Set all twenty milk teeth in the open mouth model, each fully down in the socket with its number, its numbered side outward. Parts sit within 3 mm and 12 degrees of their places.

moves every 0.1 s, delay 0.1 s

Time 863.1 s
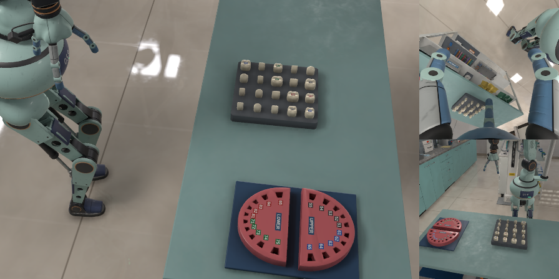C552 R410720484501600500495501600143t500418647i571541647m429541647e374631559

hold
R501496500
R502489500e499489500
R502483500500500499500e499479498
R502482500e498476498
R501490500500500501500e499483498
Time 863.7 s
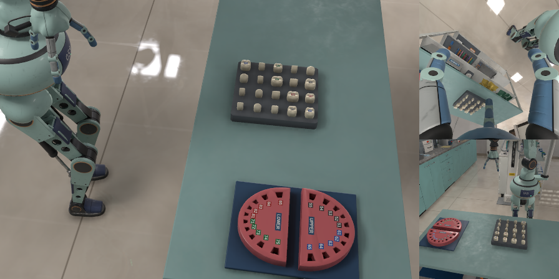C552 R411714484502600499495501600143t500418647i571541647m429541647e373627559

R497497500
hold
hold
R500498500500500500500
R502499500
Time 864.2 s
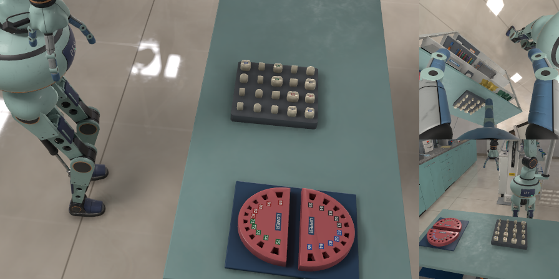C552 R410712484501600500495501600143t500418647i571541647m429541647e373623559

R503500500t500507500i494497500m506497500
R505500502500501500500t500512500i490494500m510494500
R511500505500505500500t500511500i490494500m510494500
R523501510500515500500t500509499i491495499m509495499
R533502514500526500500t500506500i491495500m509495500
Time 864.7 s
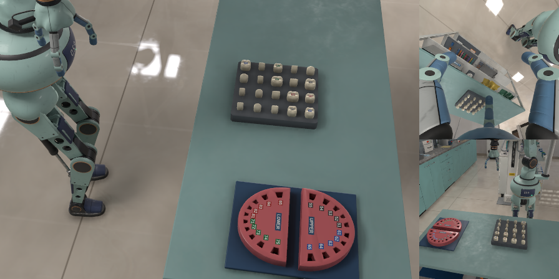C552 R414712486500600499502501600124t500430647i560535647m440535647e374623559

R539504516500535500500t500505500i490495500m510495500
R541506517500541500500t500505500i490494500m510494500
R543508518500544499500t500507500i490494500m510494500
R543511518500545499500t500508500i490494500m510494500
R542513517500545499500t500508500i490494500m510494500
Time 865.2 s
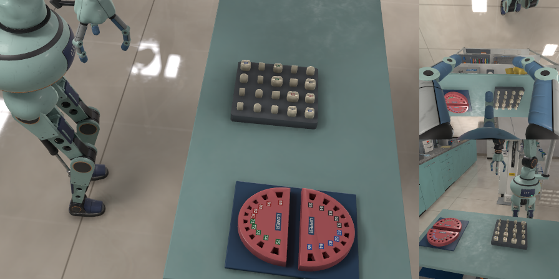C552 R436715495500600499567501575096t500440647i546527647m454527647e380624558

R541517517500545500500t500508500i490494500m510494500
R540520517500546499500t500508500i490494500m510494500
R538523516500545499500t500509500i489494500m511494500
R535527515500545499500t500511500i489494500m511494500
R530531513500543499500t500512500i489494500m511494500
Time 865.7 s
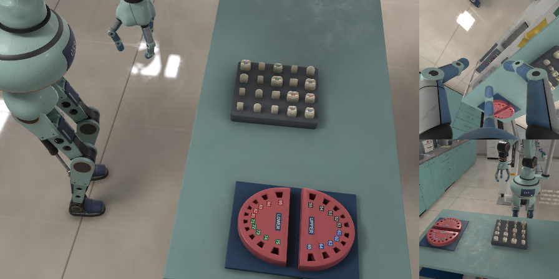C552 R457726505499600499600501500065t500453647i531518647m469518647e392629554

R522532509500535499500t500512500i489494500m511494500
R514529506500526499500t500512500i495497500m505497500
R506521503500514499500t500513500i495497500m505497500
R502513501500505499500t500513500
R500505500t500504498i493495497m507495497
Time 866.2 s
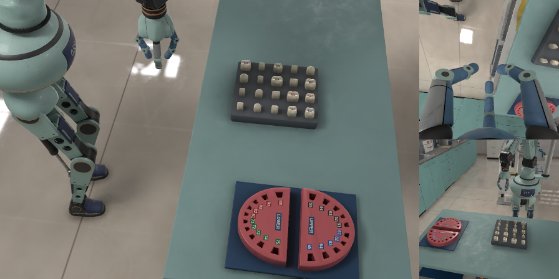C552 R466740509499600500588500453035t500472647i520512647m480512647e403635551

Rt500513494i480488489m520488489
R500500500500500500500t500506498i493496497m507496497
Rt500514495i486493492m514493492
Rt500496504i511507506m489507506
hold
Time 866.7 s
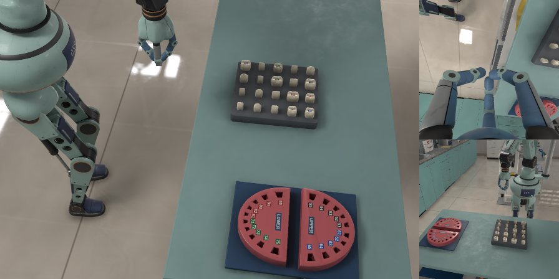C552 R466741509500600500588500453004t500487643i507504641m493504641e403635550

B500499501
Ri505503502 B500496504
B500493507
B500490509
B499488511
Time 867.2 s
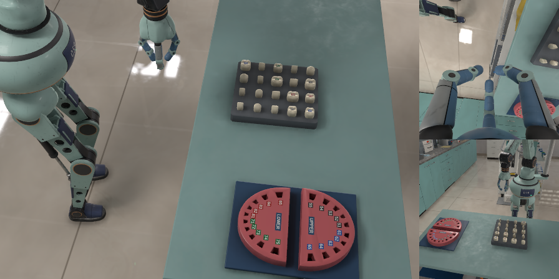C552 R467741508500600500589500454026t500479647i518510647m482511647e404635549

B499486513
R499500499 B500483516
B500481518
B500479520
B500477522
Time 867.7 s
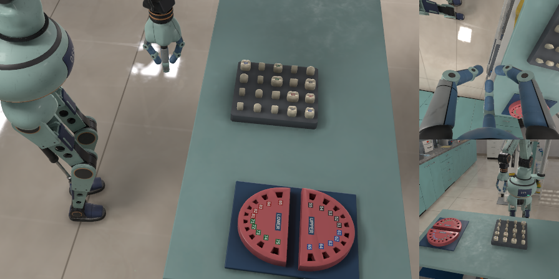C552 R471741505500600500591500460026t500479647i518510647m482511647e405635544

R500500500 B500475524
B499473526
B499470528
B500468529
B500467531
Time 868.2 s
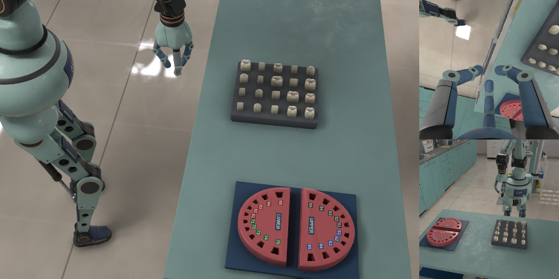C552 R478741502500600500595500469026t500479647i518510647m482511647e409635534

B500466533
B500464534
B500464534
B500462536
B500462536
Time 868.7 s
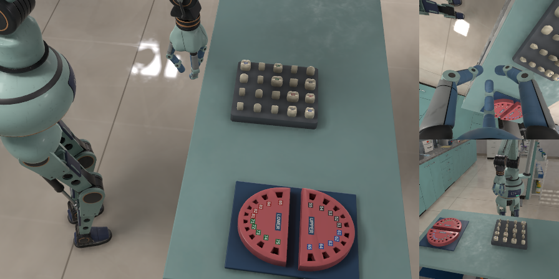C552 R488741498500600500598500481026t500479647i518510647m482511647e415635521

B500461537
B500460538
B500460538
B500460537
B500460538
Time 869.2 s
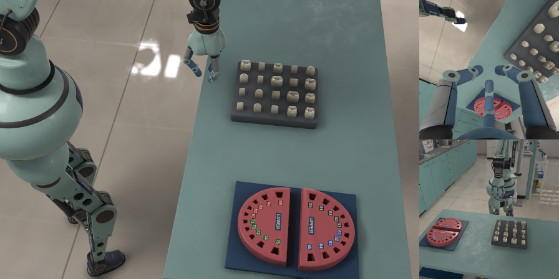C552 R501741496500600500600500496026t500479647i518510647m482511647e426635506

B500460538
B500460538
B500461537
B500462536
B500463535
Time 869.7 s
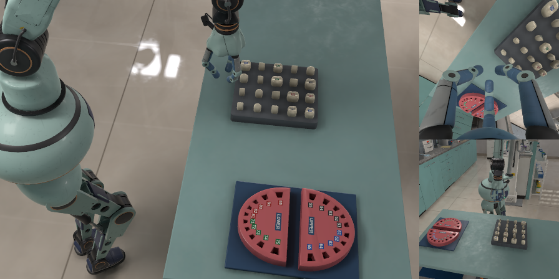C552 R511741495500600500600500509026t500479647i518510647m482511647e435635497

B499464534
B499465534
B500466532
B500468530
B500470528
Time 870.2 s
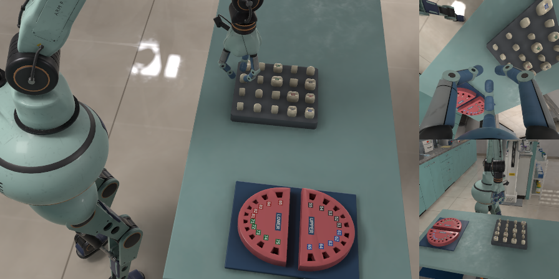C552 R521741496500600500598500522026t500479647i518510647m482511647e445635487

B500472527
B500473526
B499475523
B499477521
B500480519
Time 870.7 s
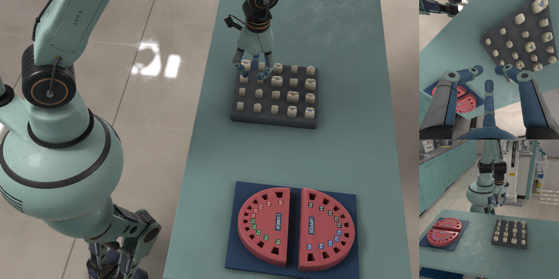C552 R529741497500600500595500531026t500479647i518510647m482511647e455635481

B500482517
B500485515
B500487513
B500489510
B499492507
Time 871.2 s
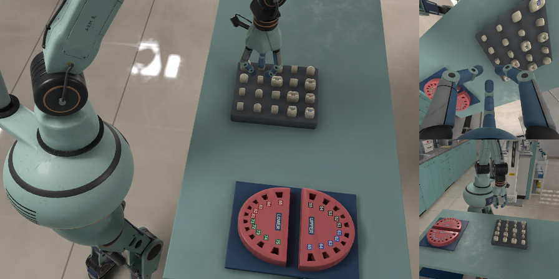C552 R534741498500600500593500537026t500479647i518510647m482511647e461635478

B499495505
hold
hold
hold
hold
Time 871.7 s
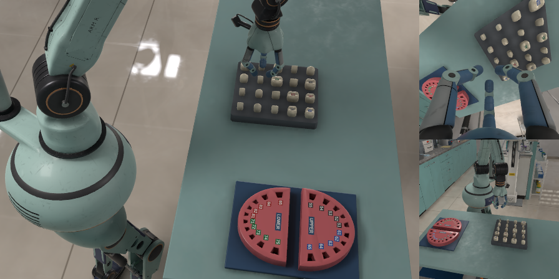C552 R535741499500600500593500538026t500479647i518510647m482511647e462635477

hold
R500505503500502500500i501500500m499500500
R500511505500507500500
R500523505500521500500
R500533503500535500500
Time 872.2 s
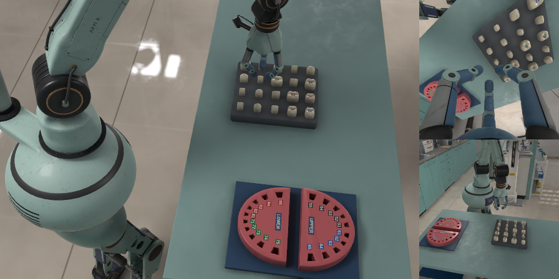C552 R535746500500600500597500523027t500479647i519510647m481511647e465637479

R500539501500544499500
R500539500500548499500
R499538500500546499500
R500534500500538499500
R500527500501525500500
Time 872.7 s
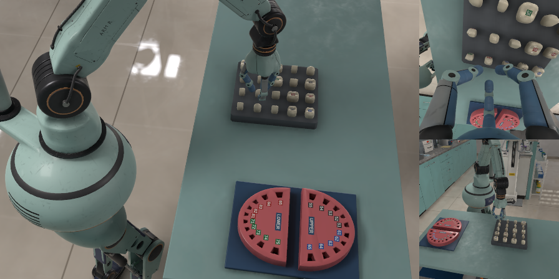C552 R535765500500600500587500451027t500479647i519510647m481511647e472643481

R500517500501510500500
R500508500500503499500
R499503500
hold
hold
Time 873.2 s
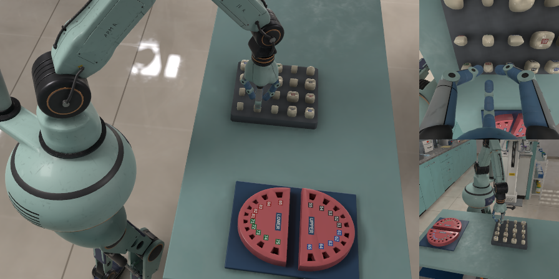C552 R535772500501600500578500438027t500479647i519510647m481511647e476647483

R500505500
R499511500
R499514500
R500514500
R500512500
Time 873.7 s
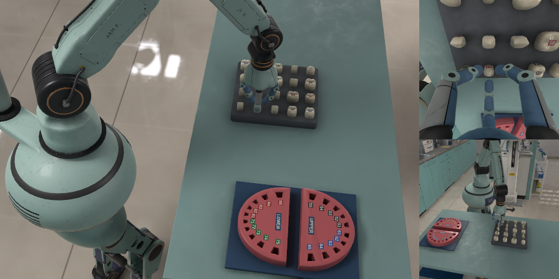C552 R534776500501600500578500438027t500479647i519510647m481511647e478649483

R500509500
hold
R500501500
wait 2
Rt500506500i495498500m505498500
hold
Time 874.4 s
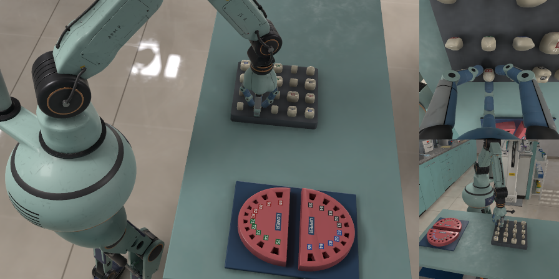C552 R534780500501600500578500438027t500479647i519510647m481511647e479651484

Ri495498500m505497500
Rt500503498i497498498m504498498
R500497500t500507496i492495495m509495495
R500492500t500510495i488493493m512493493
R500483500t500511495i487493493m513492493
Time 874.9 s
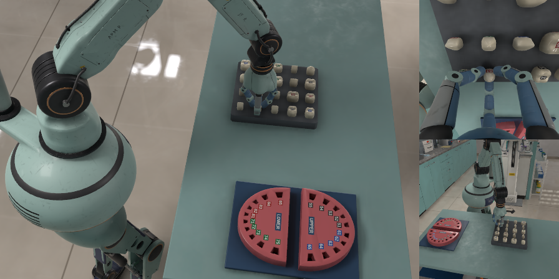C552 R534779500501600500578500438018t500484646i515509646m485509646e479651484

R500474499t500511495i487492493m513492493
R499468492500497500500m513492492
R499465481500492501500i487492493
R497472467500488501500
R496485454500485500500
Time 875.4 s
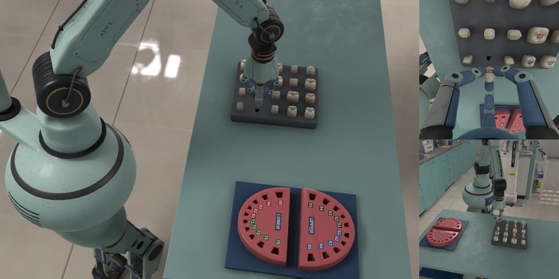C552 R534765497501600500582500442016t500484646i514508646m486509646e472643480

R495495445500483500500
R495499442500483500500
R495500440500482500500
R494500440499482500500
R494500441499483500500
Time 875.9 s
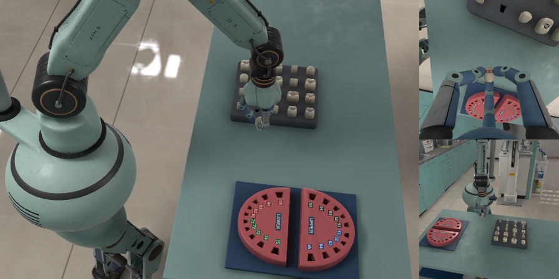C552 R532761467501600501595500470016t500484646i514508646m486509646e469638466

R495500441499482500500
R495501442499482500500
R495501444499483500500
R496502450499486500500
R496504458499489501500
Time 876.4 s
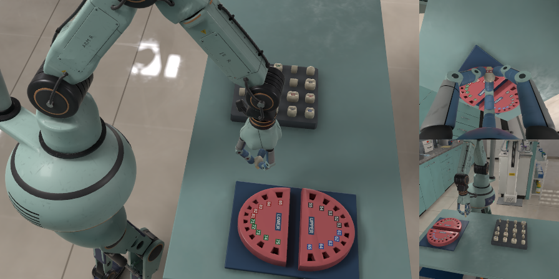C552 R529761436501600501600499503016t500484646i514508646m486509646e468637452

R498505472499493501500
R499507483499497500500
R500506492
Rm512491493
R500500499
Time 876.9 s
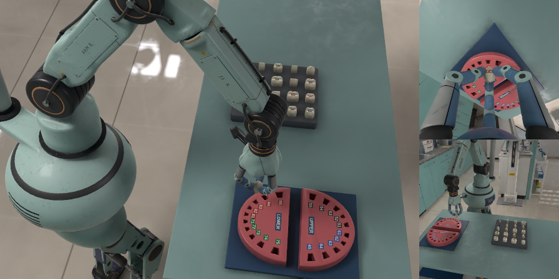C552 R528764421500600501599499514016t500484646i514508646m486509646e470640445

hold
hold
R499504499
R499509499
R499514499
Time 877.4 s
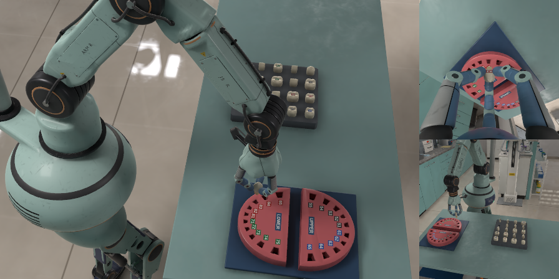C552 R528764421501600500599499514016t500484646i514508646m486508646e471640444

R500516499
R500515500
R500513500500501499500
R500512500
R500511500
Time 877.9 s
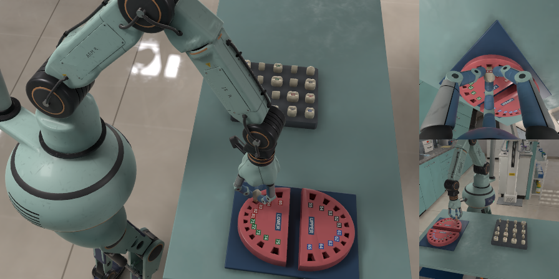C552 R528773421501600500599499513016t500484646i514508646m486508646e475644442

R500509500
R500508500
R500507500
R500506500
hold
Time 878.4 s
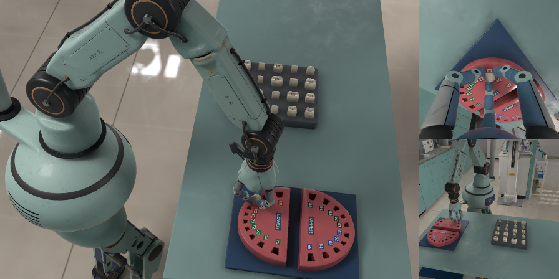C552 R528777421501600500599499513016t500484646i514508646m486508646e477646442

R500501500
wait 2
Rt500506498i493496497m506496497
Rt500499500i499500500m501500500
Rt500498500i502501500m498501500
Rt500496500i504502500m497502500
Rm497502500
Rt500497500
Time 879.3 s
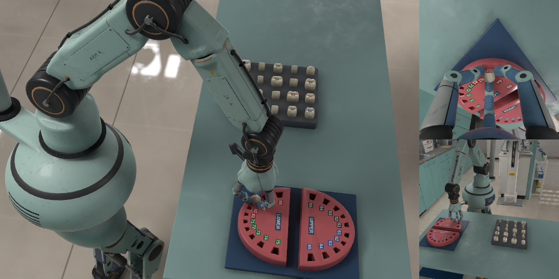C552 R528778421501600500599499513021t500482646i516509646m484509646e478647442

Rt500498500
Rt500498500i501501500m499500500
R500497500m499500500
R500490500t500499500
R502482505
R504475514501501500500
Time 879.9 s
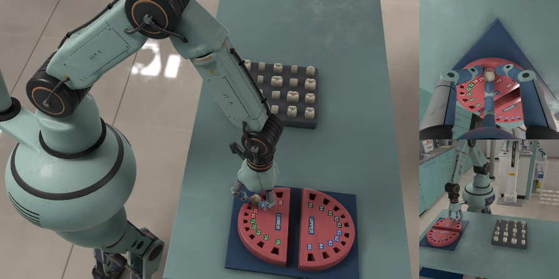C552 R528776421501600500599499513028t500478647i519511646m481511646e477646442

R509477528500503501500
R515485545500505501500
R519494557500506500500
R520498560500506500500
R520500559500507500500
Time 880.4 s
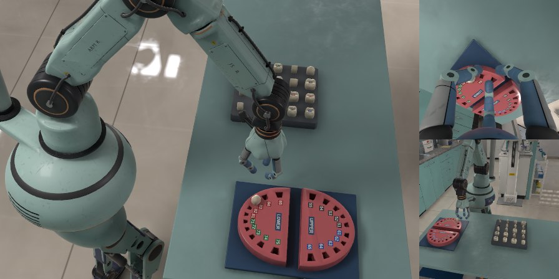C552 R535767443501600500600499505028t500478647i519511646m481511646e475642456

R520501560501507500500
R520500562501507500500
R519500560501506500500
R520500560501506500500
R521501561501507500500
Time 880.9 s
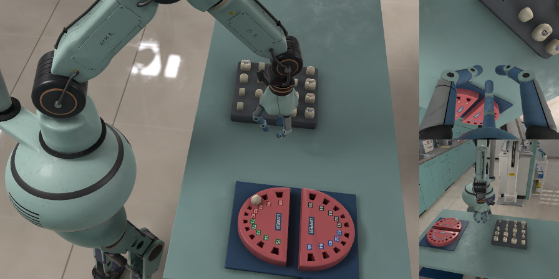C552 R544767472500600500600500494028t500478647i519511646m481511646e479646468

R520501561500507499500
R520500560500507499500
R520500561501507500500
R521500562501507500500
R520500560501506499500
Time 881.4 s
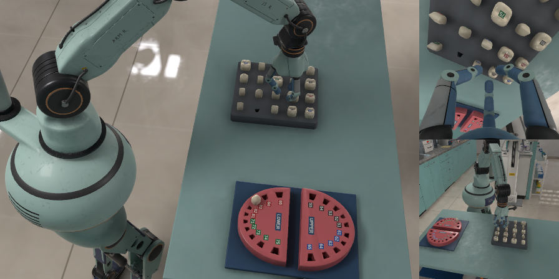C552 R555767506500600500598500480028t500478647i519511646m481511646e485657484

R520500560501506499500
R517503552500506500500
R514508543500505500500
R510511529
R505512515501501499500
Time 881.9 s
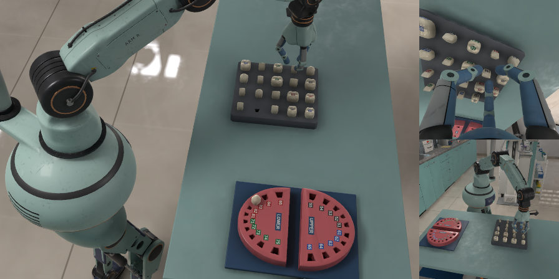C552 R564769537500600499595500469028t500478647i519511646m481511646e491680500

R502509506
hold
hold
hold
R500506500
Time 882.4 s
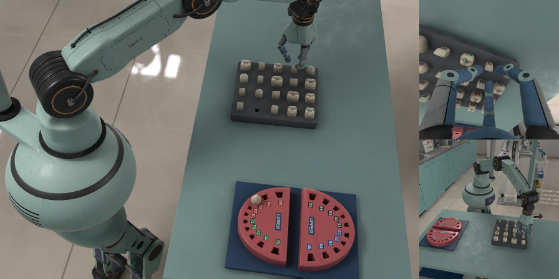C552 R565771540500600500595500469028t500478647i519511646m481511646e492682501

R500512500
R500516500
R500515500
R500512500
R500508500
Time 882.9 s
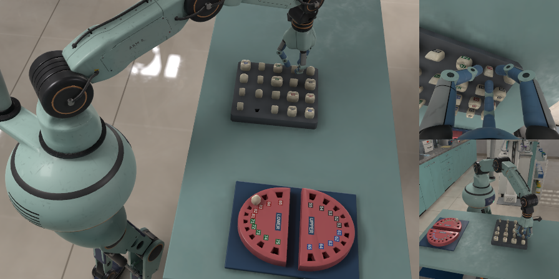C552 R565778540500600500595500469028t500478647i519511646m481511646e493685502

R500504500
hold
hold
hold
Rt500505500i497498500m504498500
hold
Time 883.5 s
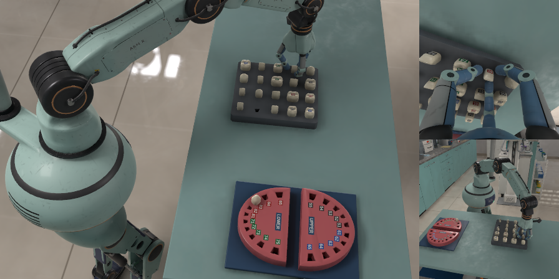C552 R565780540501600500595500469027t500479647i518511646m482510646e493686502

Rt500505500
Rt500505500i497498500m504498500
Ri497498500m504498500
Ri497498500
Ri499500500m501499499
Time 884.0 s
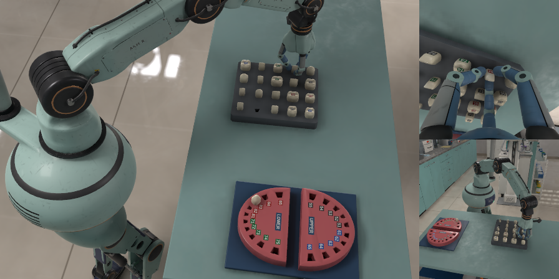C552 R565780540501600500595500469016t500485647i515508646m486508647e493686502

Rt500505498i495498498m505497497
Rt500508495i492495495m509494494
Rt500509496i491495495m510494495
R500496500t500507496
R500490500
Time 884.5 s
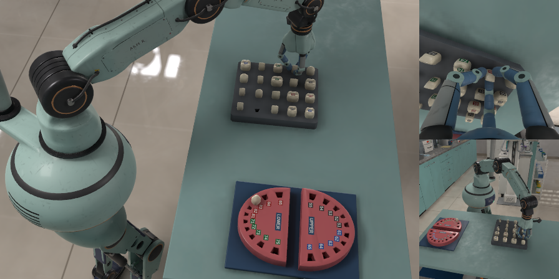C552 R565780540500600500595500469013t500486646i513507645m487507646e493686502

R500481499
R500471498500499501500
R497466490500496501500
R492466477500492500500
R486473462500489500500
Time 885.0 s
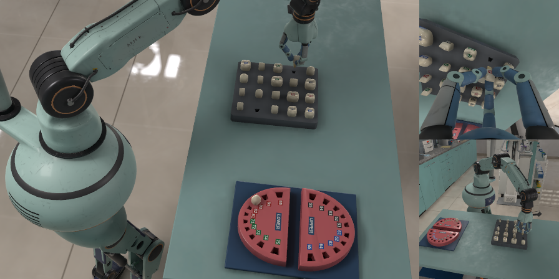C552 R564766537500600500596500473013t500486646i513507645m487507646e491679500

R482486449500486500500t500508496i491495495m511494494
R480496442500484500500t500509496i489494494m512493493
R479500439500484501500t500510495i488493493m514492492
R479500439499485501500
R480500440499485500500
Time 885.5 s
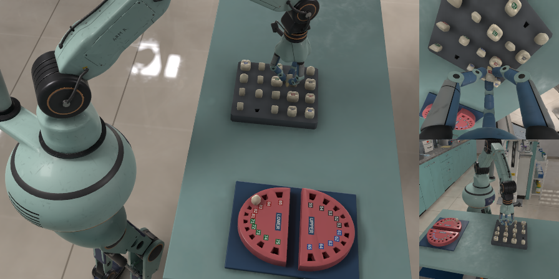C552 R554761508501600501600499500013t500487646i513507645m488507646e483656486

R479500440499484500500
R479500441499484501500
R479500440500484501500
R480500440500485501500
R480500441499485500500
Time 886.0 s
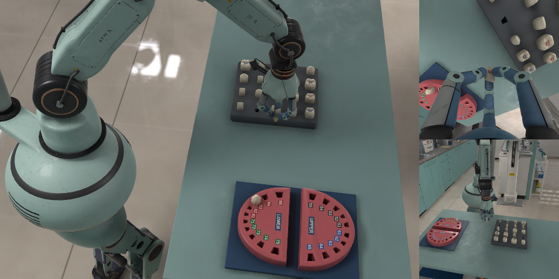C552 R542761471500600501595499532013t500487646i513507645m488507646e475643467

R480500441499484500500
R480500440499484501500
R480500440499484500500
R480500441499485500500
R480500441499485500500
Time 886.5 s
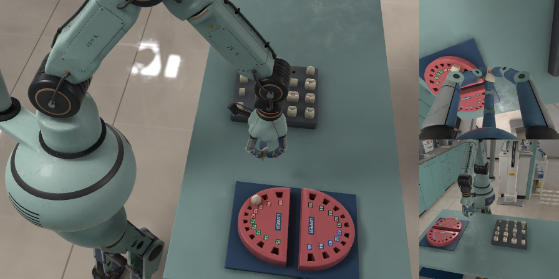C552 R532761441501600501583499556013t500487646i513507645m488507646e471639456

R482501447499486500500
R485504456499489501500
R490506469499493501500
R495507481
R498505491t500508496i490495495m511493494
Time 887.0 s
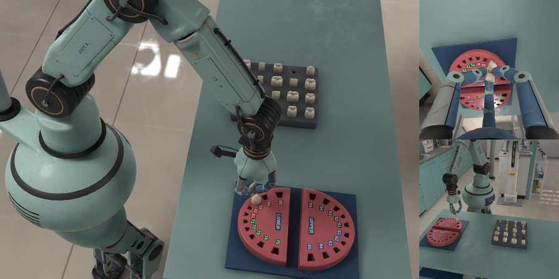C552 R524763417500600501570499571013t500487646i513507645m488507646e468639443

R499502497t500506497i493496496m509495495
hold
hold
Rt500507497
R500503500501499499500
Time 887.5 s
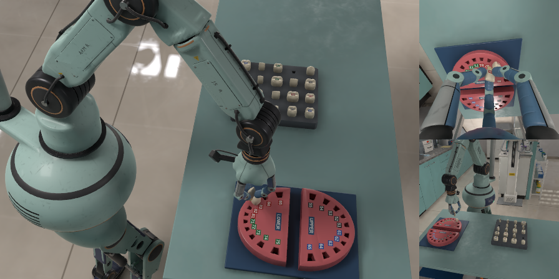C552 R524764416500600500570500571013t500486646i513507645m488507646e469639442

R500508499503499499500
R500512499503499499500
R500515499
R500516500
R500514500
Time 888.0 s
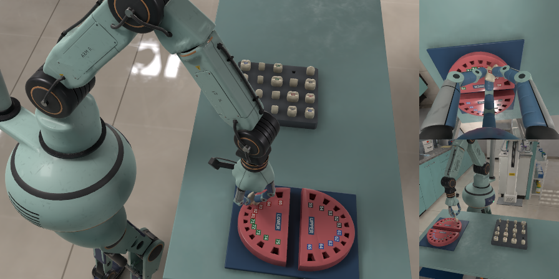C552 R524770416502600503569496572013t500486646i513507645m488507646e471641440

R500512500
R500511500
R500510500
R500509500
R500508500
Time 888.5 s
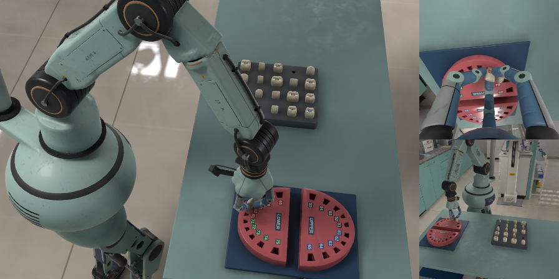C552 R524776416502600503569497572013t500486646i513507645m488507646e475645438

R500507500
R500504500
R500502500
Rt500508497i490496496m510493495
Rt500509496i489495495m511493494
Rt500510495i488494494m513492493
R500500500
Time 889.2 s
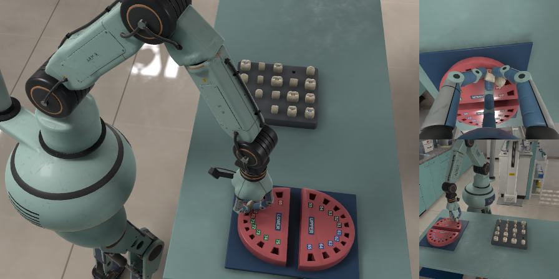C552 R524778416502600503569496572013t500487646i513507645m488507645e476646438

hold
Rm513492492
hold
Rt500506497i493496496m508495495
Rt500501500i499499500m501499500
Rt500498500i501501500m499501500
Rt500496500i503502500m497502500
Ri503502500m497502500
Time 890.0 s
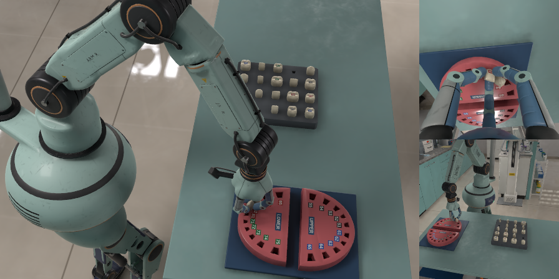C552 R524778416502600503569496572016t500485646i514508646m486508646e476646438

hold
Rt500497500i501501500
Ri501501500m498501500
R500498500i501501501
R500494500t500499501m499501501
R500487503
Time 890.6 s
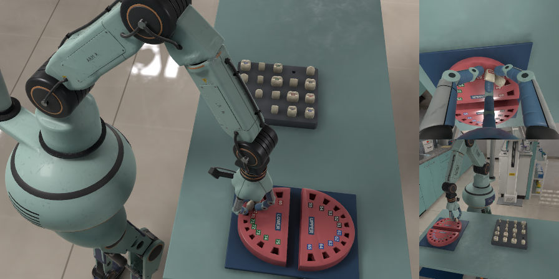C552 R524778416502600503569496572024t500480646i517510646m483510646e476646438

R500478509500502500500t500499500
R500475520500506500500
R500482537500512501500
R501490551500517501500
R501496557500519501500
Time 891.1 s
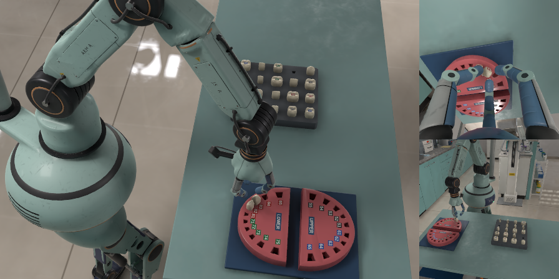C552 R524768425502600503576497565026t500479646i518510646m482510647e470639445

R501499558500519501500
R500500559500519501500
R500501559500519501500
R501500561501520501500
R501500560501520500500
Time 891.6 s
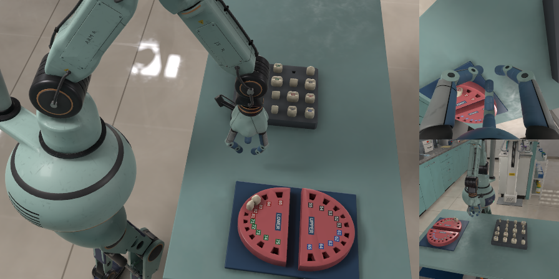C552 R524767460501600501595499530026t500479646i518510646m482510647e468637465

R501500559500520500500
R501500560500520500500
R501500561501520501500
R501500561501520501500
R501500558500519500500
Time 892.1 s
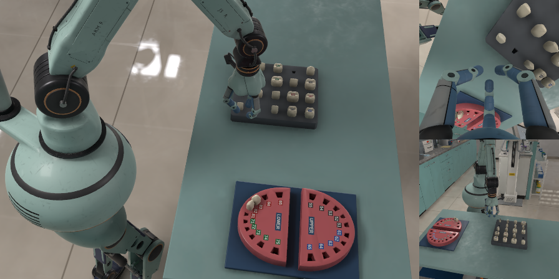C552 R524767490500600500600500497026t500479646i518510646m482511647e468639477

R501502551500516500500
R501507542501513500500
R501512529501509500500
R501512515
R500509506
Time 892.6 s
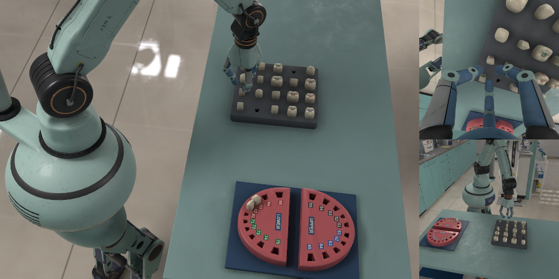C552 R524770516500600500595500469026t500479646i518510646m482511647e470645490

R500505501
R500502500500500500500
hold
hold
R500505500
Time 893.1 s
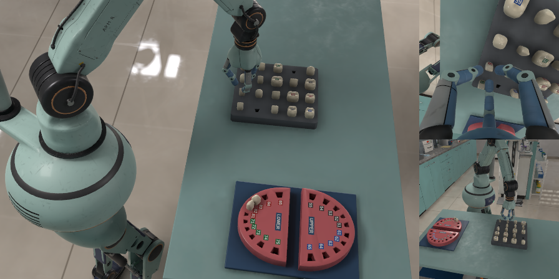C552 R524772516500600500595500469026t500479646i518510646m482511647e471646490

R500510500500501500500
R501514501
R500514501
R500512500
R500508500
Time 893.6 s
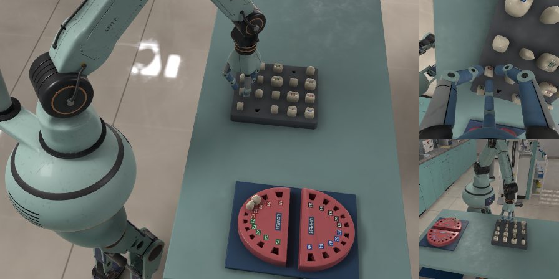C552 R524778517500600500595500468026t500479646i518510646m482511647e474649492

R500504500
hold
hold
Rt500504500i496498500m505497499
hold
Rt500504500i496498500m505497500
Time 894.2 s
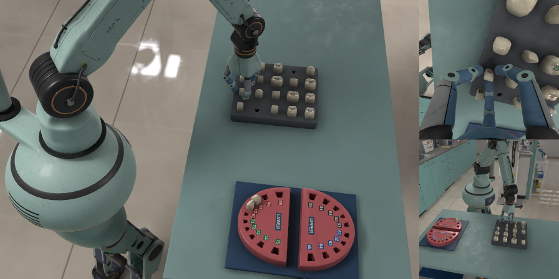C552 R524780517500600500595500468024t500480646i517510647m483510647e474650492

Rt500504500i496498500
Rt500501500i497498499m502499499
Rt500504498i493496496m506496496
Rt500507496i490494494m510494494
Ri491495495
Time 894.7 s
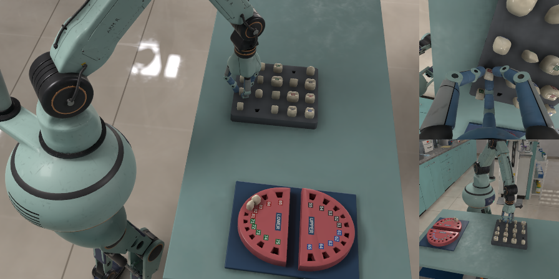C552 R524779517500600500595500468015t500484646i513507646m487507646e474650492

hold
R500495500
R500488500
R500478499
R500471496500498500500
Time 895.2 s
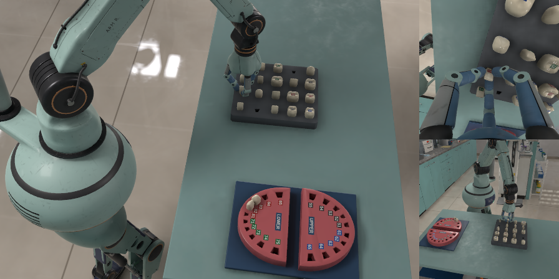C552 R524777517500600500595500468013t500485646i512507646m488507646e473648492

R499466487500493500500
R499467475500487500500
R499477460500482500500t500507497i491495495
R498490450500480501500t500508496i490494494m511494494
R498497444499478501500t500509495i488493493m512493493
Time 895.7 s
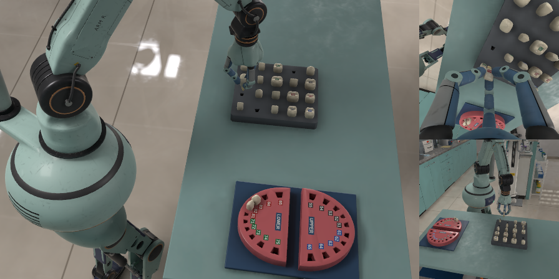C552 R524761506501600501599499486013t500485646i512507646m488507646e465638483

R498500442499477500500t500510495m513493493
R498500440500477500500
R498500440500477500500
R498501440499477500500
R499501441499477500500
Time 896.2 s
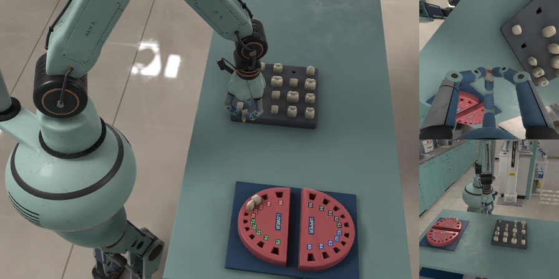C552 R523761471500600501595499532013t500485645i512507645m488507645e463634466

R499500440499476500500
R499500440499476500500
R499501441499477500500
R498501441499477500500
R498501441498477500500
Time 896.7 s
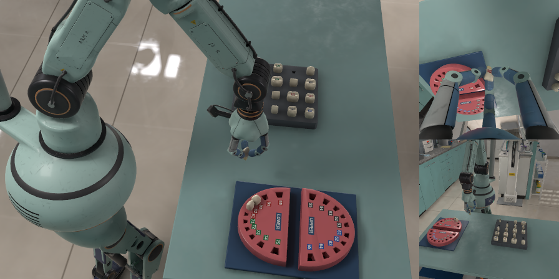C552 R522761442500600501575499566013t500485645i512507645m488507645e464634455

R499501444498479499500
R499503455499484500500
R499505464499488500500
R500506477499494500500
R500506487499498500500t500508497i490494495m510494495
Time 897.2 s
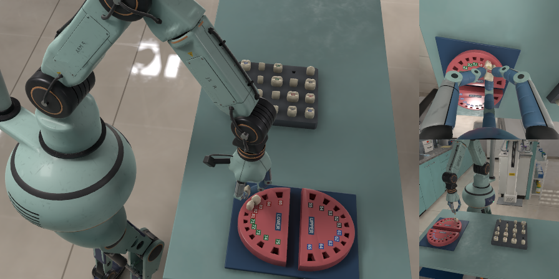C552 R522762415501600500548499588013t500485645i512507645m488507645e466637442

R500504495t500506498i492495496m508495496
hold
hold
R501505500499500500500t500507497
R501511501498500501500
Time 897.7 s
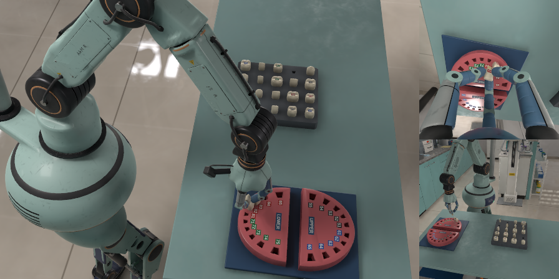C552 R522764412501600499547500589013t500484646i512507646m488507646e467639440

R501515501
R501515500
R500515500
R500513500
R500512500
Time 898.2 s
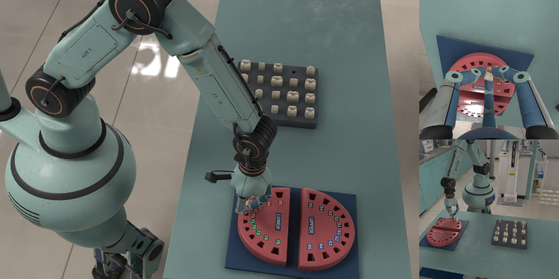C552 R522771412500600498547502588013t500485646i512507646m488507646e472642439

R500511500
R500509500
R500508500
R500507500
R500506500
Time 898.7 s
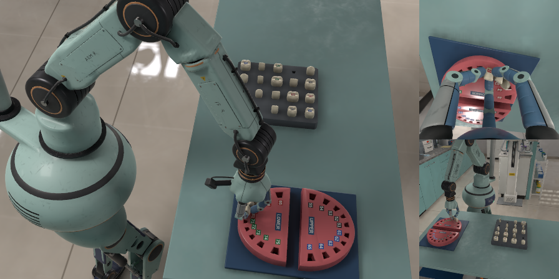C552 R522776412500600498547502588013t500485646i512507646m488507646e475645438

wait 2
R500502500t500506497i493496497m507496497
Rt500502499i498499499m502499499
Rt500499500i501501500m499501500
Rt500497500i503502500m497502500
Rt500496500
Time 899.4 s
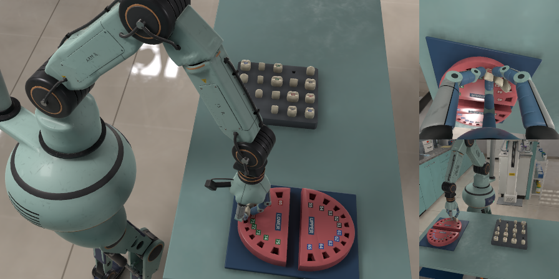C552 R522778412500600498547502588016t500484646i514508646m487508646e476646438

Ri502501500m498501500
R500499500t500499500i502501500m497501500
R500493500t500499501
R500487501i502501501m498501501
R501480508500502500500
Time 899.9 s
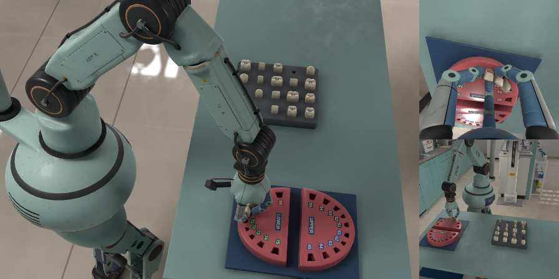C552 R522777412500600498547502588022t500480646i516509646m484509646e475645438

R503475518500505500500m499501501
R505480534500511500500
R507489550500518500500
R509496558501521500500
R510499560501521499500
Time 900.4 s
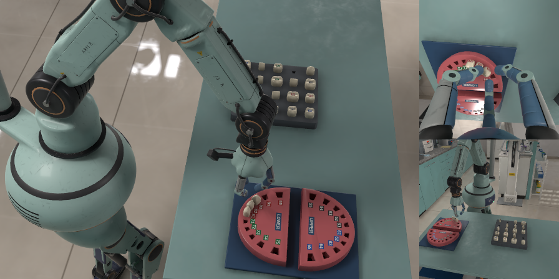C552 R524767426500600497560502580025t500480647i517510647m483510647e470639447

R510500561501521499500
R509500562501522499500
R509500561501522500500
R510500560501521500500
R510500560501521499500
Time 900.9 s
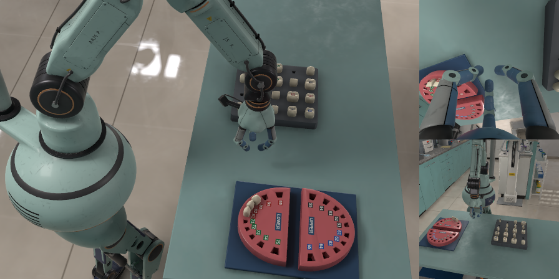C552 R529767459500600498587501549025t500480647i517510647m483510647e471639463

R510500560501521499500
R509500560501521500500
R509500561501522500500
R510500561502522499500
R510501561502521499500
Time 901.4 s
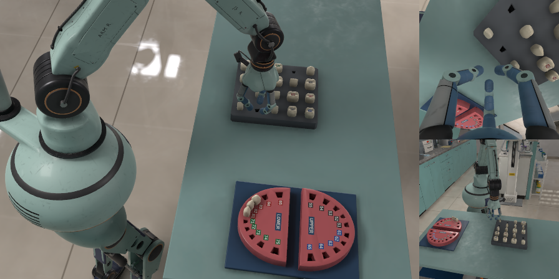C552 R533767493500600498599500511025t500480647i517510647m483510647e473643479

R509500559501521500500
R509501556501520500500
R508506547501516499500
R506511535501511499500
R503512521501506500500
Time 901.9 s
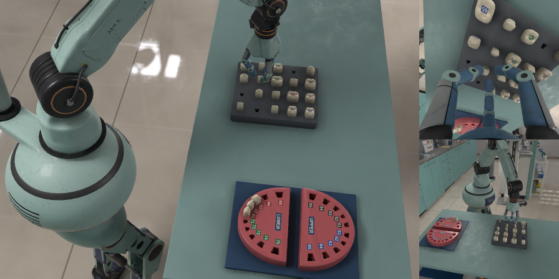C552 R538768523500600499597500475025t500480647i517510647m483510647e476652493

R501510508501503500500
R501506502
hold
R500501500
hold
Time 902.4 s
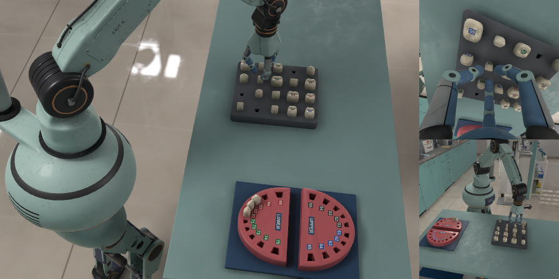C552 R538772529500600500595500469025t500480647i517510647m483510647e478656496

R500501500
R500505500
R500510500
R500514500
R500514500
R500512500
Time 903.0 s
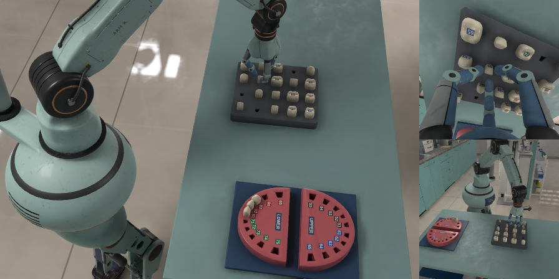C552 R538776529500600500595500469025t500480647i517510647m483510647e479658497

R500509500
hold
hold
hold
Rt500506500i495497500m505497500
hold
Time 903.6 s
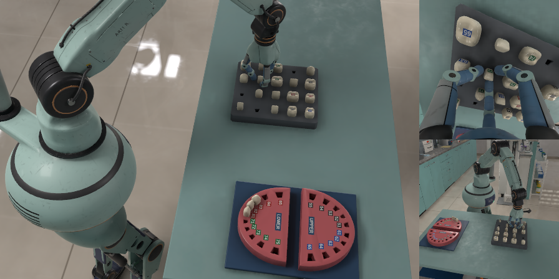C552 R538780529500600500595500469025t500480647i517510647m483510647e480660498

Rt500506500m505497500
Rt500503499i496498498m504498498
Rt500507496i491495495m509495495
Rt500511494i486492492m514492492
R500497500t500511494i486492492m514492492
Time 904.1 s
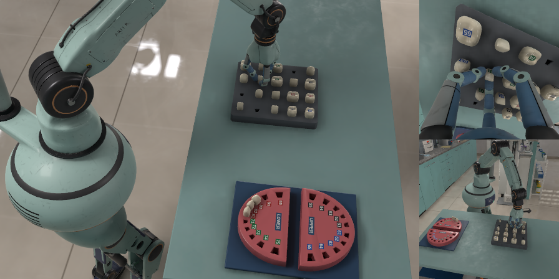C552 R538780529500600500595500469014t500485647i513507646m487507647e480660498

R500491500i486492492m514492492
R500482500
R500473499500499500500
R498468491500495500500
R496465479500488500500
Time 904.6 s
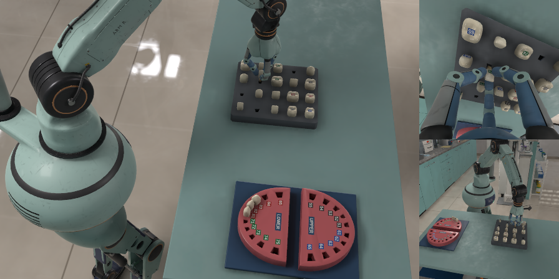C552 R538770528500600500595500470012t500486646i512507646m488507646e476653495

R495471464500482500500
R493485451500479500500
R492496443499477501500
R491499441499476501500
R491500440499475500500
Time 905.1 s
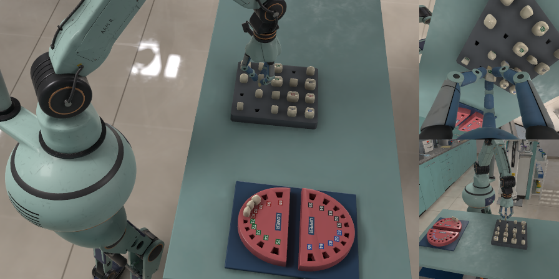C552 R535761504500600501600500506012t500486646i512507646m488507646e471642481

R491500439500475500500
R490500438499475500500
R490500439499475500500
R491501440499475500500
R491500439499475501500
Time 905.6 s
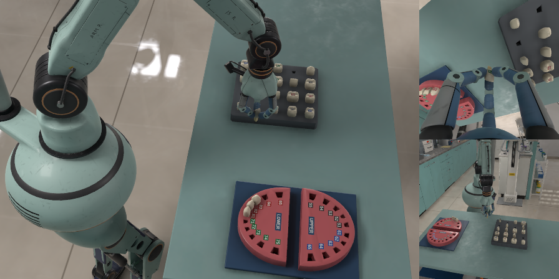C552 R530761471501600501586499551012t500486646i512507646m488507646e467637466

R491500440499476501500
R491501439499476500500
R492501440499475500500
R491500438499474500500
R491500440499476500500
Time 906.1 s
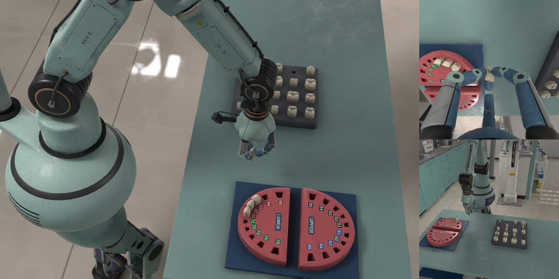C552 R526761441501600501558499582012t500486646i512507646m488507646e466636455

R492501440499476500500
R493502448499479500500
R494504458499484500500
R496506470499490500500
R498506482499495500500m515493491
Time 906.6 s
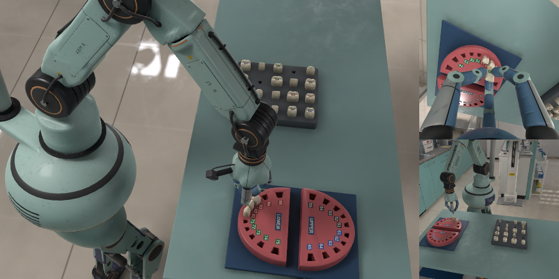C552 R522762412501600501521499598012t500486646i512507646m488507646e466638441

R499505491
R500503497
hold
hold
R500504499
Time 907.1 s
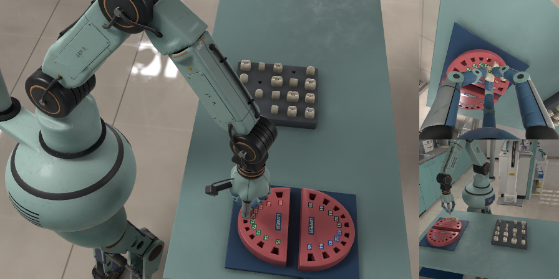C552 R521764407501600500517500599012t500486646i512507646m488507646e468639438

R500509499
R500514499501500500500
R500516500
R500515500
R500513501
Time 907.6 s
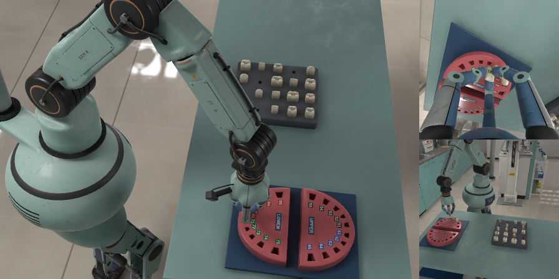C552 R521769406501600501517499599012t500486646i512507646m488507646e470642436

R500512500
R500510500
R500509500
R500508500
R500507500
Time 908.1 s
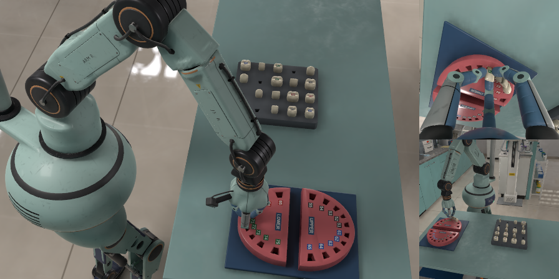C552 R521775407500600501517499599012t500486646i512507646m488507646e474645434

R500506500
R500504500
hold
hold
Rt500505498i493496497m507496497
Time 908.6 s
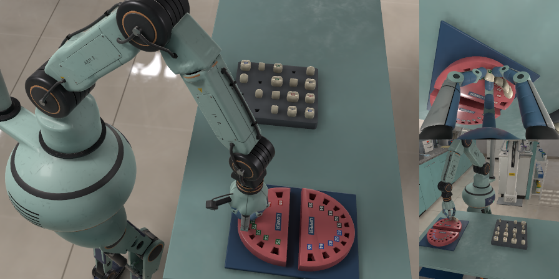C552 R521778406501600501517499599012t500486646i513507646m488507646e475646434

Rt500501500i499500500m501500500
Rt500498500i502501500m498501500
Rt500496500i504502500m497502500
Rm497502499
Rt500497500
Rt500498500m498501500
Rt500498500i501501500m498501501
R500496500
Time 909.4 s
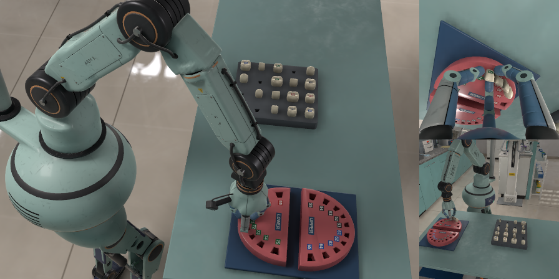C552 R521778407501600501517499599022t500481646i517509646m484509646e475647434

R500490500
R500483505
R500475514500499500500
R501476529500497500500
R501485546500495500500t500499500
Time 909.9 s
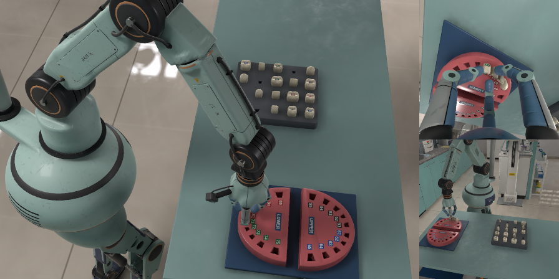C552 R521771409501600501516499599024t500480646i517510646m483510646e471642437

R501494558500493501500
R501498562500492501500
R501500562500492500500
R501500562501493500500
R501500564501493500500
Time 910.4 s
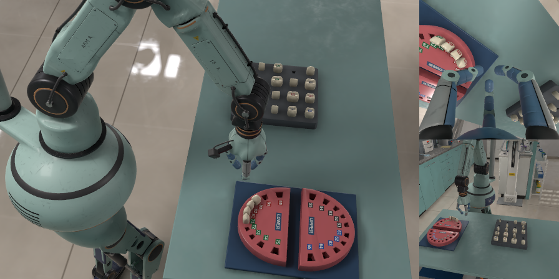C552 R521767439500600500504500600025t500479646i517510646m483510646e468637453

R501500565501493500500
R501501563501493500500
R502501563501492500500
R502500564501492500500
R502500562501493500500
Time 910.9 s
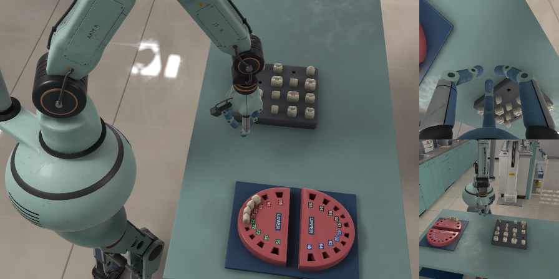C552 R522767474501600500490500600025t500479646i517510646m483510646e466637470

R501503554501494500500
R501508545501495500500
R501512531501497500500
R501513517
R501509506
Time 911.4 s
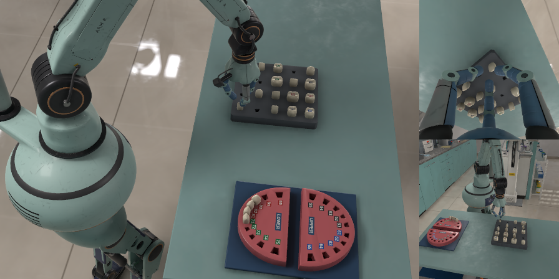C552 R522769501500600500480501598025t500479646i517510646m483510646e468641482

R500504501
hold
hold
hold
R501505500
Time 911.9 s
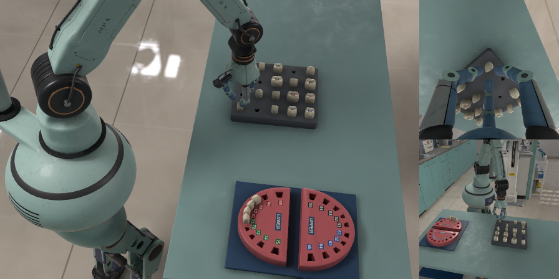C552 R522772502500600500480500598025t500479646i517510646m483510646e469642483

R501511500
R500514500
R500514500
R500512500500499500500
R500509500
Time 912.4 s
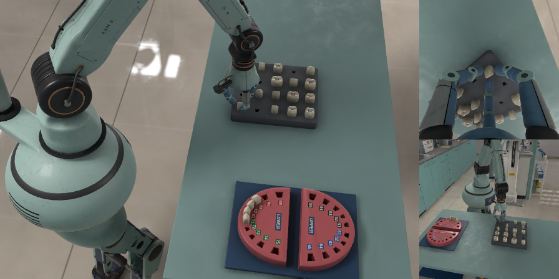C552 R522778502500600500480500598025t500479646i517510646m483510646e473645485

R500504500
hold
hold
Rt500504500i496498500m504498500
hold
Rt500504500i496498500m504498500
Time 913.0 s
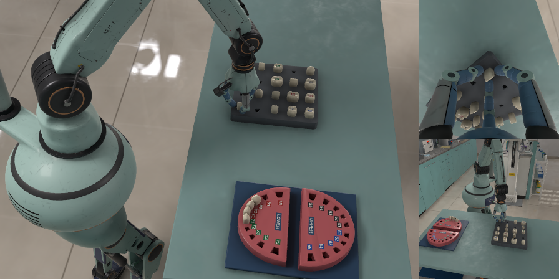C552 R522780502500600500479500598024t500480646i517510646m483510647e474646485

Rt500504500i497498500m503498500
Rt500501500i497498499m503498499
Rt500505498i492496496m508495496
Rt500507496i490494494m510494494
hold
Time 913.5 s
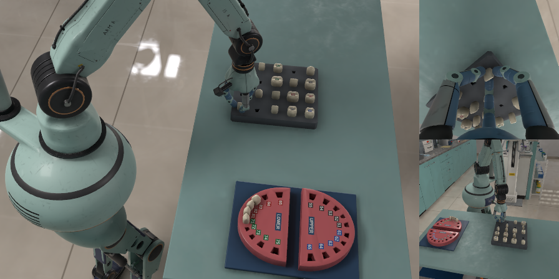C552 R522779502500600500479500598015t500484646i513507646m487507646e474646485

R500497500
R500491500t500507497i491495495m509495495
R500481499500501500500m510495495
R500471498500503500500i491494495
R500466492500514500500t500508496m510494494
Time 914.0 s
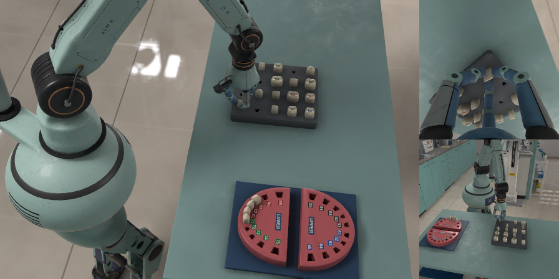C552 R522775502500600500480500598013t500485646i512507645m488507646e471644484

R499467483500530500500i490494494
R499476474500541500500t500509495i489493493m512493493
R499486466500546501500t500510495i488493493
R500494463500548501500
R500498462499548500500
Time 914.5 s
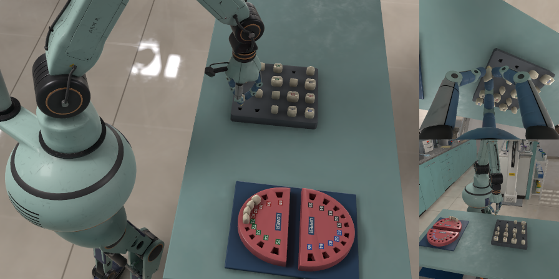C552 R522761489501600501544499590013t500485645i512507645m488507646e463635474

R500500461499548500500
R500500461499548500500
R499500461500547500500
R499500461500548500500
R499500462499547500500
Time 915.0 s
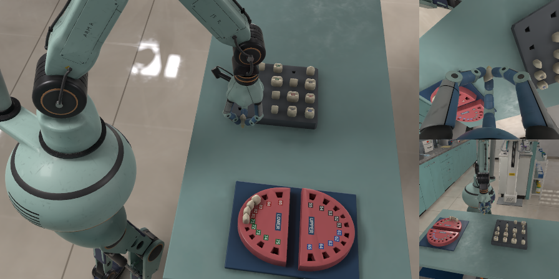C552 R522760468501600501598499521013t500485645i512507645m488507646e463634465

R499501462499547500500
R500500462500548500500
R500500462500548500500
R499500461499548500500
R499500461499548500500
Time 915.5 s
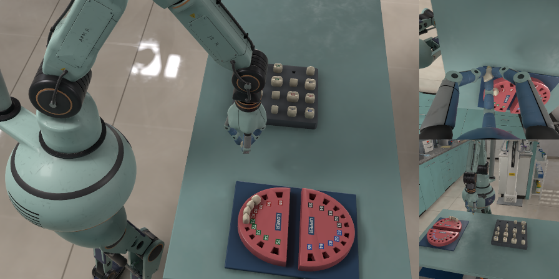C552 R522761449501600501582500443013t500485645i512507645m488507646e463634458

R500500461499548500500
R500500462499547500500i489492494
R499500462500548500500
R500500462500547500500
R500500462499547500500
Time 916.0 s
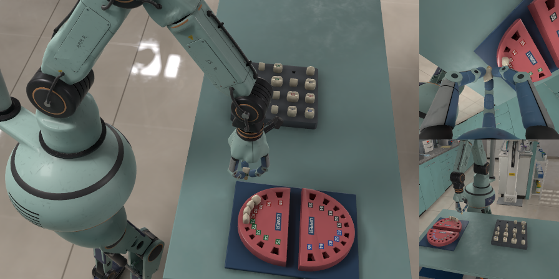C552 R522760425501600501497501400013t500485645i512507645m488507646e465636446

R500500462499547500500
R499501463499545500500
R499504464499540500500
R500505471499528500500
R500507481500515500500
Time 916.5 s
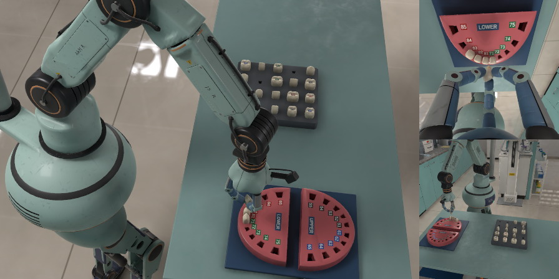C552 R522761407501600500430500429013t500485645i512507645m488507646e467638438

R500505491
R500503497499501500500
hold
R500500500
hold
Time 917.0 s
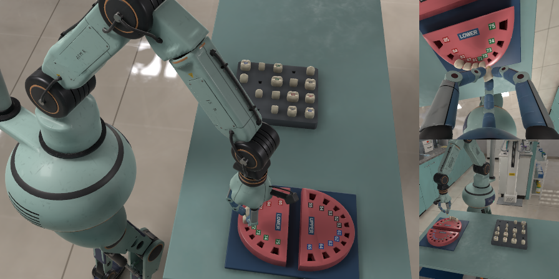C552 R522763402500600500420500439013t500485645i512507645m488507646e468640435

R499503500
R499507500500500499500
R499512499501500498500
R500515499
R500516500
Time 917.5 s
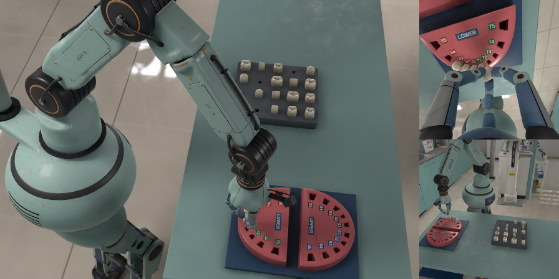C552 R521767401502600500421502439013t500485645i512507645m488507646e469641434

R500515500
R500512500
R500511500
R500510500
R500509500
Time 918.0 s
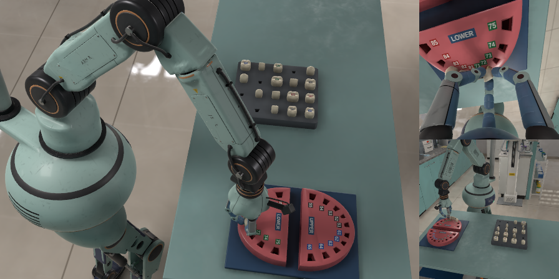C552 R521775401502600500421502439013t500485645i512507645m488507646e473646432

R500508500
R500507500
R500504500
hold
hold
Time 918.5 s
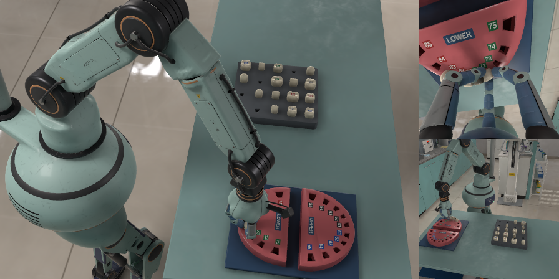C552 R521778401502600500421502439013t500485645i512506645m488507645e474647431

Rt500505498i495496497m506496497
Rt500501500i499500500m501500500
Rt500498500i502501500m498501500
Rt500496500i503502500m496502500
hold
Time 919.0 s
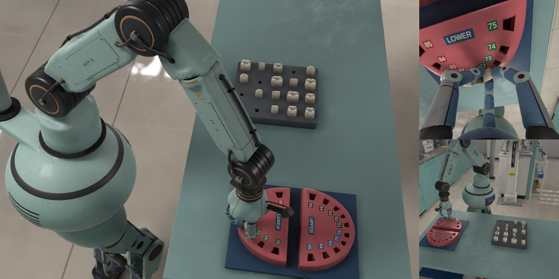C552 R521778401502600500421502439016t500483646i514507646m487508646e474647431

Ri502501500m498501500
Ri503502500m497502500
Rt500499501i503502501m497502501
R501497500t500498501
R500492500
R501484504500498500500i501501500
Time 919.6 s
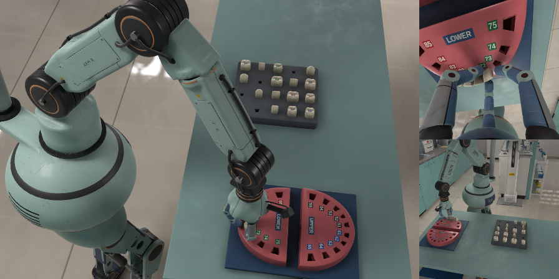C552 R521777401502600500421502439025t500479646i518510646m482510646e474647431

R501476511500495500500
R503476525499488501500
R505485541499478501500
R508493553500471500500
R509497558500467500500
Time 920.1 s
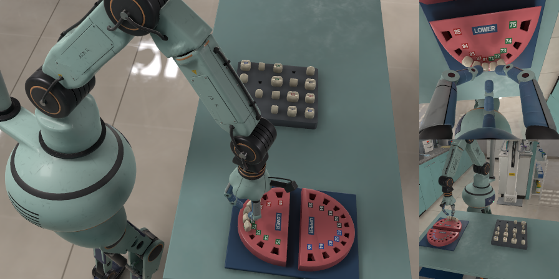C552 R523767412502600499433501426027t500479647i519511646m482510647e470640440

R509499559500466501500
R508500559501467501500
R508500559501467500500
R508500559501466500500
R509500560500466500500
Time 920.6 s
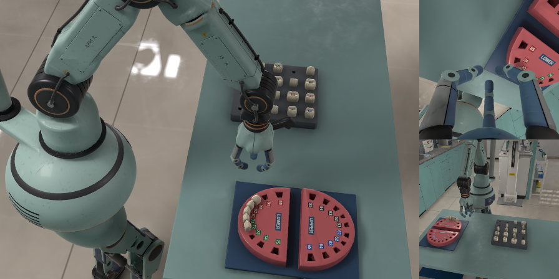C552 R527767444501600499489500401027t500478647i519511646m482510647e470638456

R509500560500467500500
R509500560501466501500
R509501559501467501500
R509501558501467500500
R509500559501467500500
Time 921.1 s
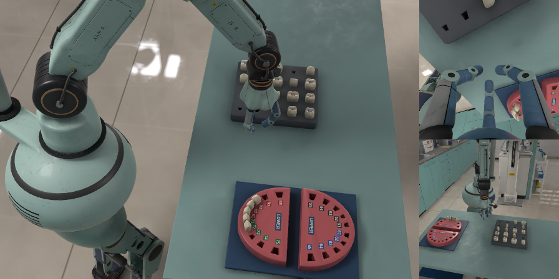C552 R532767480501600499556499417027t500478647i519511646m482510647e472641474

R508500558501468500500
R508500556501469500500
R507503549501473501500
R506509539501479501500
R505512526501487500500
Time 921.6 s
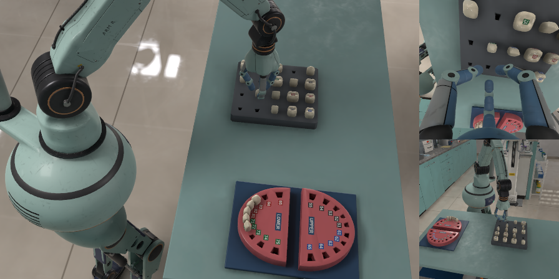C552 R535768509500600499592500460027t500478647i519511646m482510647e475648487

R502512513501493500500
R500508504
hold
R501501500
hold
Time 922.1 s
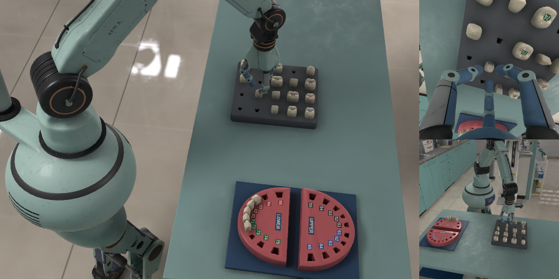C552 R536772515500600500595500469027t500478647i519511646m482510647e477651489

R500500500
R500503500
R500508500
R500512500
R500514500
R500513500500500499500
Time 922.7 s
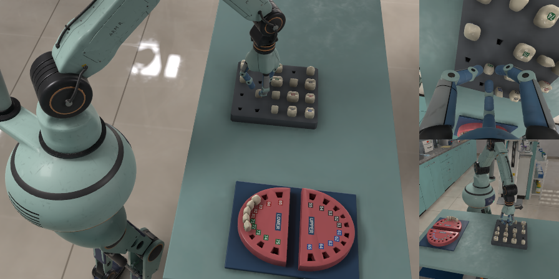C552 R536775515500600500595500469027t500478647i519511646m482510647e478652490

R500511500
R500507500
hold
hold
hold
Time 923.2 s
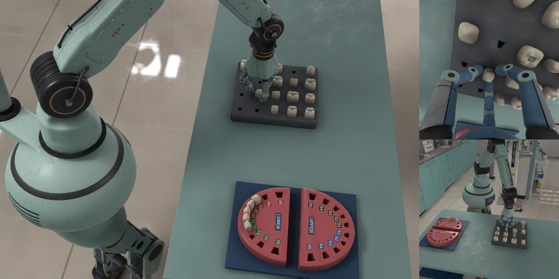C552 R536780515501600500595499469027t500478647i519511646m482510647e480655491

Rt500505500i496498500m504498500
hold
Rt500505500i496498500m505497500
Rt500502499i499499499m502499499
Rt500505498i495497498m506496497
Rt500508496i491495495m510494494
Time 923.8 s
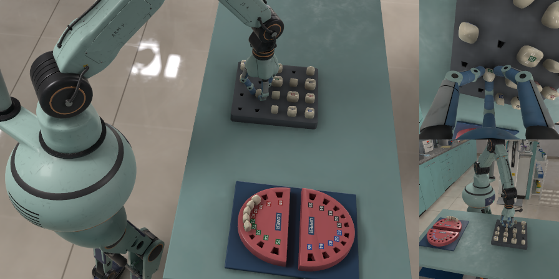C552 R536780515501600500595499469019t500483646i515509646m485509647e480655491

R500497500t500508496i490494495m511494494
R500491500m509495495
R500482499
R500474498
R499468492500494501500
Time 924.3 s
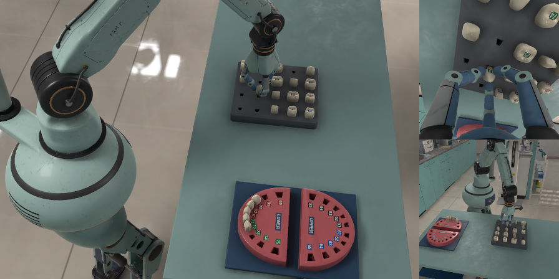C552 R536772514501600500595499469017t500484646i514508646m486508646e477651489

R498465481500485501500
R496472467500477500500m510494495
R494484454500471500500t500508496i489494494m511493494
R494495446499469500500t500510495i487493493m513493493
R494499442499467500500m513492493
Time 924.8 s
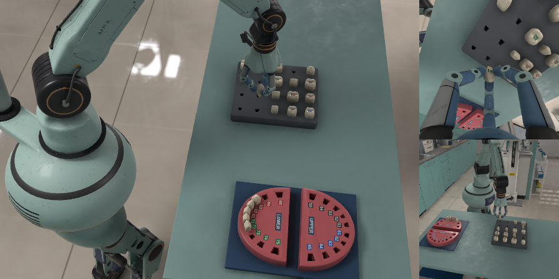C552 R535761498501600501600499506016t500484646i514508645m486508646e471642481

R493499441500466501500
R493500440500466501500
R493500440499466500500
R493500441499466500500
R493500440499466500500
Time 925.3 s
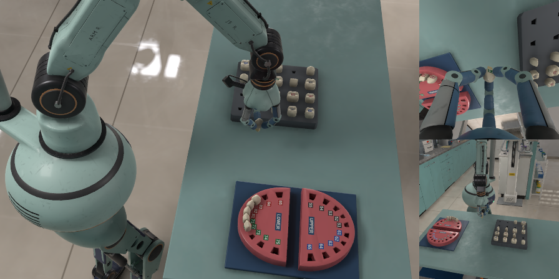C552 R531761465501600501577499564016t500485646i514508645m486508646e469638467

R494501441499467500500
R493501441499466500500
R493500441499466500500
R494500441499466500500i488492493m514493492
R494500441499466500500
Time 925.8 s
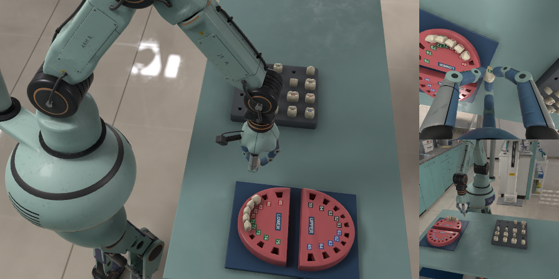C552 R527761430501600501517499598016t500485646i514508645m486508646e468637449

R493501441499466500500
R494500442499467500500
R495501448499471500500
R496504459499479500500
R497506470499486500500
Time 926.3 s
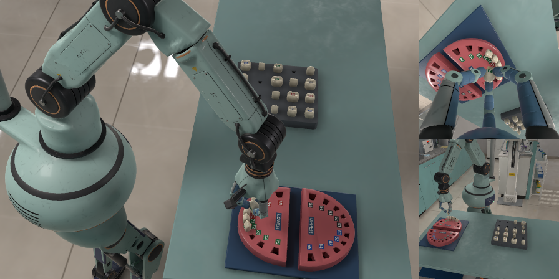C552 R525761403500600501467499594016t500485646i514508645m486508645e468640437

R498507483
R499506492499498500500t500508497i489494495m511494495
R500502497t500506497i491495496m509496496
hold
hold
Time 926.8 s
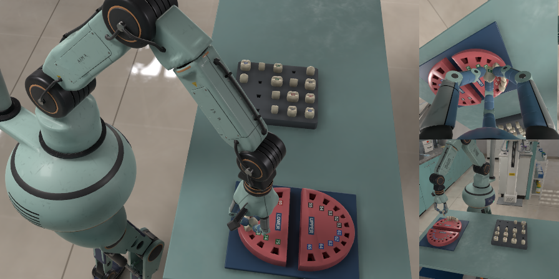C552 R524764396500600500458500591017t500484646i514508646m486508646e470643432

hold
R501505501
R502511501499500501500
R502514501
R501516500
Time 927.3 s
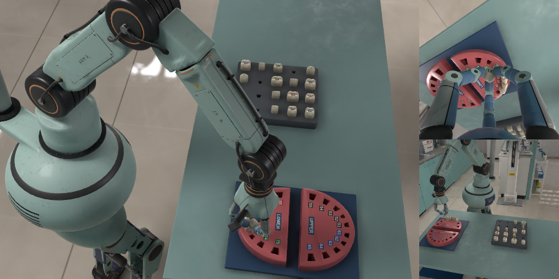C552 R524767396499600499458501591017t500484646i514508646m486508646e472645431

R500515499
R500513500
R500512500
R500511500
R500510500
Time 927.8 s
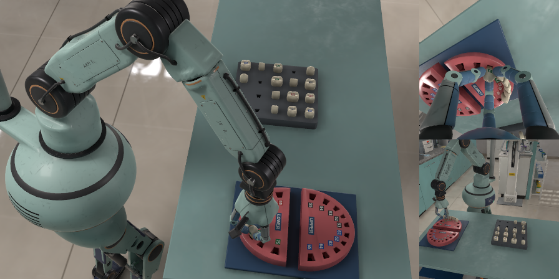C552 R524775396499600499458501591017t500484646i514508646m486508646e475648430

R500508500
R500507500
R500506500
hold
hold
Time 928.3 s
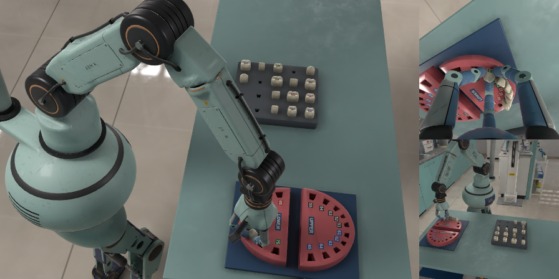C552 R525778396499600499458501591017t500484646i514508646m486508646e477650429

Rt500508497i489494495m510494495
Rt500506497i491495495m509495495
Rt500505498i493496497m507496497
Rt500502499i498499499m502499499
Rt500499500i501501500m499501500
Rt500497500i503502500m497502500
Rt500495500i504502500m496503500
Rt500493500i506504500m494504500
hold
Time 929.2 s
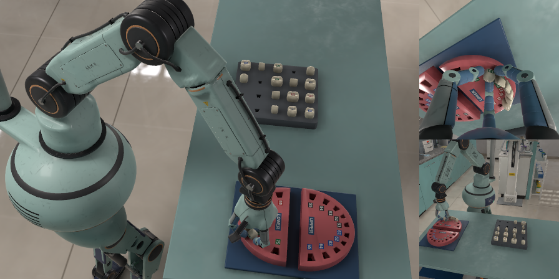C552 R525778396499600499458501591025t500480646i518510646m483510646e477650429

Ri503502501
R500499500m498501501
R500494500t500499501
R500487501
R501479509
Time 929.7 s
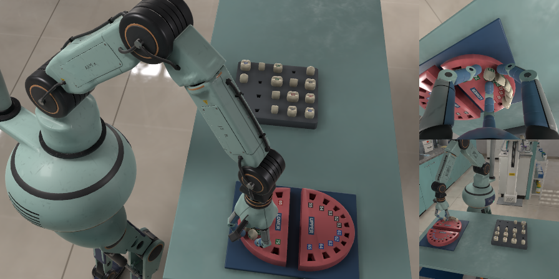C552 R525776396499600499458501591035t500475646i522513647m478513647e476650429

R504474519500501500500
R508480536500503500500
R511490551501504500500
R512496559501504500500
R512499560500505500500
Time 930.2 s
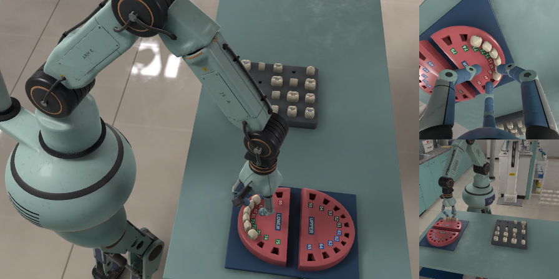C552 R528767414500600499462501593035t500475647i522513647m478513647e473643439

R512500560500505500500
R513500561501505500500
R513500560501505500500
R513500560501505500500
R513500561501505500500
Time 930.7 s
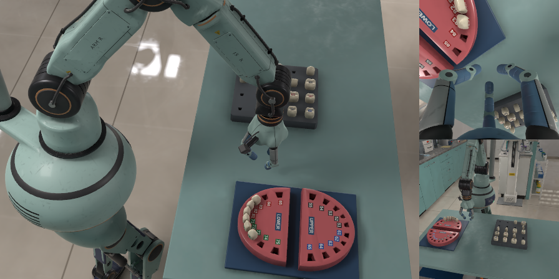C552 R535767448500600499471501596035t500475647i522513647m478513647e474642456

R512500561501505500500
R513500562501505500500
R513500562501505499500
R513500561501505499500
R513500560501505500500
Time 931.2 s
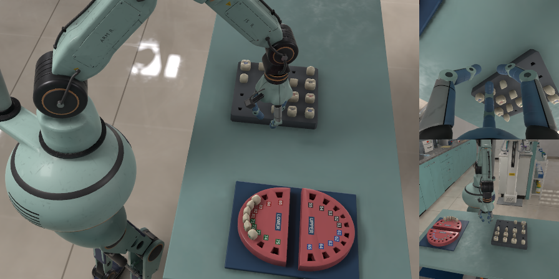C552 R541767482500600499481501598035t500475647i522513647m478513647e477645472

R513500560501505500500
R513500562501505499500
R513500562501505499500
R513501562501505500500
R513501559501504500500
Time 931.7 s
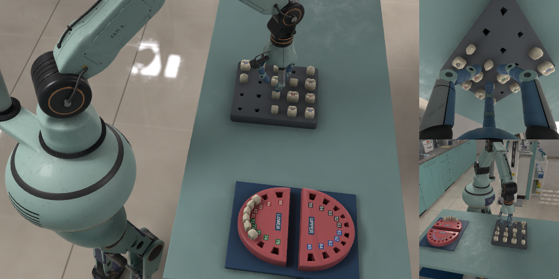C552 R548766515500600499490501600035t500475647i522513647m478513647e480654487

R512501557501504500500
R510505546501504499500
R508511536501503499500
R505513521
R502511509
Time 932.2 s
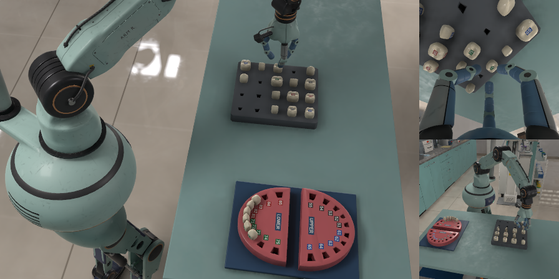C552 R553770541500600500497500600035t500475647i522513647m478513647e485668501

R501506502
hold
R500500500
hold
R500501500
R499506500
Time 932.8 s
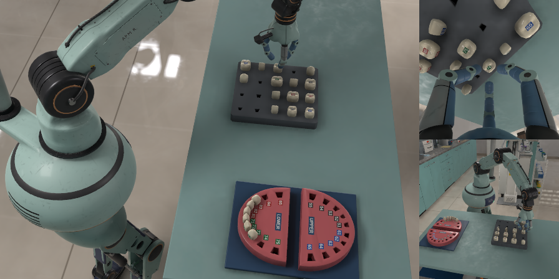C552 R553772542501600500497500600035t500475647i522513647m478513647e485671502

R498511500
R499514500
R500515500
R500512500
R499509500
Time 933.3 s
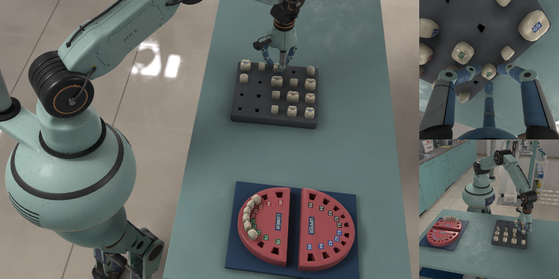C552 R553779542500600500497500600035t500475647i522513647m478513647e487674503

hold
R500501500
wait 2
Rt500506500i495497500m505497500
hold
Rt500506500i495497500m505497500
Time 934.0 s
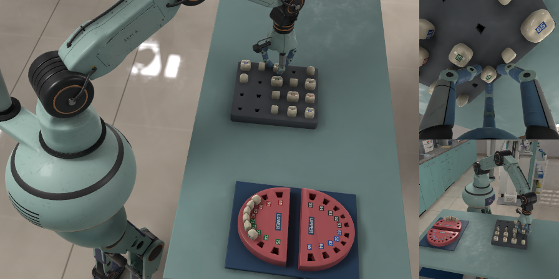C552 R553780542500600500497500600030t500478647i520511647m480512647e487674503

Rt500503498i496498498m504497498
Rt500507496i491495495m509494495
Rt500510495i487492493m513492493
R500499500t500511495i487492493m514492493
R500494500t500511495i486492493m514492493
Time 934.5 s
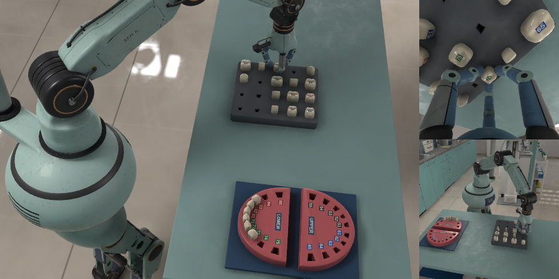C552 R553780542500600500497500600023t500481646i517509646m483510646e487674503

R500487500
R500476499500501500500
R499468496500504500500
R497465485500514500500
R495467471500526501500
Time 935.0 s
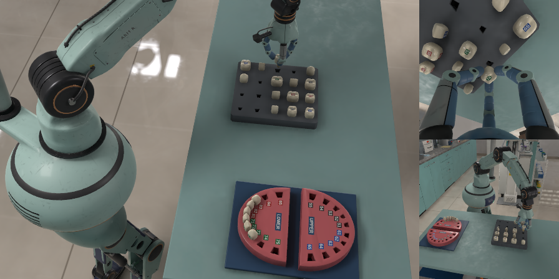C552 R552768541501600501502499600023t500481646i516509646m483510646e485669502

R493478455500535501500
R491491445500540500500
R490498439499543500500
R490499438499543501500
R490500439500543501500
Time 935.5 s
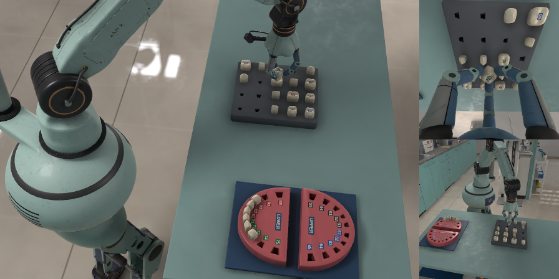C552 R548761510501600501572499570023t500481646i516509646m483510646e479651485

R490500439499544500500
R489500439499543500500
R489500439499543501500
R490500440500542501500
R490500439499543500500
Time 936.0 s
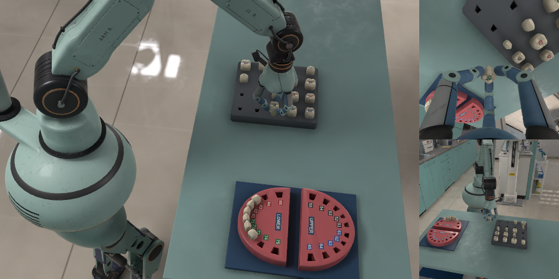C552 R542761477500600501600500495023t500481646i516509646m483510646e475643470

R490500438499543500500
R490500439499542500500m515492492
R490500439499543501500
R490500440499543500500
R490500438499543500500
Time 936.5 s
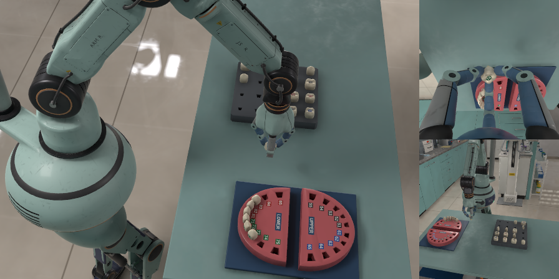C552 R538761446500600501571500429023t500481646i516509646m483510646e473641458

R490499438499543500500
R490500440499542500500
R490501439499543500500
R490500439499543500500
R491500444499539500500
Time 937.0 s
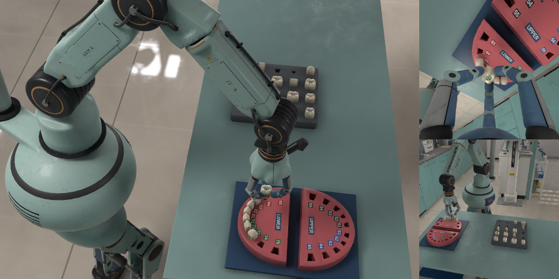C552 R532761412501600500496501400023t500481646i517509646m483510646e472642442

R492503453499532501500
R494505461499524501500
R496506476499512500500
R498506486499505499500
R499504495
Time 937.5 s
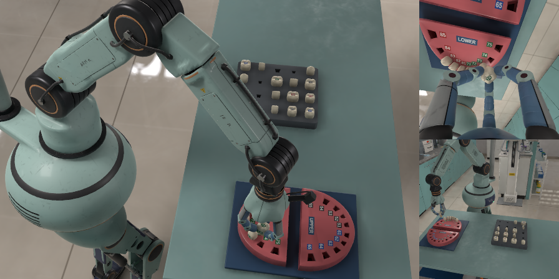C552 R529763392500600500453500412023t500481646i517509646m483510646e472646430

hold
hold
R501505501
R501510501
R501514500
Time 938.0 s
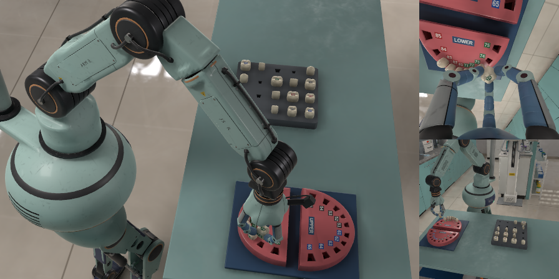C552 R529765391501600500453500412023t500481646i517509646m483510646e473647429

R501516500
R500515500
R500513500
R500512500
R500510500
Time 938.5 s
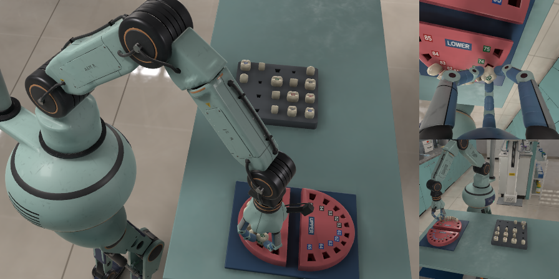C552 R529774391500600500453500412023t500481646i517509646m483510646e477651427

R500509500
R500509501
R500508500
R500506500
hold
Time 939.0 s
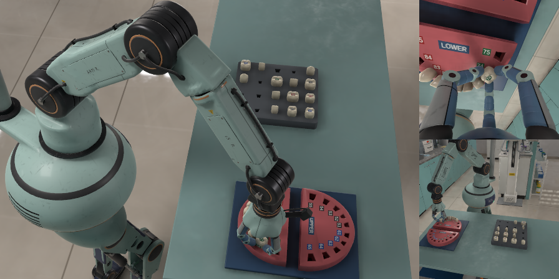C552 R529778391500600500453500412023t500481646i517509646m483510646e478653426

R500501500
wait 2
R500501500500500501500t500505498i493496497m507496497
Rt500501500i499500500m501500500
Rt500498500i502501500m498501500
Rt500496500i504502500m497502500
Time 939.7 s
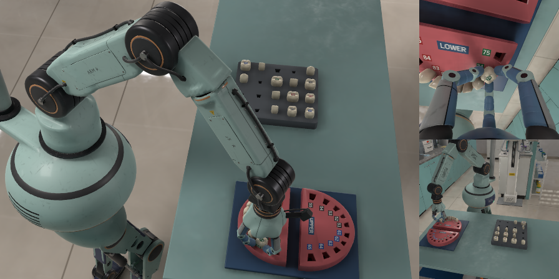C552 R529778391500600499453499412024t500480646i517509646m482510646e479654426

Rt500493500i506504500m494503500
Rt500493500i506504500m494503500
Rm496502500
hold
R500497500
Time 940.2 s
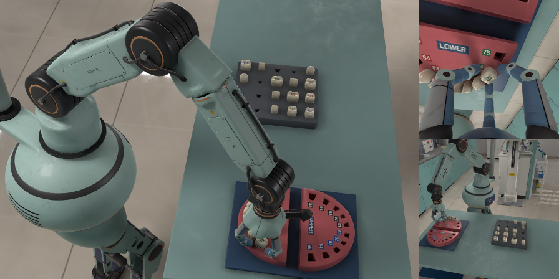C552 R529778391500600499453499412039t500472646i524513646m476514646e479654426

R500490500
R501482505500499500500
R502474514500496500500
R505476529500489500500
R508485546500481500500
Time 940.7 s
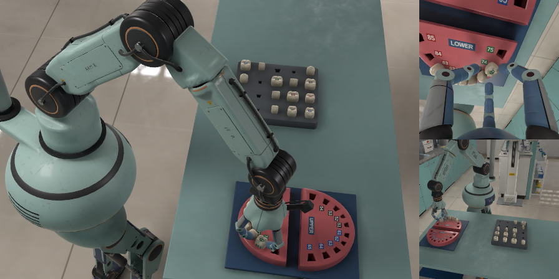C552 R530771394500600499455499410041t500472646i525514646m476514646e476649429

R510494557500476500500
R511498562501474501500
R511499562501475501500
R511500562501475500500
R510500563501474500500
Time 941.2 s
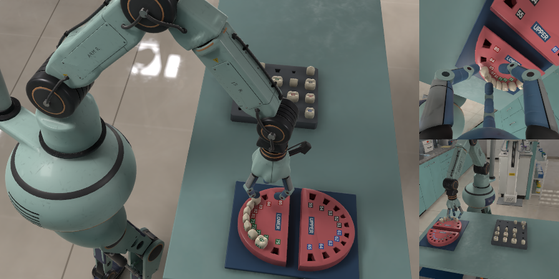C552 R535767424500600499496499400041t500472646i525514646m476514646e476644445

R510500563501474500500
R511500563501474500500
R511500562501474500500
R511501562501474500500
R511501562501475500500
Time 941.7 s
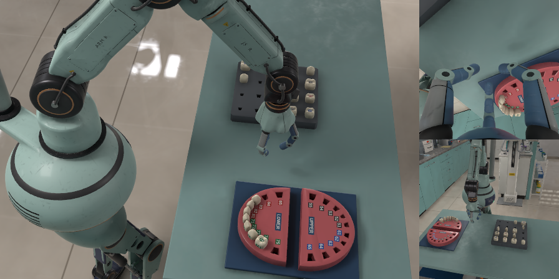C552 R540767462500600499549499413041t500472646i525514646m476514646e477645465

R511500563501474500500
R511500562501474500500
R511500562501474500500
R511500564501474500500
R511500562501475500500
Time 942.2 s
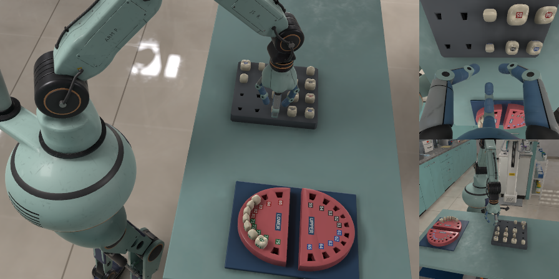C552 R546767493500600499582499442041t500472646i525514646m476514646e480649478

R511500562501475500500
R509503554501478500500
R508508544501482500500
R505512529501489500500
R503512515501495500500
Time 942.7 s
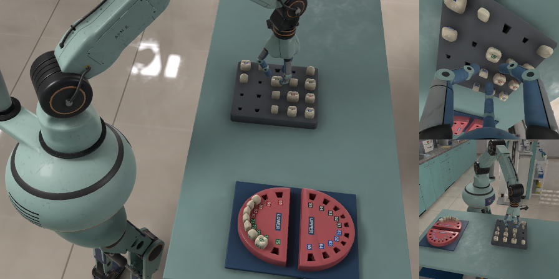C552 R550768523500600499598500481041t500472646i525514646m476514646e483660493

R501509505
R501504501
R500501500
hold
hold
R500502499
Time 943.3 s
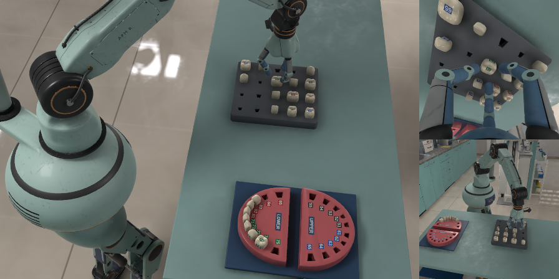C552 R551772527500600500599500486041t500472646i525514646m476514646e484663495

R499505499501500500500
R499506500
R500506500
R500508500
R500509500
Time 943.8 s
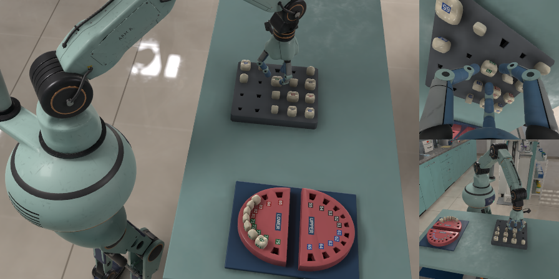C552 R551774527500600501599500486041t500472646i525514646m476514646e485664495

R500509500
R500509500
R500508500
R500506500
hold
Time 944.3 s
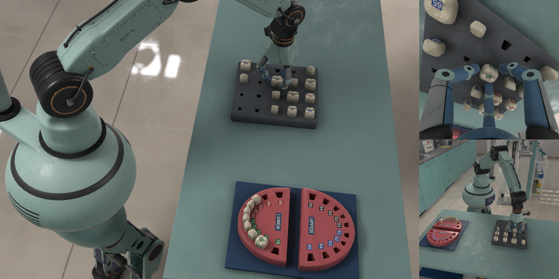C552 R551779527500600501599500486041t500472646i525514646m476514646e486667496

hold
hold
Rt500504500i497498500m504498500
hold
Ri497498500
Rt500504500i497498500m503498500
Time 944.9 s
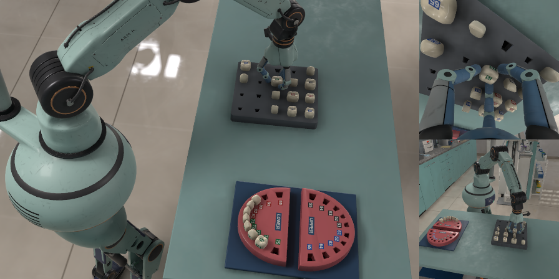C552 R551780527500600501599500486034t500475646i522513646m479512646e487667496

Rt500499500i499500500m501500500
Rt500504499i494497498m506496498
Rt500508497i489494495m512493495
Rt500511496i486492494m515491493
R500497500i487493494m514493493
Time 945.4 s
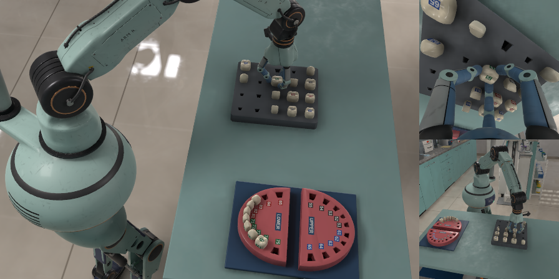C552 R551780527500600501599500486028t500478646i520511646m481510646e487667496

R500491500
R500481499
R500471498500501500500
R499466490500509500500
R497465477499521500500
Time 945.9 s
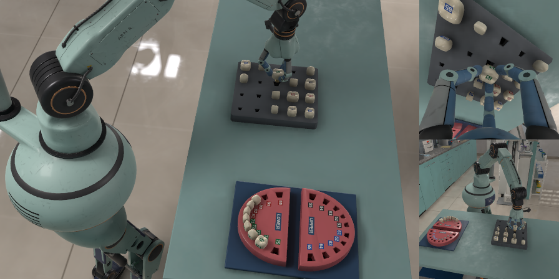C552 R551768525500600501598500480028t500478646i519511645m482510646e483660494

R496473462499531500500
R495486450500537500500
R494495441500542501500
R493499439499542501500
R493500437499543500500
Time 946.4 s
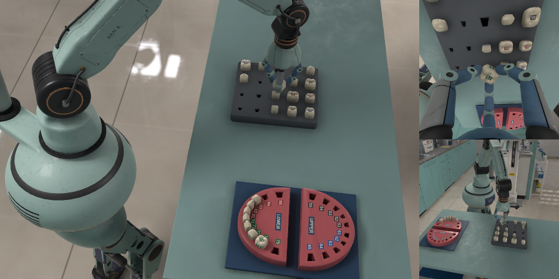C552 R548761501500600501568501427028t500478646i519511645m482510646e479650483

R493500437499543500500
R494500438499542500500
R494500438499542500500
R493500438499542500500
R493500437499543500500
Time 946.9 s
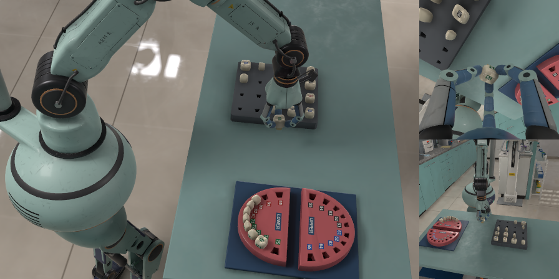C552 R545761467501600501495501400028t500478646i519511645m482510646e477644467

R493500437499543500500
R494500437499543500500
R494500437499543500500
R494501438499543500500
R494501438499543500500
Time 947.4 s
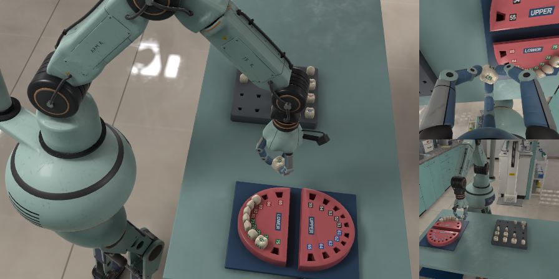C552 R542761433501600500424501435028t500478646i520511645m482510646e476643452

R494500438499543500500
R494500437499543500500
R494500439499541500500
R494501447499535500500
R495503455499528500500
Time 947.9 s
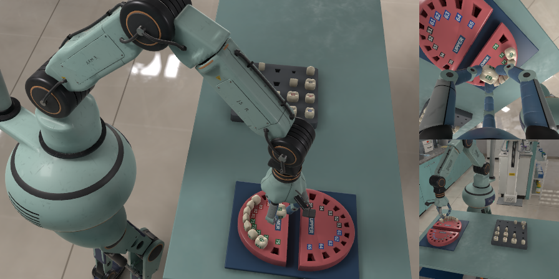C552 R539761399501600500400501508028t500478646i520511645m482510646e476647435

R497506467499519500500
R499507481499509500500
R499505492
R500502498
hold
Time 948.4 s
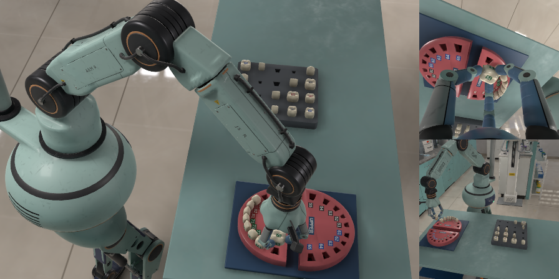C552 R537764387500600499405501532028t500478646i520511645m482510646e477652426

R500500500
hold
R500503500
R500508501
R500512502500501500500t500510495i487495494m512493494
R500515501
R500516500
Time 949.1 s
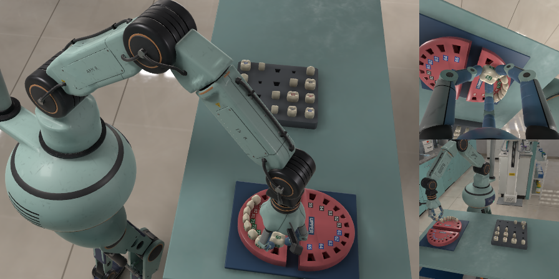C552 R537767387500600499405501532028t500478646i519511645m482510646e478653426

R500514500
R500512500
R500511500
R500510500
R500509500t500509496m514493493
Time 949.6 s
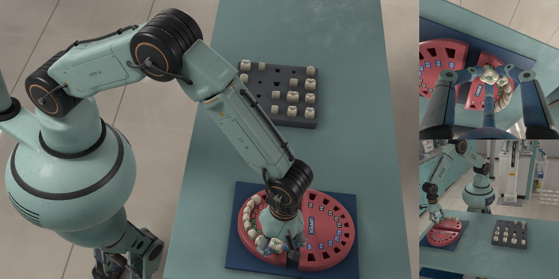C552 R537775387500600499405501532028t500478645i519511645m481511646e481657424

R500508500
R500507500
R500505500
hold
hold
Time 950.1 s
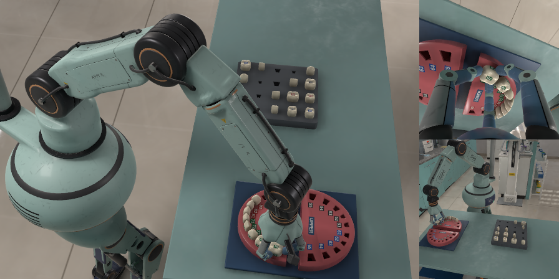C552 R537778387501600499405501532028t500478645i519511645m482511646e482659424

R500500500
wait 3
Rt500505498i492496497m508496497
Rt500501500i499499500m502499500
Rt500498500i501501500m499501500
Rt500497500i503502500m497502500
hold
hold
Rt500499500i501501500m497501500
Rt500498501i502501501
R500498500t500497501m497501500
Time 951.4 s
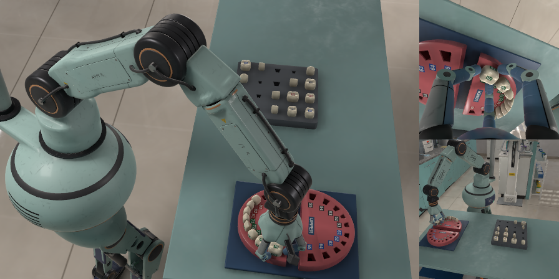C552 R537778387500600499405501532036t500475645i523514646m477513646e482659424

R500494500
R501487503500499500500
R503478509500496500500i501500500
R506475520500490500500
R510482536500481500500
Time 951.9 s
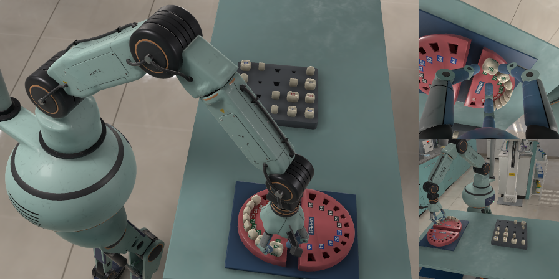C552 R539769391501600499403501525041t500472646i524514647m475514646e479653428

R515491549500473500500
R518496556500469501500t500499500
R517499557501469501500
R517500556501469500500
R517500557501469500500
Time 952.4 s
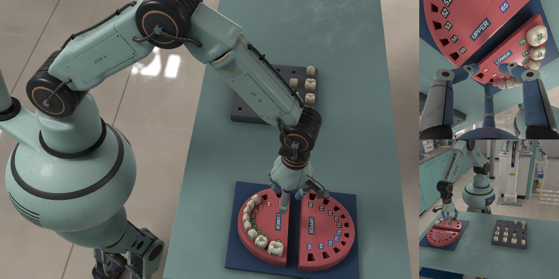C552 R546767417500600499403500477042t500471646i525514647m475514646e481651440

R518500558501468500500
R518500558501468500500
R517500557501469500500
R517500557501469500500
R517500557501470500500
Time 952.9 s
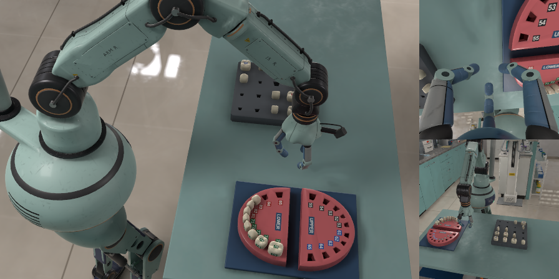C552 R555767449500600499433500425042t500471646i525514647m475514646e485652456

R518500557501469500500
R518500558501468500500
R518500557501469500500
R518500557501469500500
R517500556501470500500
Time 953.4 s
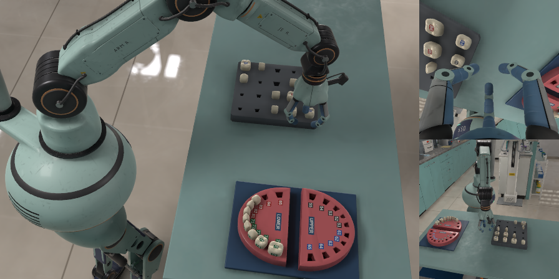C552 R565767481500600500487500401042t500471646i525514647m475514646e490659471

R517500554501471499500
R515502549501473499500
R513508541501479500500
R509512528500487500500
R505513515500493500500
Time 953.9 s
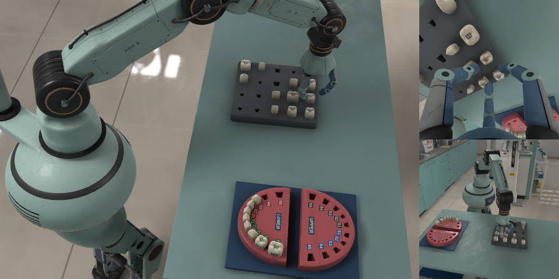C552 R572769507500600500533500406042t500471646i525514647m475514646e495672484

R502509506
R500505501501500499500
hold
hold
R500505499
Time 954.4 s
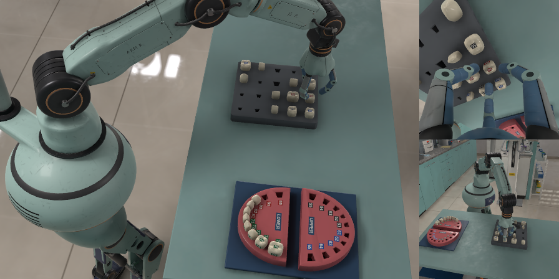C552 R573772509501600500537500407042t500471646i525514647m475514646e496676486

R500511498
R500514499
R500514500
R500512500
R500509500
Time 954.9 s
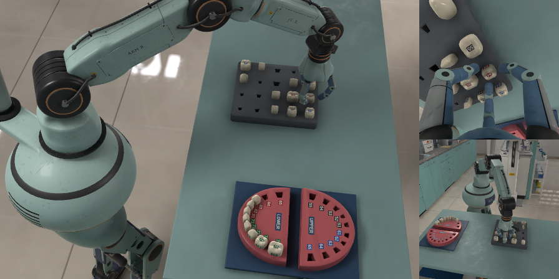C552 R573778509500600500537500407042t500471646i525514647m475514646e497679486

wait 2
R500500500
hold
Rt500505500i495497500m504498500
Rt500502500i498499499m501500500
Rt500504499i493496498m506497498
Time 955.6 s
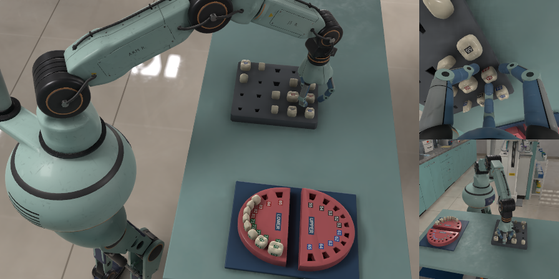C552 R573780509501600500537500407040t500472646i524514647m476514646e497680486

Rt500504500i496498500m503498500
hold
Rt500503501i498499501m502499501
Rt500504501i497498501m503499501
Rm503498500
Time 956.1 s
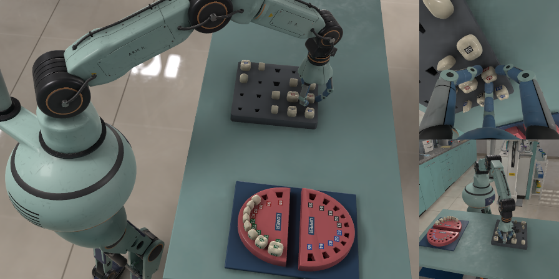C552 R573780509501600500537500407029t500478646i519511646m480511646e497680486

Rt500501499i498499499m501500499
Rt500504497i494496496m505497497
Rt500508496i490494494m509495495
Ri490494495m510495496
R500499500m509495496
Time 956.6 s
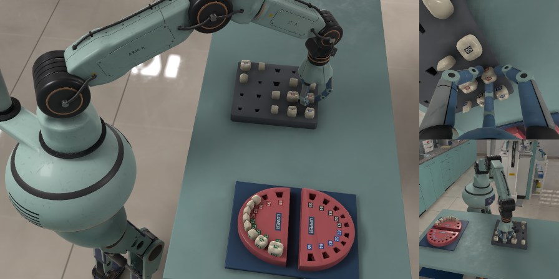C552 R573780509501600500537500407023t500480646i516509646m482510645e497680486

R500494500t500507497
R500487500i490495495m509494496
R500477499
R498470497500499500500
R494465487500497500500
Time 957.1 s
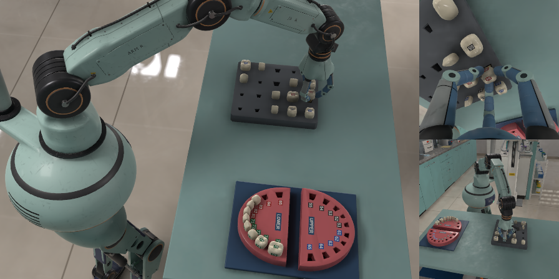C552 R573774509501600500537500407022t500481646i516509645m483510645e496677486

R488467476500495501500
R482478463500492501500
R478490452500491501500t500509497i489494495m511493495
R476497447500491500500t500510496i487493494m512493494
R475499447499491500500m513492494
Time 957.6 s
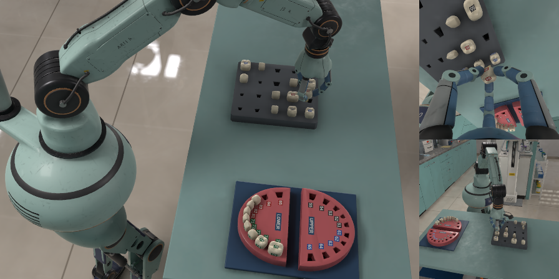C552 R566761493500600501547500412022t500481646i516509645m483510645e489660477

R474500446499491501500t500510495
R474500446500491501500
R474500445500491500500
R475500446499491500500
R475500446499491501500
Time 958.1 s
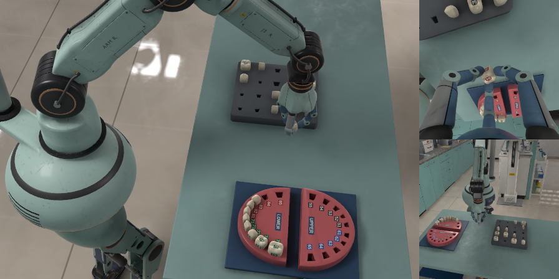C552 R552761463501600501562500421022t500481646i515509646m483510646e481648464

R475500447499491501500
R475500447499491500500
R476500449500491500500
R480502457500493501500
R485504468499496501500
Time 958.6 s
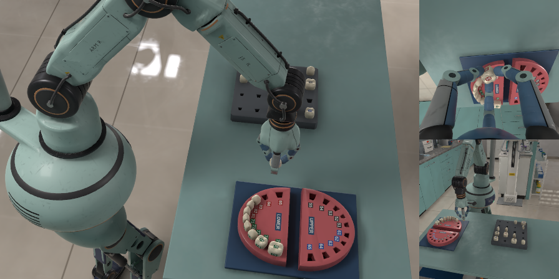C552 R539761434501600501574500433022t500481646i515509646m483510646e474642451

R490506479499498500500t500508497i489494495m511493495
R494506488499499500500t500506497i492496496m508494496
R498504495
R500502499t500507497
hold
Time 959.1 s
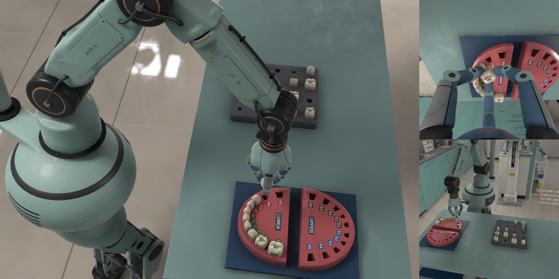C552 R534764424501600500577499436022t500481646i515509646m483509646e474642446

hold
R500505501
R501510502
R501514501
R501516500
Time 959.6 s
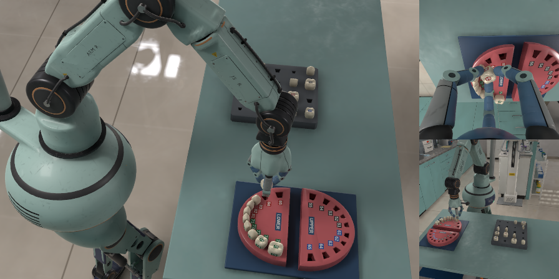C552 R534766424501600500577499436022t500481646i515509646m483509646e475643445

R500515500
R500513500
R500511501
R500511501
R500509500
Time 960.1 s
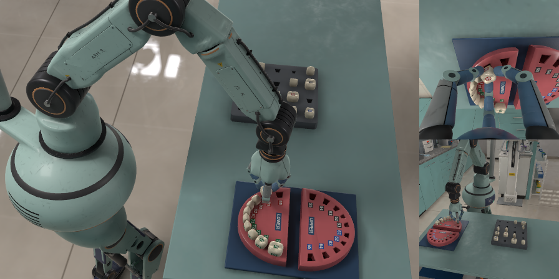C552 R535774424500600500577500436022t500481646i515509646m483509646e479647444

R500508500
R500508500
R500507500
hold
Ri492495496m510494495
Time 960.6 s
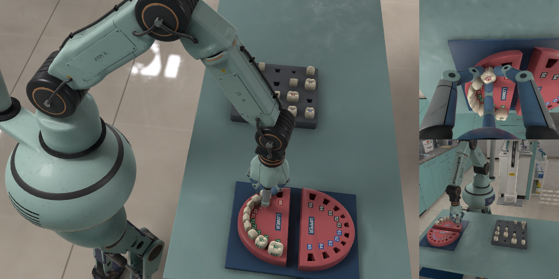C552 R535778424501600500577499436022t500481646i515509646m483509646e481649444

Rt500509496i490494495m511494494
Rt500510496i489493494m513493493
Rt500508497i491495496m510494495
Rt500503499i497498499m503498499
Rt500499500i501501500m499500500
Rt500496500i503502500m497501500
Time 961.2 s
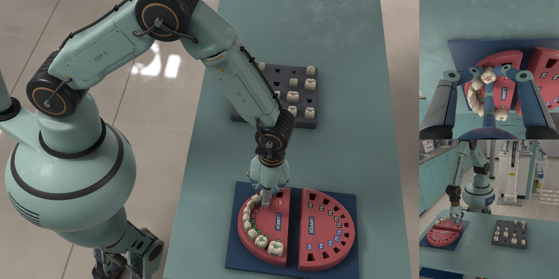C552 R535778424501600500577499436023t500480646i516509646m483510646e481649444

Rt500495500i504503500m495502500
Rt500492500i508505500m493504500
Rt500495501i506504501m495503501
R500500500i506503501
R500499500i504502501
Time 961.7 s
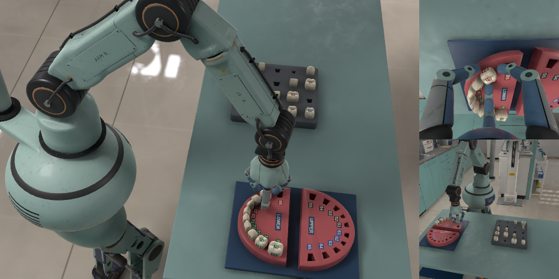C552 R534778424501600500577499436039t500472647i523513646m476513646e481649444

R500495500i504502501
R501488501i501501500
R503479507500501501500i499500500
R505474517500503501500
R510480533500506500500
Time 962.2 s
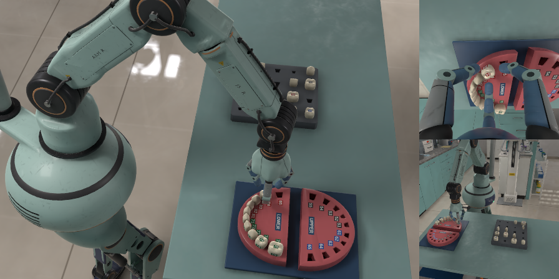C552 R535772426500600500576500435041t500472647i525515647m475514646e479647445

R515489548500508500500
R518496555500509500500
R519499558501510500500
R518500558501510500500
R518500557500510500500
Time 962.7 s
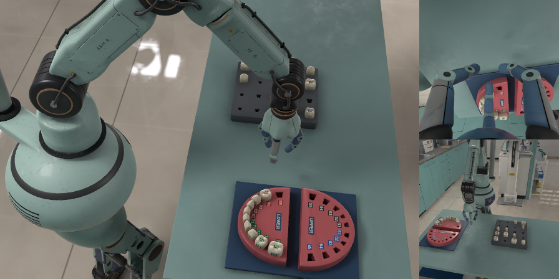C552 R545767457500600500563500423041t500472647i525514647m475514646e480646461

R519500557500509500500
R519500559501509500500
R519500559501510499500
R518500557501510499500
R518500555501509500500
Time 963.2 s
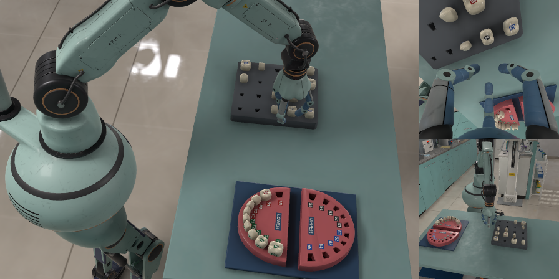C552 R554767489500600500548500412041t500472647i525514647m475514646e484654476

R517501554501509500500
R514507545500508499500
R510511533500505499500
R506513520
R503511508501501500500
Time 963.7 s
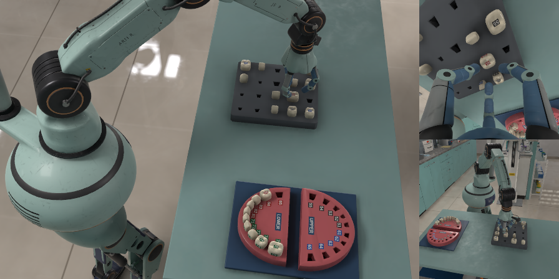C552 R560770510500600499538500407041t500472647i525514647m475514646e489663486

R501506501
hold
hold
R500504500
R500510500
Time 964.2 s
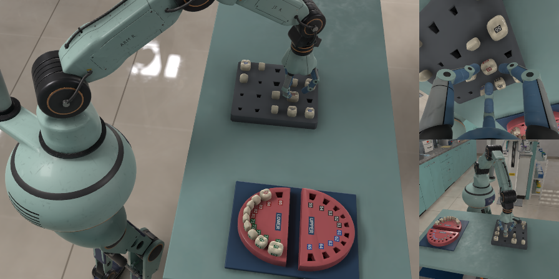C552 R561772511500600500537500407041t500472647i525514647m475514646e490666487

R500514500
R500514500
R500512500
R500508500
R500504500
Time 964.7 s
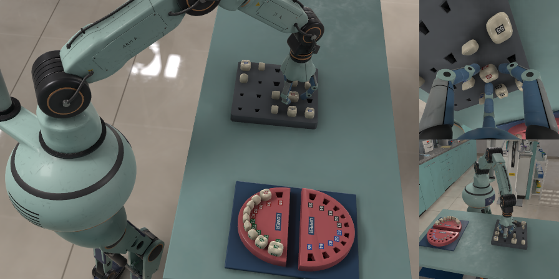C552 R561779511500600500537500407041t500472647i525514647m475514646e492669488

hold
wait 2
Rt500505500i495497500m504498500
hold
Rt500505500m504498500
Rt500502499i498499499m501500499
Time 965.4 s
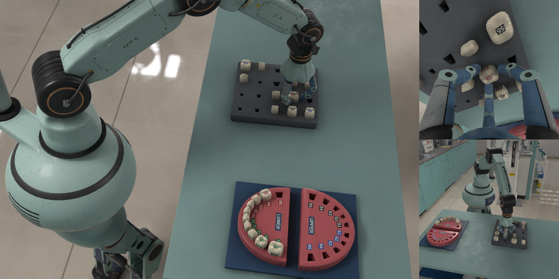C552 R561780511500600500537500407034t500476647i522513647m478512646e492669488

Rt500506498i493496497m506497498
Rt500509497i489494495m510494496
R500496500t500508497m511494496
R500490500
R500481499m509495496
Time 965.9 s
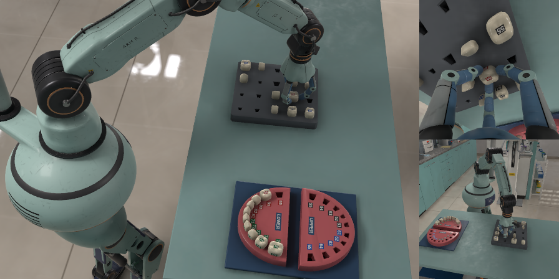C552 R561779511500600500537500407028t500479646i519511646m480511646e492669488

R499471498
R497466490500499500500m509494496
R495466477500498500500
R492474462500498500500
R489486449500497500500
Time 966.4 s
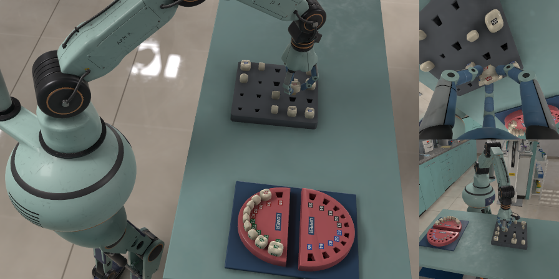C552 R560764506500600500538500408028t500479646i519511646m480511646e487659484

R488496441500497501500
R487500439500497501500t500508497i490494496m510494496
R487500439499497500500t500509496i489493495m511493495
R487500439499496500500t500510496i487492494m513492494
R486500438499496500500t500511495
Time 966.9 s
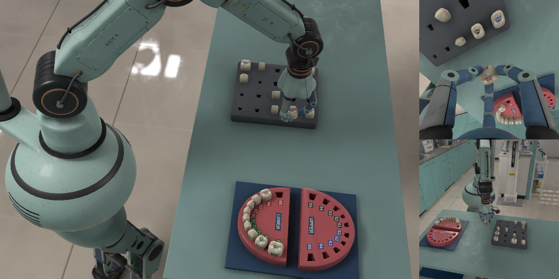C552 R554761475501600501543500410028t500479646i519511646m480511646e482649469

R486500437499497501500t500509496i489494495m511493495
R487500439499497501500t500508497i491495496m509494496
R488500440499497500500t500507497
R488501446499497500500t500508496i490494495m510493495
R490503456t500510496i489493495m512493495
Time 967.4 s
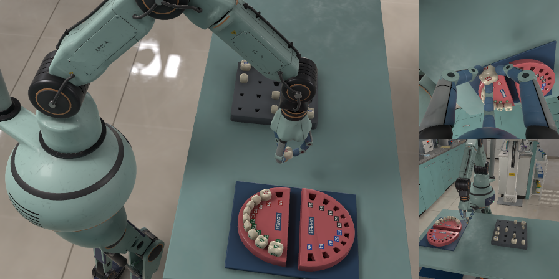C552 R547761441501600500549500413028t500479646i518511646m480511646e478645454

R493506467t500509496i490494495m510494495
R497507482500499500500t500508497i492495496m509495496
R499505491m509494496
R499503497499500500500
hold
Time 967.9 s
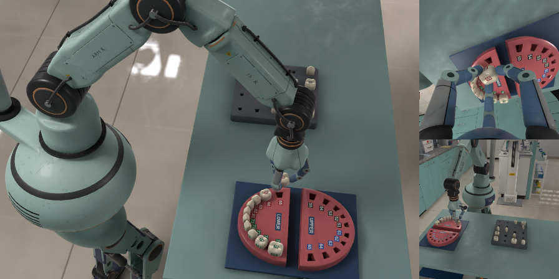C552 R544764426500600500551500414028t500479646i519511646m480511646e479646446

hold
hold
R500504501
R501510501
R501514500500501501500
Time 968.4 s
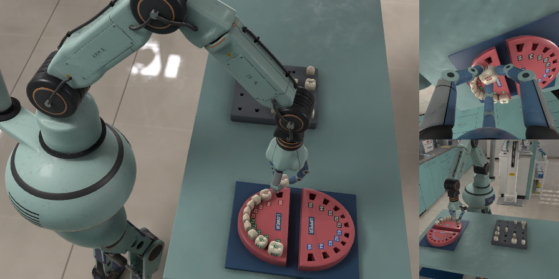C552 R543766426500600499551499414028t500478646i519511646m480511646e480647446

R501516500
R500515500
R499513500
R500511500
R500510500
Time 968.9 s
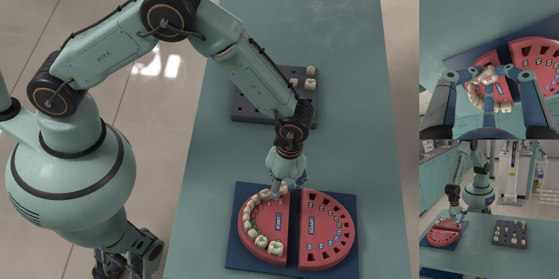C552 R544774426500600499550500414028t500478646i519511646m480511646e483652445

R500509500
R500509500500500499500
R500508500
R500506500
R500504500
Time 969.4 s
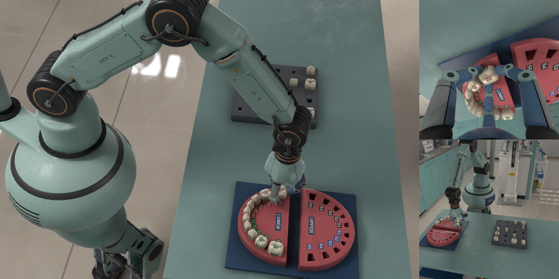C552 R544778426500600500550499414028t500478646i519510646m480511646e485653445

Ri491495496m509493495
Rt500510496i489495496m511492495
Rt500511496i488494495m512491494
R500500500t500511495i487493494m513491494
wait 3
Rt500509496i489494495m511492494
Rt500504498i495497498m505497498
Rt500499500i501500500m499500500
Rt500497500i502501500m498501500
Rt500496500i504502500m496502500
Ri503502500
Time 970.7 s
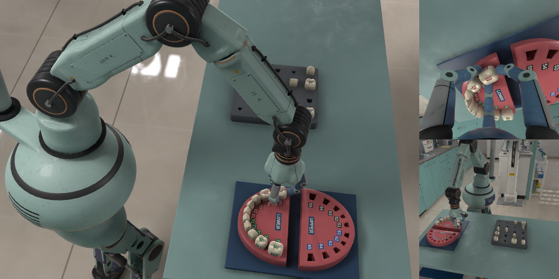C552 R544778426500600500550499414032t500476646i520511646m479512646e485653445

Rt500497500i503502500
Ri503502500m499501500
Rt500498500
R500496500m499501501
R500491500t500499501
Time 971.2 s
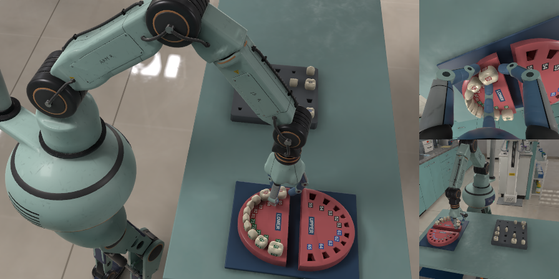C552 R544778426500600500550499414040t500472646i524514646m476513646e485654445

R502482505500499500500
R505475513500498500500
R512478528500496500500
R517487542500493501500
R521494550500492501500
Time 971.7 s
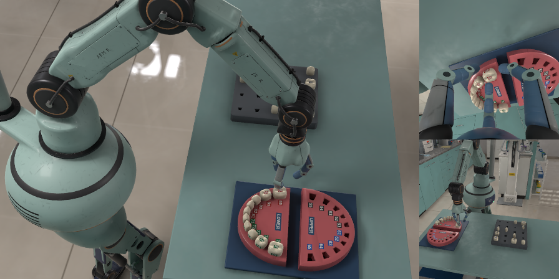C552 R548768437500600499556499417041t500472647i524514646m475514647e482650452

R523499554501492500500
R523500555501491500500
R523500556501491500500
R523500554501491499500
R523500556501491499500
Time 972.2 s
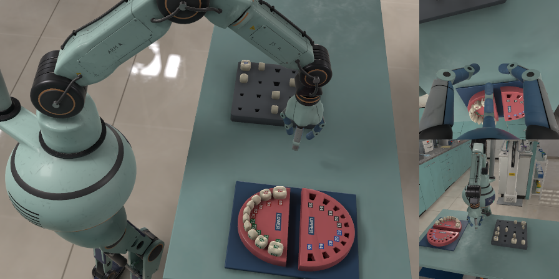C552 R559767464500600500567500426041t500472647i524514646m475514647e487654463

R522500555501491500500
R521501552501492500500
R518505544500493499500
R514510533500495499500
R509513520501497500500
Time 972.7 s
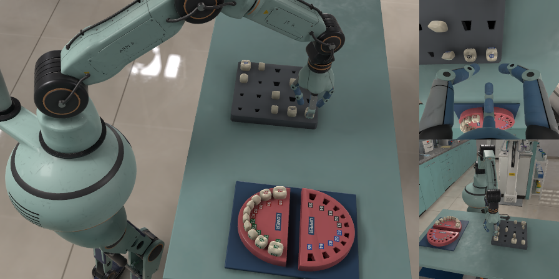C552 R570768491500600500578500437041t500472647i524514646m475514647e493665476

R504512509501499500500
R501507503
hold
R500500500
hold
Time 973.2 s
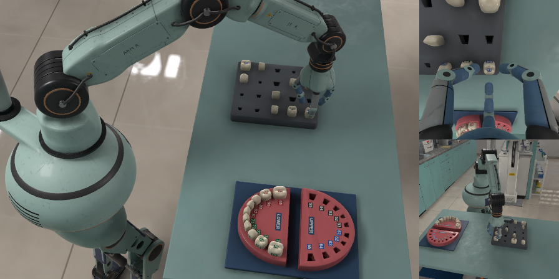C552 R571772495500600501579500438041t500472647i524514646m475514647e495671479

hold
R500504499
R500509499
R500513499
R500514500
R500513500
R500510500
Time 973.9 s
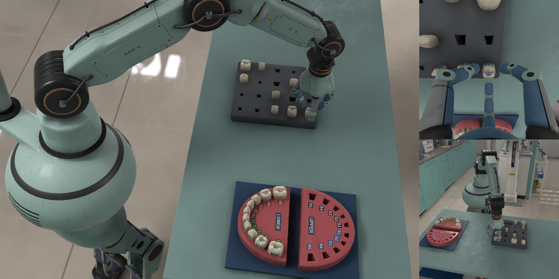C552 R571777495500600501579500438041t500472647i524514646m475514647e496673479

R500505500
hold
hold
Rt500504500i498499501m504498500
Rt500506500i492495501m505498500
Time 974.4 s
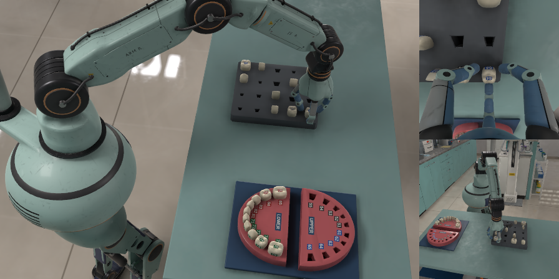C552 R571780495500600501579500438041t500472647i524514646m475514647e497674479

Rt500506500i496498501m505498500
Rt500506500i495497500m505497500
Rt500502499i497498499m502499499
Rt500505498i492495497m507496497
Rt500509496i487492494m511493495
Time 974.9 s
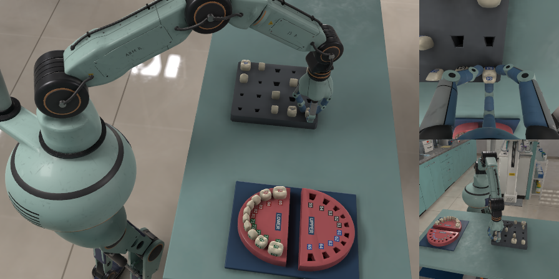C552 R571780495500600501579500438028t500479647i519511647m481511647e497674479

Rt500513495i484491492m515491493
Rt500512495m514492493
R500495500
R500488500t500508497i489493495m509495496
R500478499500501500500i490493495
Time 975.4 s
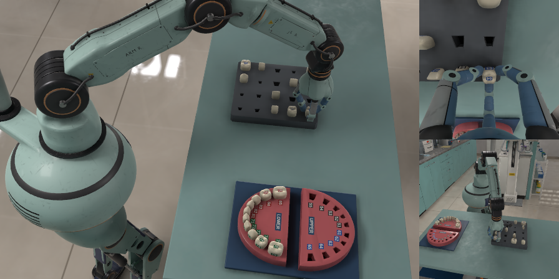C552 R571778495500600501579500438024t500480646i517510647m483510646e496673479

R500470498500502500500
R499466487500512500500
R498466474500524500500
R498475458500534500500
R497489447500539501500t500509496i489493494
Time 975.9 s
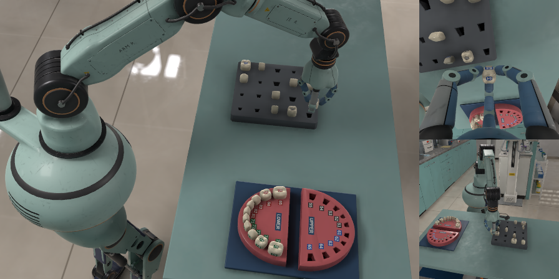C552 R571762487501600501561500421024t500480646i517510647m483510646e493665475

R497497440499543501500t500510496i487492494m511494495
R497500438499544500500t500511495i486491492m512493494
R497500437499544500500t500512495i485491492m513492494
R497500439500543500500
R497500439500543500500
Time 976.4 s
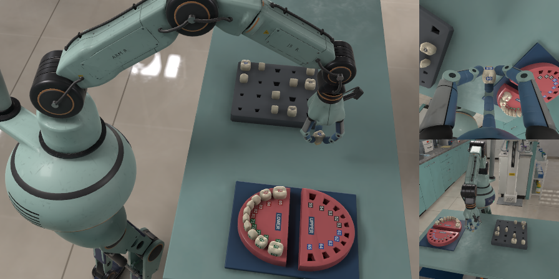C552 R569761451500600501476501403024t500480646i517510646m483510646e491660457

R497500439499543500500
R497500437499544500500
R496501437499544500500
R496501438499544500500
R497500440499543500500
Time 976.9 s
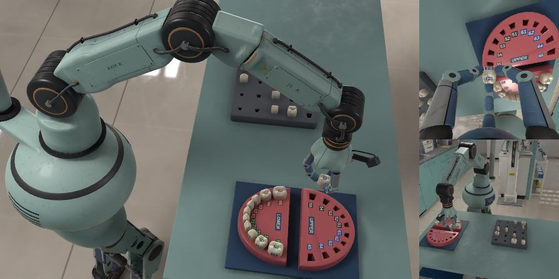C552 R568761420501600501417501444024t500480646i517510646m483510646e491662443

R497500440499542500500
R497500442500540500500
R498502449500534500500
R498505460499525500500
R499506473499515500500
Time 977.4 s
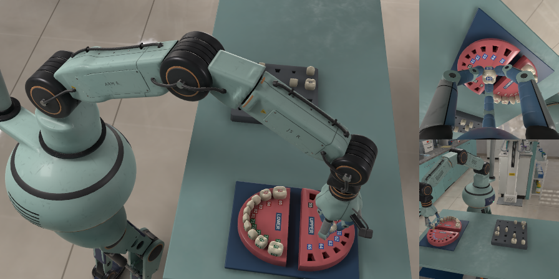C552 R567762388501600500401501517024t500480646i517510646m483510646e492673425

R499506485499507500500
R499505493
hold
Ri486490492
hold
hold
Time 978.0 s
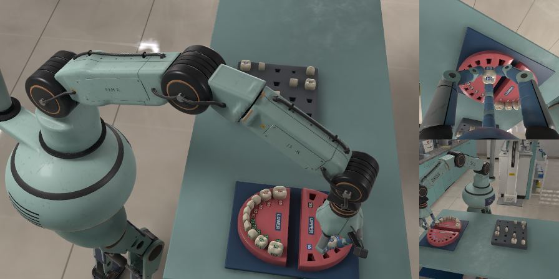C552 R566764384501600500403501523024t500480646i517510646m483510646e492676422

R501503501
R501508501
R501513501
R500516501
R500516500
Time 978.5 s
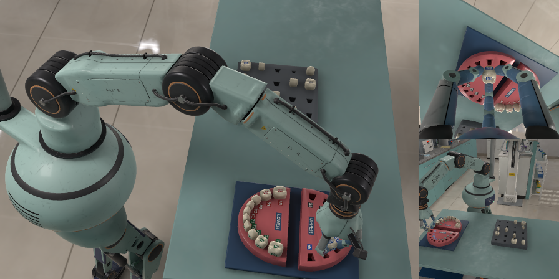C552 R567768384501600500403501523024t500480646i517510646m483510646e493678422

R500514500
R500512500
R500510500500501499500
R500510500
R500509500
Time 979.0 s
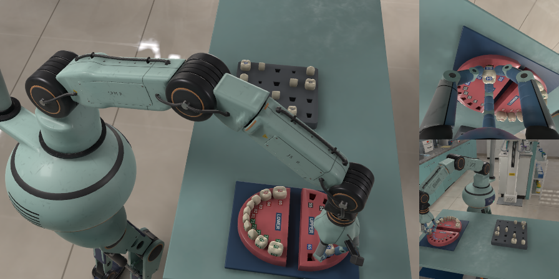C552 R567775384501600500403501524024t500480646i517510646m483510646e494681422

R500508500
R501506500
R501504500
hold
hold
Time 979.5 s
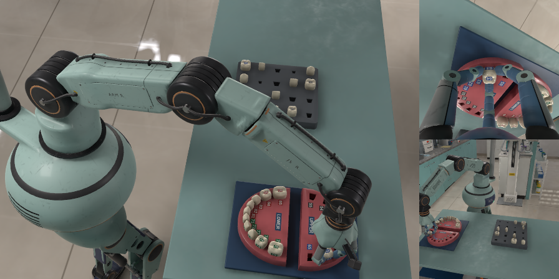C552 R567778384501600500403501524024t500481646i517510646m483510646e495682421

Rt500507497i491493495m507495496
Rt500501499i498499499m501499499
Rt500498500i501501500m499501500
Rt500496500i503502500m497502500
Rt500494500i505502500m495502500
R500501500i505502500m495502500
Rm497501500
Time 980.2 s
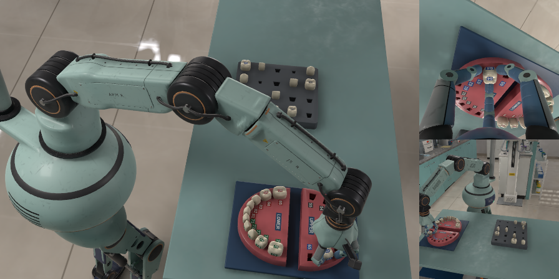C552 R567778384501600500403501524033t500475646i521512646m479512646e495682421

Ri504502500
R500498500
R500492500
R499484503500498500500i500500501
R496476512500494500500i498499500
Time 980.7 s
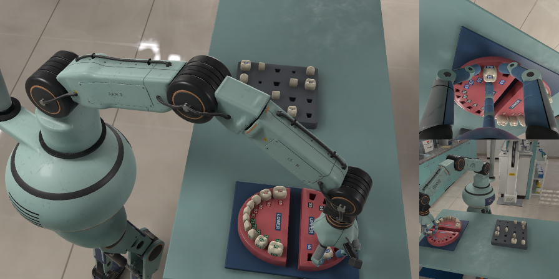C552 R567776384501600500403501524039t500474646i525514646m477513646e494681422

R493475525500486500500
R489481542500475500500
R486492555501467501500
R484497560501464501500
R483499561501463500500
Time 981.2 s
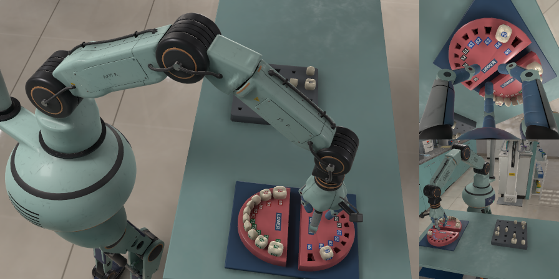C552 R560767408501600500403501475037t500474646i523513646m477513646e489662436

R483499562501462500500
R483500561501462500500
R484500562502462500500
R484500561502464500500
R484500561501463500500
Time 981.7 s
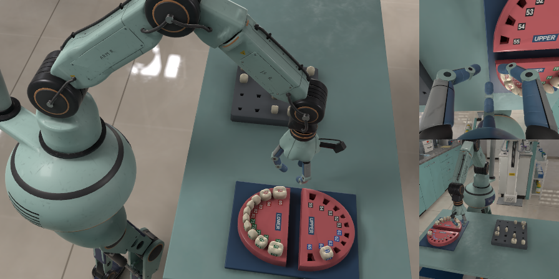C552 R552767438501600502438502422037t500474646i523513646m477513646e484652450

R483499562501462500500
R483499561502463500500
R484500561502463500500
R484500562502462499500
R483500562502462499500
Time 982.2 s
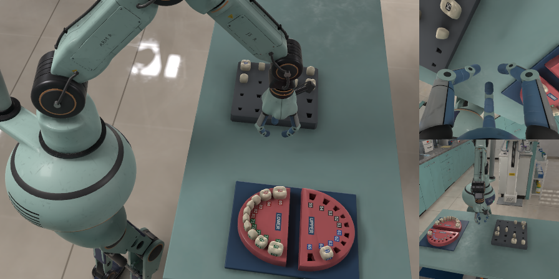C552 R542767472501600503504503400037t500474646i523513646m477513646e478646466

R484500561502463499500
R484500561502463498500
R484500561502463498500
R484500561502463499500
R484500561501463499500
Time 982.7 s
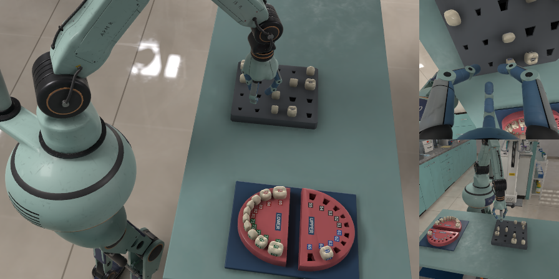C552 R532767509500600506573504432037t500474646i523513646m477513646e472644484

R486502555501467498500
R488507546502474498500
R492510533502482499500
R495511518501490500500
R498510507
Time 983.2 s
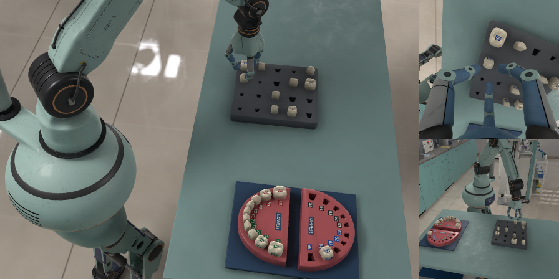C552 R526771530500600507595502469037t500474646i523513646m477513646e471648495

hold
hold
hold
R501506500
R501511500
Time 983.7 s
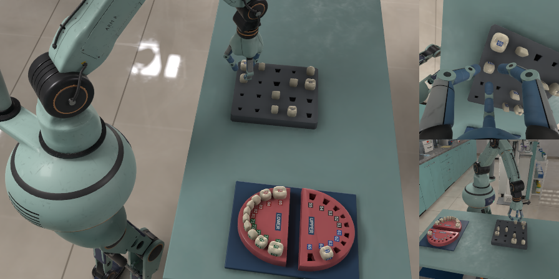C552 R526772531500600507595502469037t500474646i523513646m477513646e471649495

R500514500
R500514500
R500512500
R500508499
R500504499
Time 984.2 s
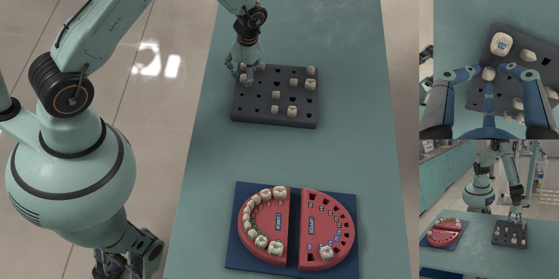C552 R526779531500600507595502469037t500474646i523513646m477513646e475653497

hold
hold
Rt500504500i496498500m504498500
Rm508496500
Rt500504500i496498500m503498500
Rt500504500i496498500m504498500
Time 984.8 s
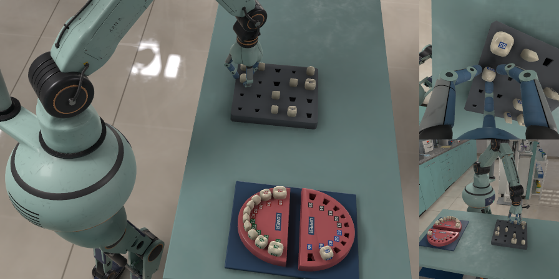C552 R526780531500600507595502469030t500477646i520512646m482511646e475653497

Rt500504500i496498500m503498500
Rt500504500i496498500
Rt500502499i496498498m503498498
Rt500506497i491495495m508495495
Rt500510495i486492492m514492492
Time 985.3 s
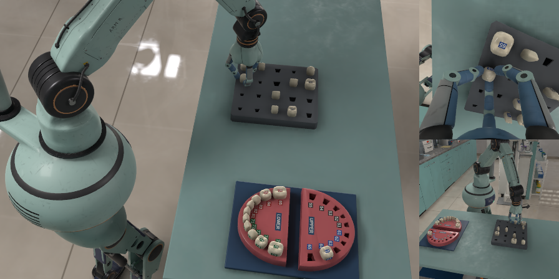C552 R526780531500600507595502469022t500481646i516510646m484509646e475653497

Rt500511495
R500499501
R500494500m513494494
R500487500
R500477499500501500500
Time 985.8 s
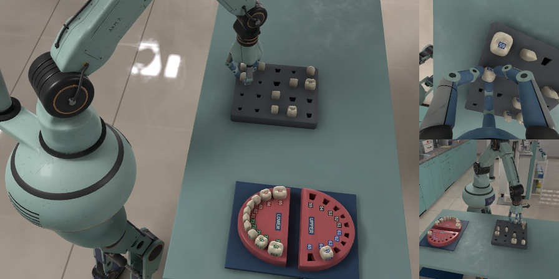C552 R526778531500600507595502469020t500482646i516509645m485508645e474652497

R501468496500503500500
R504465486500509500500
R508467473499516501500
R513479459499522502500
R517491449498526502500
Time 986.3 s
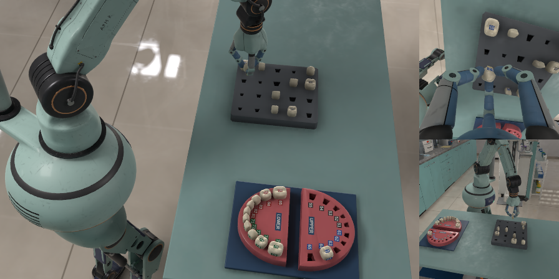C552 R529762522501600507588502453020t500482646i516509645m485508645e468644490

R519498442498528501500
R519500442498528500500
R518500441498529500500
R518500442499528501500
R519500442499528500500
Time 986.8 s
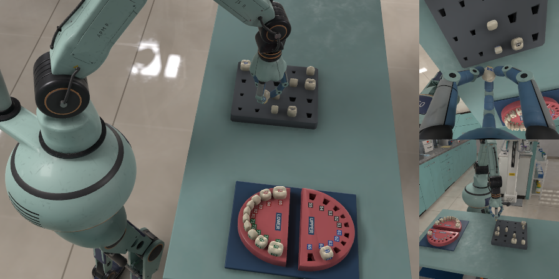C552 R540760488502600504548503412020t500482646i516509645m485508645e473642474

R519501441498529500500
R518501441498528500500
R519500442498528500500
R519500442498528500500
R519500442498528499500
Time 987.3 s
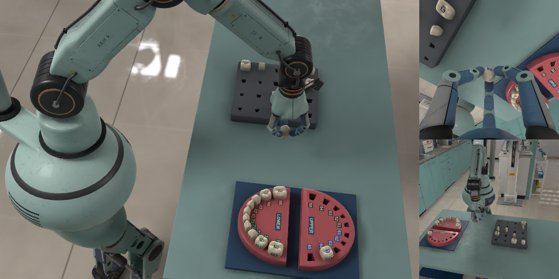C552 R549760459502600502501502400020t500482645i516509645m485508645e478645463

R519501441499528499500
R518501441499528499500
R519500441499528499500
R519500441499529498500
R519501441498529498500
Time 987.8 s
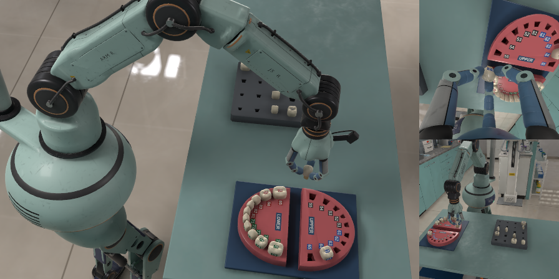C552 R560760427504600499449501414020t500482645i516509645m485508645e485652448

R519500442498528498500
R519500442499527498500
R518501446499525498500
R515503455499521498500
R511505464499515499500
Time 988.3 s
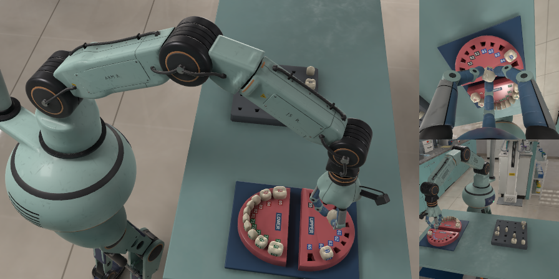C552 R571761394505600496412503452020t500482645i516509645m485508645e492670430

R507506476500508499500
R504507488500503499500
R502504495
R501501499
hold
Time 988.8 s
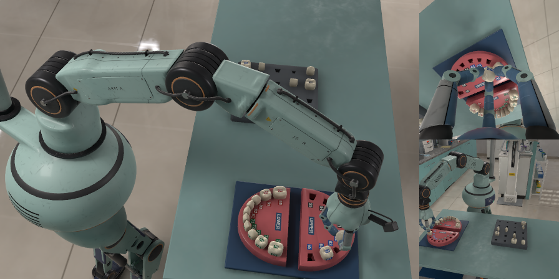C552 R573763387506600495409503459020t500482645i516509645m485508645e494677425

hold
R500505500500500499500
R500510500501499498500
R499514501i488492494
R500516500
R500515500
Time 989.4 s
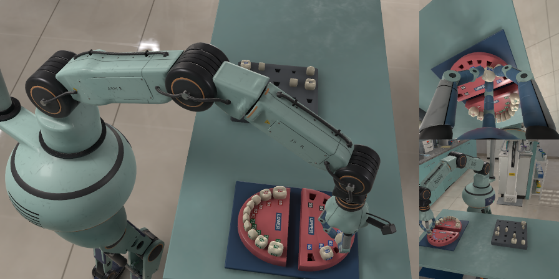C552 R573767387507600496409505458020t500482645i516509645m485508645e494677425

R500513500
R500511501
R500511501
R500510500
R500509499
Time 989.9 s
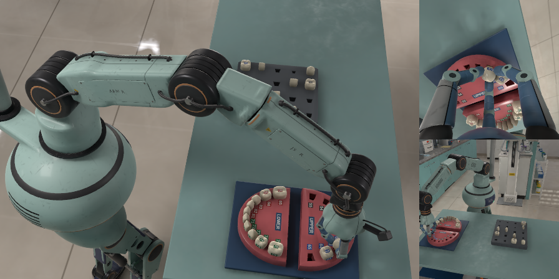C552 R573775387507600496409505458020t500482646i516509646m485508645e496681424

R500507500
R500505500
R500503500
hold
hold
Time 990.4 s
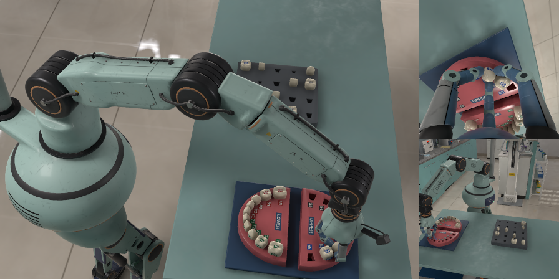C552 R573778387507600496409505458020t500482645i516509646m485508645e496682424

Rt500505498i493496497m507497497
Rt500501500i499500500m501500500
Rt500498500i502501500m498501500
Rt500496500i503502500m497502500
hold
Rt500498500
Rt500499500m498501500
Rt500499500i501501500m497501500
R500497500m497501501
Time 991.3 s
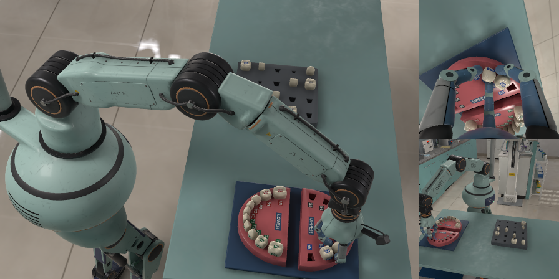C552 R573778387507600496409505458029t500477646i520511646m481511646e496682424

R500492500t500499501m498501501
R499484504500498500500t500499501
R498476511500495501500
R495476524500487501500
R491484540500476501500i501500501
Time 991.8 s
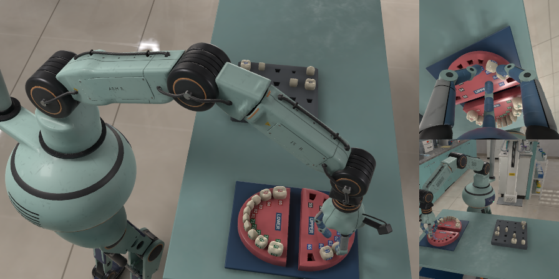C552 R572770390507600497412505453032t500476647i520512646m479512646e495677426

R488492552500468502500
R487497557500464502500
R487499557500463502500
R487500558500463502500
R487500558500464502500
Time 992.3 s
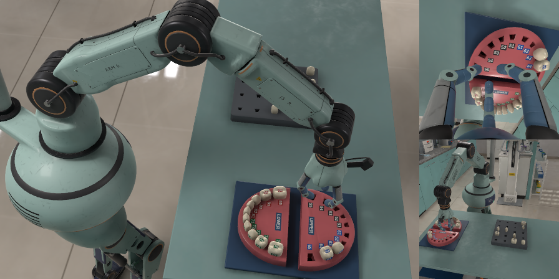C552 R565767419506600499456502410033t500476647i521512647m479512646e490662440

R486500559501463501500
R487499559501463501500
R487499558501463501500
R487500558501463501500
R487500558501463501500
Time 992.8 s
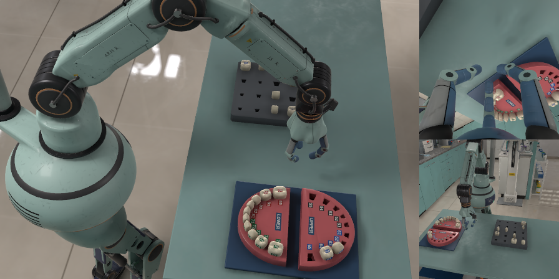C552 R557767454503600502531501405033t500476647i521512647m479512646e485652459

R487500559502463500500
R487500558502463500500
R487500556502465500500
R488500555502466500500
R489503549502469499500
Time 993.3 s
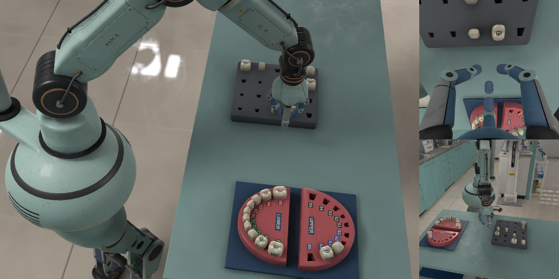C552 R550767483501600505581502441033t500476647i521512647m479512646e482650470

R491508538502477499500
R494511525501486500500
R497512514501493500500
R499509505
hold
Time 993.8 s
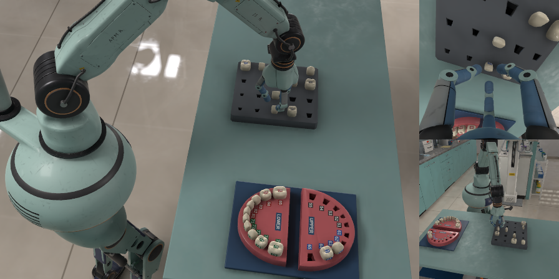C552 R547772498500600507595502469033t500476647i521512647m479512646e482652479

hold
hold
R501505500
R501511499
R500515499
R500514500
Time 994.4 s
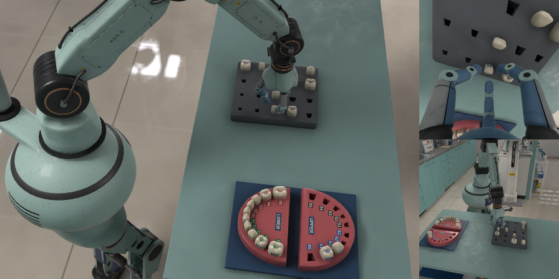C552 R547774498500600507595502469033t500476647i521512647m479512646e483654479

R500511500
R500509500
hold
hold
R500500500
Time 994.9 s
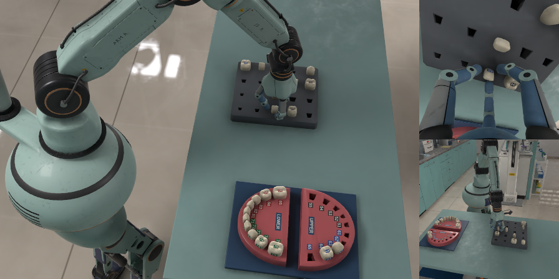C552 R547779498500600507595502469033t500476647i521512647m479512646e486656480

hold
Rt500505500i495497500m505497500
Rm509495500
Rt500506500i494497500m504498500
Rt500506500i494497500m505498500
Rt500501499i498499499m502499499
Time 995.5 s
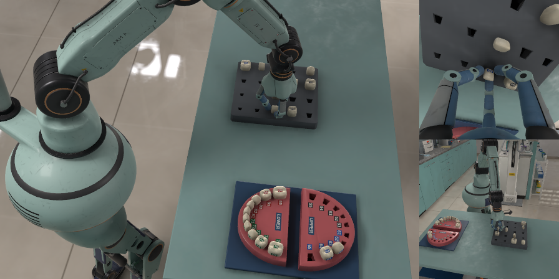C552 R547780498500600507595502469021t500482647i516509647m485509647e486657480

Rt500505498i493496497m507496497
Rt500509496i489494494m512493494
Rt500512494i485491491m516491491
R500499500t500511495
R500494500i486492492
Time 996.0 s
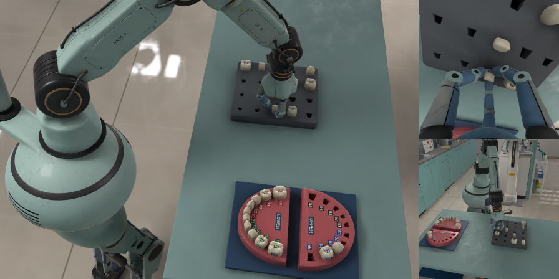C552 R547779498500600507595502469014t500485646i513507646m488507646e486656480

R500487500i486493492
R500477499500501500500
R501468496500503500500
R504465486499511501500
R508466473499520501500
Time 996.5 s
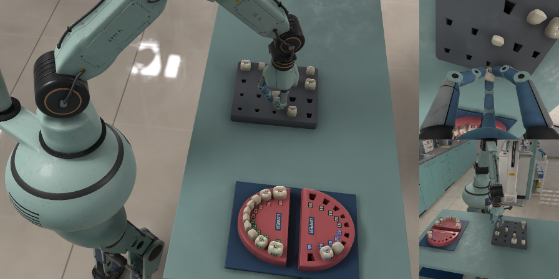C552 R547768497501600507594502465014t500485646i513507646m488507646e482651479

R512479458499527501500
R515492447498531501500
R517499441498533501500
R517500441499533501500
R517500440499534500500
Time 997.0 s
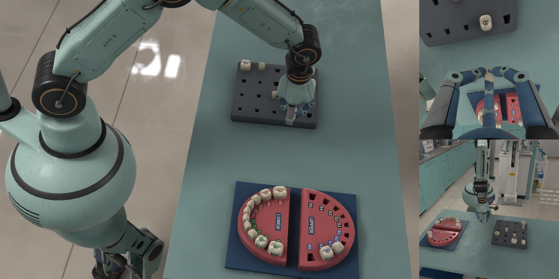C552 R555760471502600505562503421014t500485646i513507646m488507646e481648468

R516500441498534500500
R516501441498534500500
R517500441498533499500
R517500442499533499500
R517501440499534499500
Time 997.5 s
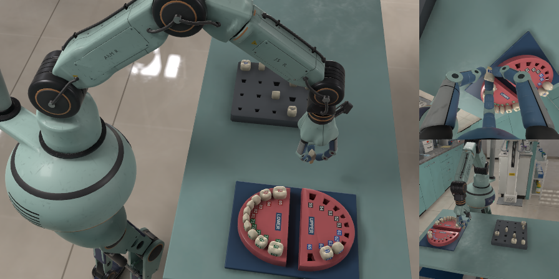C552 R564760438504600501503501400014t500485646i513507646m488507646e487654453

R517501439499534499500
R517500439499534498500
R517500443499532498500
R516501444499531498500
R514503452499526498500
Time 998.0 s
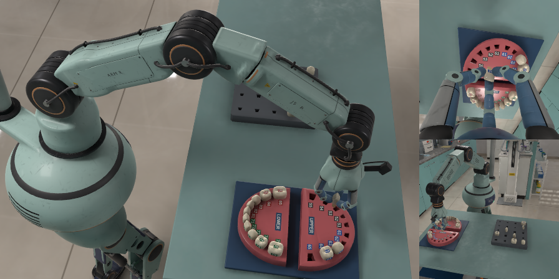C552 R574760406505600498443502418014t500485646i513507646m488507646e493667437

R511505462499519498500
R507506476499510499500
R504506488
R501504495
R500502499
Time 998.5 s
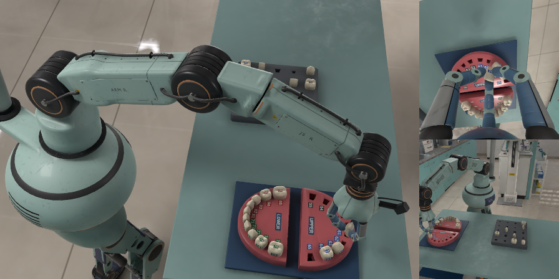C552 R578763391506600497425502433014t500485646i513507646m488507646e496680427

hold
hold
R501505501501500500500
R501511501502499501500
R500515500
R500516500
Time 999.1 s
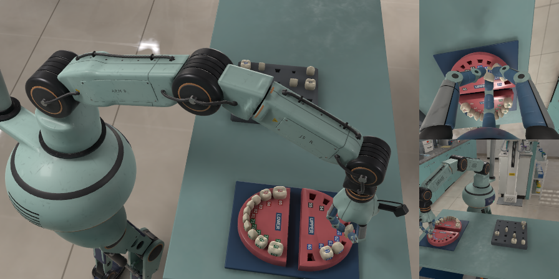C552 R578766391506600498426503433014t500485646i513507646m488507646e497683426

R500515500
R500513500
R501512500
R500511500i486494493m516493492
R500509500
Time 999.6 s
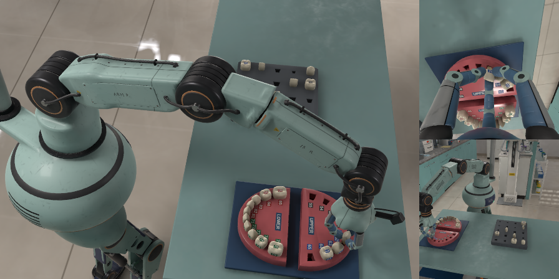C552 R578774391505600498426503433014t500485646i513507646m488507646e498687426

R500508500
R501507500
R500506500
R500504500
hold
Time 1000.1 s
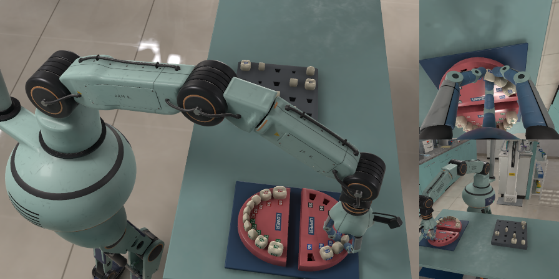C552 R578777392506600498426503433014t500486646i513508646m488508646e499688426

hold
Rt500507497i489495495m512494494
Rt500502499i496498498m504498498
Rt500499500i501501500m499501500
Rt500497500i503502500m497502500
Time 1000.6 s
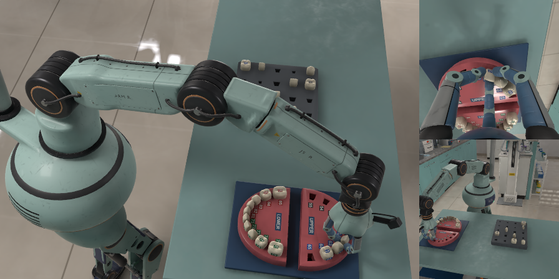C552 R578778392506600498426503433015t500485646i514508646m487508646e499688426

Rt500496500i504502500m496502500
Ri503502500m497502500
Rm497502500
Rt500498500i502501500
R500499500m498501500
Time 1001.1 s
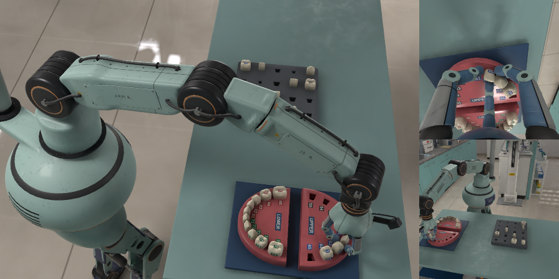C552 R578778391506600498426503433024t500481646i517510646m483510646e499689426

R500493500
R500486501500499500500t500499500
R498478509500496500500
R495475521500491500500
R491481539500482500500
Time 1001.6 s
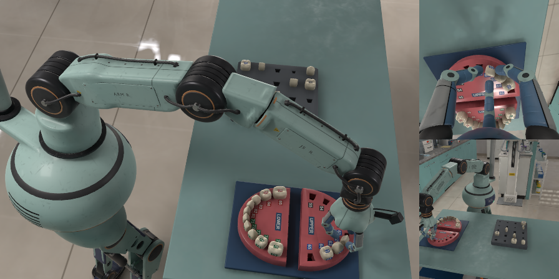C552 R578772393506600498428503431027t500479646i519511646m482511646e498684427

R487490553500474500500
R486496560500470500500
R486499561501469500500
R485500563501469500500
R485500561501470500500
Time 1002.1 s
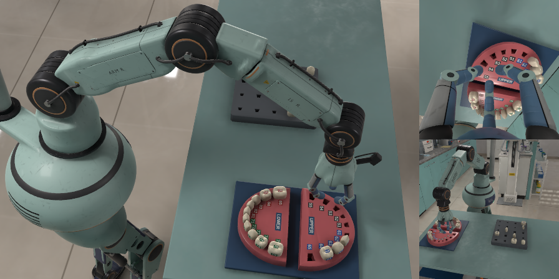C552 R571767421507600501468503405028t500479646i519511646m481511646e493665442

R485500563500468499500
R485500562500469499500
R485499563501468499500
R486499561501469499500
R486500562500469498500
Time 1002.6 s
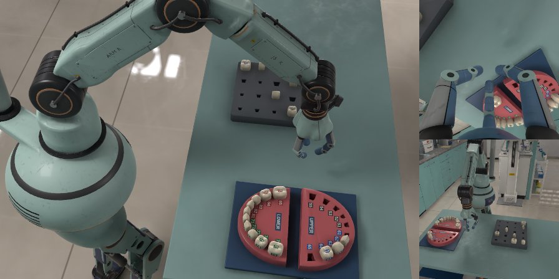C552 R562767458508600505531502405028t500479646i519511646m481511646e486653461

R485500562500469498500
R485500562501469498500
R485500563501469497500
R486500560500470497500
R487501557500471497500
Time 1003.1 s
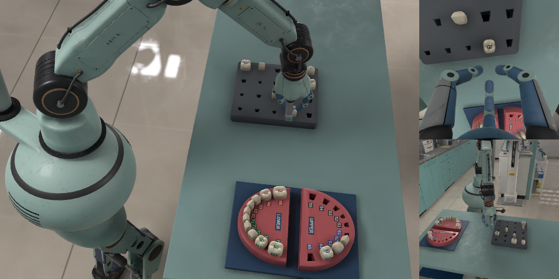C552 R554767489509599508575499434028t500479646i519511646m481511646e482650474

R488505549500476498500
R491509538500482498500
R495511522501490499500
R497511511501496500500
R499507503
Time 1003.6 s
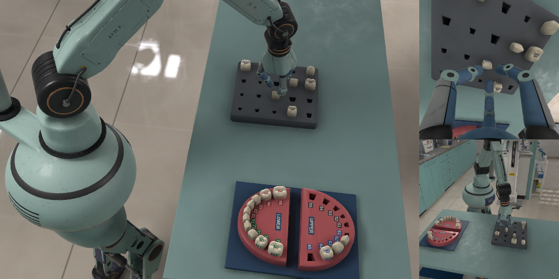C552 R549770512509599511595495468028t500479646i519511646m481511646e480652485

hold
hold
hold
R501505499
R501510499
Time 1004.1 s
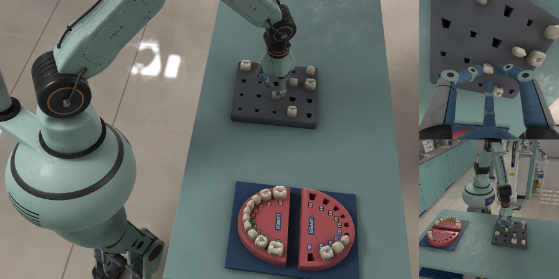C552 R548773513509599511595495468028t500479646i519511646m481511646e481653485

R500514500
R500514500
R500512500
R500509500
hold
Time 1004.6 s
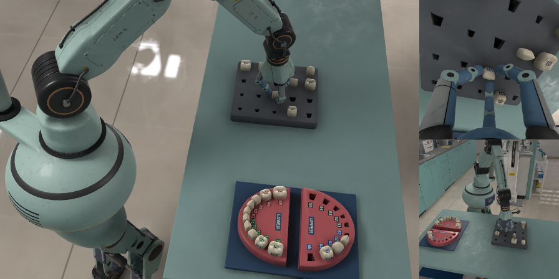C552 R549779513509599511595495468028t500479646i519511646m481511646e483656486

hold
hold
Rt500503500i496498500m504497500
hold
Rt500503500
Rt500503501i497498500m503498500
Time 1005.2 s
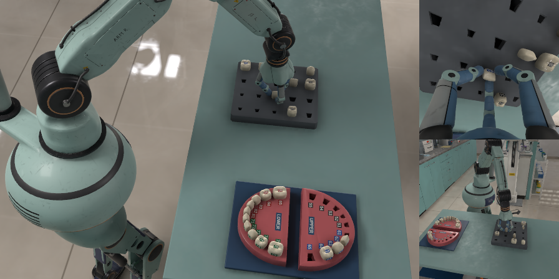C552 R549779513509599511595495468023t500481646i517510646m484510646e484657486

Rt500501500i497498499m503498499
Rt500505498i492495496m508495496
Rt500509495i487493492m513492492
Rt500510495i486493492m514492492
R500497500i488493493
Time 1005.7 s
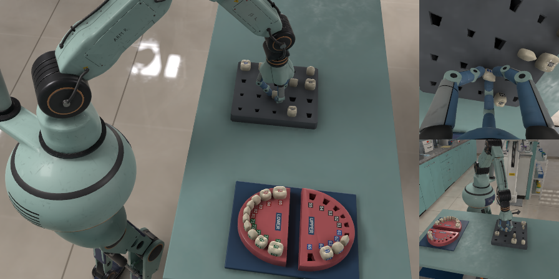C552 R549779513509599511595495468017t500483646i514507645m486507646e484657486

R500491500i488494494
R500483500
R500474499
R502467492500505500500
R505464481499512501500
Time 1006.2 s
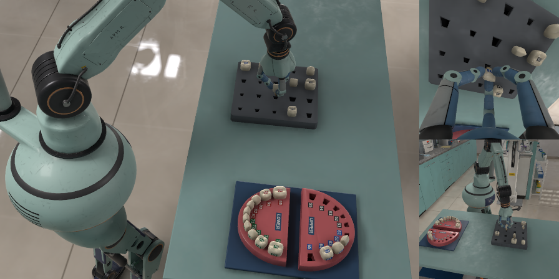C552 R549768511509599511594495466016t500483646i513508645m486507646e479651484

R509471467499518502500
R513485455499522502500
R515495447499524502500
R516498442499525502500
R516500443499525501500
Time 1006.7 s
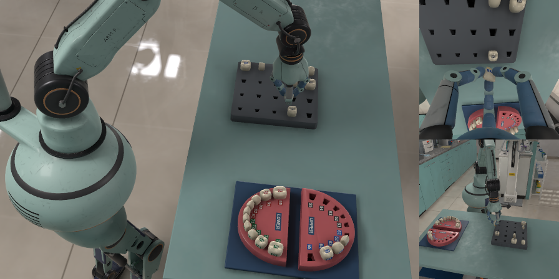C552 R555760490509599507576497435016t500483646i513508645m486507646e479647476

R516501442499526501500
R516501443498526501500
R516500442498526500500
R515500442499525500500
R516500442499526500500
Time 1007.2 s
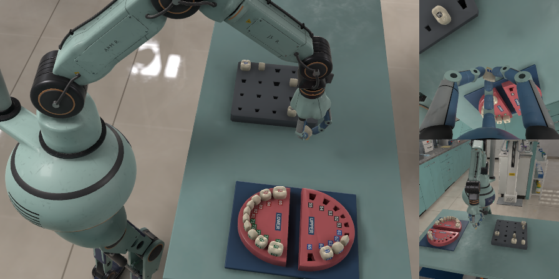C552 R564760458509600501537498407016t500483646i513508645m486507646e484651462

R516500441498526499500
R516500443498525499500
R516500443499525498500
R516501442498526498500
R515500442498525498500
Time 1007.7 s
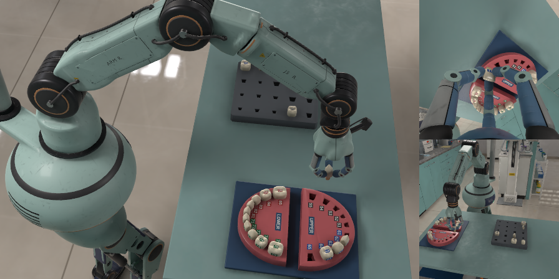C552 R573760426510599495489497401016t500483646i513508645m486507646e490659448

R515500444499525498500
R514502451499521498500
R512504459498516498500t500510495i489494494m514494492
R508505471499510498500
R504507484
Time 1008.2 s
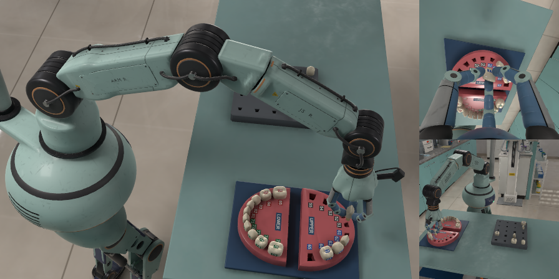C552 R580762398509599490451496413016t500484645i514508645m486508646e496675433

R502506492499501499500
hold
hold
hold
hold
R500505501502499500500
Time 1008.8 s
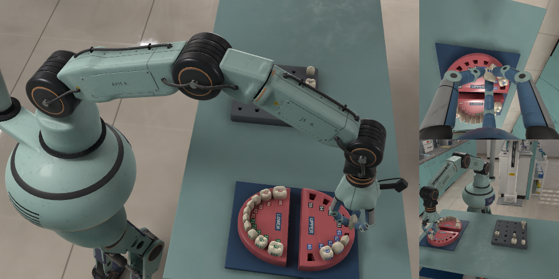C552 R581763396510599489450496414016t500484645i514508645m486508646e496676432

R500510501504498500500
R500514500
R500516500
R500516501
R500513500
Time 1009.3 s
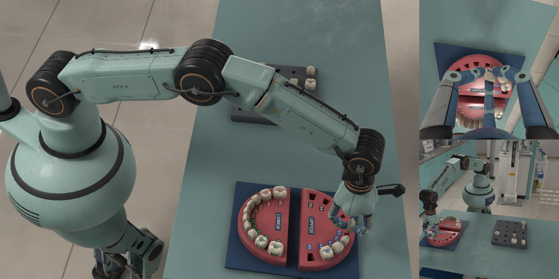C552 R581770397510599493451499413016t500484645i514508645m486508646e498680431

R500512500
R500511500
R500510500
R500508500
R500507500
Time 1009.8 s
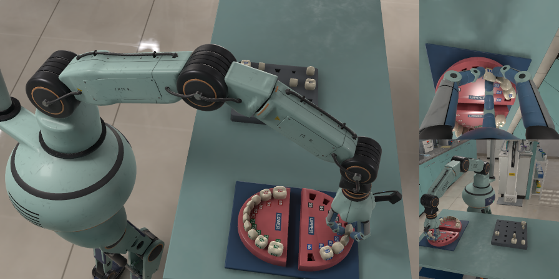C552 R581775397510599493451499413016t500484645i514508645m486508645e498683430

R500506500
hold
R500501500
hold
hold
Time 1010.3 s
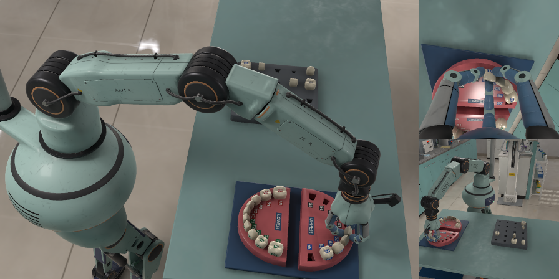C552 R581777397510599493451499413016t500484645i514508645m486508645e499684430

Rt500505498i494497498m507497497
Rt500500501i499500500m500500501
Rt500498500i502501500m498501500
Rt500496500i503502500m497502500
Rt500490500i509505500m491505500
Rt500490500i510506500m490506500
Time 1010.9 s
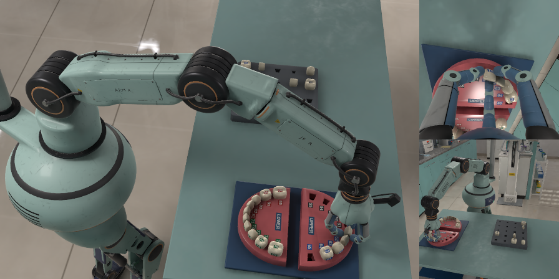C552 R581778397510599493451499413022t500480646i516509646m484509646e499684430

Ri507504501m493504501
Rt500498501m495503501
R500497500
R500491500
R499484504500498501500
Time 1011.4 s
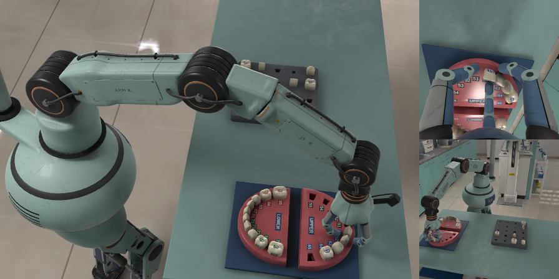C552 R581777397510599493451499413041t500472647i525514647m475514647e499683431

R496477512500495501500t500499500m501500500
R492477525499486501500
R486484541499474502500
R482493551498467504500
R481497556498464504500
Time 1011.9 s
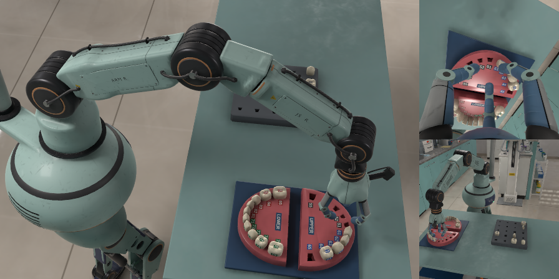C552 R577767408510599494472497404041t500471647i525514647m476515647e495671437

R480499559498462504500
R479500559498462504500
R480500557499463503500
R480500558499462503500
R480500557499462504500
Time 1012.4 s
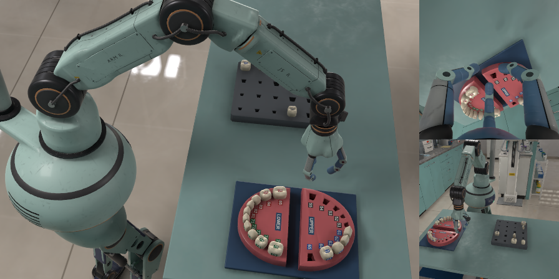C552 R565767442508600495547492412041t500471647i525514647m476515647e488655456

R480500557499463504500
R480500558499462503500
R481499557499463503500
R480499557500463503500
R480500558500462503500
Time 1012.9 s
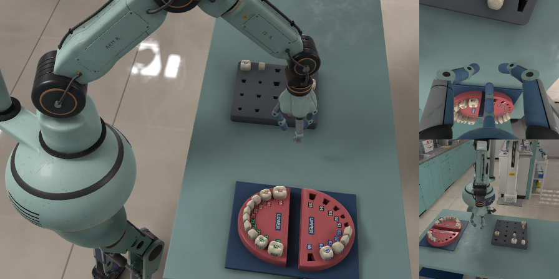C552 R555767470506600496590493458041t500471647i525514647m476515647e483651468

R480500557500462503500
R480500558500462503500
R480500558500462502500
R480500557500463502500
R480500557501463502500
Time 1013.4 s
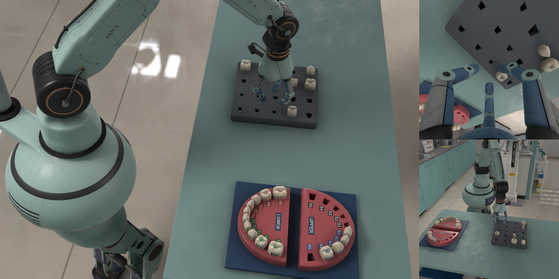C552 R542767505503600498594498535041t500471647i525514647m476515647e476649486

R480500557501462502500
R481500556501463502500
R482500555501464502500
R484503548501469502500
R486508540501476501500
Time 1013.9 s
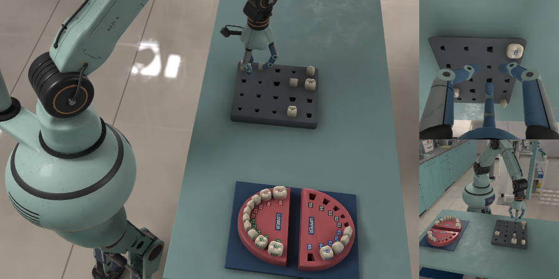C552 R532767535501600500549500587041t500471647i525514647m476515647e472652500

R491512526501485500500
R496512513501493500500
R498509504
R500504501
R500501500500500500500
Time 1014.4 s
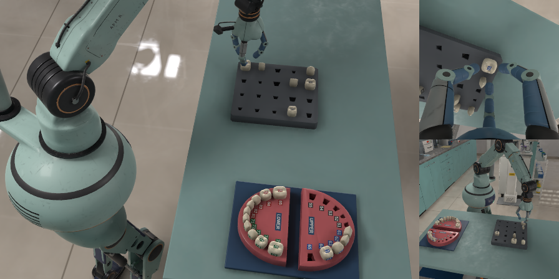C552 R528772545500600500532500595041t500471647i525514647m476515647e472656504

hold
hold
R500506500
R500512500
R499516500
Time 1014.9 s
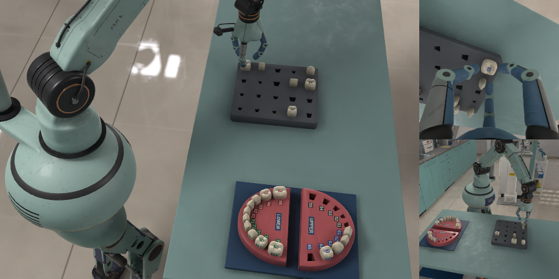C552 R528774545500600500532500595041t500471647i525514647m476515647e473656504

R499515500
R500512499
R500508499
R500503500
hold
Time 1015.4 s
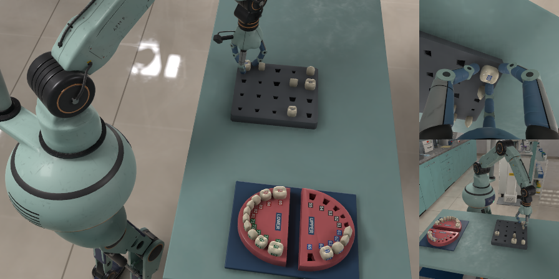C552 R528780545500600500532500595041t500471647i525514647m476515647e475660506

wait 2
Rt500506500i495498500m504497500
hold
Rt500506500i495497500m504497500
Rt500503499i496498499m503498499
Rt500507497i491495496m509495496
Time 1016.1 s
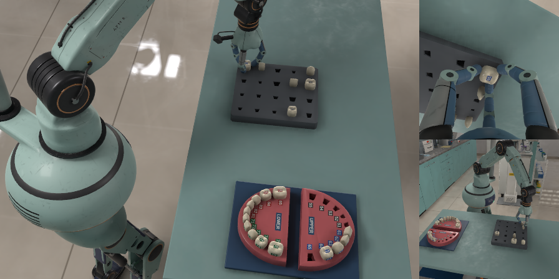C552 R528780545500600500532500595033t500476647i521512647m479512647e475660506

Rt500511495i486492493m514492493
R500497500t500511495i486491493m515492493
R500491500t500511495i486491493
R500482499
R500472498
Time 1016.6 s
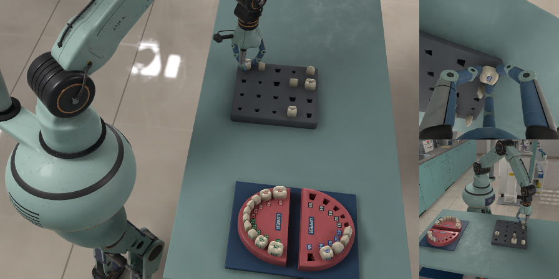C552 R528777545500600500532500595029t500478646i520511646m480512646e474658505

R502466491500506500500m514492493
R504465479500516500500
R507472464500524501500
R509486451500528501500
R510495443500531500500
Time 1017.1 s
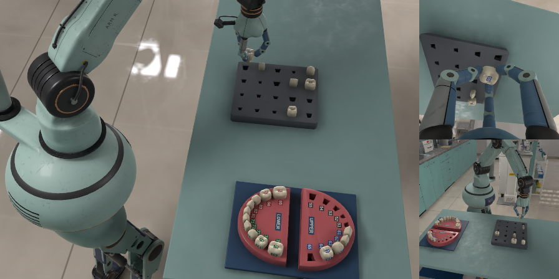C552 R529762536500600501550499586029t500478646i520511646m480511646e470649497

R510499441500531500500
R510500440499532500500
R511500438499533500500i485492493
R511500439499533500500
R511500439499532500500
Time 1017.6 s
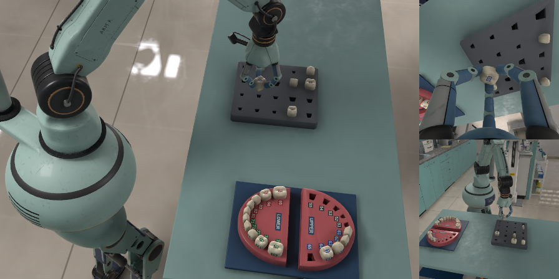C552 R535761504500600501590499543029t500478646i520511646m480511646e471643482

R511500440499532500500
R511500439500532500500
R510501439500532500500
R511501439499533500500
R511500439499533500500
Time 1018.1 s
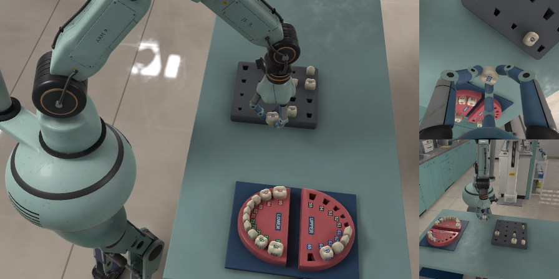C552 R542761470500600501598500483029t500478646i519512646m480511646e475642467

R511500440499532500500
R511500439499532500500
R511500440499532500500
R511500439499532500500
R511500438499533500500
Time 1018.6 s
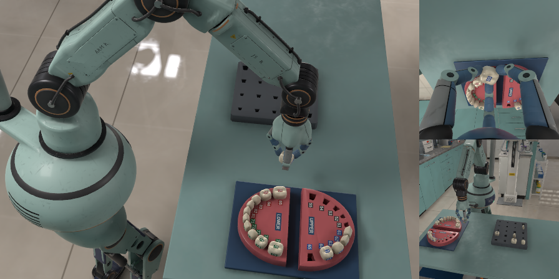C552 R548761437500600501570500429029t500478646i519512646m480511646e479646452

R511501439499533500500
R511501439499532500500
R511500440499531500500
R510500443499530500500
R509502447499528500500
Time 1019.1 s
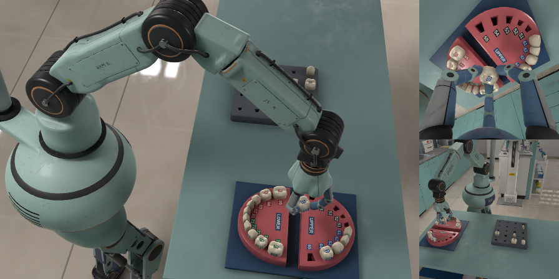C552 R555761401500600501511501401029t500478646i519512646m480511646e485659431

R508504455499522499500
R506506468499513499500
R504507482500506500500
R502505492
hold
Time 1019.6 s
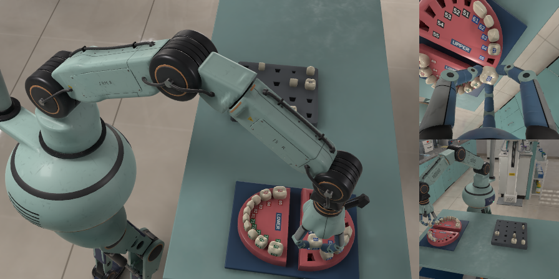C552 R558763383500600501482501402029t500478646i519512646m480511646e488668423

R500501500499500499500
hold
hold
R499503500
R499508501
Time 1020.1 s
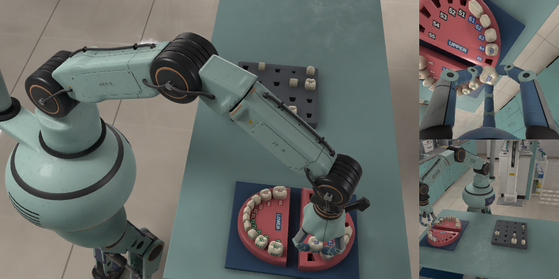C552 R558764382501600500482500402029t500478646i519512646m480511646e488668422

R500513501
R500516500
R500515500
R500513500
R500511500
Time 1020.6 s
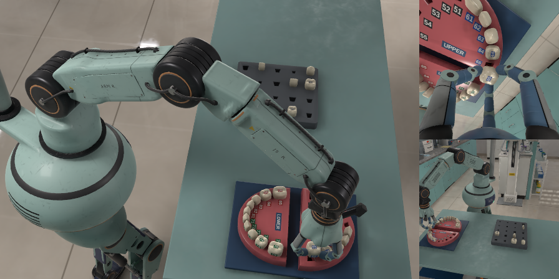C552 R558771383501600500482500402029t500478646i519512646m480511646e490671422

R500511500
R500510500t500510496m515493493
R500509500
R500507500
R500506500
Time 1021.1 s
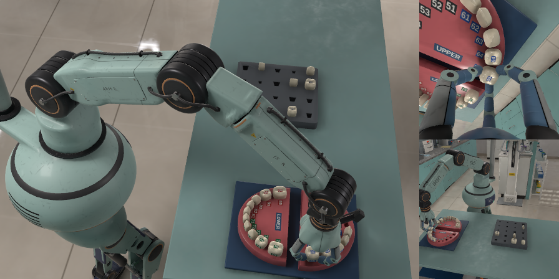C552 R558777383501600500482500402029t500478646i519511646m480512646e491674421

hold
R500501500
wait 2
R500501500t500505498i492496497m508496497
Rt500500501i499500500m501500500
Rt500498500i502501500m498501500
Rt500496500i504502500m497502500
Rt500496500m497502500
Rt500497500
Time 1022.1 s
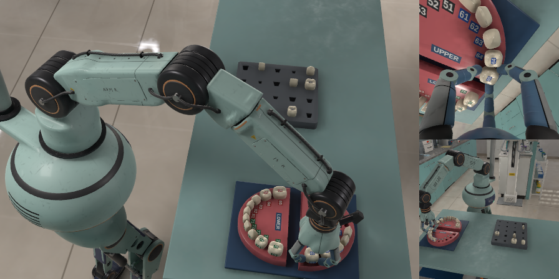C552 R558778383501600500482500402034t500476646i522513646m478513646e491674421

Rt500498500i502501500
hold
R500496500t500498500m499500500
R500488500
R500482500
R500480500
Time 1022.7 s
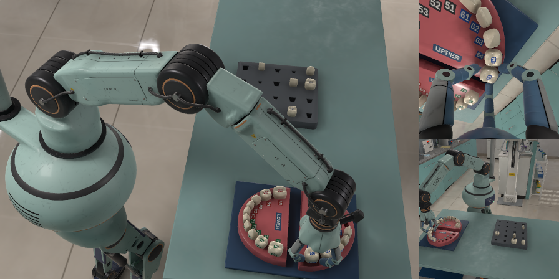C552 R558775383501600500482500402041t500471646i525514646m476514646e490672421

R500484500m499501500
R500493500
Ri501500500
R500500500
hold
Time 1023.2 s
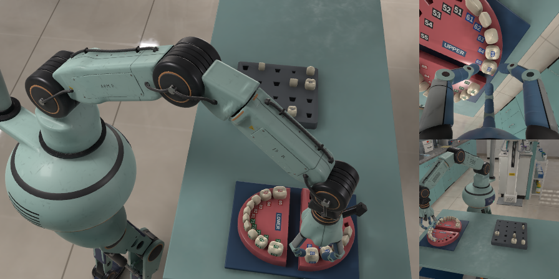C552 R558770383501600500482500402042t500471646i525514646m475515646e489670422

R500498503t500505500i496498500m504498500
R500495507
R501493517500496500500i496498500m504498500
R502494531500491500500t500504500i496498500m504498500
R502496546500486500500t500502499i498499499m502499499
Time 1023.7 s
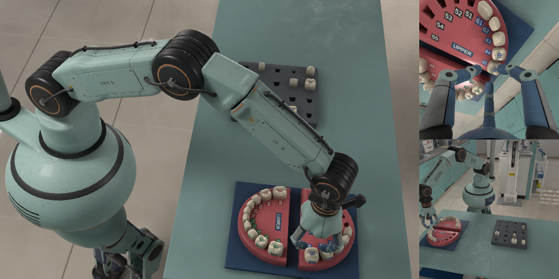C552 R558768388501600500486500401034t500476646i522512646m478513646e489668424

R502498556501482500500t500506498i493496497m507496497
R503499561501480500500t500501499i498499499m502498499
R502499561501480499500t500505499i493496498m506496498
R502499563501479499500t500508497i490494496m510494496
R502500564501479500500t500497502i503502502m497502502
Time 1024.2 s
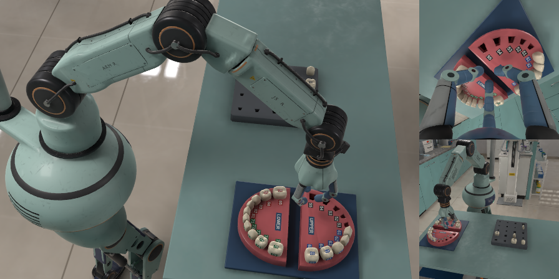C552 R559767423502600501525500403017t500483644i513508644m486508644e488657443

R503500563501479500500t500495502i506503503m495503503
R503500563501479499500
R503500563501479499500i503502501
R502500561501479499500
R503500562501479499500
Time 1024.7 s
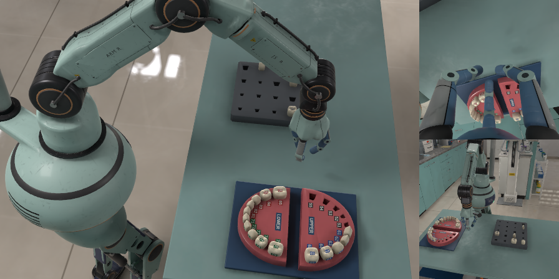C552 R560767453502600502557500418027t500478646i519511646m481511646e487655457

R503500563501479499500
R503500562501479499500
R503500562501479499500
R502500561501479499500
R503500562501479499500
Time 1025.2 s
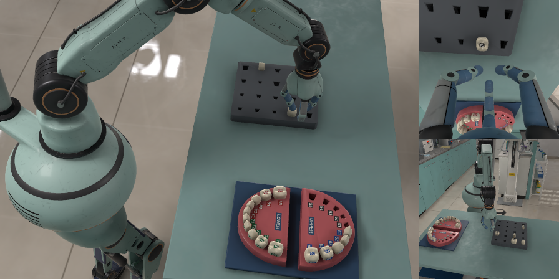C552 R562767491503600504587499450028t500478646i519511646m481511646e487657476

R503500562501479498500
R503500560501480498500
R502502554501483499500
R502508544501486499500
R502511529501491499500
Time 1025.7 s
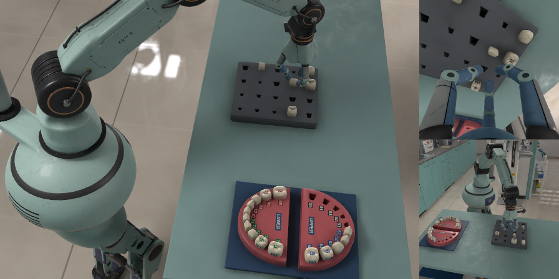C552 R562767519504600505598497480028t500478646i519511646m481511646e488663488

R501511515
R500509505500499500500
hold
R500501500
hold
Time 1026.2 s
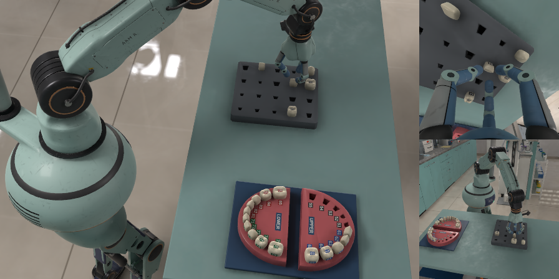C552 R563772525504600505599497486028t500478646i519511646m481511646e489668493

hold
R500505500
R500511500500500499500
R500515500
R500514500
R500512500
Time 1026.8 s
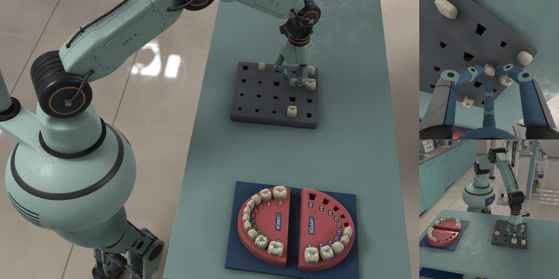C552 R563776525505600505599496486028t500478646i519511646m481511646e490670493

R500509500
hold
hold
hold
Rt500504500i496498500m504498500
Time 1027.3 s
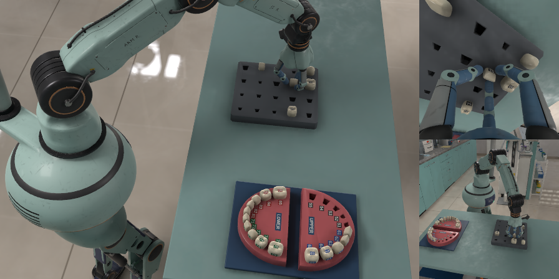C552 R563779525505600505599496486028t500478646i519511646m481511646e491672493

hold
Rt500504500i496498500m504498500
Rt500501499i499499499m502499499
Rt500505498i493496497m507496497
Rt500509496i488493494m512493494
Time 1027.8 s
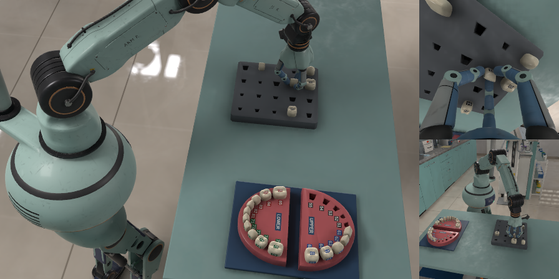C552 R563779525505600505599496486020t500482646i515509646m485509646e491672493

Rt500511495i486492492m514492492
hold
R500497500i487493493
R500491500
R500482500
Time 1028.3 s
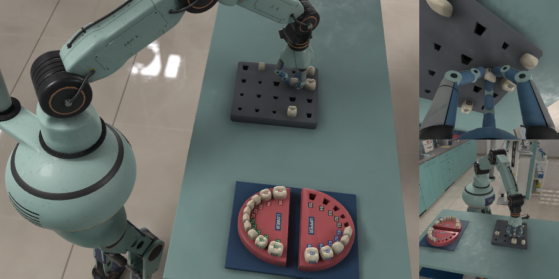C552 R563778525505600505599496486016t500484645i514508645m486508646e491672493

R500472499
R501467491500504501500
R503464479500509501500
R505472465500514501500
R507485451500517501500
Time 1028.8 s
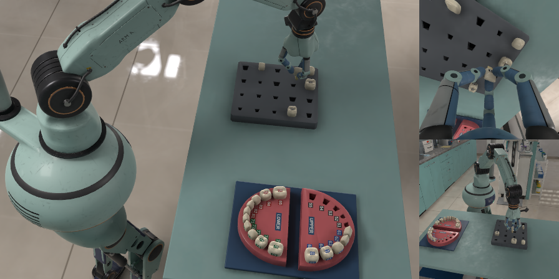C552 R564763519505600505597497477016t500484645i514508645m486508646e487664490

R509496443499519501500
R509499440499520501500
R509500440499520500500
R509500439499520500500
R509500440499519500500
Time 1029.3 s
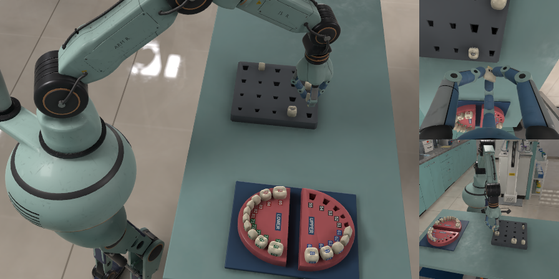C552 R569760488505600503582497443016t500484645i514508645m486508646e488659476

R509500441499519500500
R509500440499520500500
R509500439499520500500
R509501441499519500500
R509500439499520500500
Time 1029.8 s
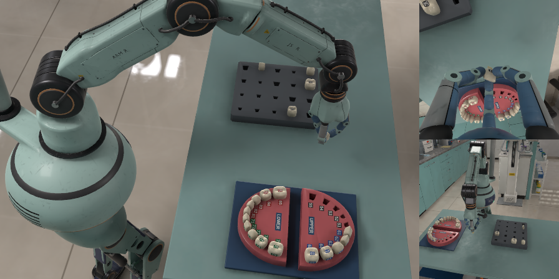C552 R574760455506600501556497417016t500484645i514508645m486508646e491660460

R509501440500520499500
R509500439500520499500
R509500440499519499500
R509501443499518499500
R508502448499517499500
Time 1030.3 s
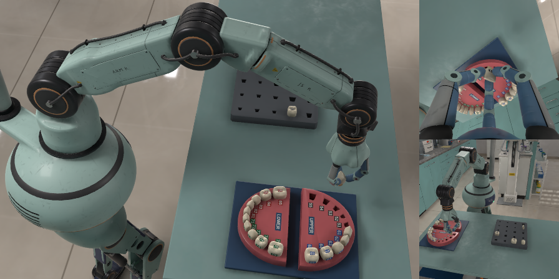C552 R579760422506600498522497403016t500484645i514508645m486508646e495668444

R507504458499513499500
R505505470499508499500
R503507481
R502505492
R500503498500500500500
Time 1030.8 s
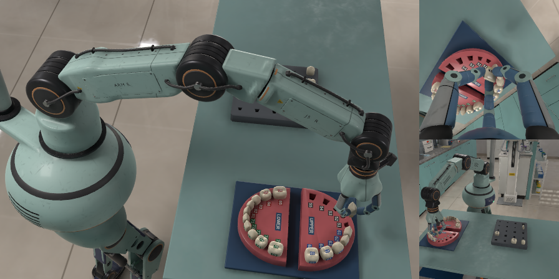C552 R582763404506600497505497400016t500484645i514508645m486508646e498679434

hold
R500500500
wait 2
R500504500
R500509500
R500514500501500500500
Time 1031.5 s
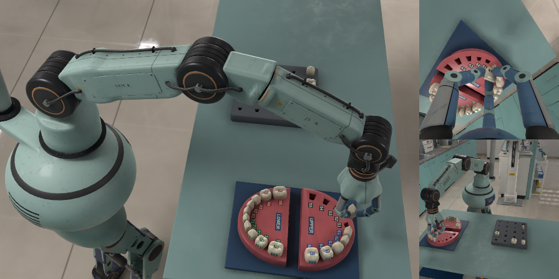C552 R582765404506600497505497400016t500484645i514508645m486508646e498680433

R500516501
R500515500
R500513500
R500512500
R500511500
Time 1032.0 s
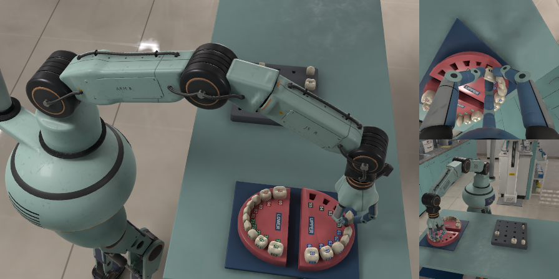C552 R582772404506600498505497400016t500484645i514508645m486508645e499684433

R500509500
R500508500
R500507500
R500506500
R500504500
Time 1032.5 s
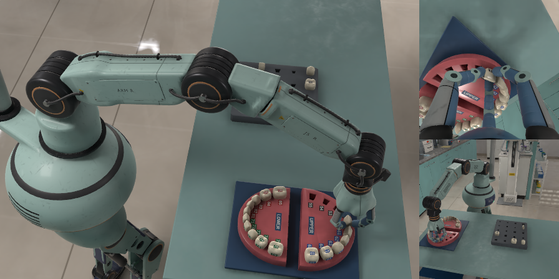C552 R582777404506600498505497400016t500484645i514508645m486508645e500686432

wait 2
Rt500507497i490495495m510495495
Rt500503499i497498499m503498499
Rt500499500i501500500m499500500
Rt500497500i503502500m497502500
Rt500497500
hold
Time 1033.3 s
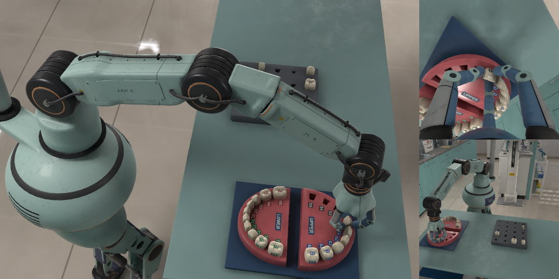C552 R582777404507600498505497400021t500482646i516509646m484509646e500686432

Ri502501500m498501500
Rt500498501m498501501
R500499500i502501501m498501501
R500494500t500498501m498501501
R500487501
R498480508500499500500t500499500m499501500
R495476518500496500500t500499500
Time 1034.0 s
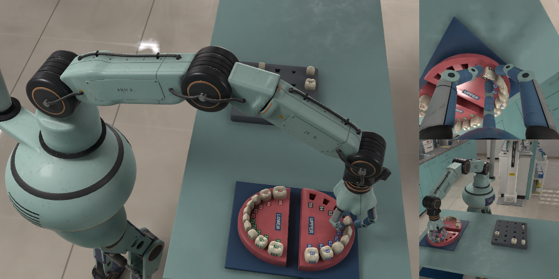C552 R582774404506600498506497400028t500478647i519511646m481511647e499683433

R490480535499492500500
R486489549499488501500
R484495557500486501500
R483499559500485501500
R482500559500485501500
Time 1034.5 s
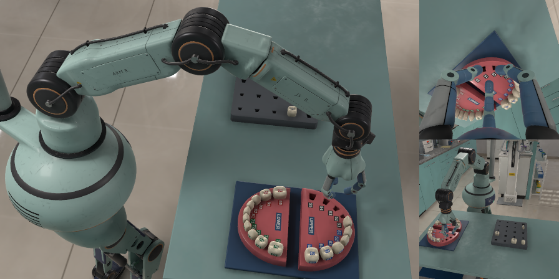C552 R576767424507600498522496403029t500478647i519511646m481511647e495668444

R482500560500485500500
R483499558500486500500
R483499559500485501500
R483500560500485501500
R483500559500485500500
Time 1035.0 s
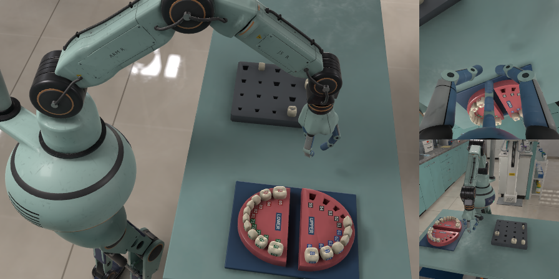C552 R566767457507600498548495413029t500478647i519511646m481511647e489657461

R483500559500485500500
R483500559500485501500
R483500559500486501500
R483500559501485500500
R483500560501485500500
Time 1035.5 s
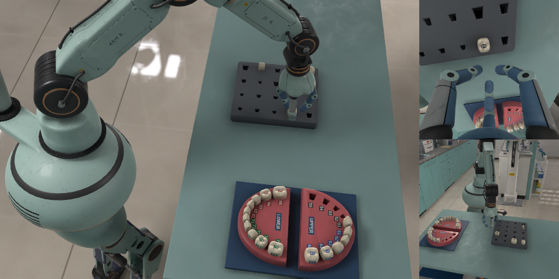C552 R557767489507600499570494429029t500478647i519511646m481511647e483653476

R483500558500486500500
R483500560500485500500
R483500560500485500500
R484500556500486500500
R485501554500486500500
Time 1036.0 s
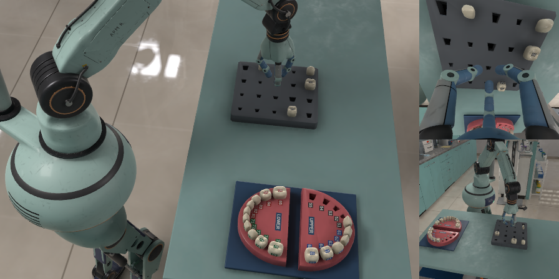C552 R547767521508600501587494452029t500478647i519511646m480511647e478653491

R487505545500489500500
R490509534500492500500
R494512521
R498510509501498500500
R500506502
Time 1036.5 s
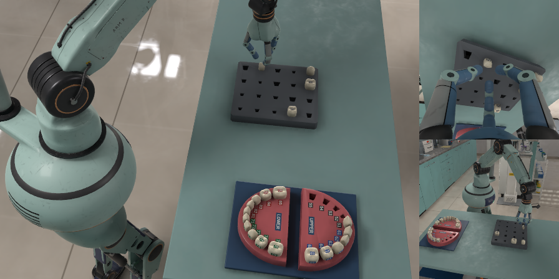C552 R541770543507600501595493468029t500478647i519511646m481511647e476658502

R500502500
hold
hold
R500505500
R500511500
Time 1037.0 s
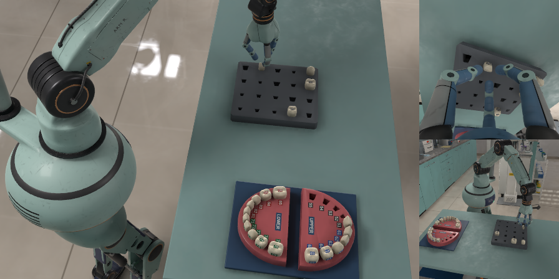C552 R540772543507600502595494469029t500478647i519511646m481511647e477659503

R500515500
R500515500
R499512500
R499508500
R500504500
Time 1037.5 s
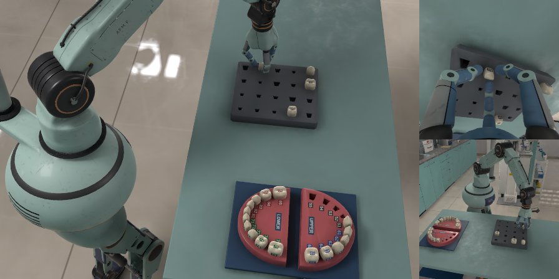C552 R540779543507600502595494469029t500478647i519511646m480511647e479663504

hold
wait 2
Rt500505500i496498500m504498500
hold
Rt500505500i496498500m504497500
Rt500505500i496498500m504497500
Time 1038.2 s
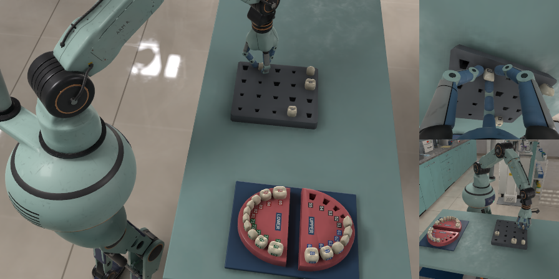C552 R540780543507600502595494469023t500481647i517510647m483510647e479663504

Rt500502499i498499499m502499499
Rt500506497i493496496m507496496
Rt500510495i488493493m512493493
Rt500511495i486492492m514492492
R500497500
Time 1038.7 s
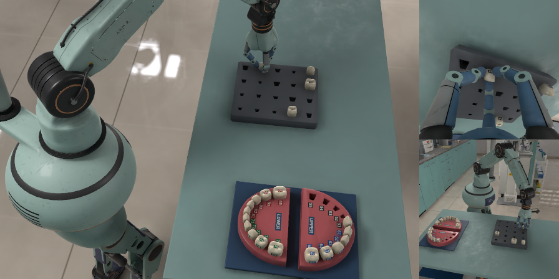C552 R540780543507600502595494469015t500485646i513508645m486508645e479663504

R500491500
R500481499
R501471498500501500500
R503465491500503501500
R506464479500507501500
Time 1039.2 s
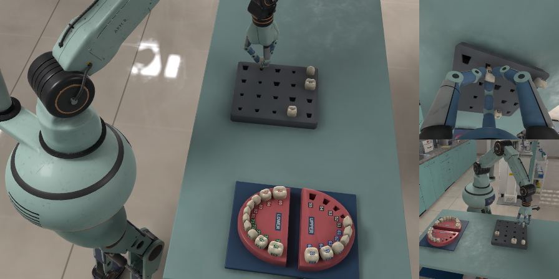C552 R540772543507600502595494468014t500486646i512507645m486507645e477659503

R511473464500510500500
R515486451500512500500
R516496444499513501500
R518499441499513501500
R517501441500513500500
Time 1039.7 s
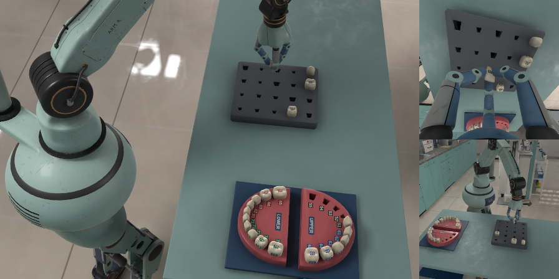C552 R547760522507600501587494451014t500486646i512507645m486507645e476651491

R517500440500514500500
R517500440499514500500
R518500441499513500500
R518500441499513500500
R518500440499514500500
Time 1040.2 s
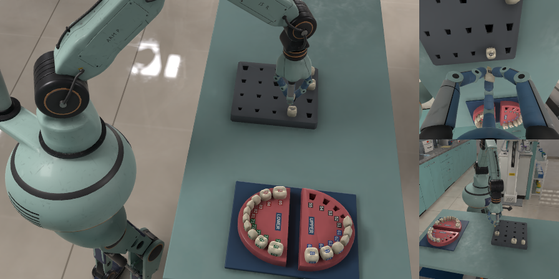C552 R557760490506600499572495431014t500486646i512507645m486507645e481650476

R517500441499514500500
R517500439499514500500
R517501441499513500500
R518500442499513499500
R518500440499514499500
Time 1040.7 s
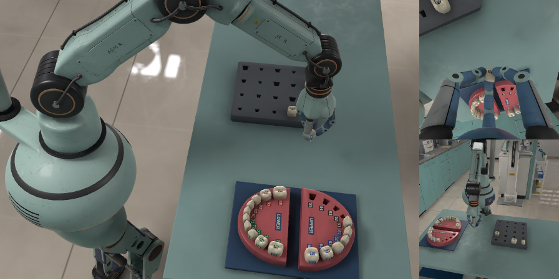C552 R567760454505600497550495414014t500486646i512507645m486507645e489656458

R518500439499514499500
R517501442499513499500
R517501442499513499500
R516502448500511499500
R513503456500509500500
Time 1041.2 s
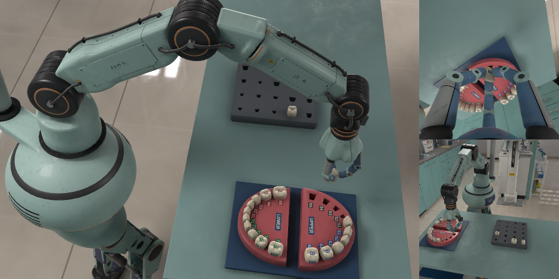C552 R576761425505600495529494404014t500486646i512507645m486507645e494666445

R509505468499506500500
R506507481
R503506492
hold
hold
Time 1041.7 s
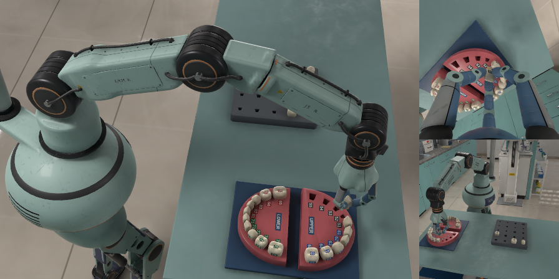C552 R581763409505600495520494402014t500486646i512507645m486507645e498677437

hold
R500505501501499500500
R501510502502497500500
R501514501
R501516500
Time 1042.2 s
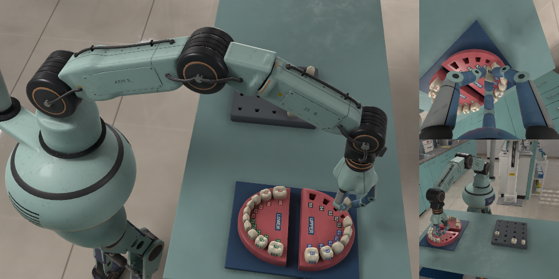C552 R581765410505600496522495403014t500486646i512507645m486507645e498678437

R500516500
R500513500
R500511500
R500511500
R500510500
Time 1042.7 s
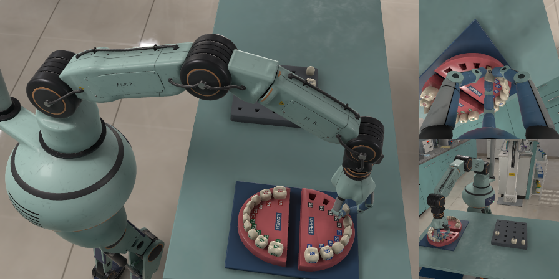C552 R581773410505600496523495403014t500486646i512507645m486507645e500681436

R500509500
R500507500
R500506500t500510495i488492494m514494493
hold
hold
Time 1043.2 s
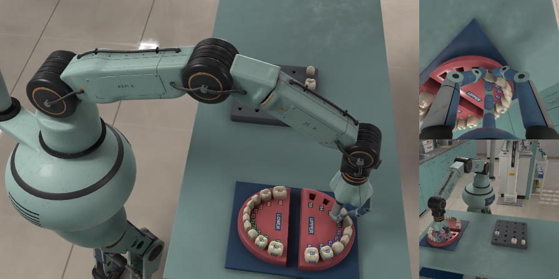C552 R581777410505600496523495403014t500486646i512507645m486507645e500684436

hold
Rt500508496i491494495m510495495
Rt500503499i497498499m504498499
Rt500499500i501501500m499501500
Rt500497500i503502500m497502500
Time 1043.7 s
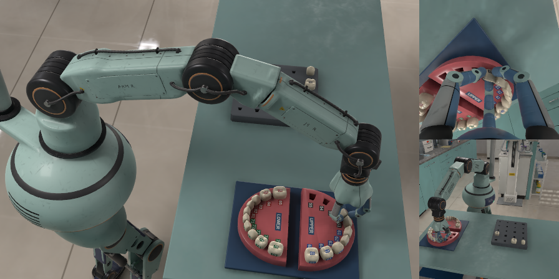C552 R581778410505600496523495403016t500485646i513508646m486508646e500683436

Rt500495500i504502500m496502500
Rt500492500i506504500m494504500
Rm496503500
Rm497502501
R500499500t500499501
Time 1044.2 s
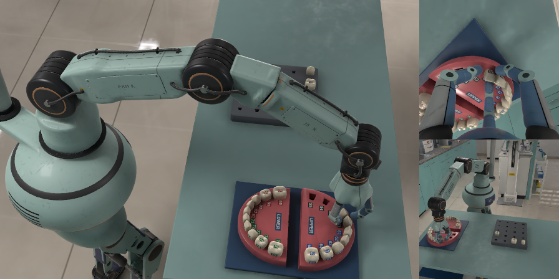C552 R581778410505600496523495403030t500477646i519511646m480512646e500684436

R500495500
R500488502
R500480508500498500500
R500475517500496500500
R499480533500492500500
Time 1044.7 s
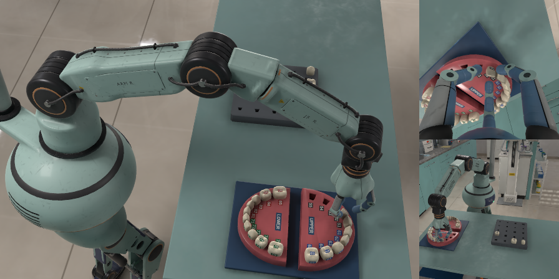C552 R581770413505600496525495403032t500476647i520512646m479512647e499678438

R499489548501487500500
R499496556501484500500
R499499558501484500500
R499499560501484499500
R499500560501484499500
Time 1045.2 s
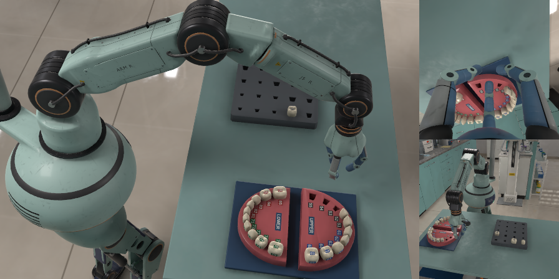C552 R580767440507600499549496413032t500476647i520512646m479512647e497670450

R499500559501484499500
R499500560501483499500
R499499559501483499500
R499500561500483499500
R499500559500484499500
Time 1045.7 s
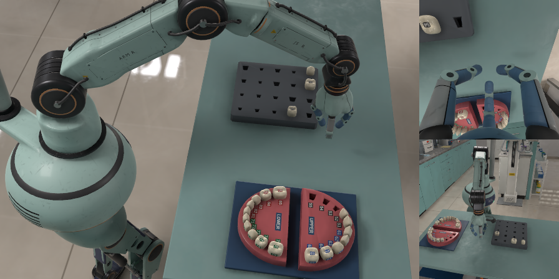C552 R579767473509600502573495432032t500476647i520512646m479512647e496667466

R499500559501484499500
R499500560501484499500
R499500561501483498500
R499500560500484498500
R499500561500484498500
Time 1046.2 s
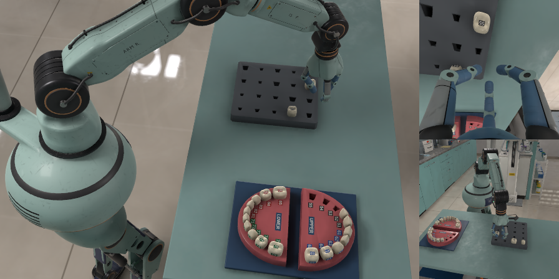C552 R579767505510599504590493458032t500476647i520512646m479512647e495670481

R499500559500484498500
R499502555501484498500
R499505544501488498500
R500509534500492499500
R500511521500495499500
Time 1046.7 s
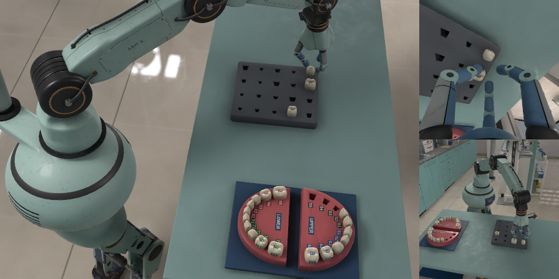C552 R578768534512599507598489482032t500476647i520512646m479512647e494680495

R500511509
R500506503
hold
R500500500
hold
R500501499
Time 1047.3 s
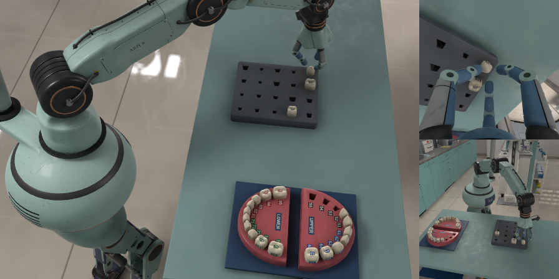C552 R578772538512599507598489485032t500476647i520512646m479512647e494685498

R499505499
R499511499
R499514500
R500514500
R500512500
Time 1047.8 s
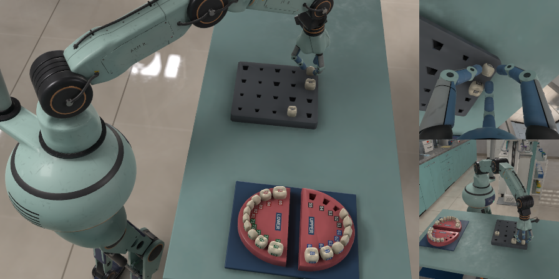C552 R577776538512599507598489485032t500476647i520512646m479512647e495686498

R500509500
R500504500
hold
hold
Rt500506500i497498501m505497500
hold
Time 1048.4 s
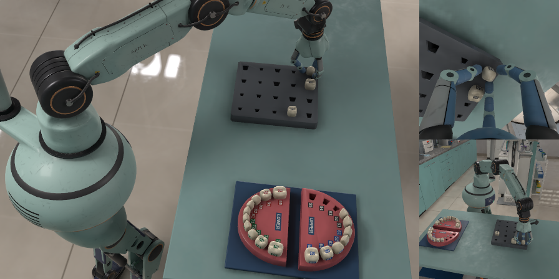C552 R577779538512599507598489485032t500477647i520512646m479512647e495688498

Ri496497501m505497500
Rt500502499i498498499m502499499
Rt500506497i493496496m507496496
Rt500509496i489494494m511493494
R500499500t500510496i488493494m512493494
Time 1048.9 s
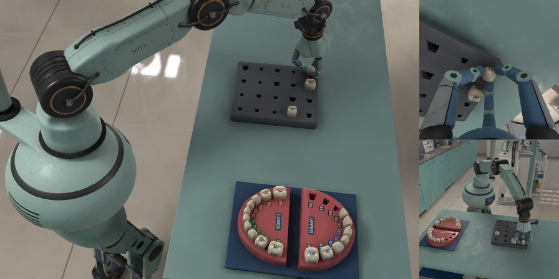C552 R577779538512599507598489485021t500482646i517510646m484509646e495688498

R500494500t500510495m512493494
R500487500
R500477499
R500470496500501501500
R500465485500504501500
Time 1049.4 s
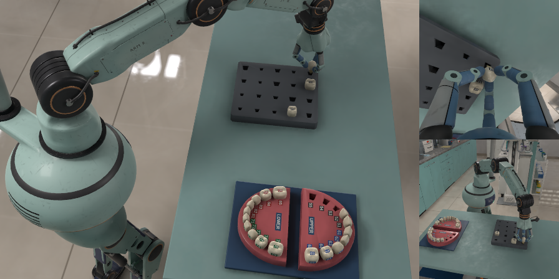C552 R577770537512599507598489485020t500483646i516509646m484509646e494683497

R500467472500506500500
R500478457500508500500
R499491447500510501500
R499497440499511501500
R499499438499511501500t500510496i488493494m513492493
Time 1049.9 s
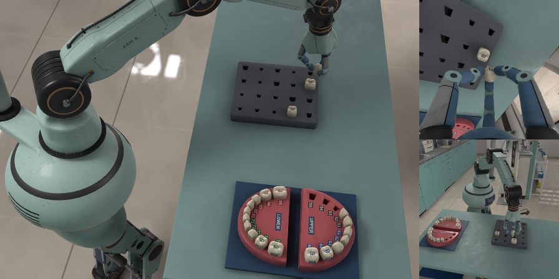C552 R577760517513599506595490471020t500483646i516509646m484509646e492670489

R499500439500511501500t500511495i487492493m514492492
R500500439500511500500
R499500439499511500500
R499500438499511500500i486493493m513492493
R499501439499511500500
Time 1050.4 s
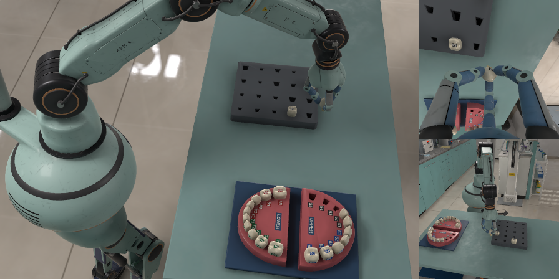C552 R577760479513599503586490450020t500483646i516509646m485509646e491661470

R499500440499511500500
R500499439499511500500
R500500438499511500500
R499501440500510500500
R499500440500510500500
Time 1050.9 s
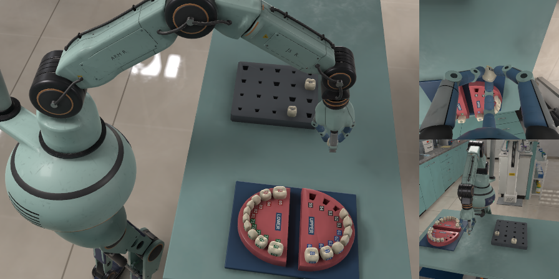C552 R577761449514599500576490435020t500483646i516509646m485509646e491660458

R499500441499511500500
R500501444499510500500
R500503453499508499500
R500504462499506499500
R500506475
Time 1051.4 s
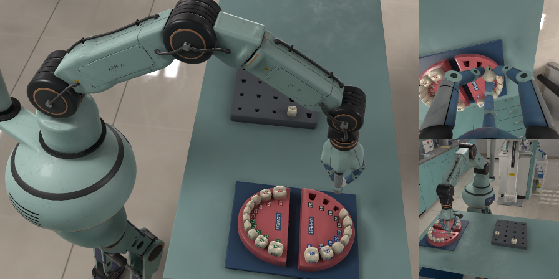C552 R577761420514599497563489423020t500483646i516509646m485509646e492663444

R500506488500501500500
R500504495
hold
hold
hold
R499505501501501501500
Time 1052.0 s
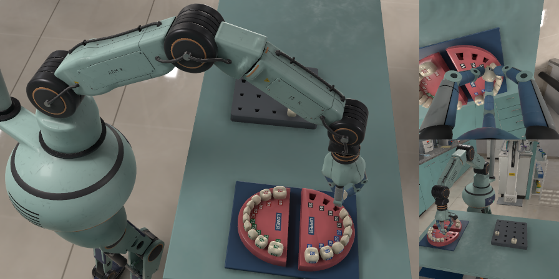C552 R577763415514599497562489422020t500483646i516509646m485509646e493666440

R499511501502502503500
R500515501
R501516500
R500515500
R500513500
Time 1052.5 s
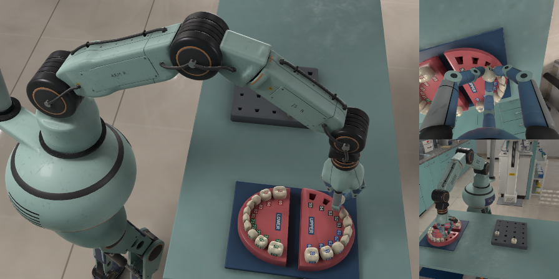C552 R577771415511599498561492421020t500483646i516509646m485509646e495670439

R500512500
R500510500
R500509500
R500509500
R500508500
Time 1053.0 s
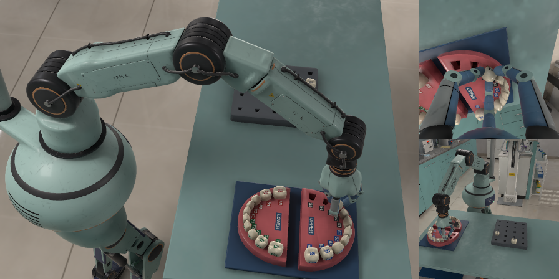C552 R577776415511599499561492421020t500483646i516509646m485509646e496673439

R500506500
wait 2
Rt500506498i493496497m507496497
Rt500499500i499500500m501500500
Rt500498500i502501500m498501500
Rt500496500i503502500m496502500
Rt500494500i505503500m495503500
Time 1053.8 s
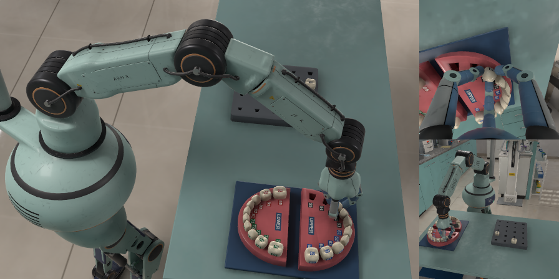C552 R577778415511599498561492421024t500481646i518510646m483510646e497674439

Rt500493500i505503500m495503500
Rt500492500i503502500
Rt500496500
R500497500t500500501
R500490500m500500501
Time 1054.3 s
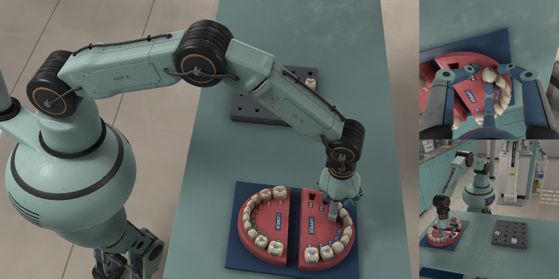C552 R577777415511599499561492421037t500473646i522513646m478513646e497674439

R499482505500499500500
R497475515500498501500
R494477531500495501500
R490486547499490502500
R488494558499487503500
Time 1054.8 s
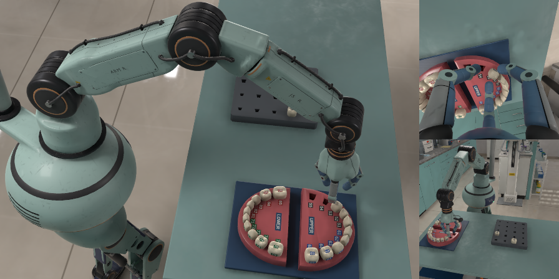C552 R575768425511599499565492425036t500474647i522513646m478513647e494667443

R487498562500487503500
R487500564500486503500
R487500563500486503500
R487500564500486503500
R487500564500487504500
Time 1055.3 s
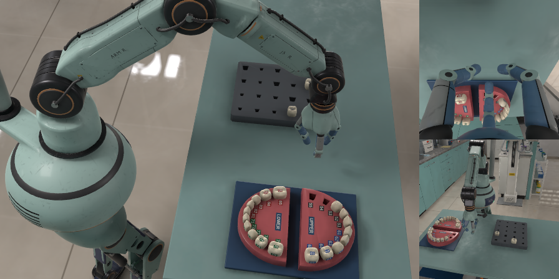C552 R568767458506600499583495444036t500474647i522513646m478513647e490659460

R487500562500487503500
R488500560501487503500
R489503555501488503500
R491508544501491502500
R494511530501494501500
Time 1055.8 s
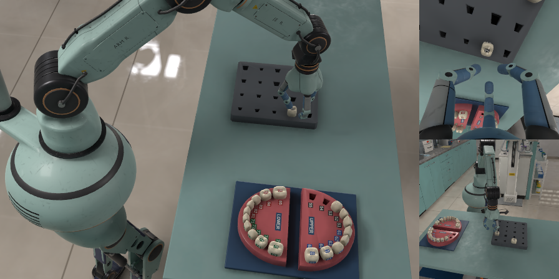C552 R560769493501600500594499466036t500474647i522513646m478513647e488659478

R497512515
R499509505500499500500
R500504501
hold
hold
R500505499
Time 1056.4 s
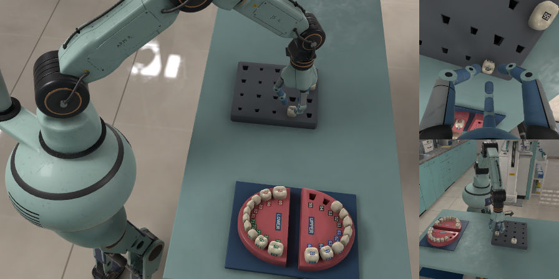C552 R559772497500600500595500469036t500474647i522513646m478513647e489661480

R500511499
R500514500
R500514500
R500512500
R500509500
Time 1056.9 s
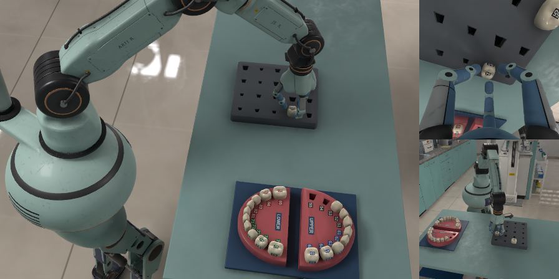C552 R559778496500600500595500469036t500474647i522513646m478513647e491664481

hold
hold
R500500500
hold
Rt500506500i497498501m505497500
hold
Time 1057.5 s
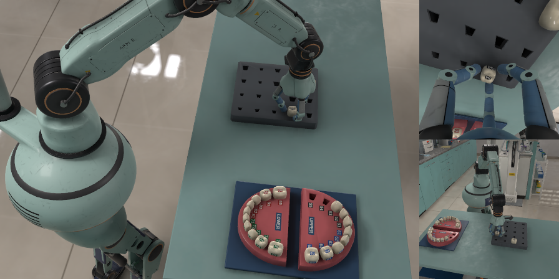C552 R559780496500600500595500469036t500474647i522513646m478513647e491665481

Ri496498500
Rt500502499i498499499m502499499
Rt500505497i494496497m506496497
Rt500507496i492495496m509495495
R500499500t500508497i491494496m510494495
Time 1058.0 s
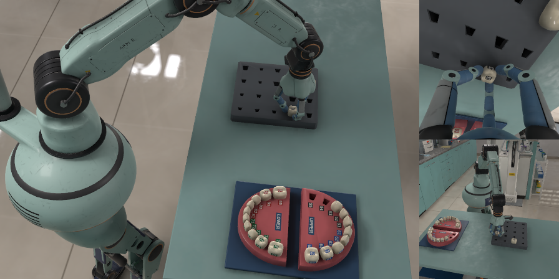C552 R559780496500600500595500469026t500480646i518511646m482510646e491665481

R500495500t500508497m510494495
R500488500i491495496
R500478500
R501470497
R502467487500503500500
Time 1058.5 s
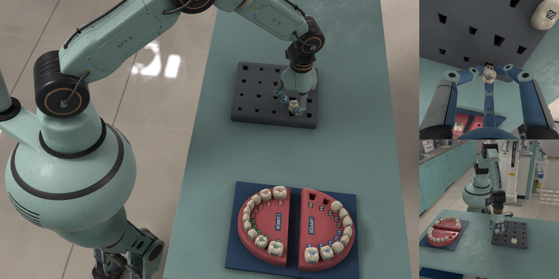C552 R559773496501600500595499469025t500480646i518511646m483510646e490662480

R504467476500506500500
R506477462500508501500
R508489451500509501500
R509497445500509500500
R509499442500510500500
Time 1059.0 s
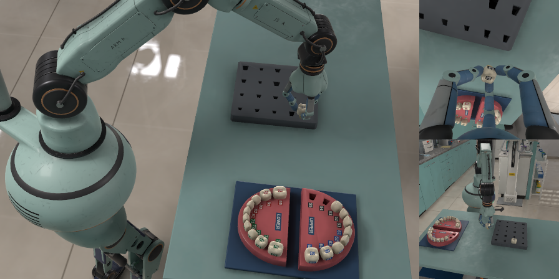C552 R563761478500600500590500457025t500480646i518511646m483510646e487656472

R509500442500510500500
R510500441499510500500
R509500441499510500500m510493495
R509501441499510500500m509494496
R509501445499510500500
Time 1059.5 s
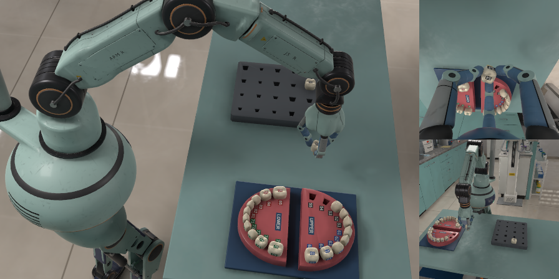C552 R568761445500600501580500441025t500480646i518511646m483510646e490658456

R508501448499509500500i491494495m510493495
R507503455500507499500i491495496m509494496
R506505465500505499500
R504506477499503500500
R502506488i492495496
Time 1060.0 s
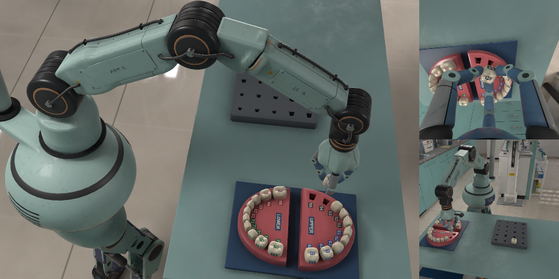C552 R572763422500600501572500430025t500480646i518511646m483510646e494666443

R501503496
hold
hold
R500506501
R499511501499501500500
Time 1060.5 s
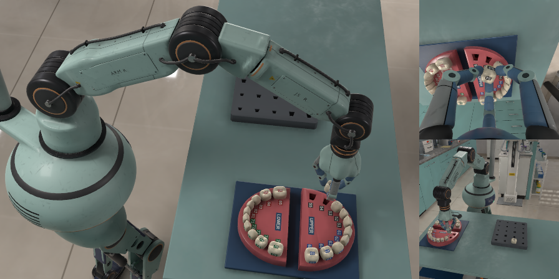C552 R572764420500600500572500430025t500480646i518511646m483510646e495668441

R499514501
R500515501
R500515500
R500514500
R500512500
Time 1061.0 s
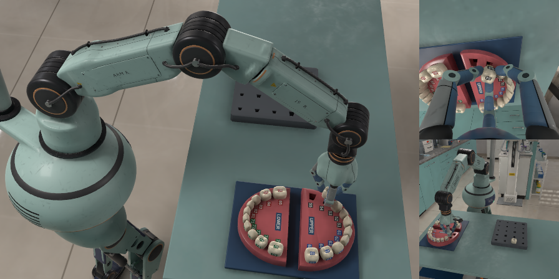C552 R572772420500600499571499430025t500480646i518511646m483510646e496671441

R500511500
R500510500
R500508500
R500507500
R500506500
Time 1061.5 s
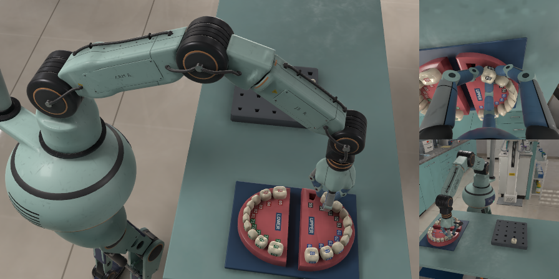C552 R572777420500600499571499430025t500480646i518511646m483510646e498674441

R500504500
hold
Rt500509496i491493496m511493494
Rt500510496i490492495m512492494
R500500500t500511495i488492494m514491493
Ri488492494
Rm513491493
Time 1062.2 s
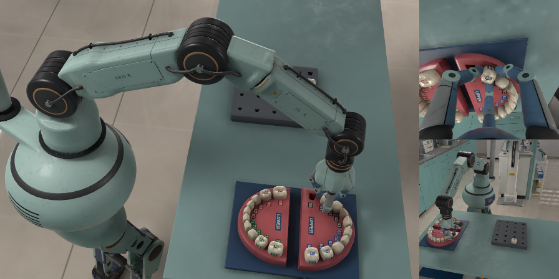C552 R572778420500600499571499430024t500481646i518510646m483510646e498675441

hold
Rt500510496i490493495m511492494
Rt500504498i496497498m505497498
Rt500499500i501500500m499500500
Rt500497500i502501500m498501500
Rt500495500i504502500m496502500
Rt500493500i506504500m493504500
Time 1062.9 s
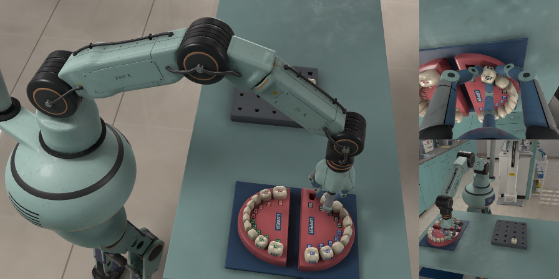C552 R572778420500600499571499430028t500479646i520511646m482510646e498675441

hold
Ri503502500
Ri501500500
R500496500
R500490501
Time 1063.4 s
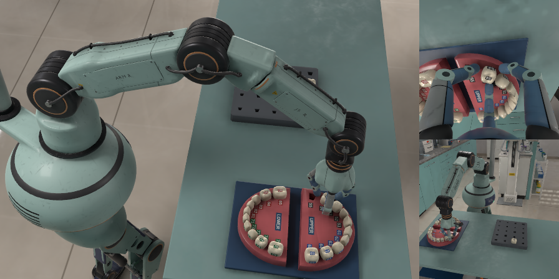C552 R572778420500600499571499430042t500472646i525514646m475514646e498675441

R500481506500499500500
R501475514500498500500i500500501
R501478531500495499500
R502486547500492499500
R503494557500490499500
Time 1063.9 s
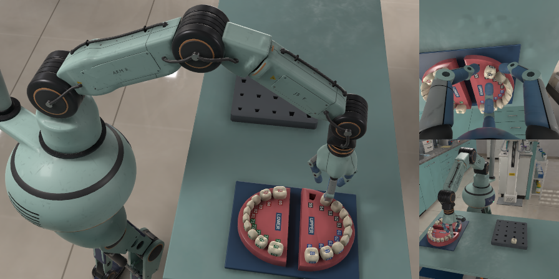C552 R572768430501600499575498434042t500472646i525514647m475514646e495667448

R503498561500489499500
R503500562500488499500
R502500561500489499500
R503500560500489499500
R503500561500489499500
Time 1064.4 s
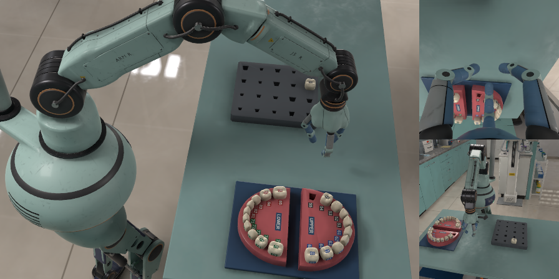C552 R574767459503600498586496449042t500472646i525514647m475514646e494664462

R503500561500489499500
R503500562501489499500
R503500561501489499500
R502500560500489499500
R503500559500489499500
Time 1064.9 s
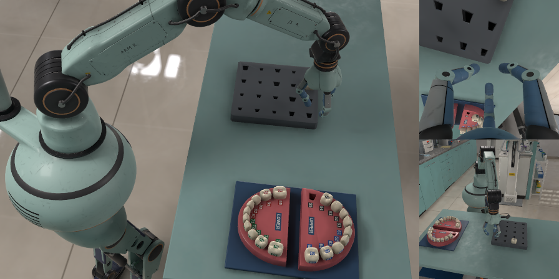C552 R575767496505600499595494470042t500472646i525514647m475514646e494669481

R503500556500490499500
R502504548500491499500
R501509537500494499500
R501511524500496499500
R501511511
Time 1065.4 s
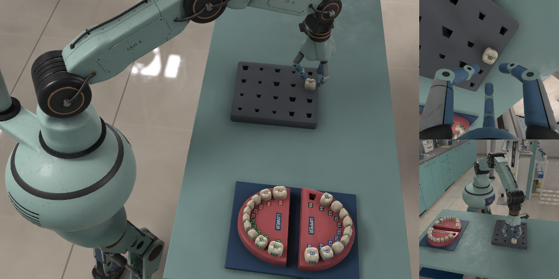C552 R576769521507600499598493484042t500472646i525514647m475514646e495678492

R501507503
hold
hold
hold
R499506500
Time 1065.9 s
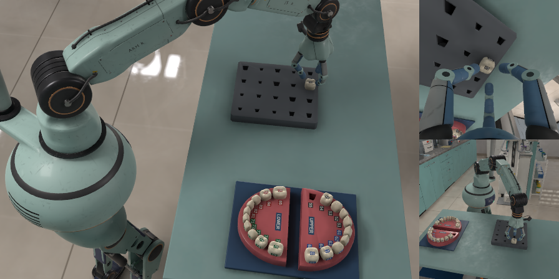C552 R576772523508600499599492486042t500472646i525514647m475514646e495680493

R499511500
R500515500
R500515500
R500512500
R500508500
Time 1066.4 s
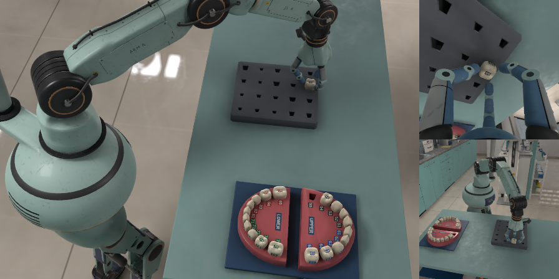C552 R576777523508600499599492486042t500472646i525514647m475514646e496683494

R500504500
hold
hold
Rt500504501i495498500m504498501
hold
Rt500505500i495497500m504498500
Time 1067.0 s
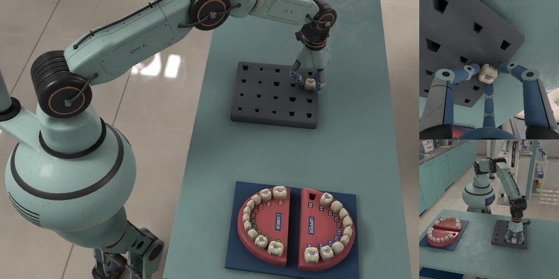C552 R576780523508600499599492486038t500473647i523513647m476514647e496684494

Rt500502499i497498499
R500499500t500507498i492495497m508495497
R500494500t500510497i488493495m512493495
R500486500t500509497i489494495
R500476499
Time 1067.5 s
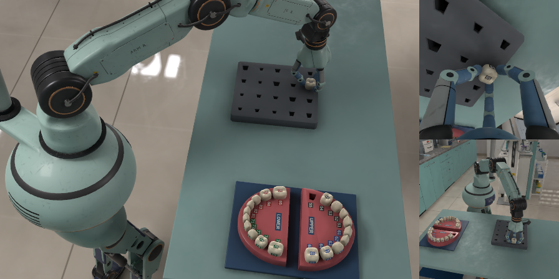C552 R576778524508600499599492486030t500477647i519511646m480512646e496683494

R500467495i491495496m509495496
R498465483500501501500t500507497i492495496
R496468470500502501500
R494480455500503500500m508495496
R493492443500503500500m509495496
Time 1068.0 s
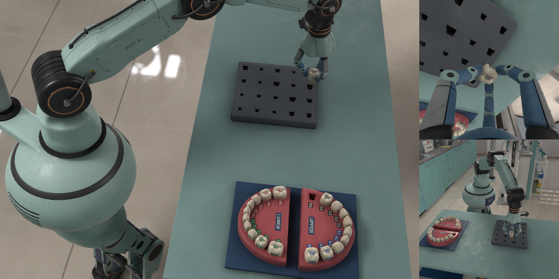C552 R575761514508600499598492484030t500478646i519511646m480512646e492668486

R492499438500503501500t500508497i490494496m510494496
R492499439500503500500
R492500437499503500500
R492500436499503500500t500509496i489493495m512493495
R492500438i490494495m511494495
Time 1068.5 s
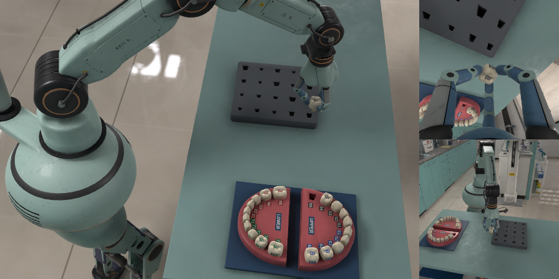C552 R571761480508600499597492478030t500478646i519511646m480512646e489658470

R492500439500503501500t500508497i491494496m510494496
R492500439499503501500t500509496i489493495m511493495
R493500438499503500500t500508497i490494496m510494496
R493500439500503500500t500509496i489493495m512493494
R492501441500503500500t500508497i490494496m510494496
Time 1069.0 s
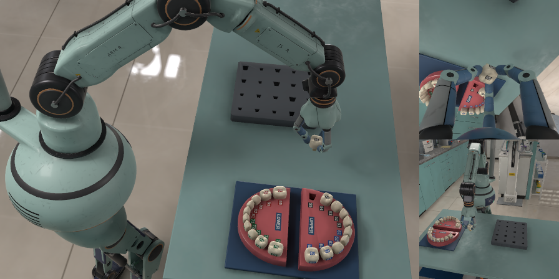C552 R567761450507600499596492474029t500478646i519511646m480512646e488655457

R493503450499502500500
R495504461499502500500i489494495m511494495
R497506475i490494496m510494496
R499507486
R500504495
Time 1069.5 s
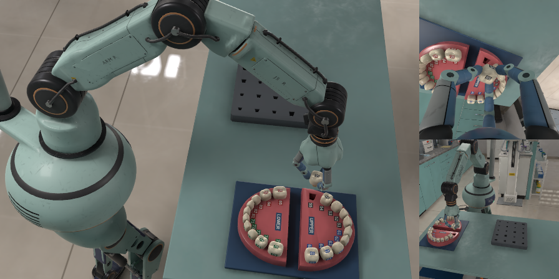C552 R564763425507600499595493470030t500478646i519511646m480512646e488657445

R500501499
hold
Rt500507497i491495496
R500500500m509494496
R500504500
R500509500499501500500
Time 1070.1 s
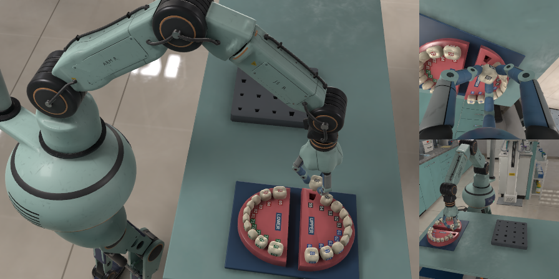C552 R564764424507600498595492470030t500477646i519511646m480511646e488657445

R500513500
R500516500t500508497i491494496m510494495
R500515500
R500514500
R500512500
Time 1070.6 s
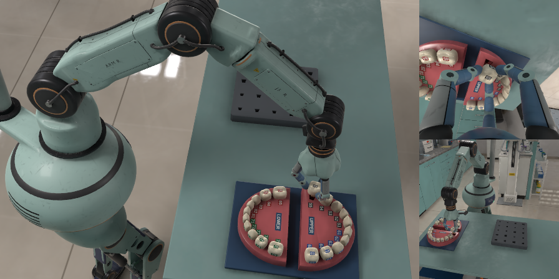C552 R564771424507600497595492469030t500477646i519511646m480511646e490660445

R500510500
R500509500
R500509500
R500508500
R500506500
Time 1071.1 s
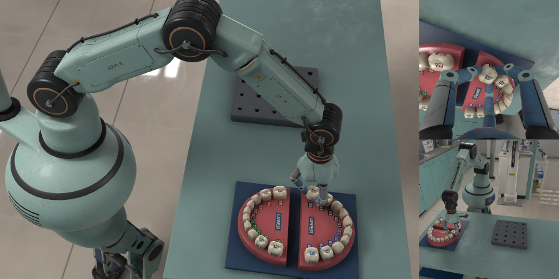C552 R564776424507600497595492469029t500477646i520511646m480511646e492663444

R500504500
hold
Rt500509496i488494495m511493495
Rt500511496i487493494m513492494
R500500500t500512495i485492493m514492493
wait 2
Ri486492493
Rt500510496i488493494m512493494
Rt500504499i495497498m505497498
Rt500499500i501500500m499500500
Rt500497500i502501500m498501500
Rt500495500i504502500m496502500
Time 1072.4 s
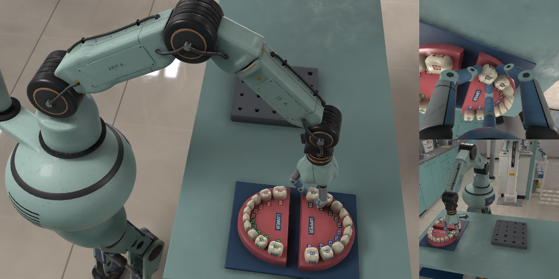C552 R564778424507600497595492469032t500476646i520512646m479512646e492663444

Rt500488500i511507500m490506500
hold
Rt500493500i507504500
hold
hold
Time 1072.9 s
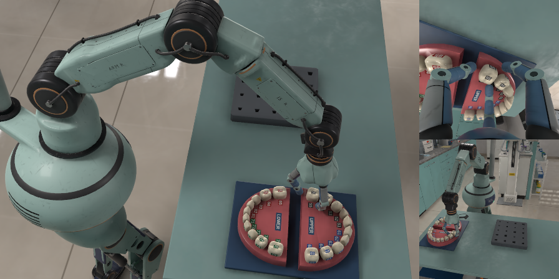C552 R564778424507600497595492469055t500465646i531518647m469518646e492663444

hold
R500496500
R500491500
R499479500
R498467500
R495455500501501501500
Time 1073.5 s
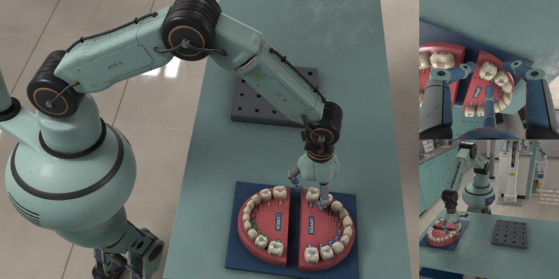C552 R564771424508600497595492470056t500465646i531518646m469518646e489659445

R491448501
R484448503501502502500
R477457505
R466473507501501502500
R456488510501501503500
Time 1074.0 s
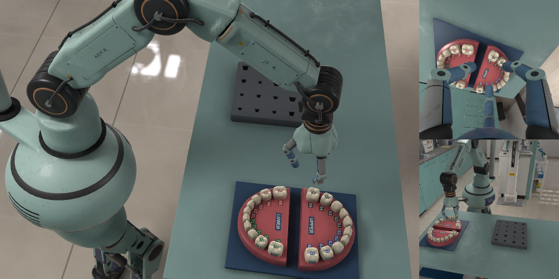C552 R557748425506600498594494467056t500465646i531518646m469518646e479646447

R449497511501501503500
R444499512501502503500
R442500512
R445500511501501503500
R453500510
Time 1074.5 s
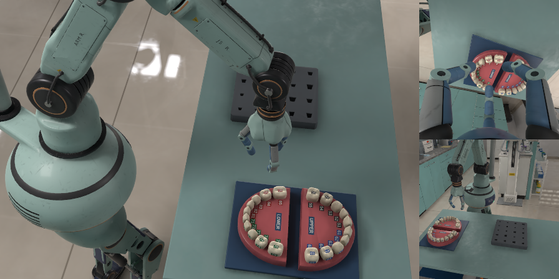C552 R527745431503600500594497465056t500465646i531518646m469518646e456630453

R463500508500501502500
R474501505
R484501503
R493500502501500501500
R498500501
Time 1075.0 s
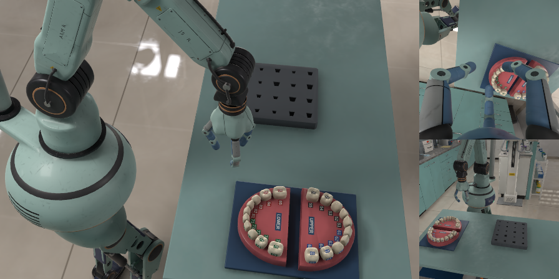C552 R511745434501600500593499464056t500465646i531518646m469518646e447626455

hold
hold
R500500500
hold
hold
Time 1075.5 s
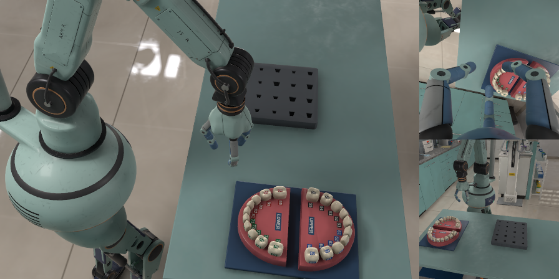C552 R511745434500600501593500464056t500465646i531518646m469518646e447626455

hold
hold
hold
hold
hold
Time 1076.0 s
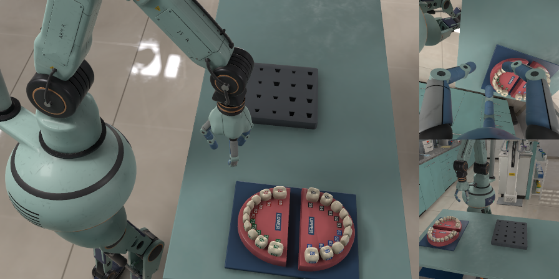C552 R511745434500600501593500464056t500465646i531518646m469518646e447626455

done
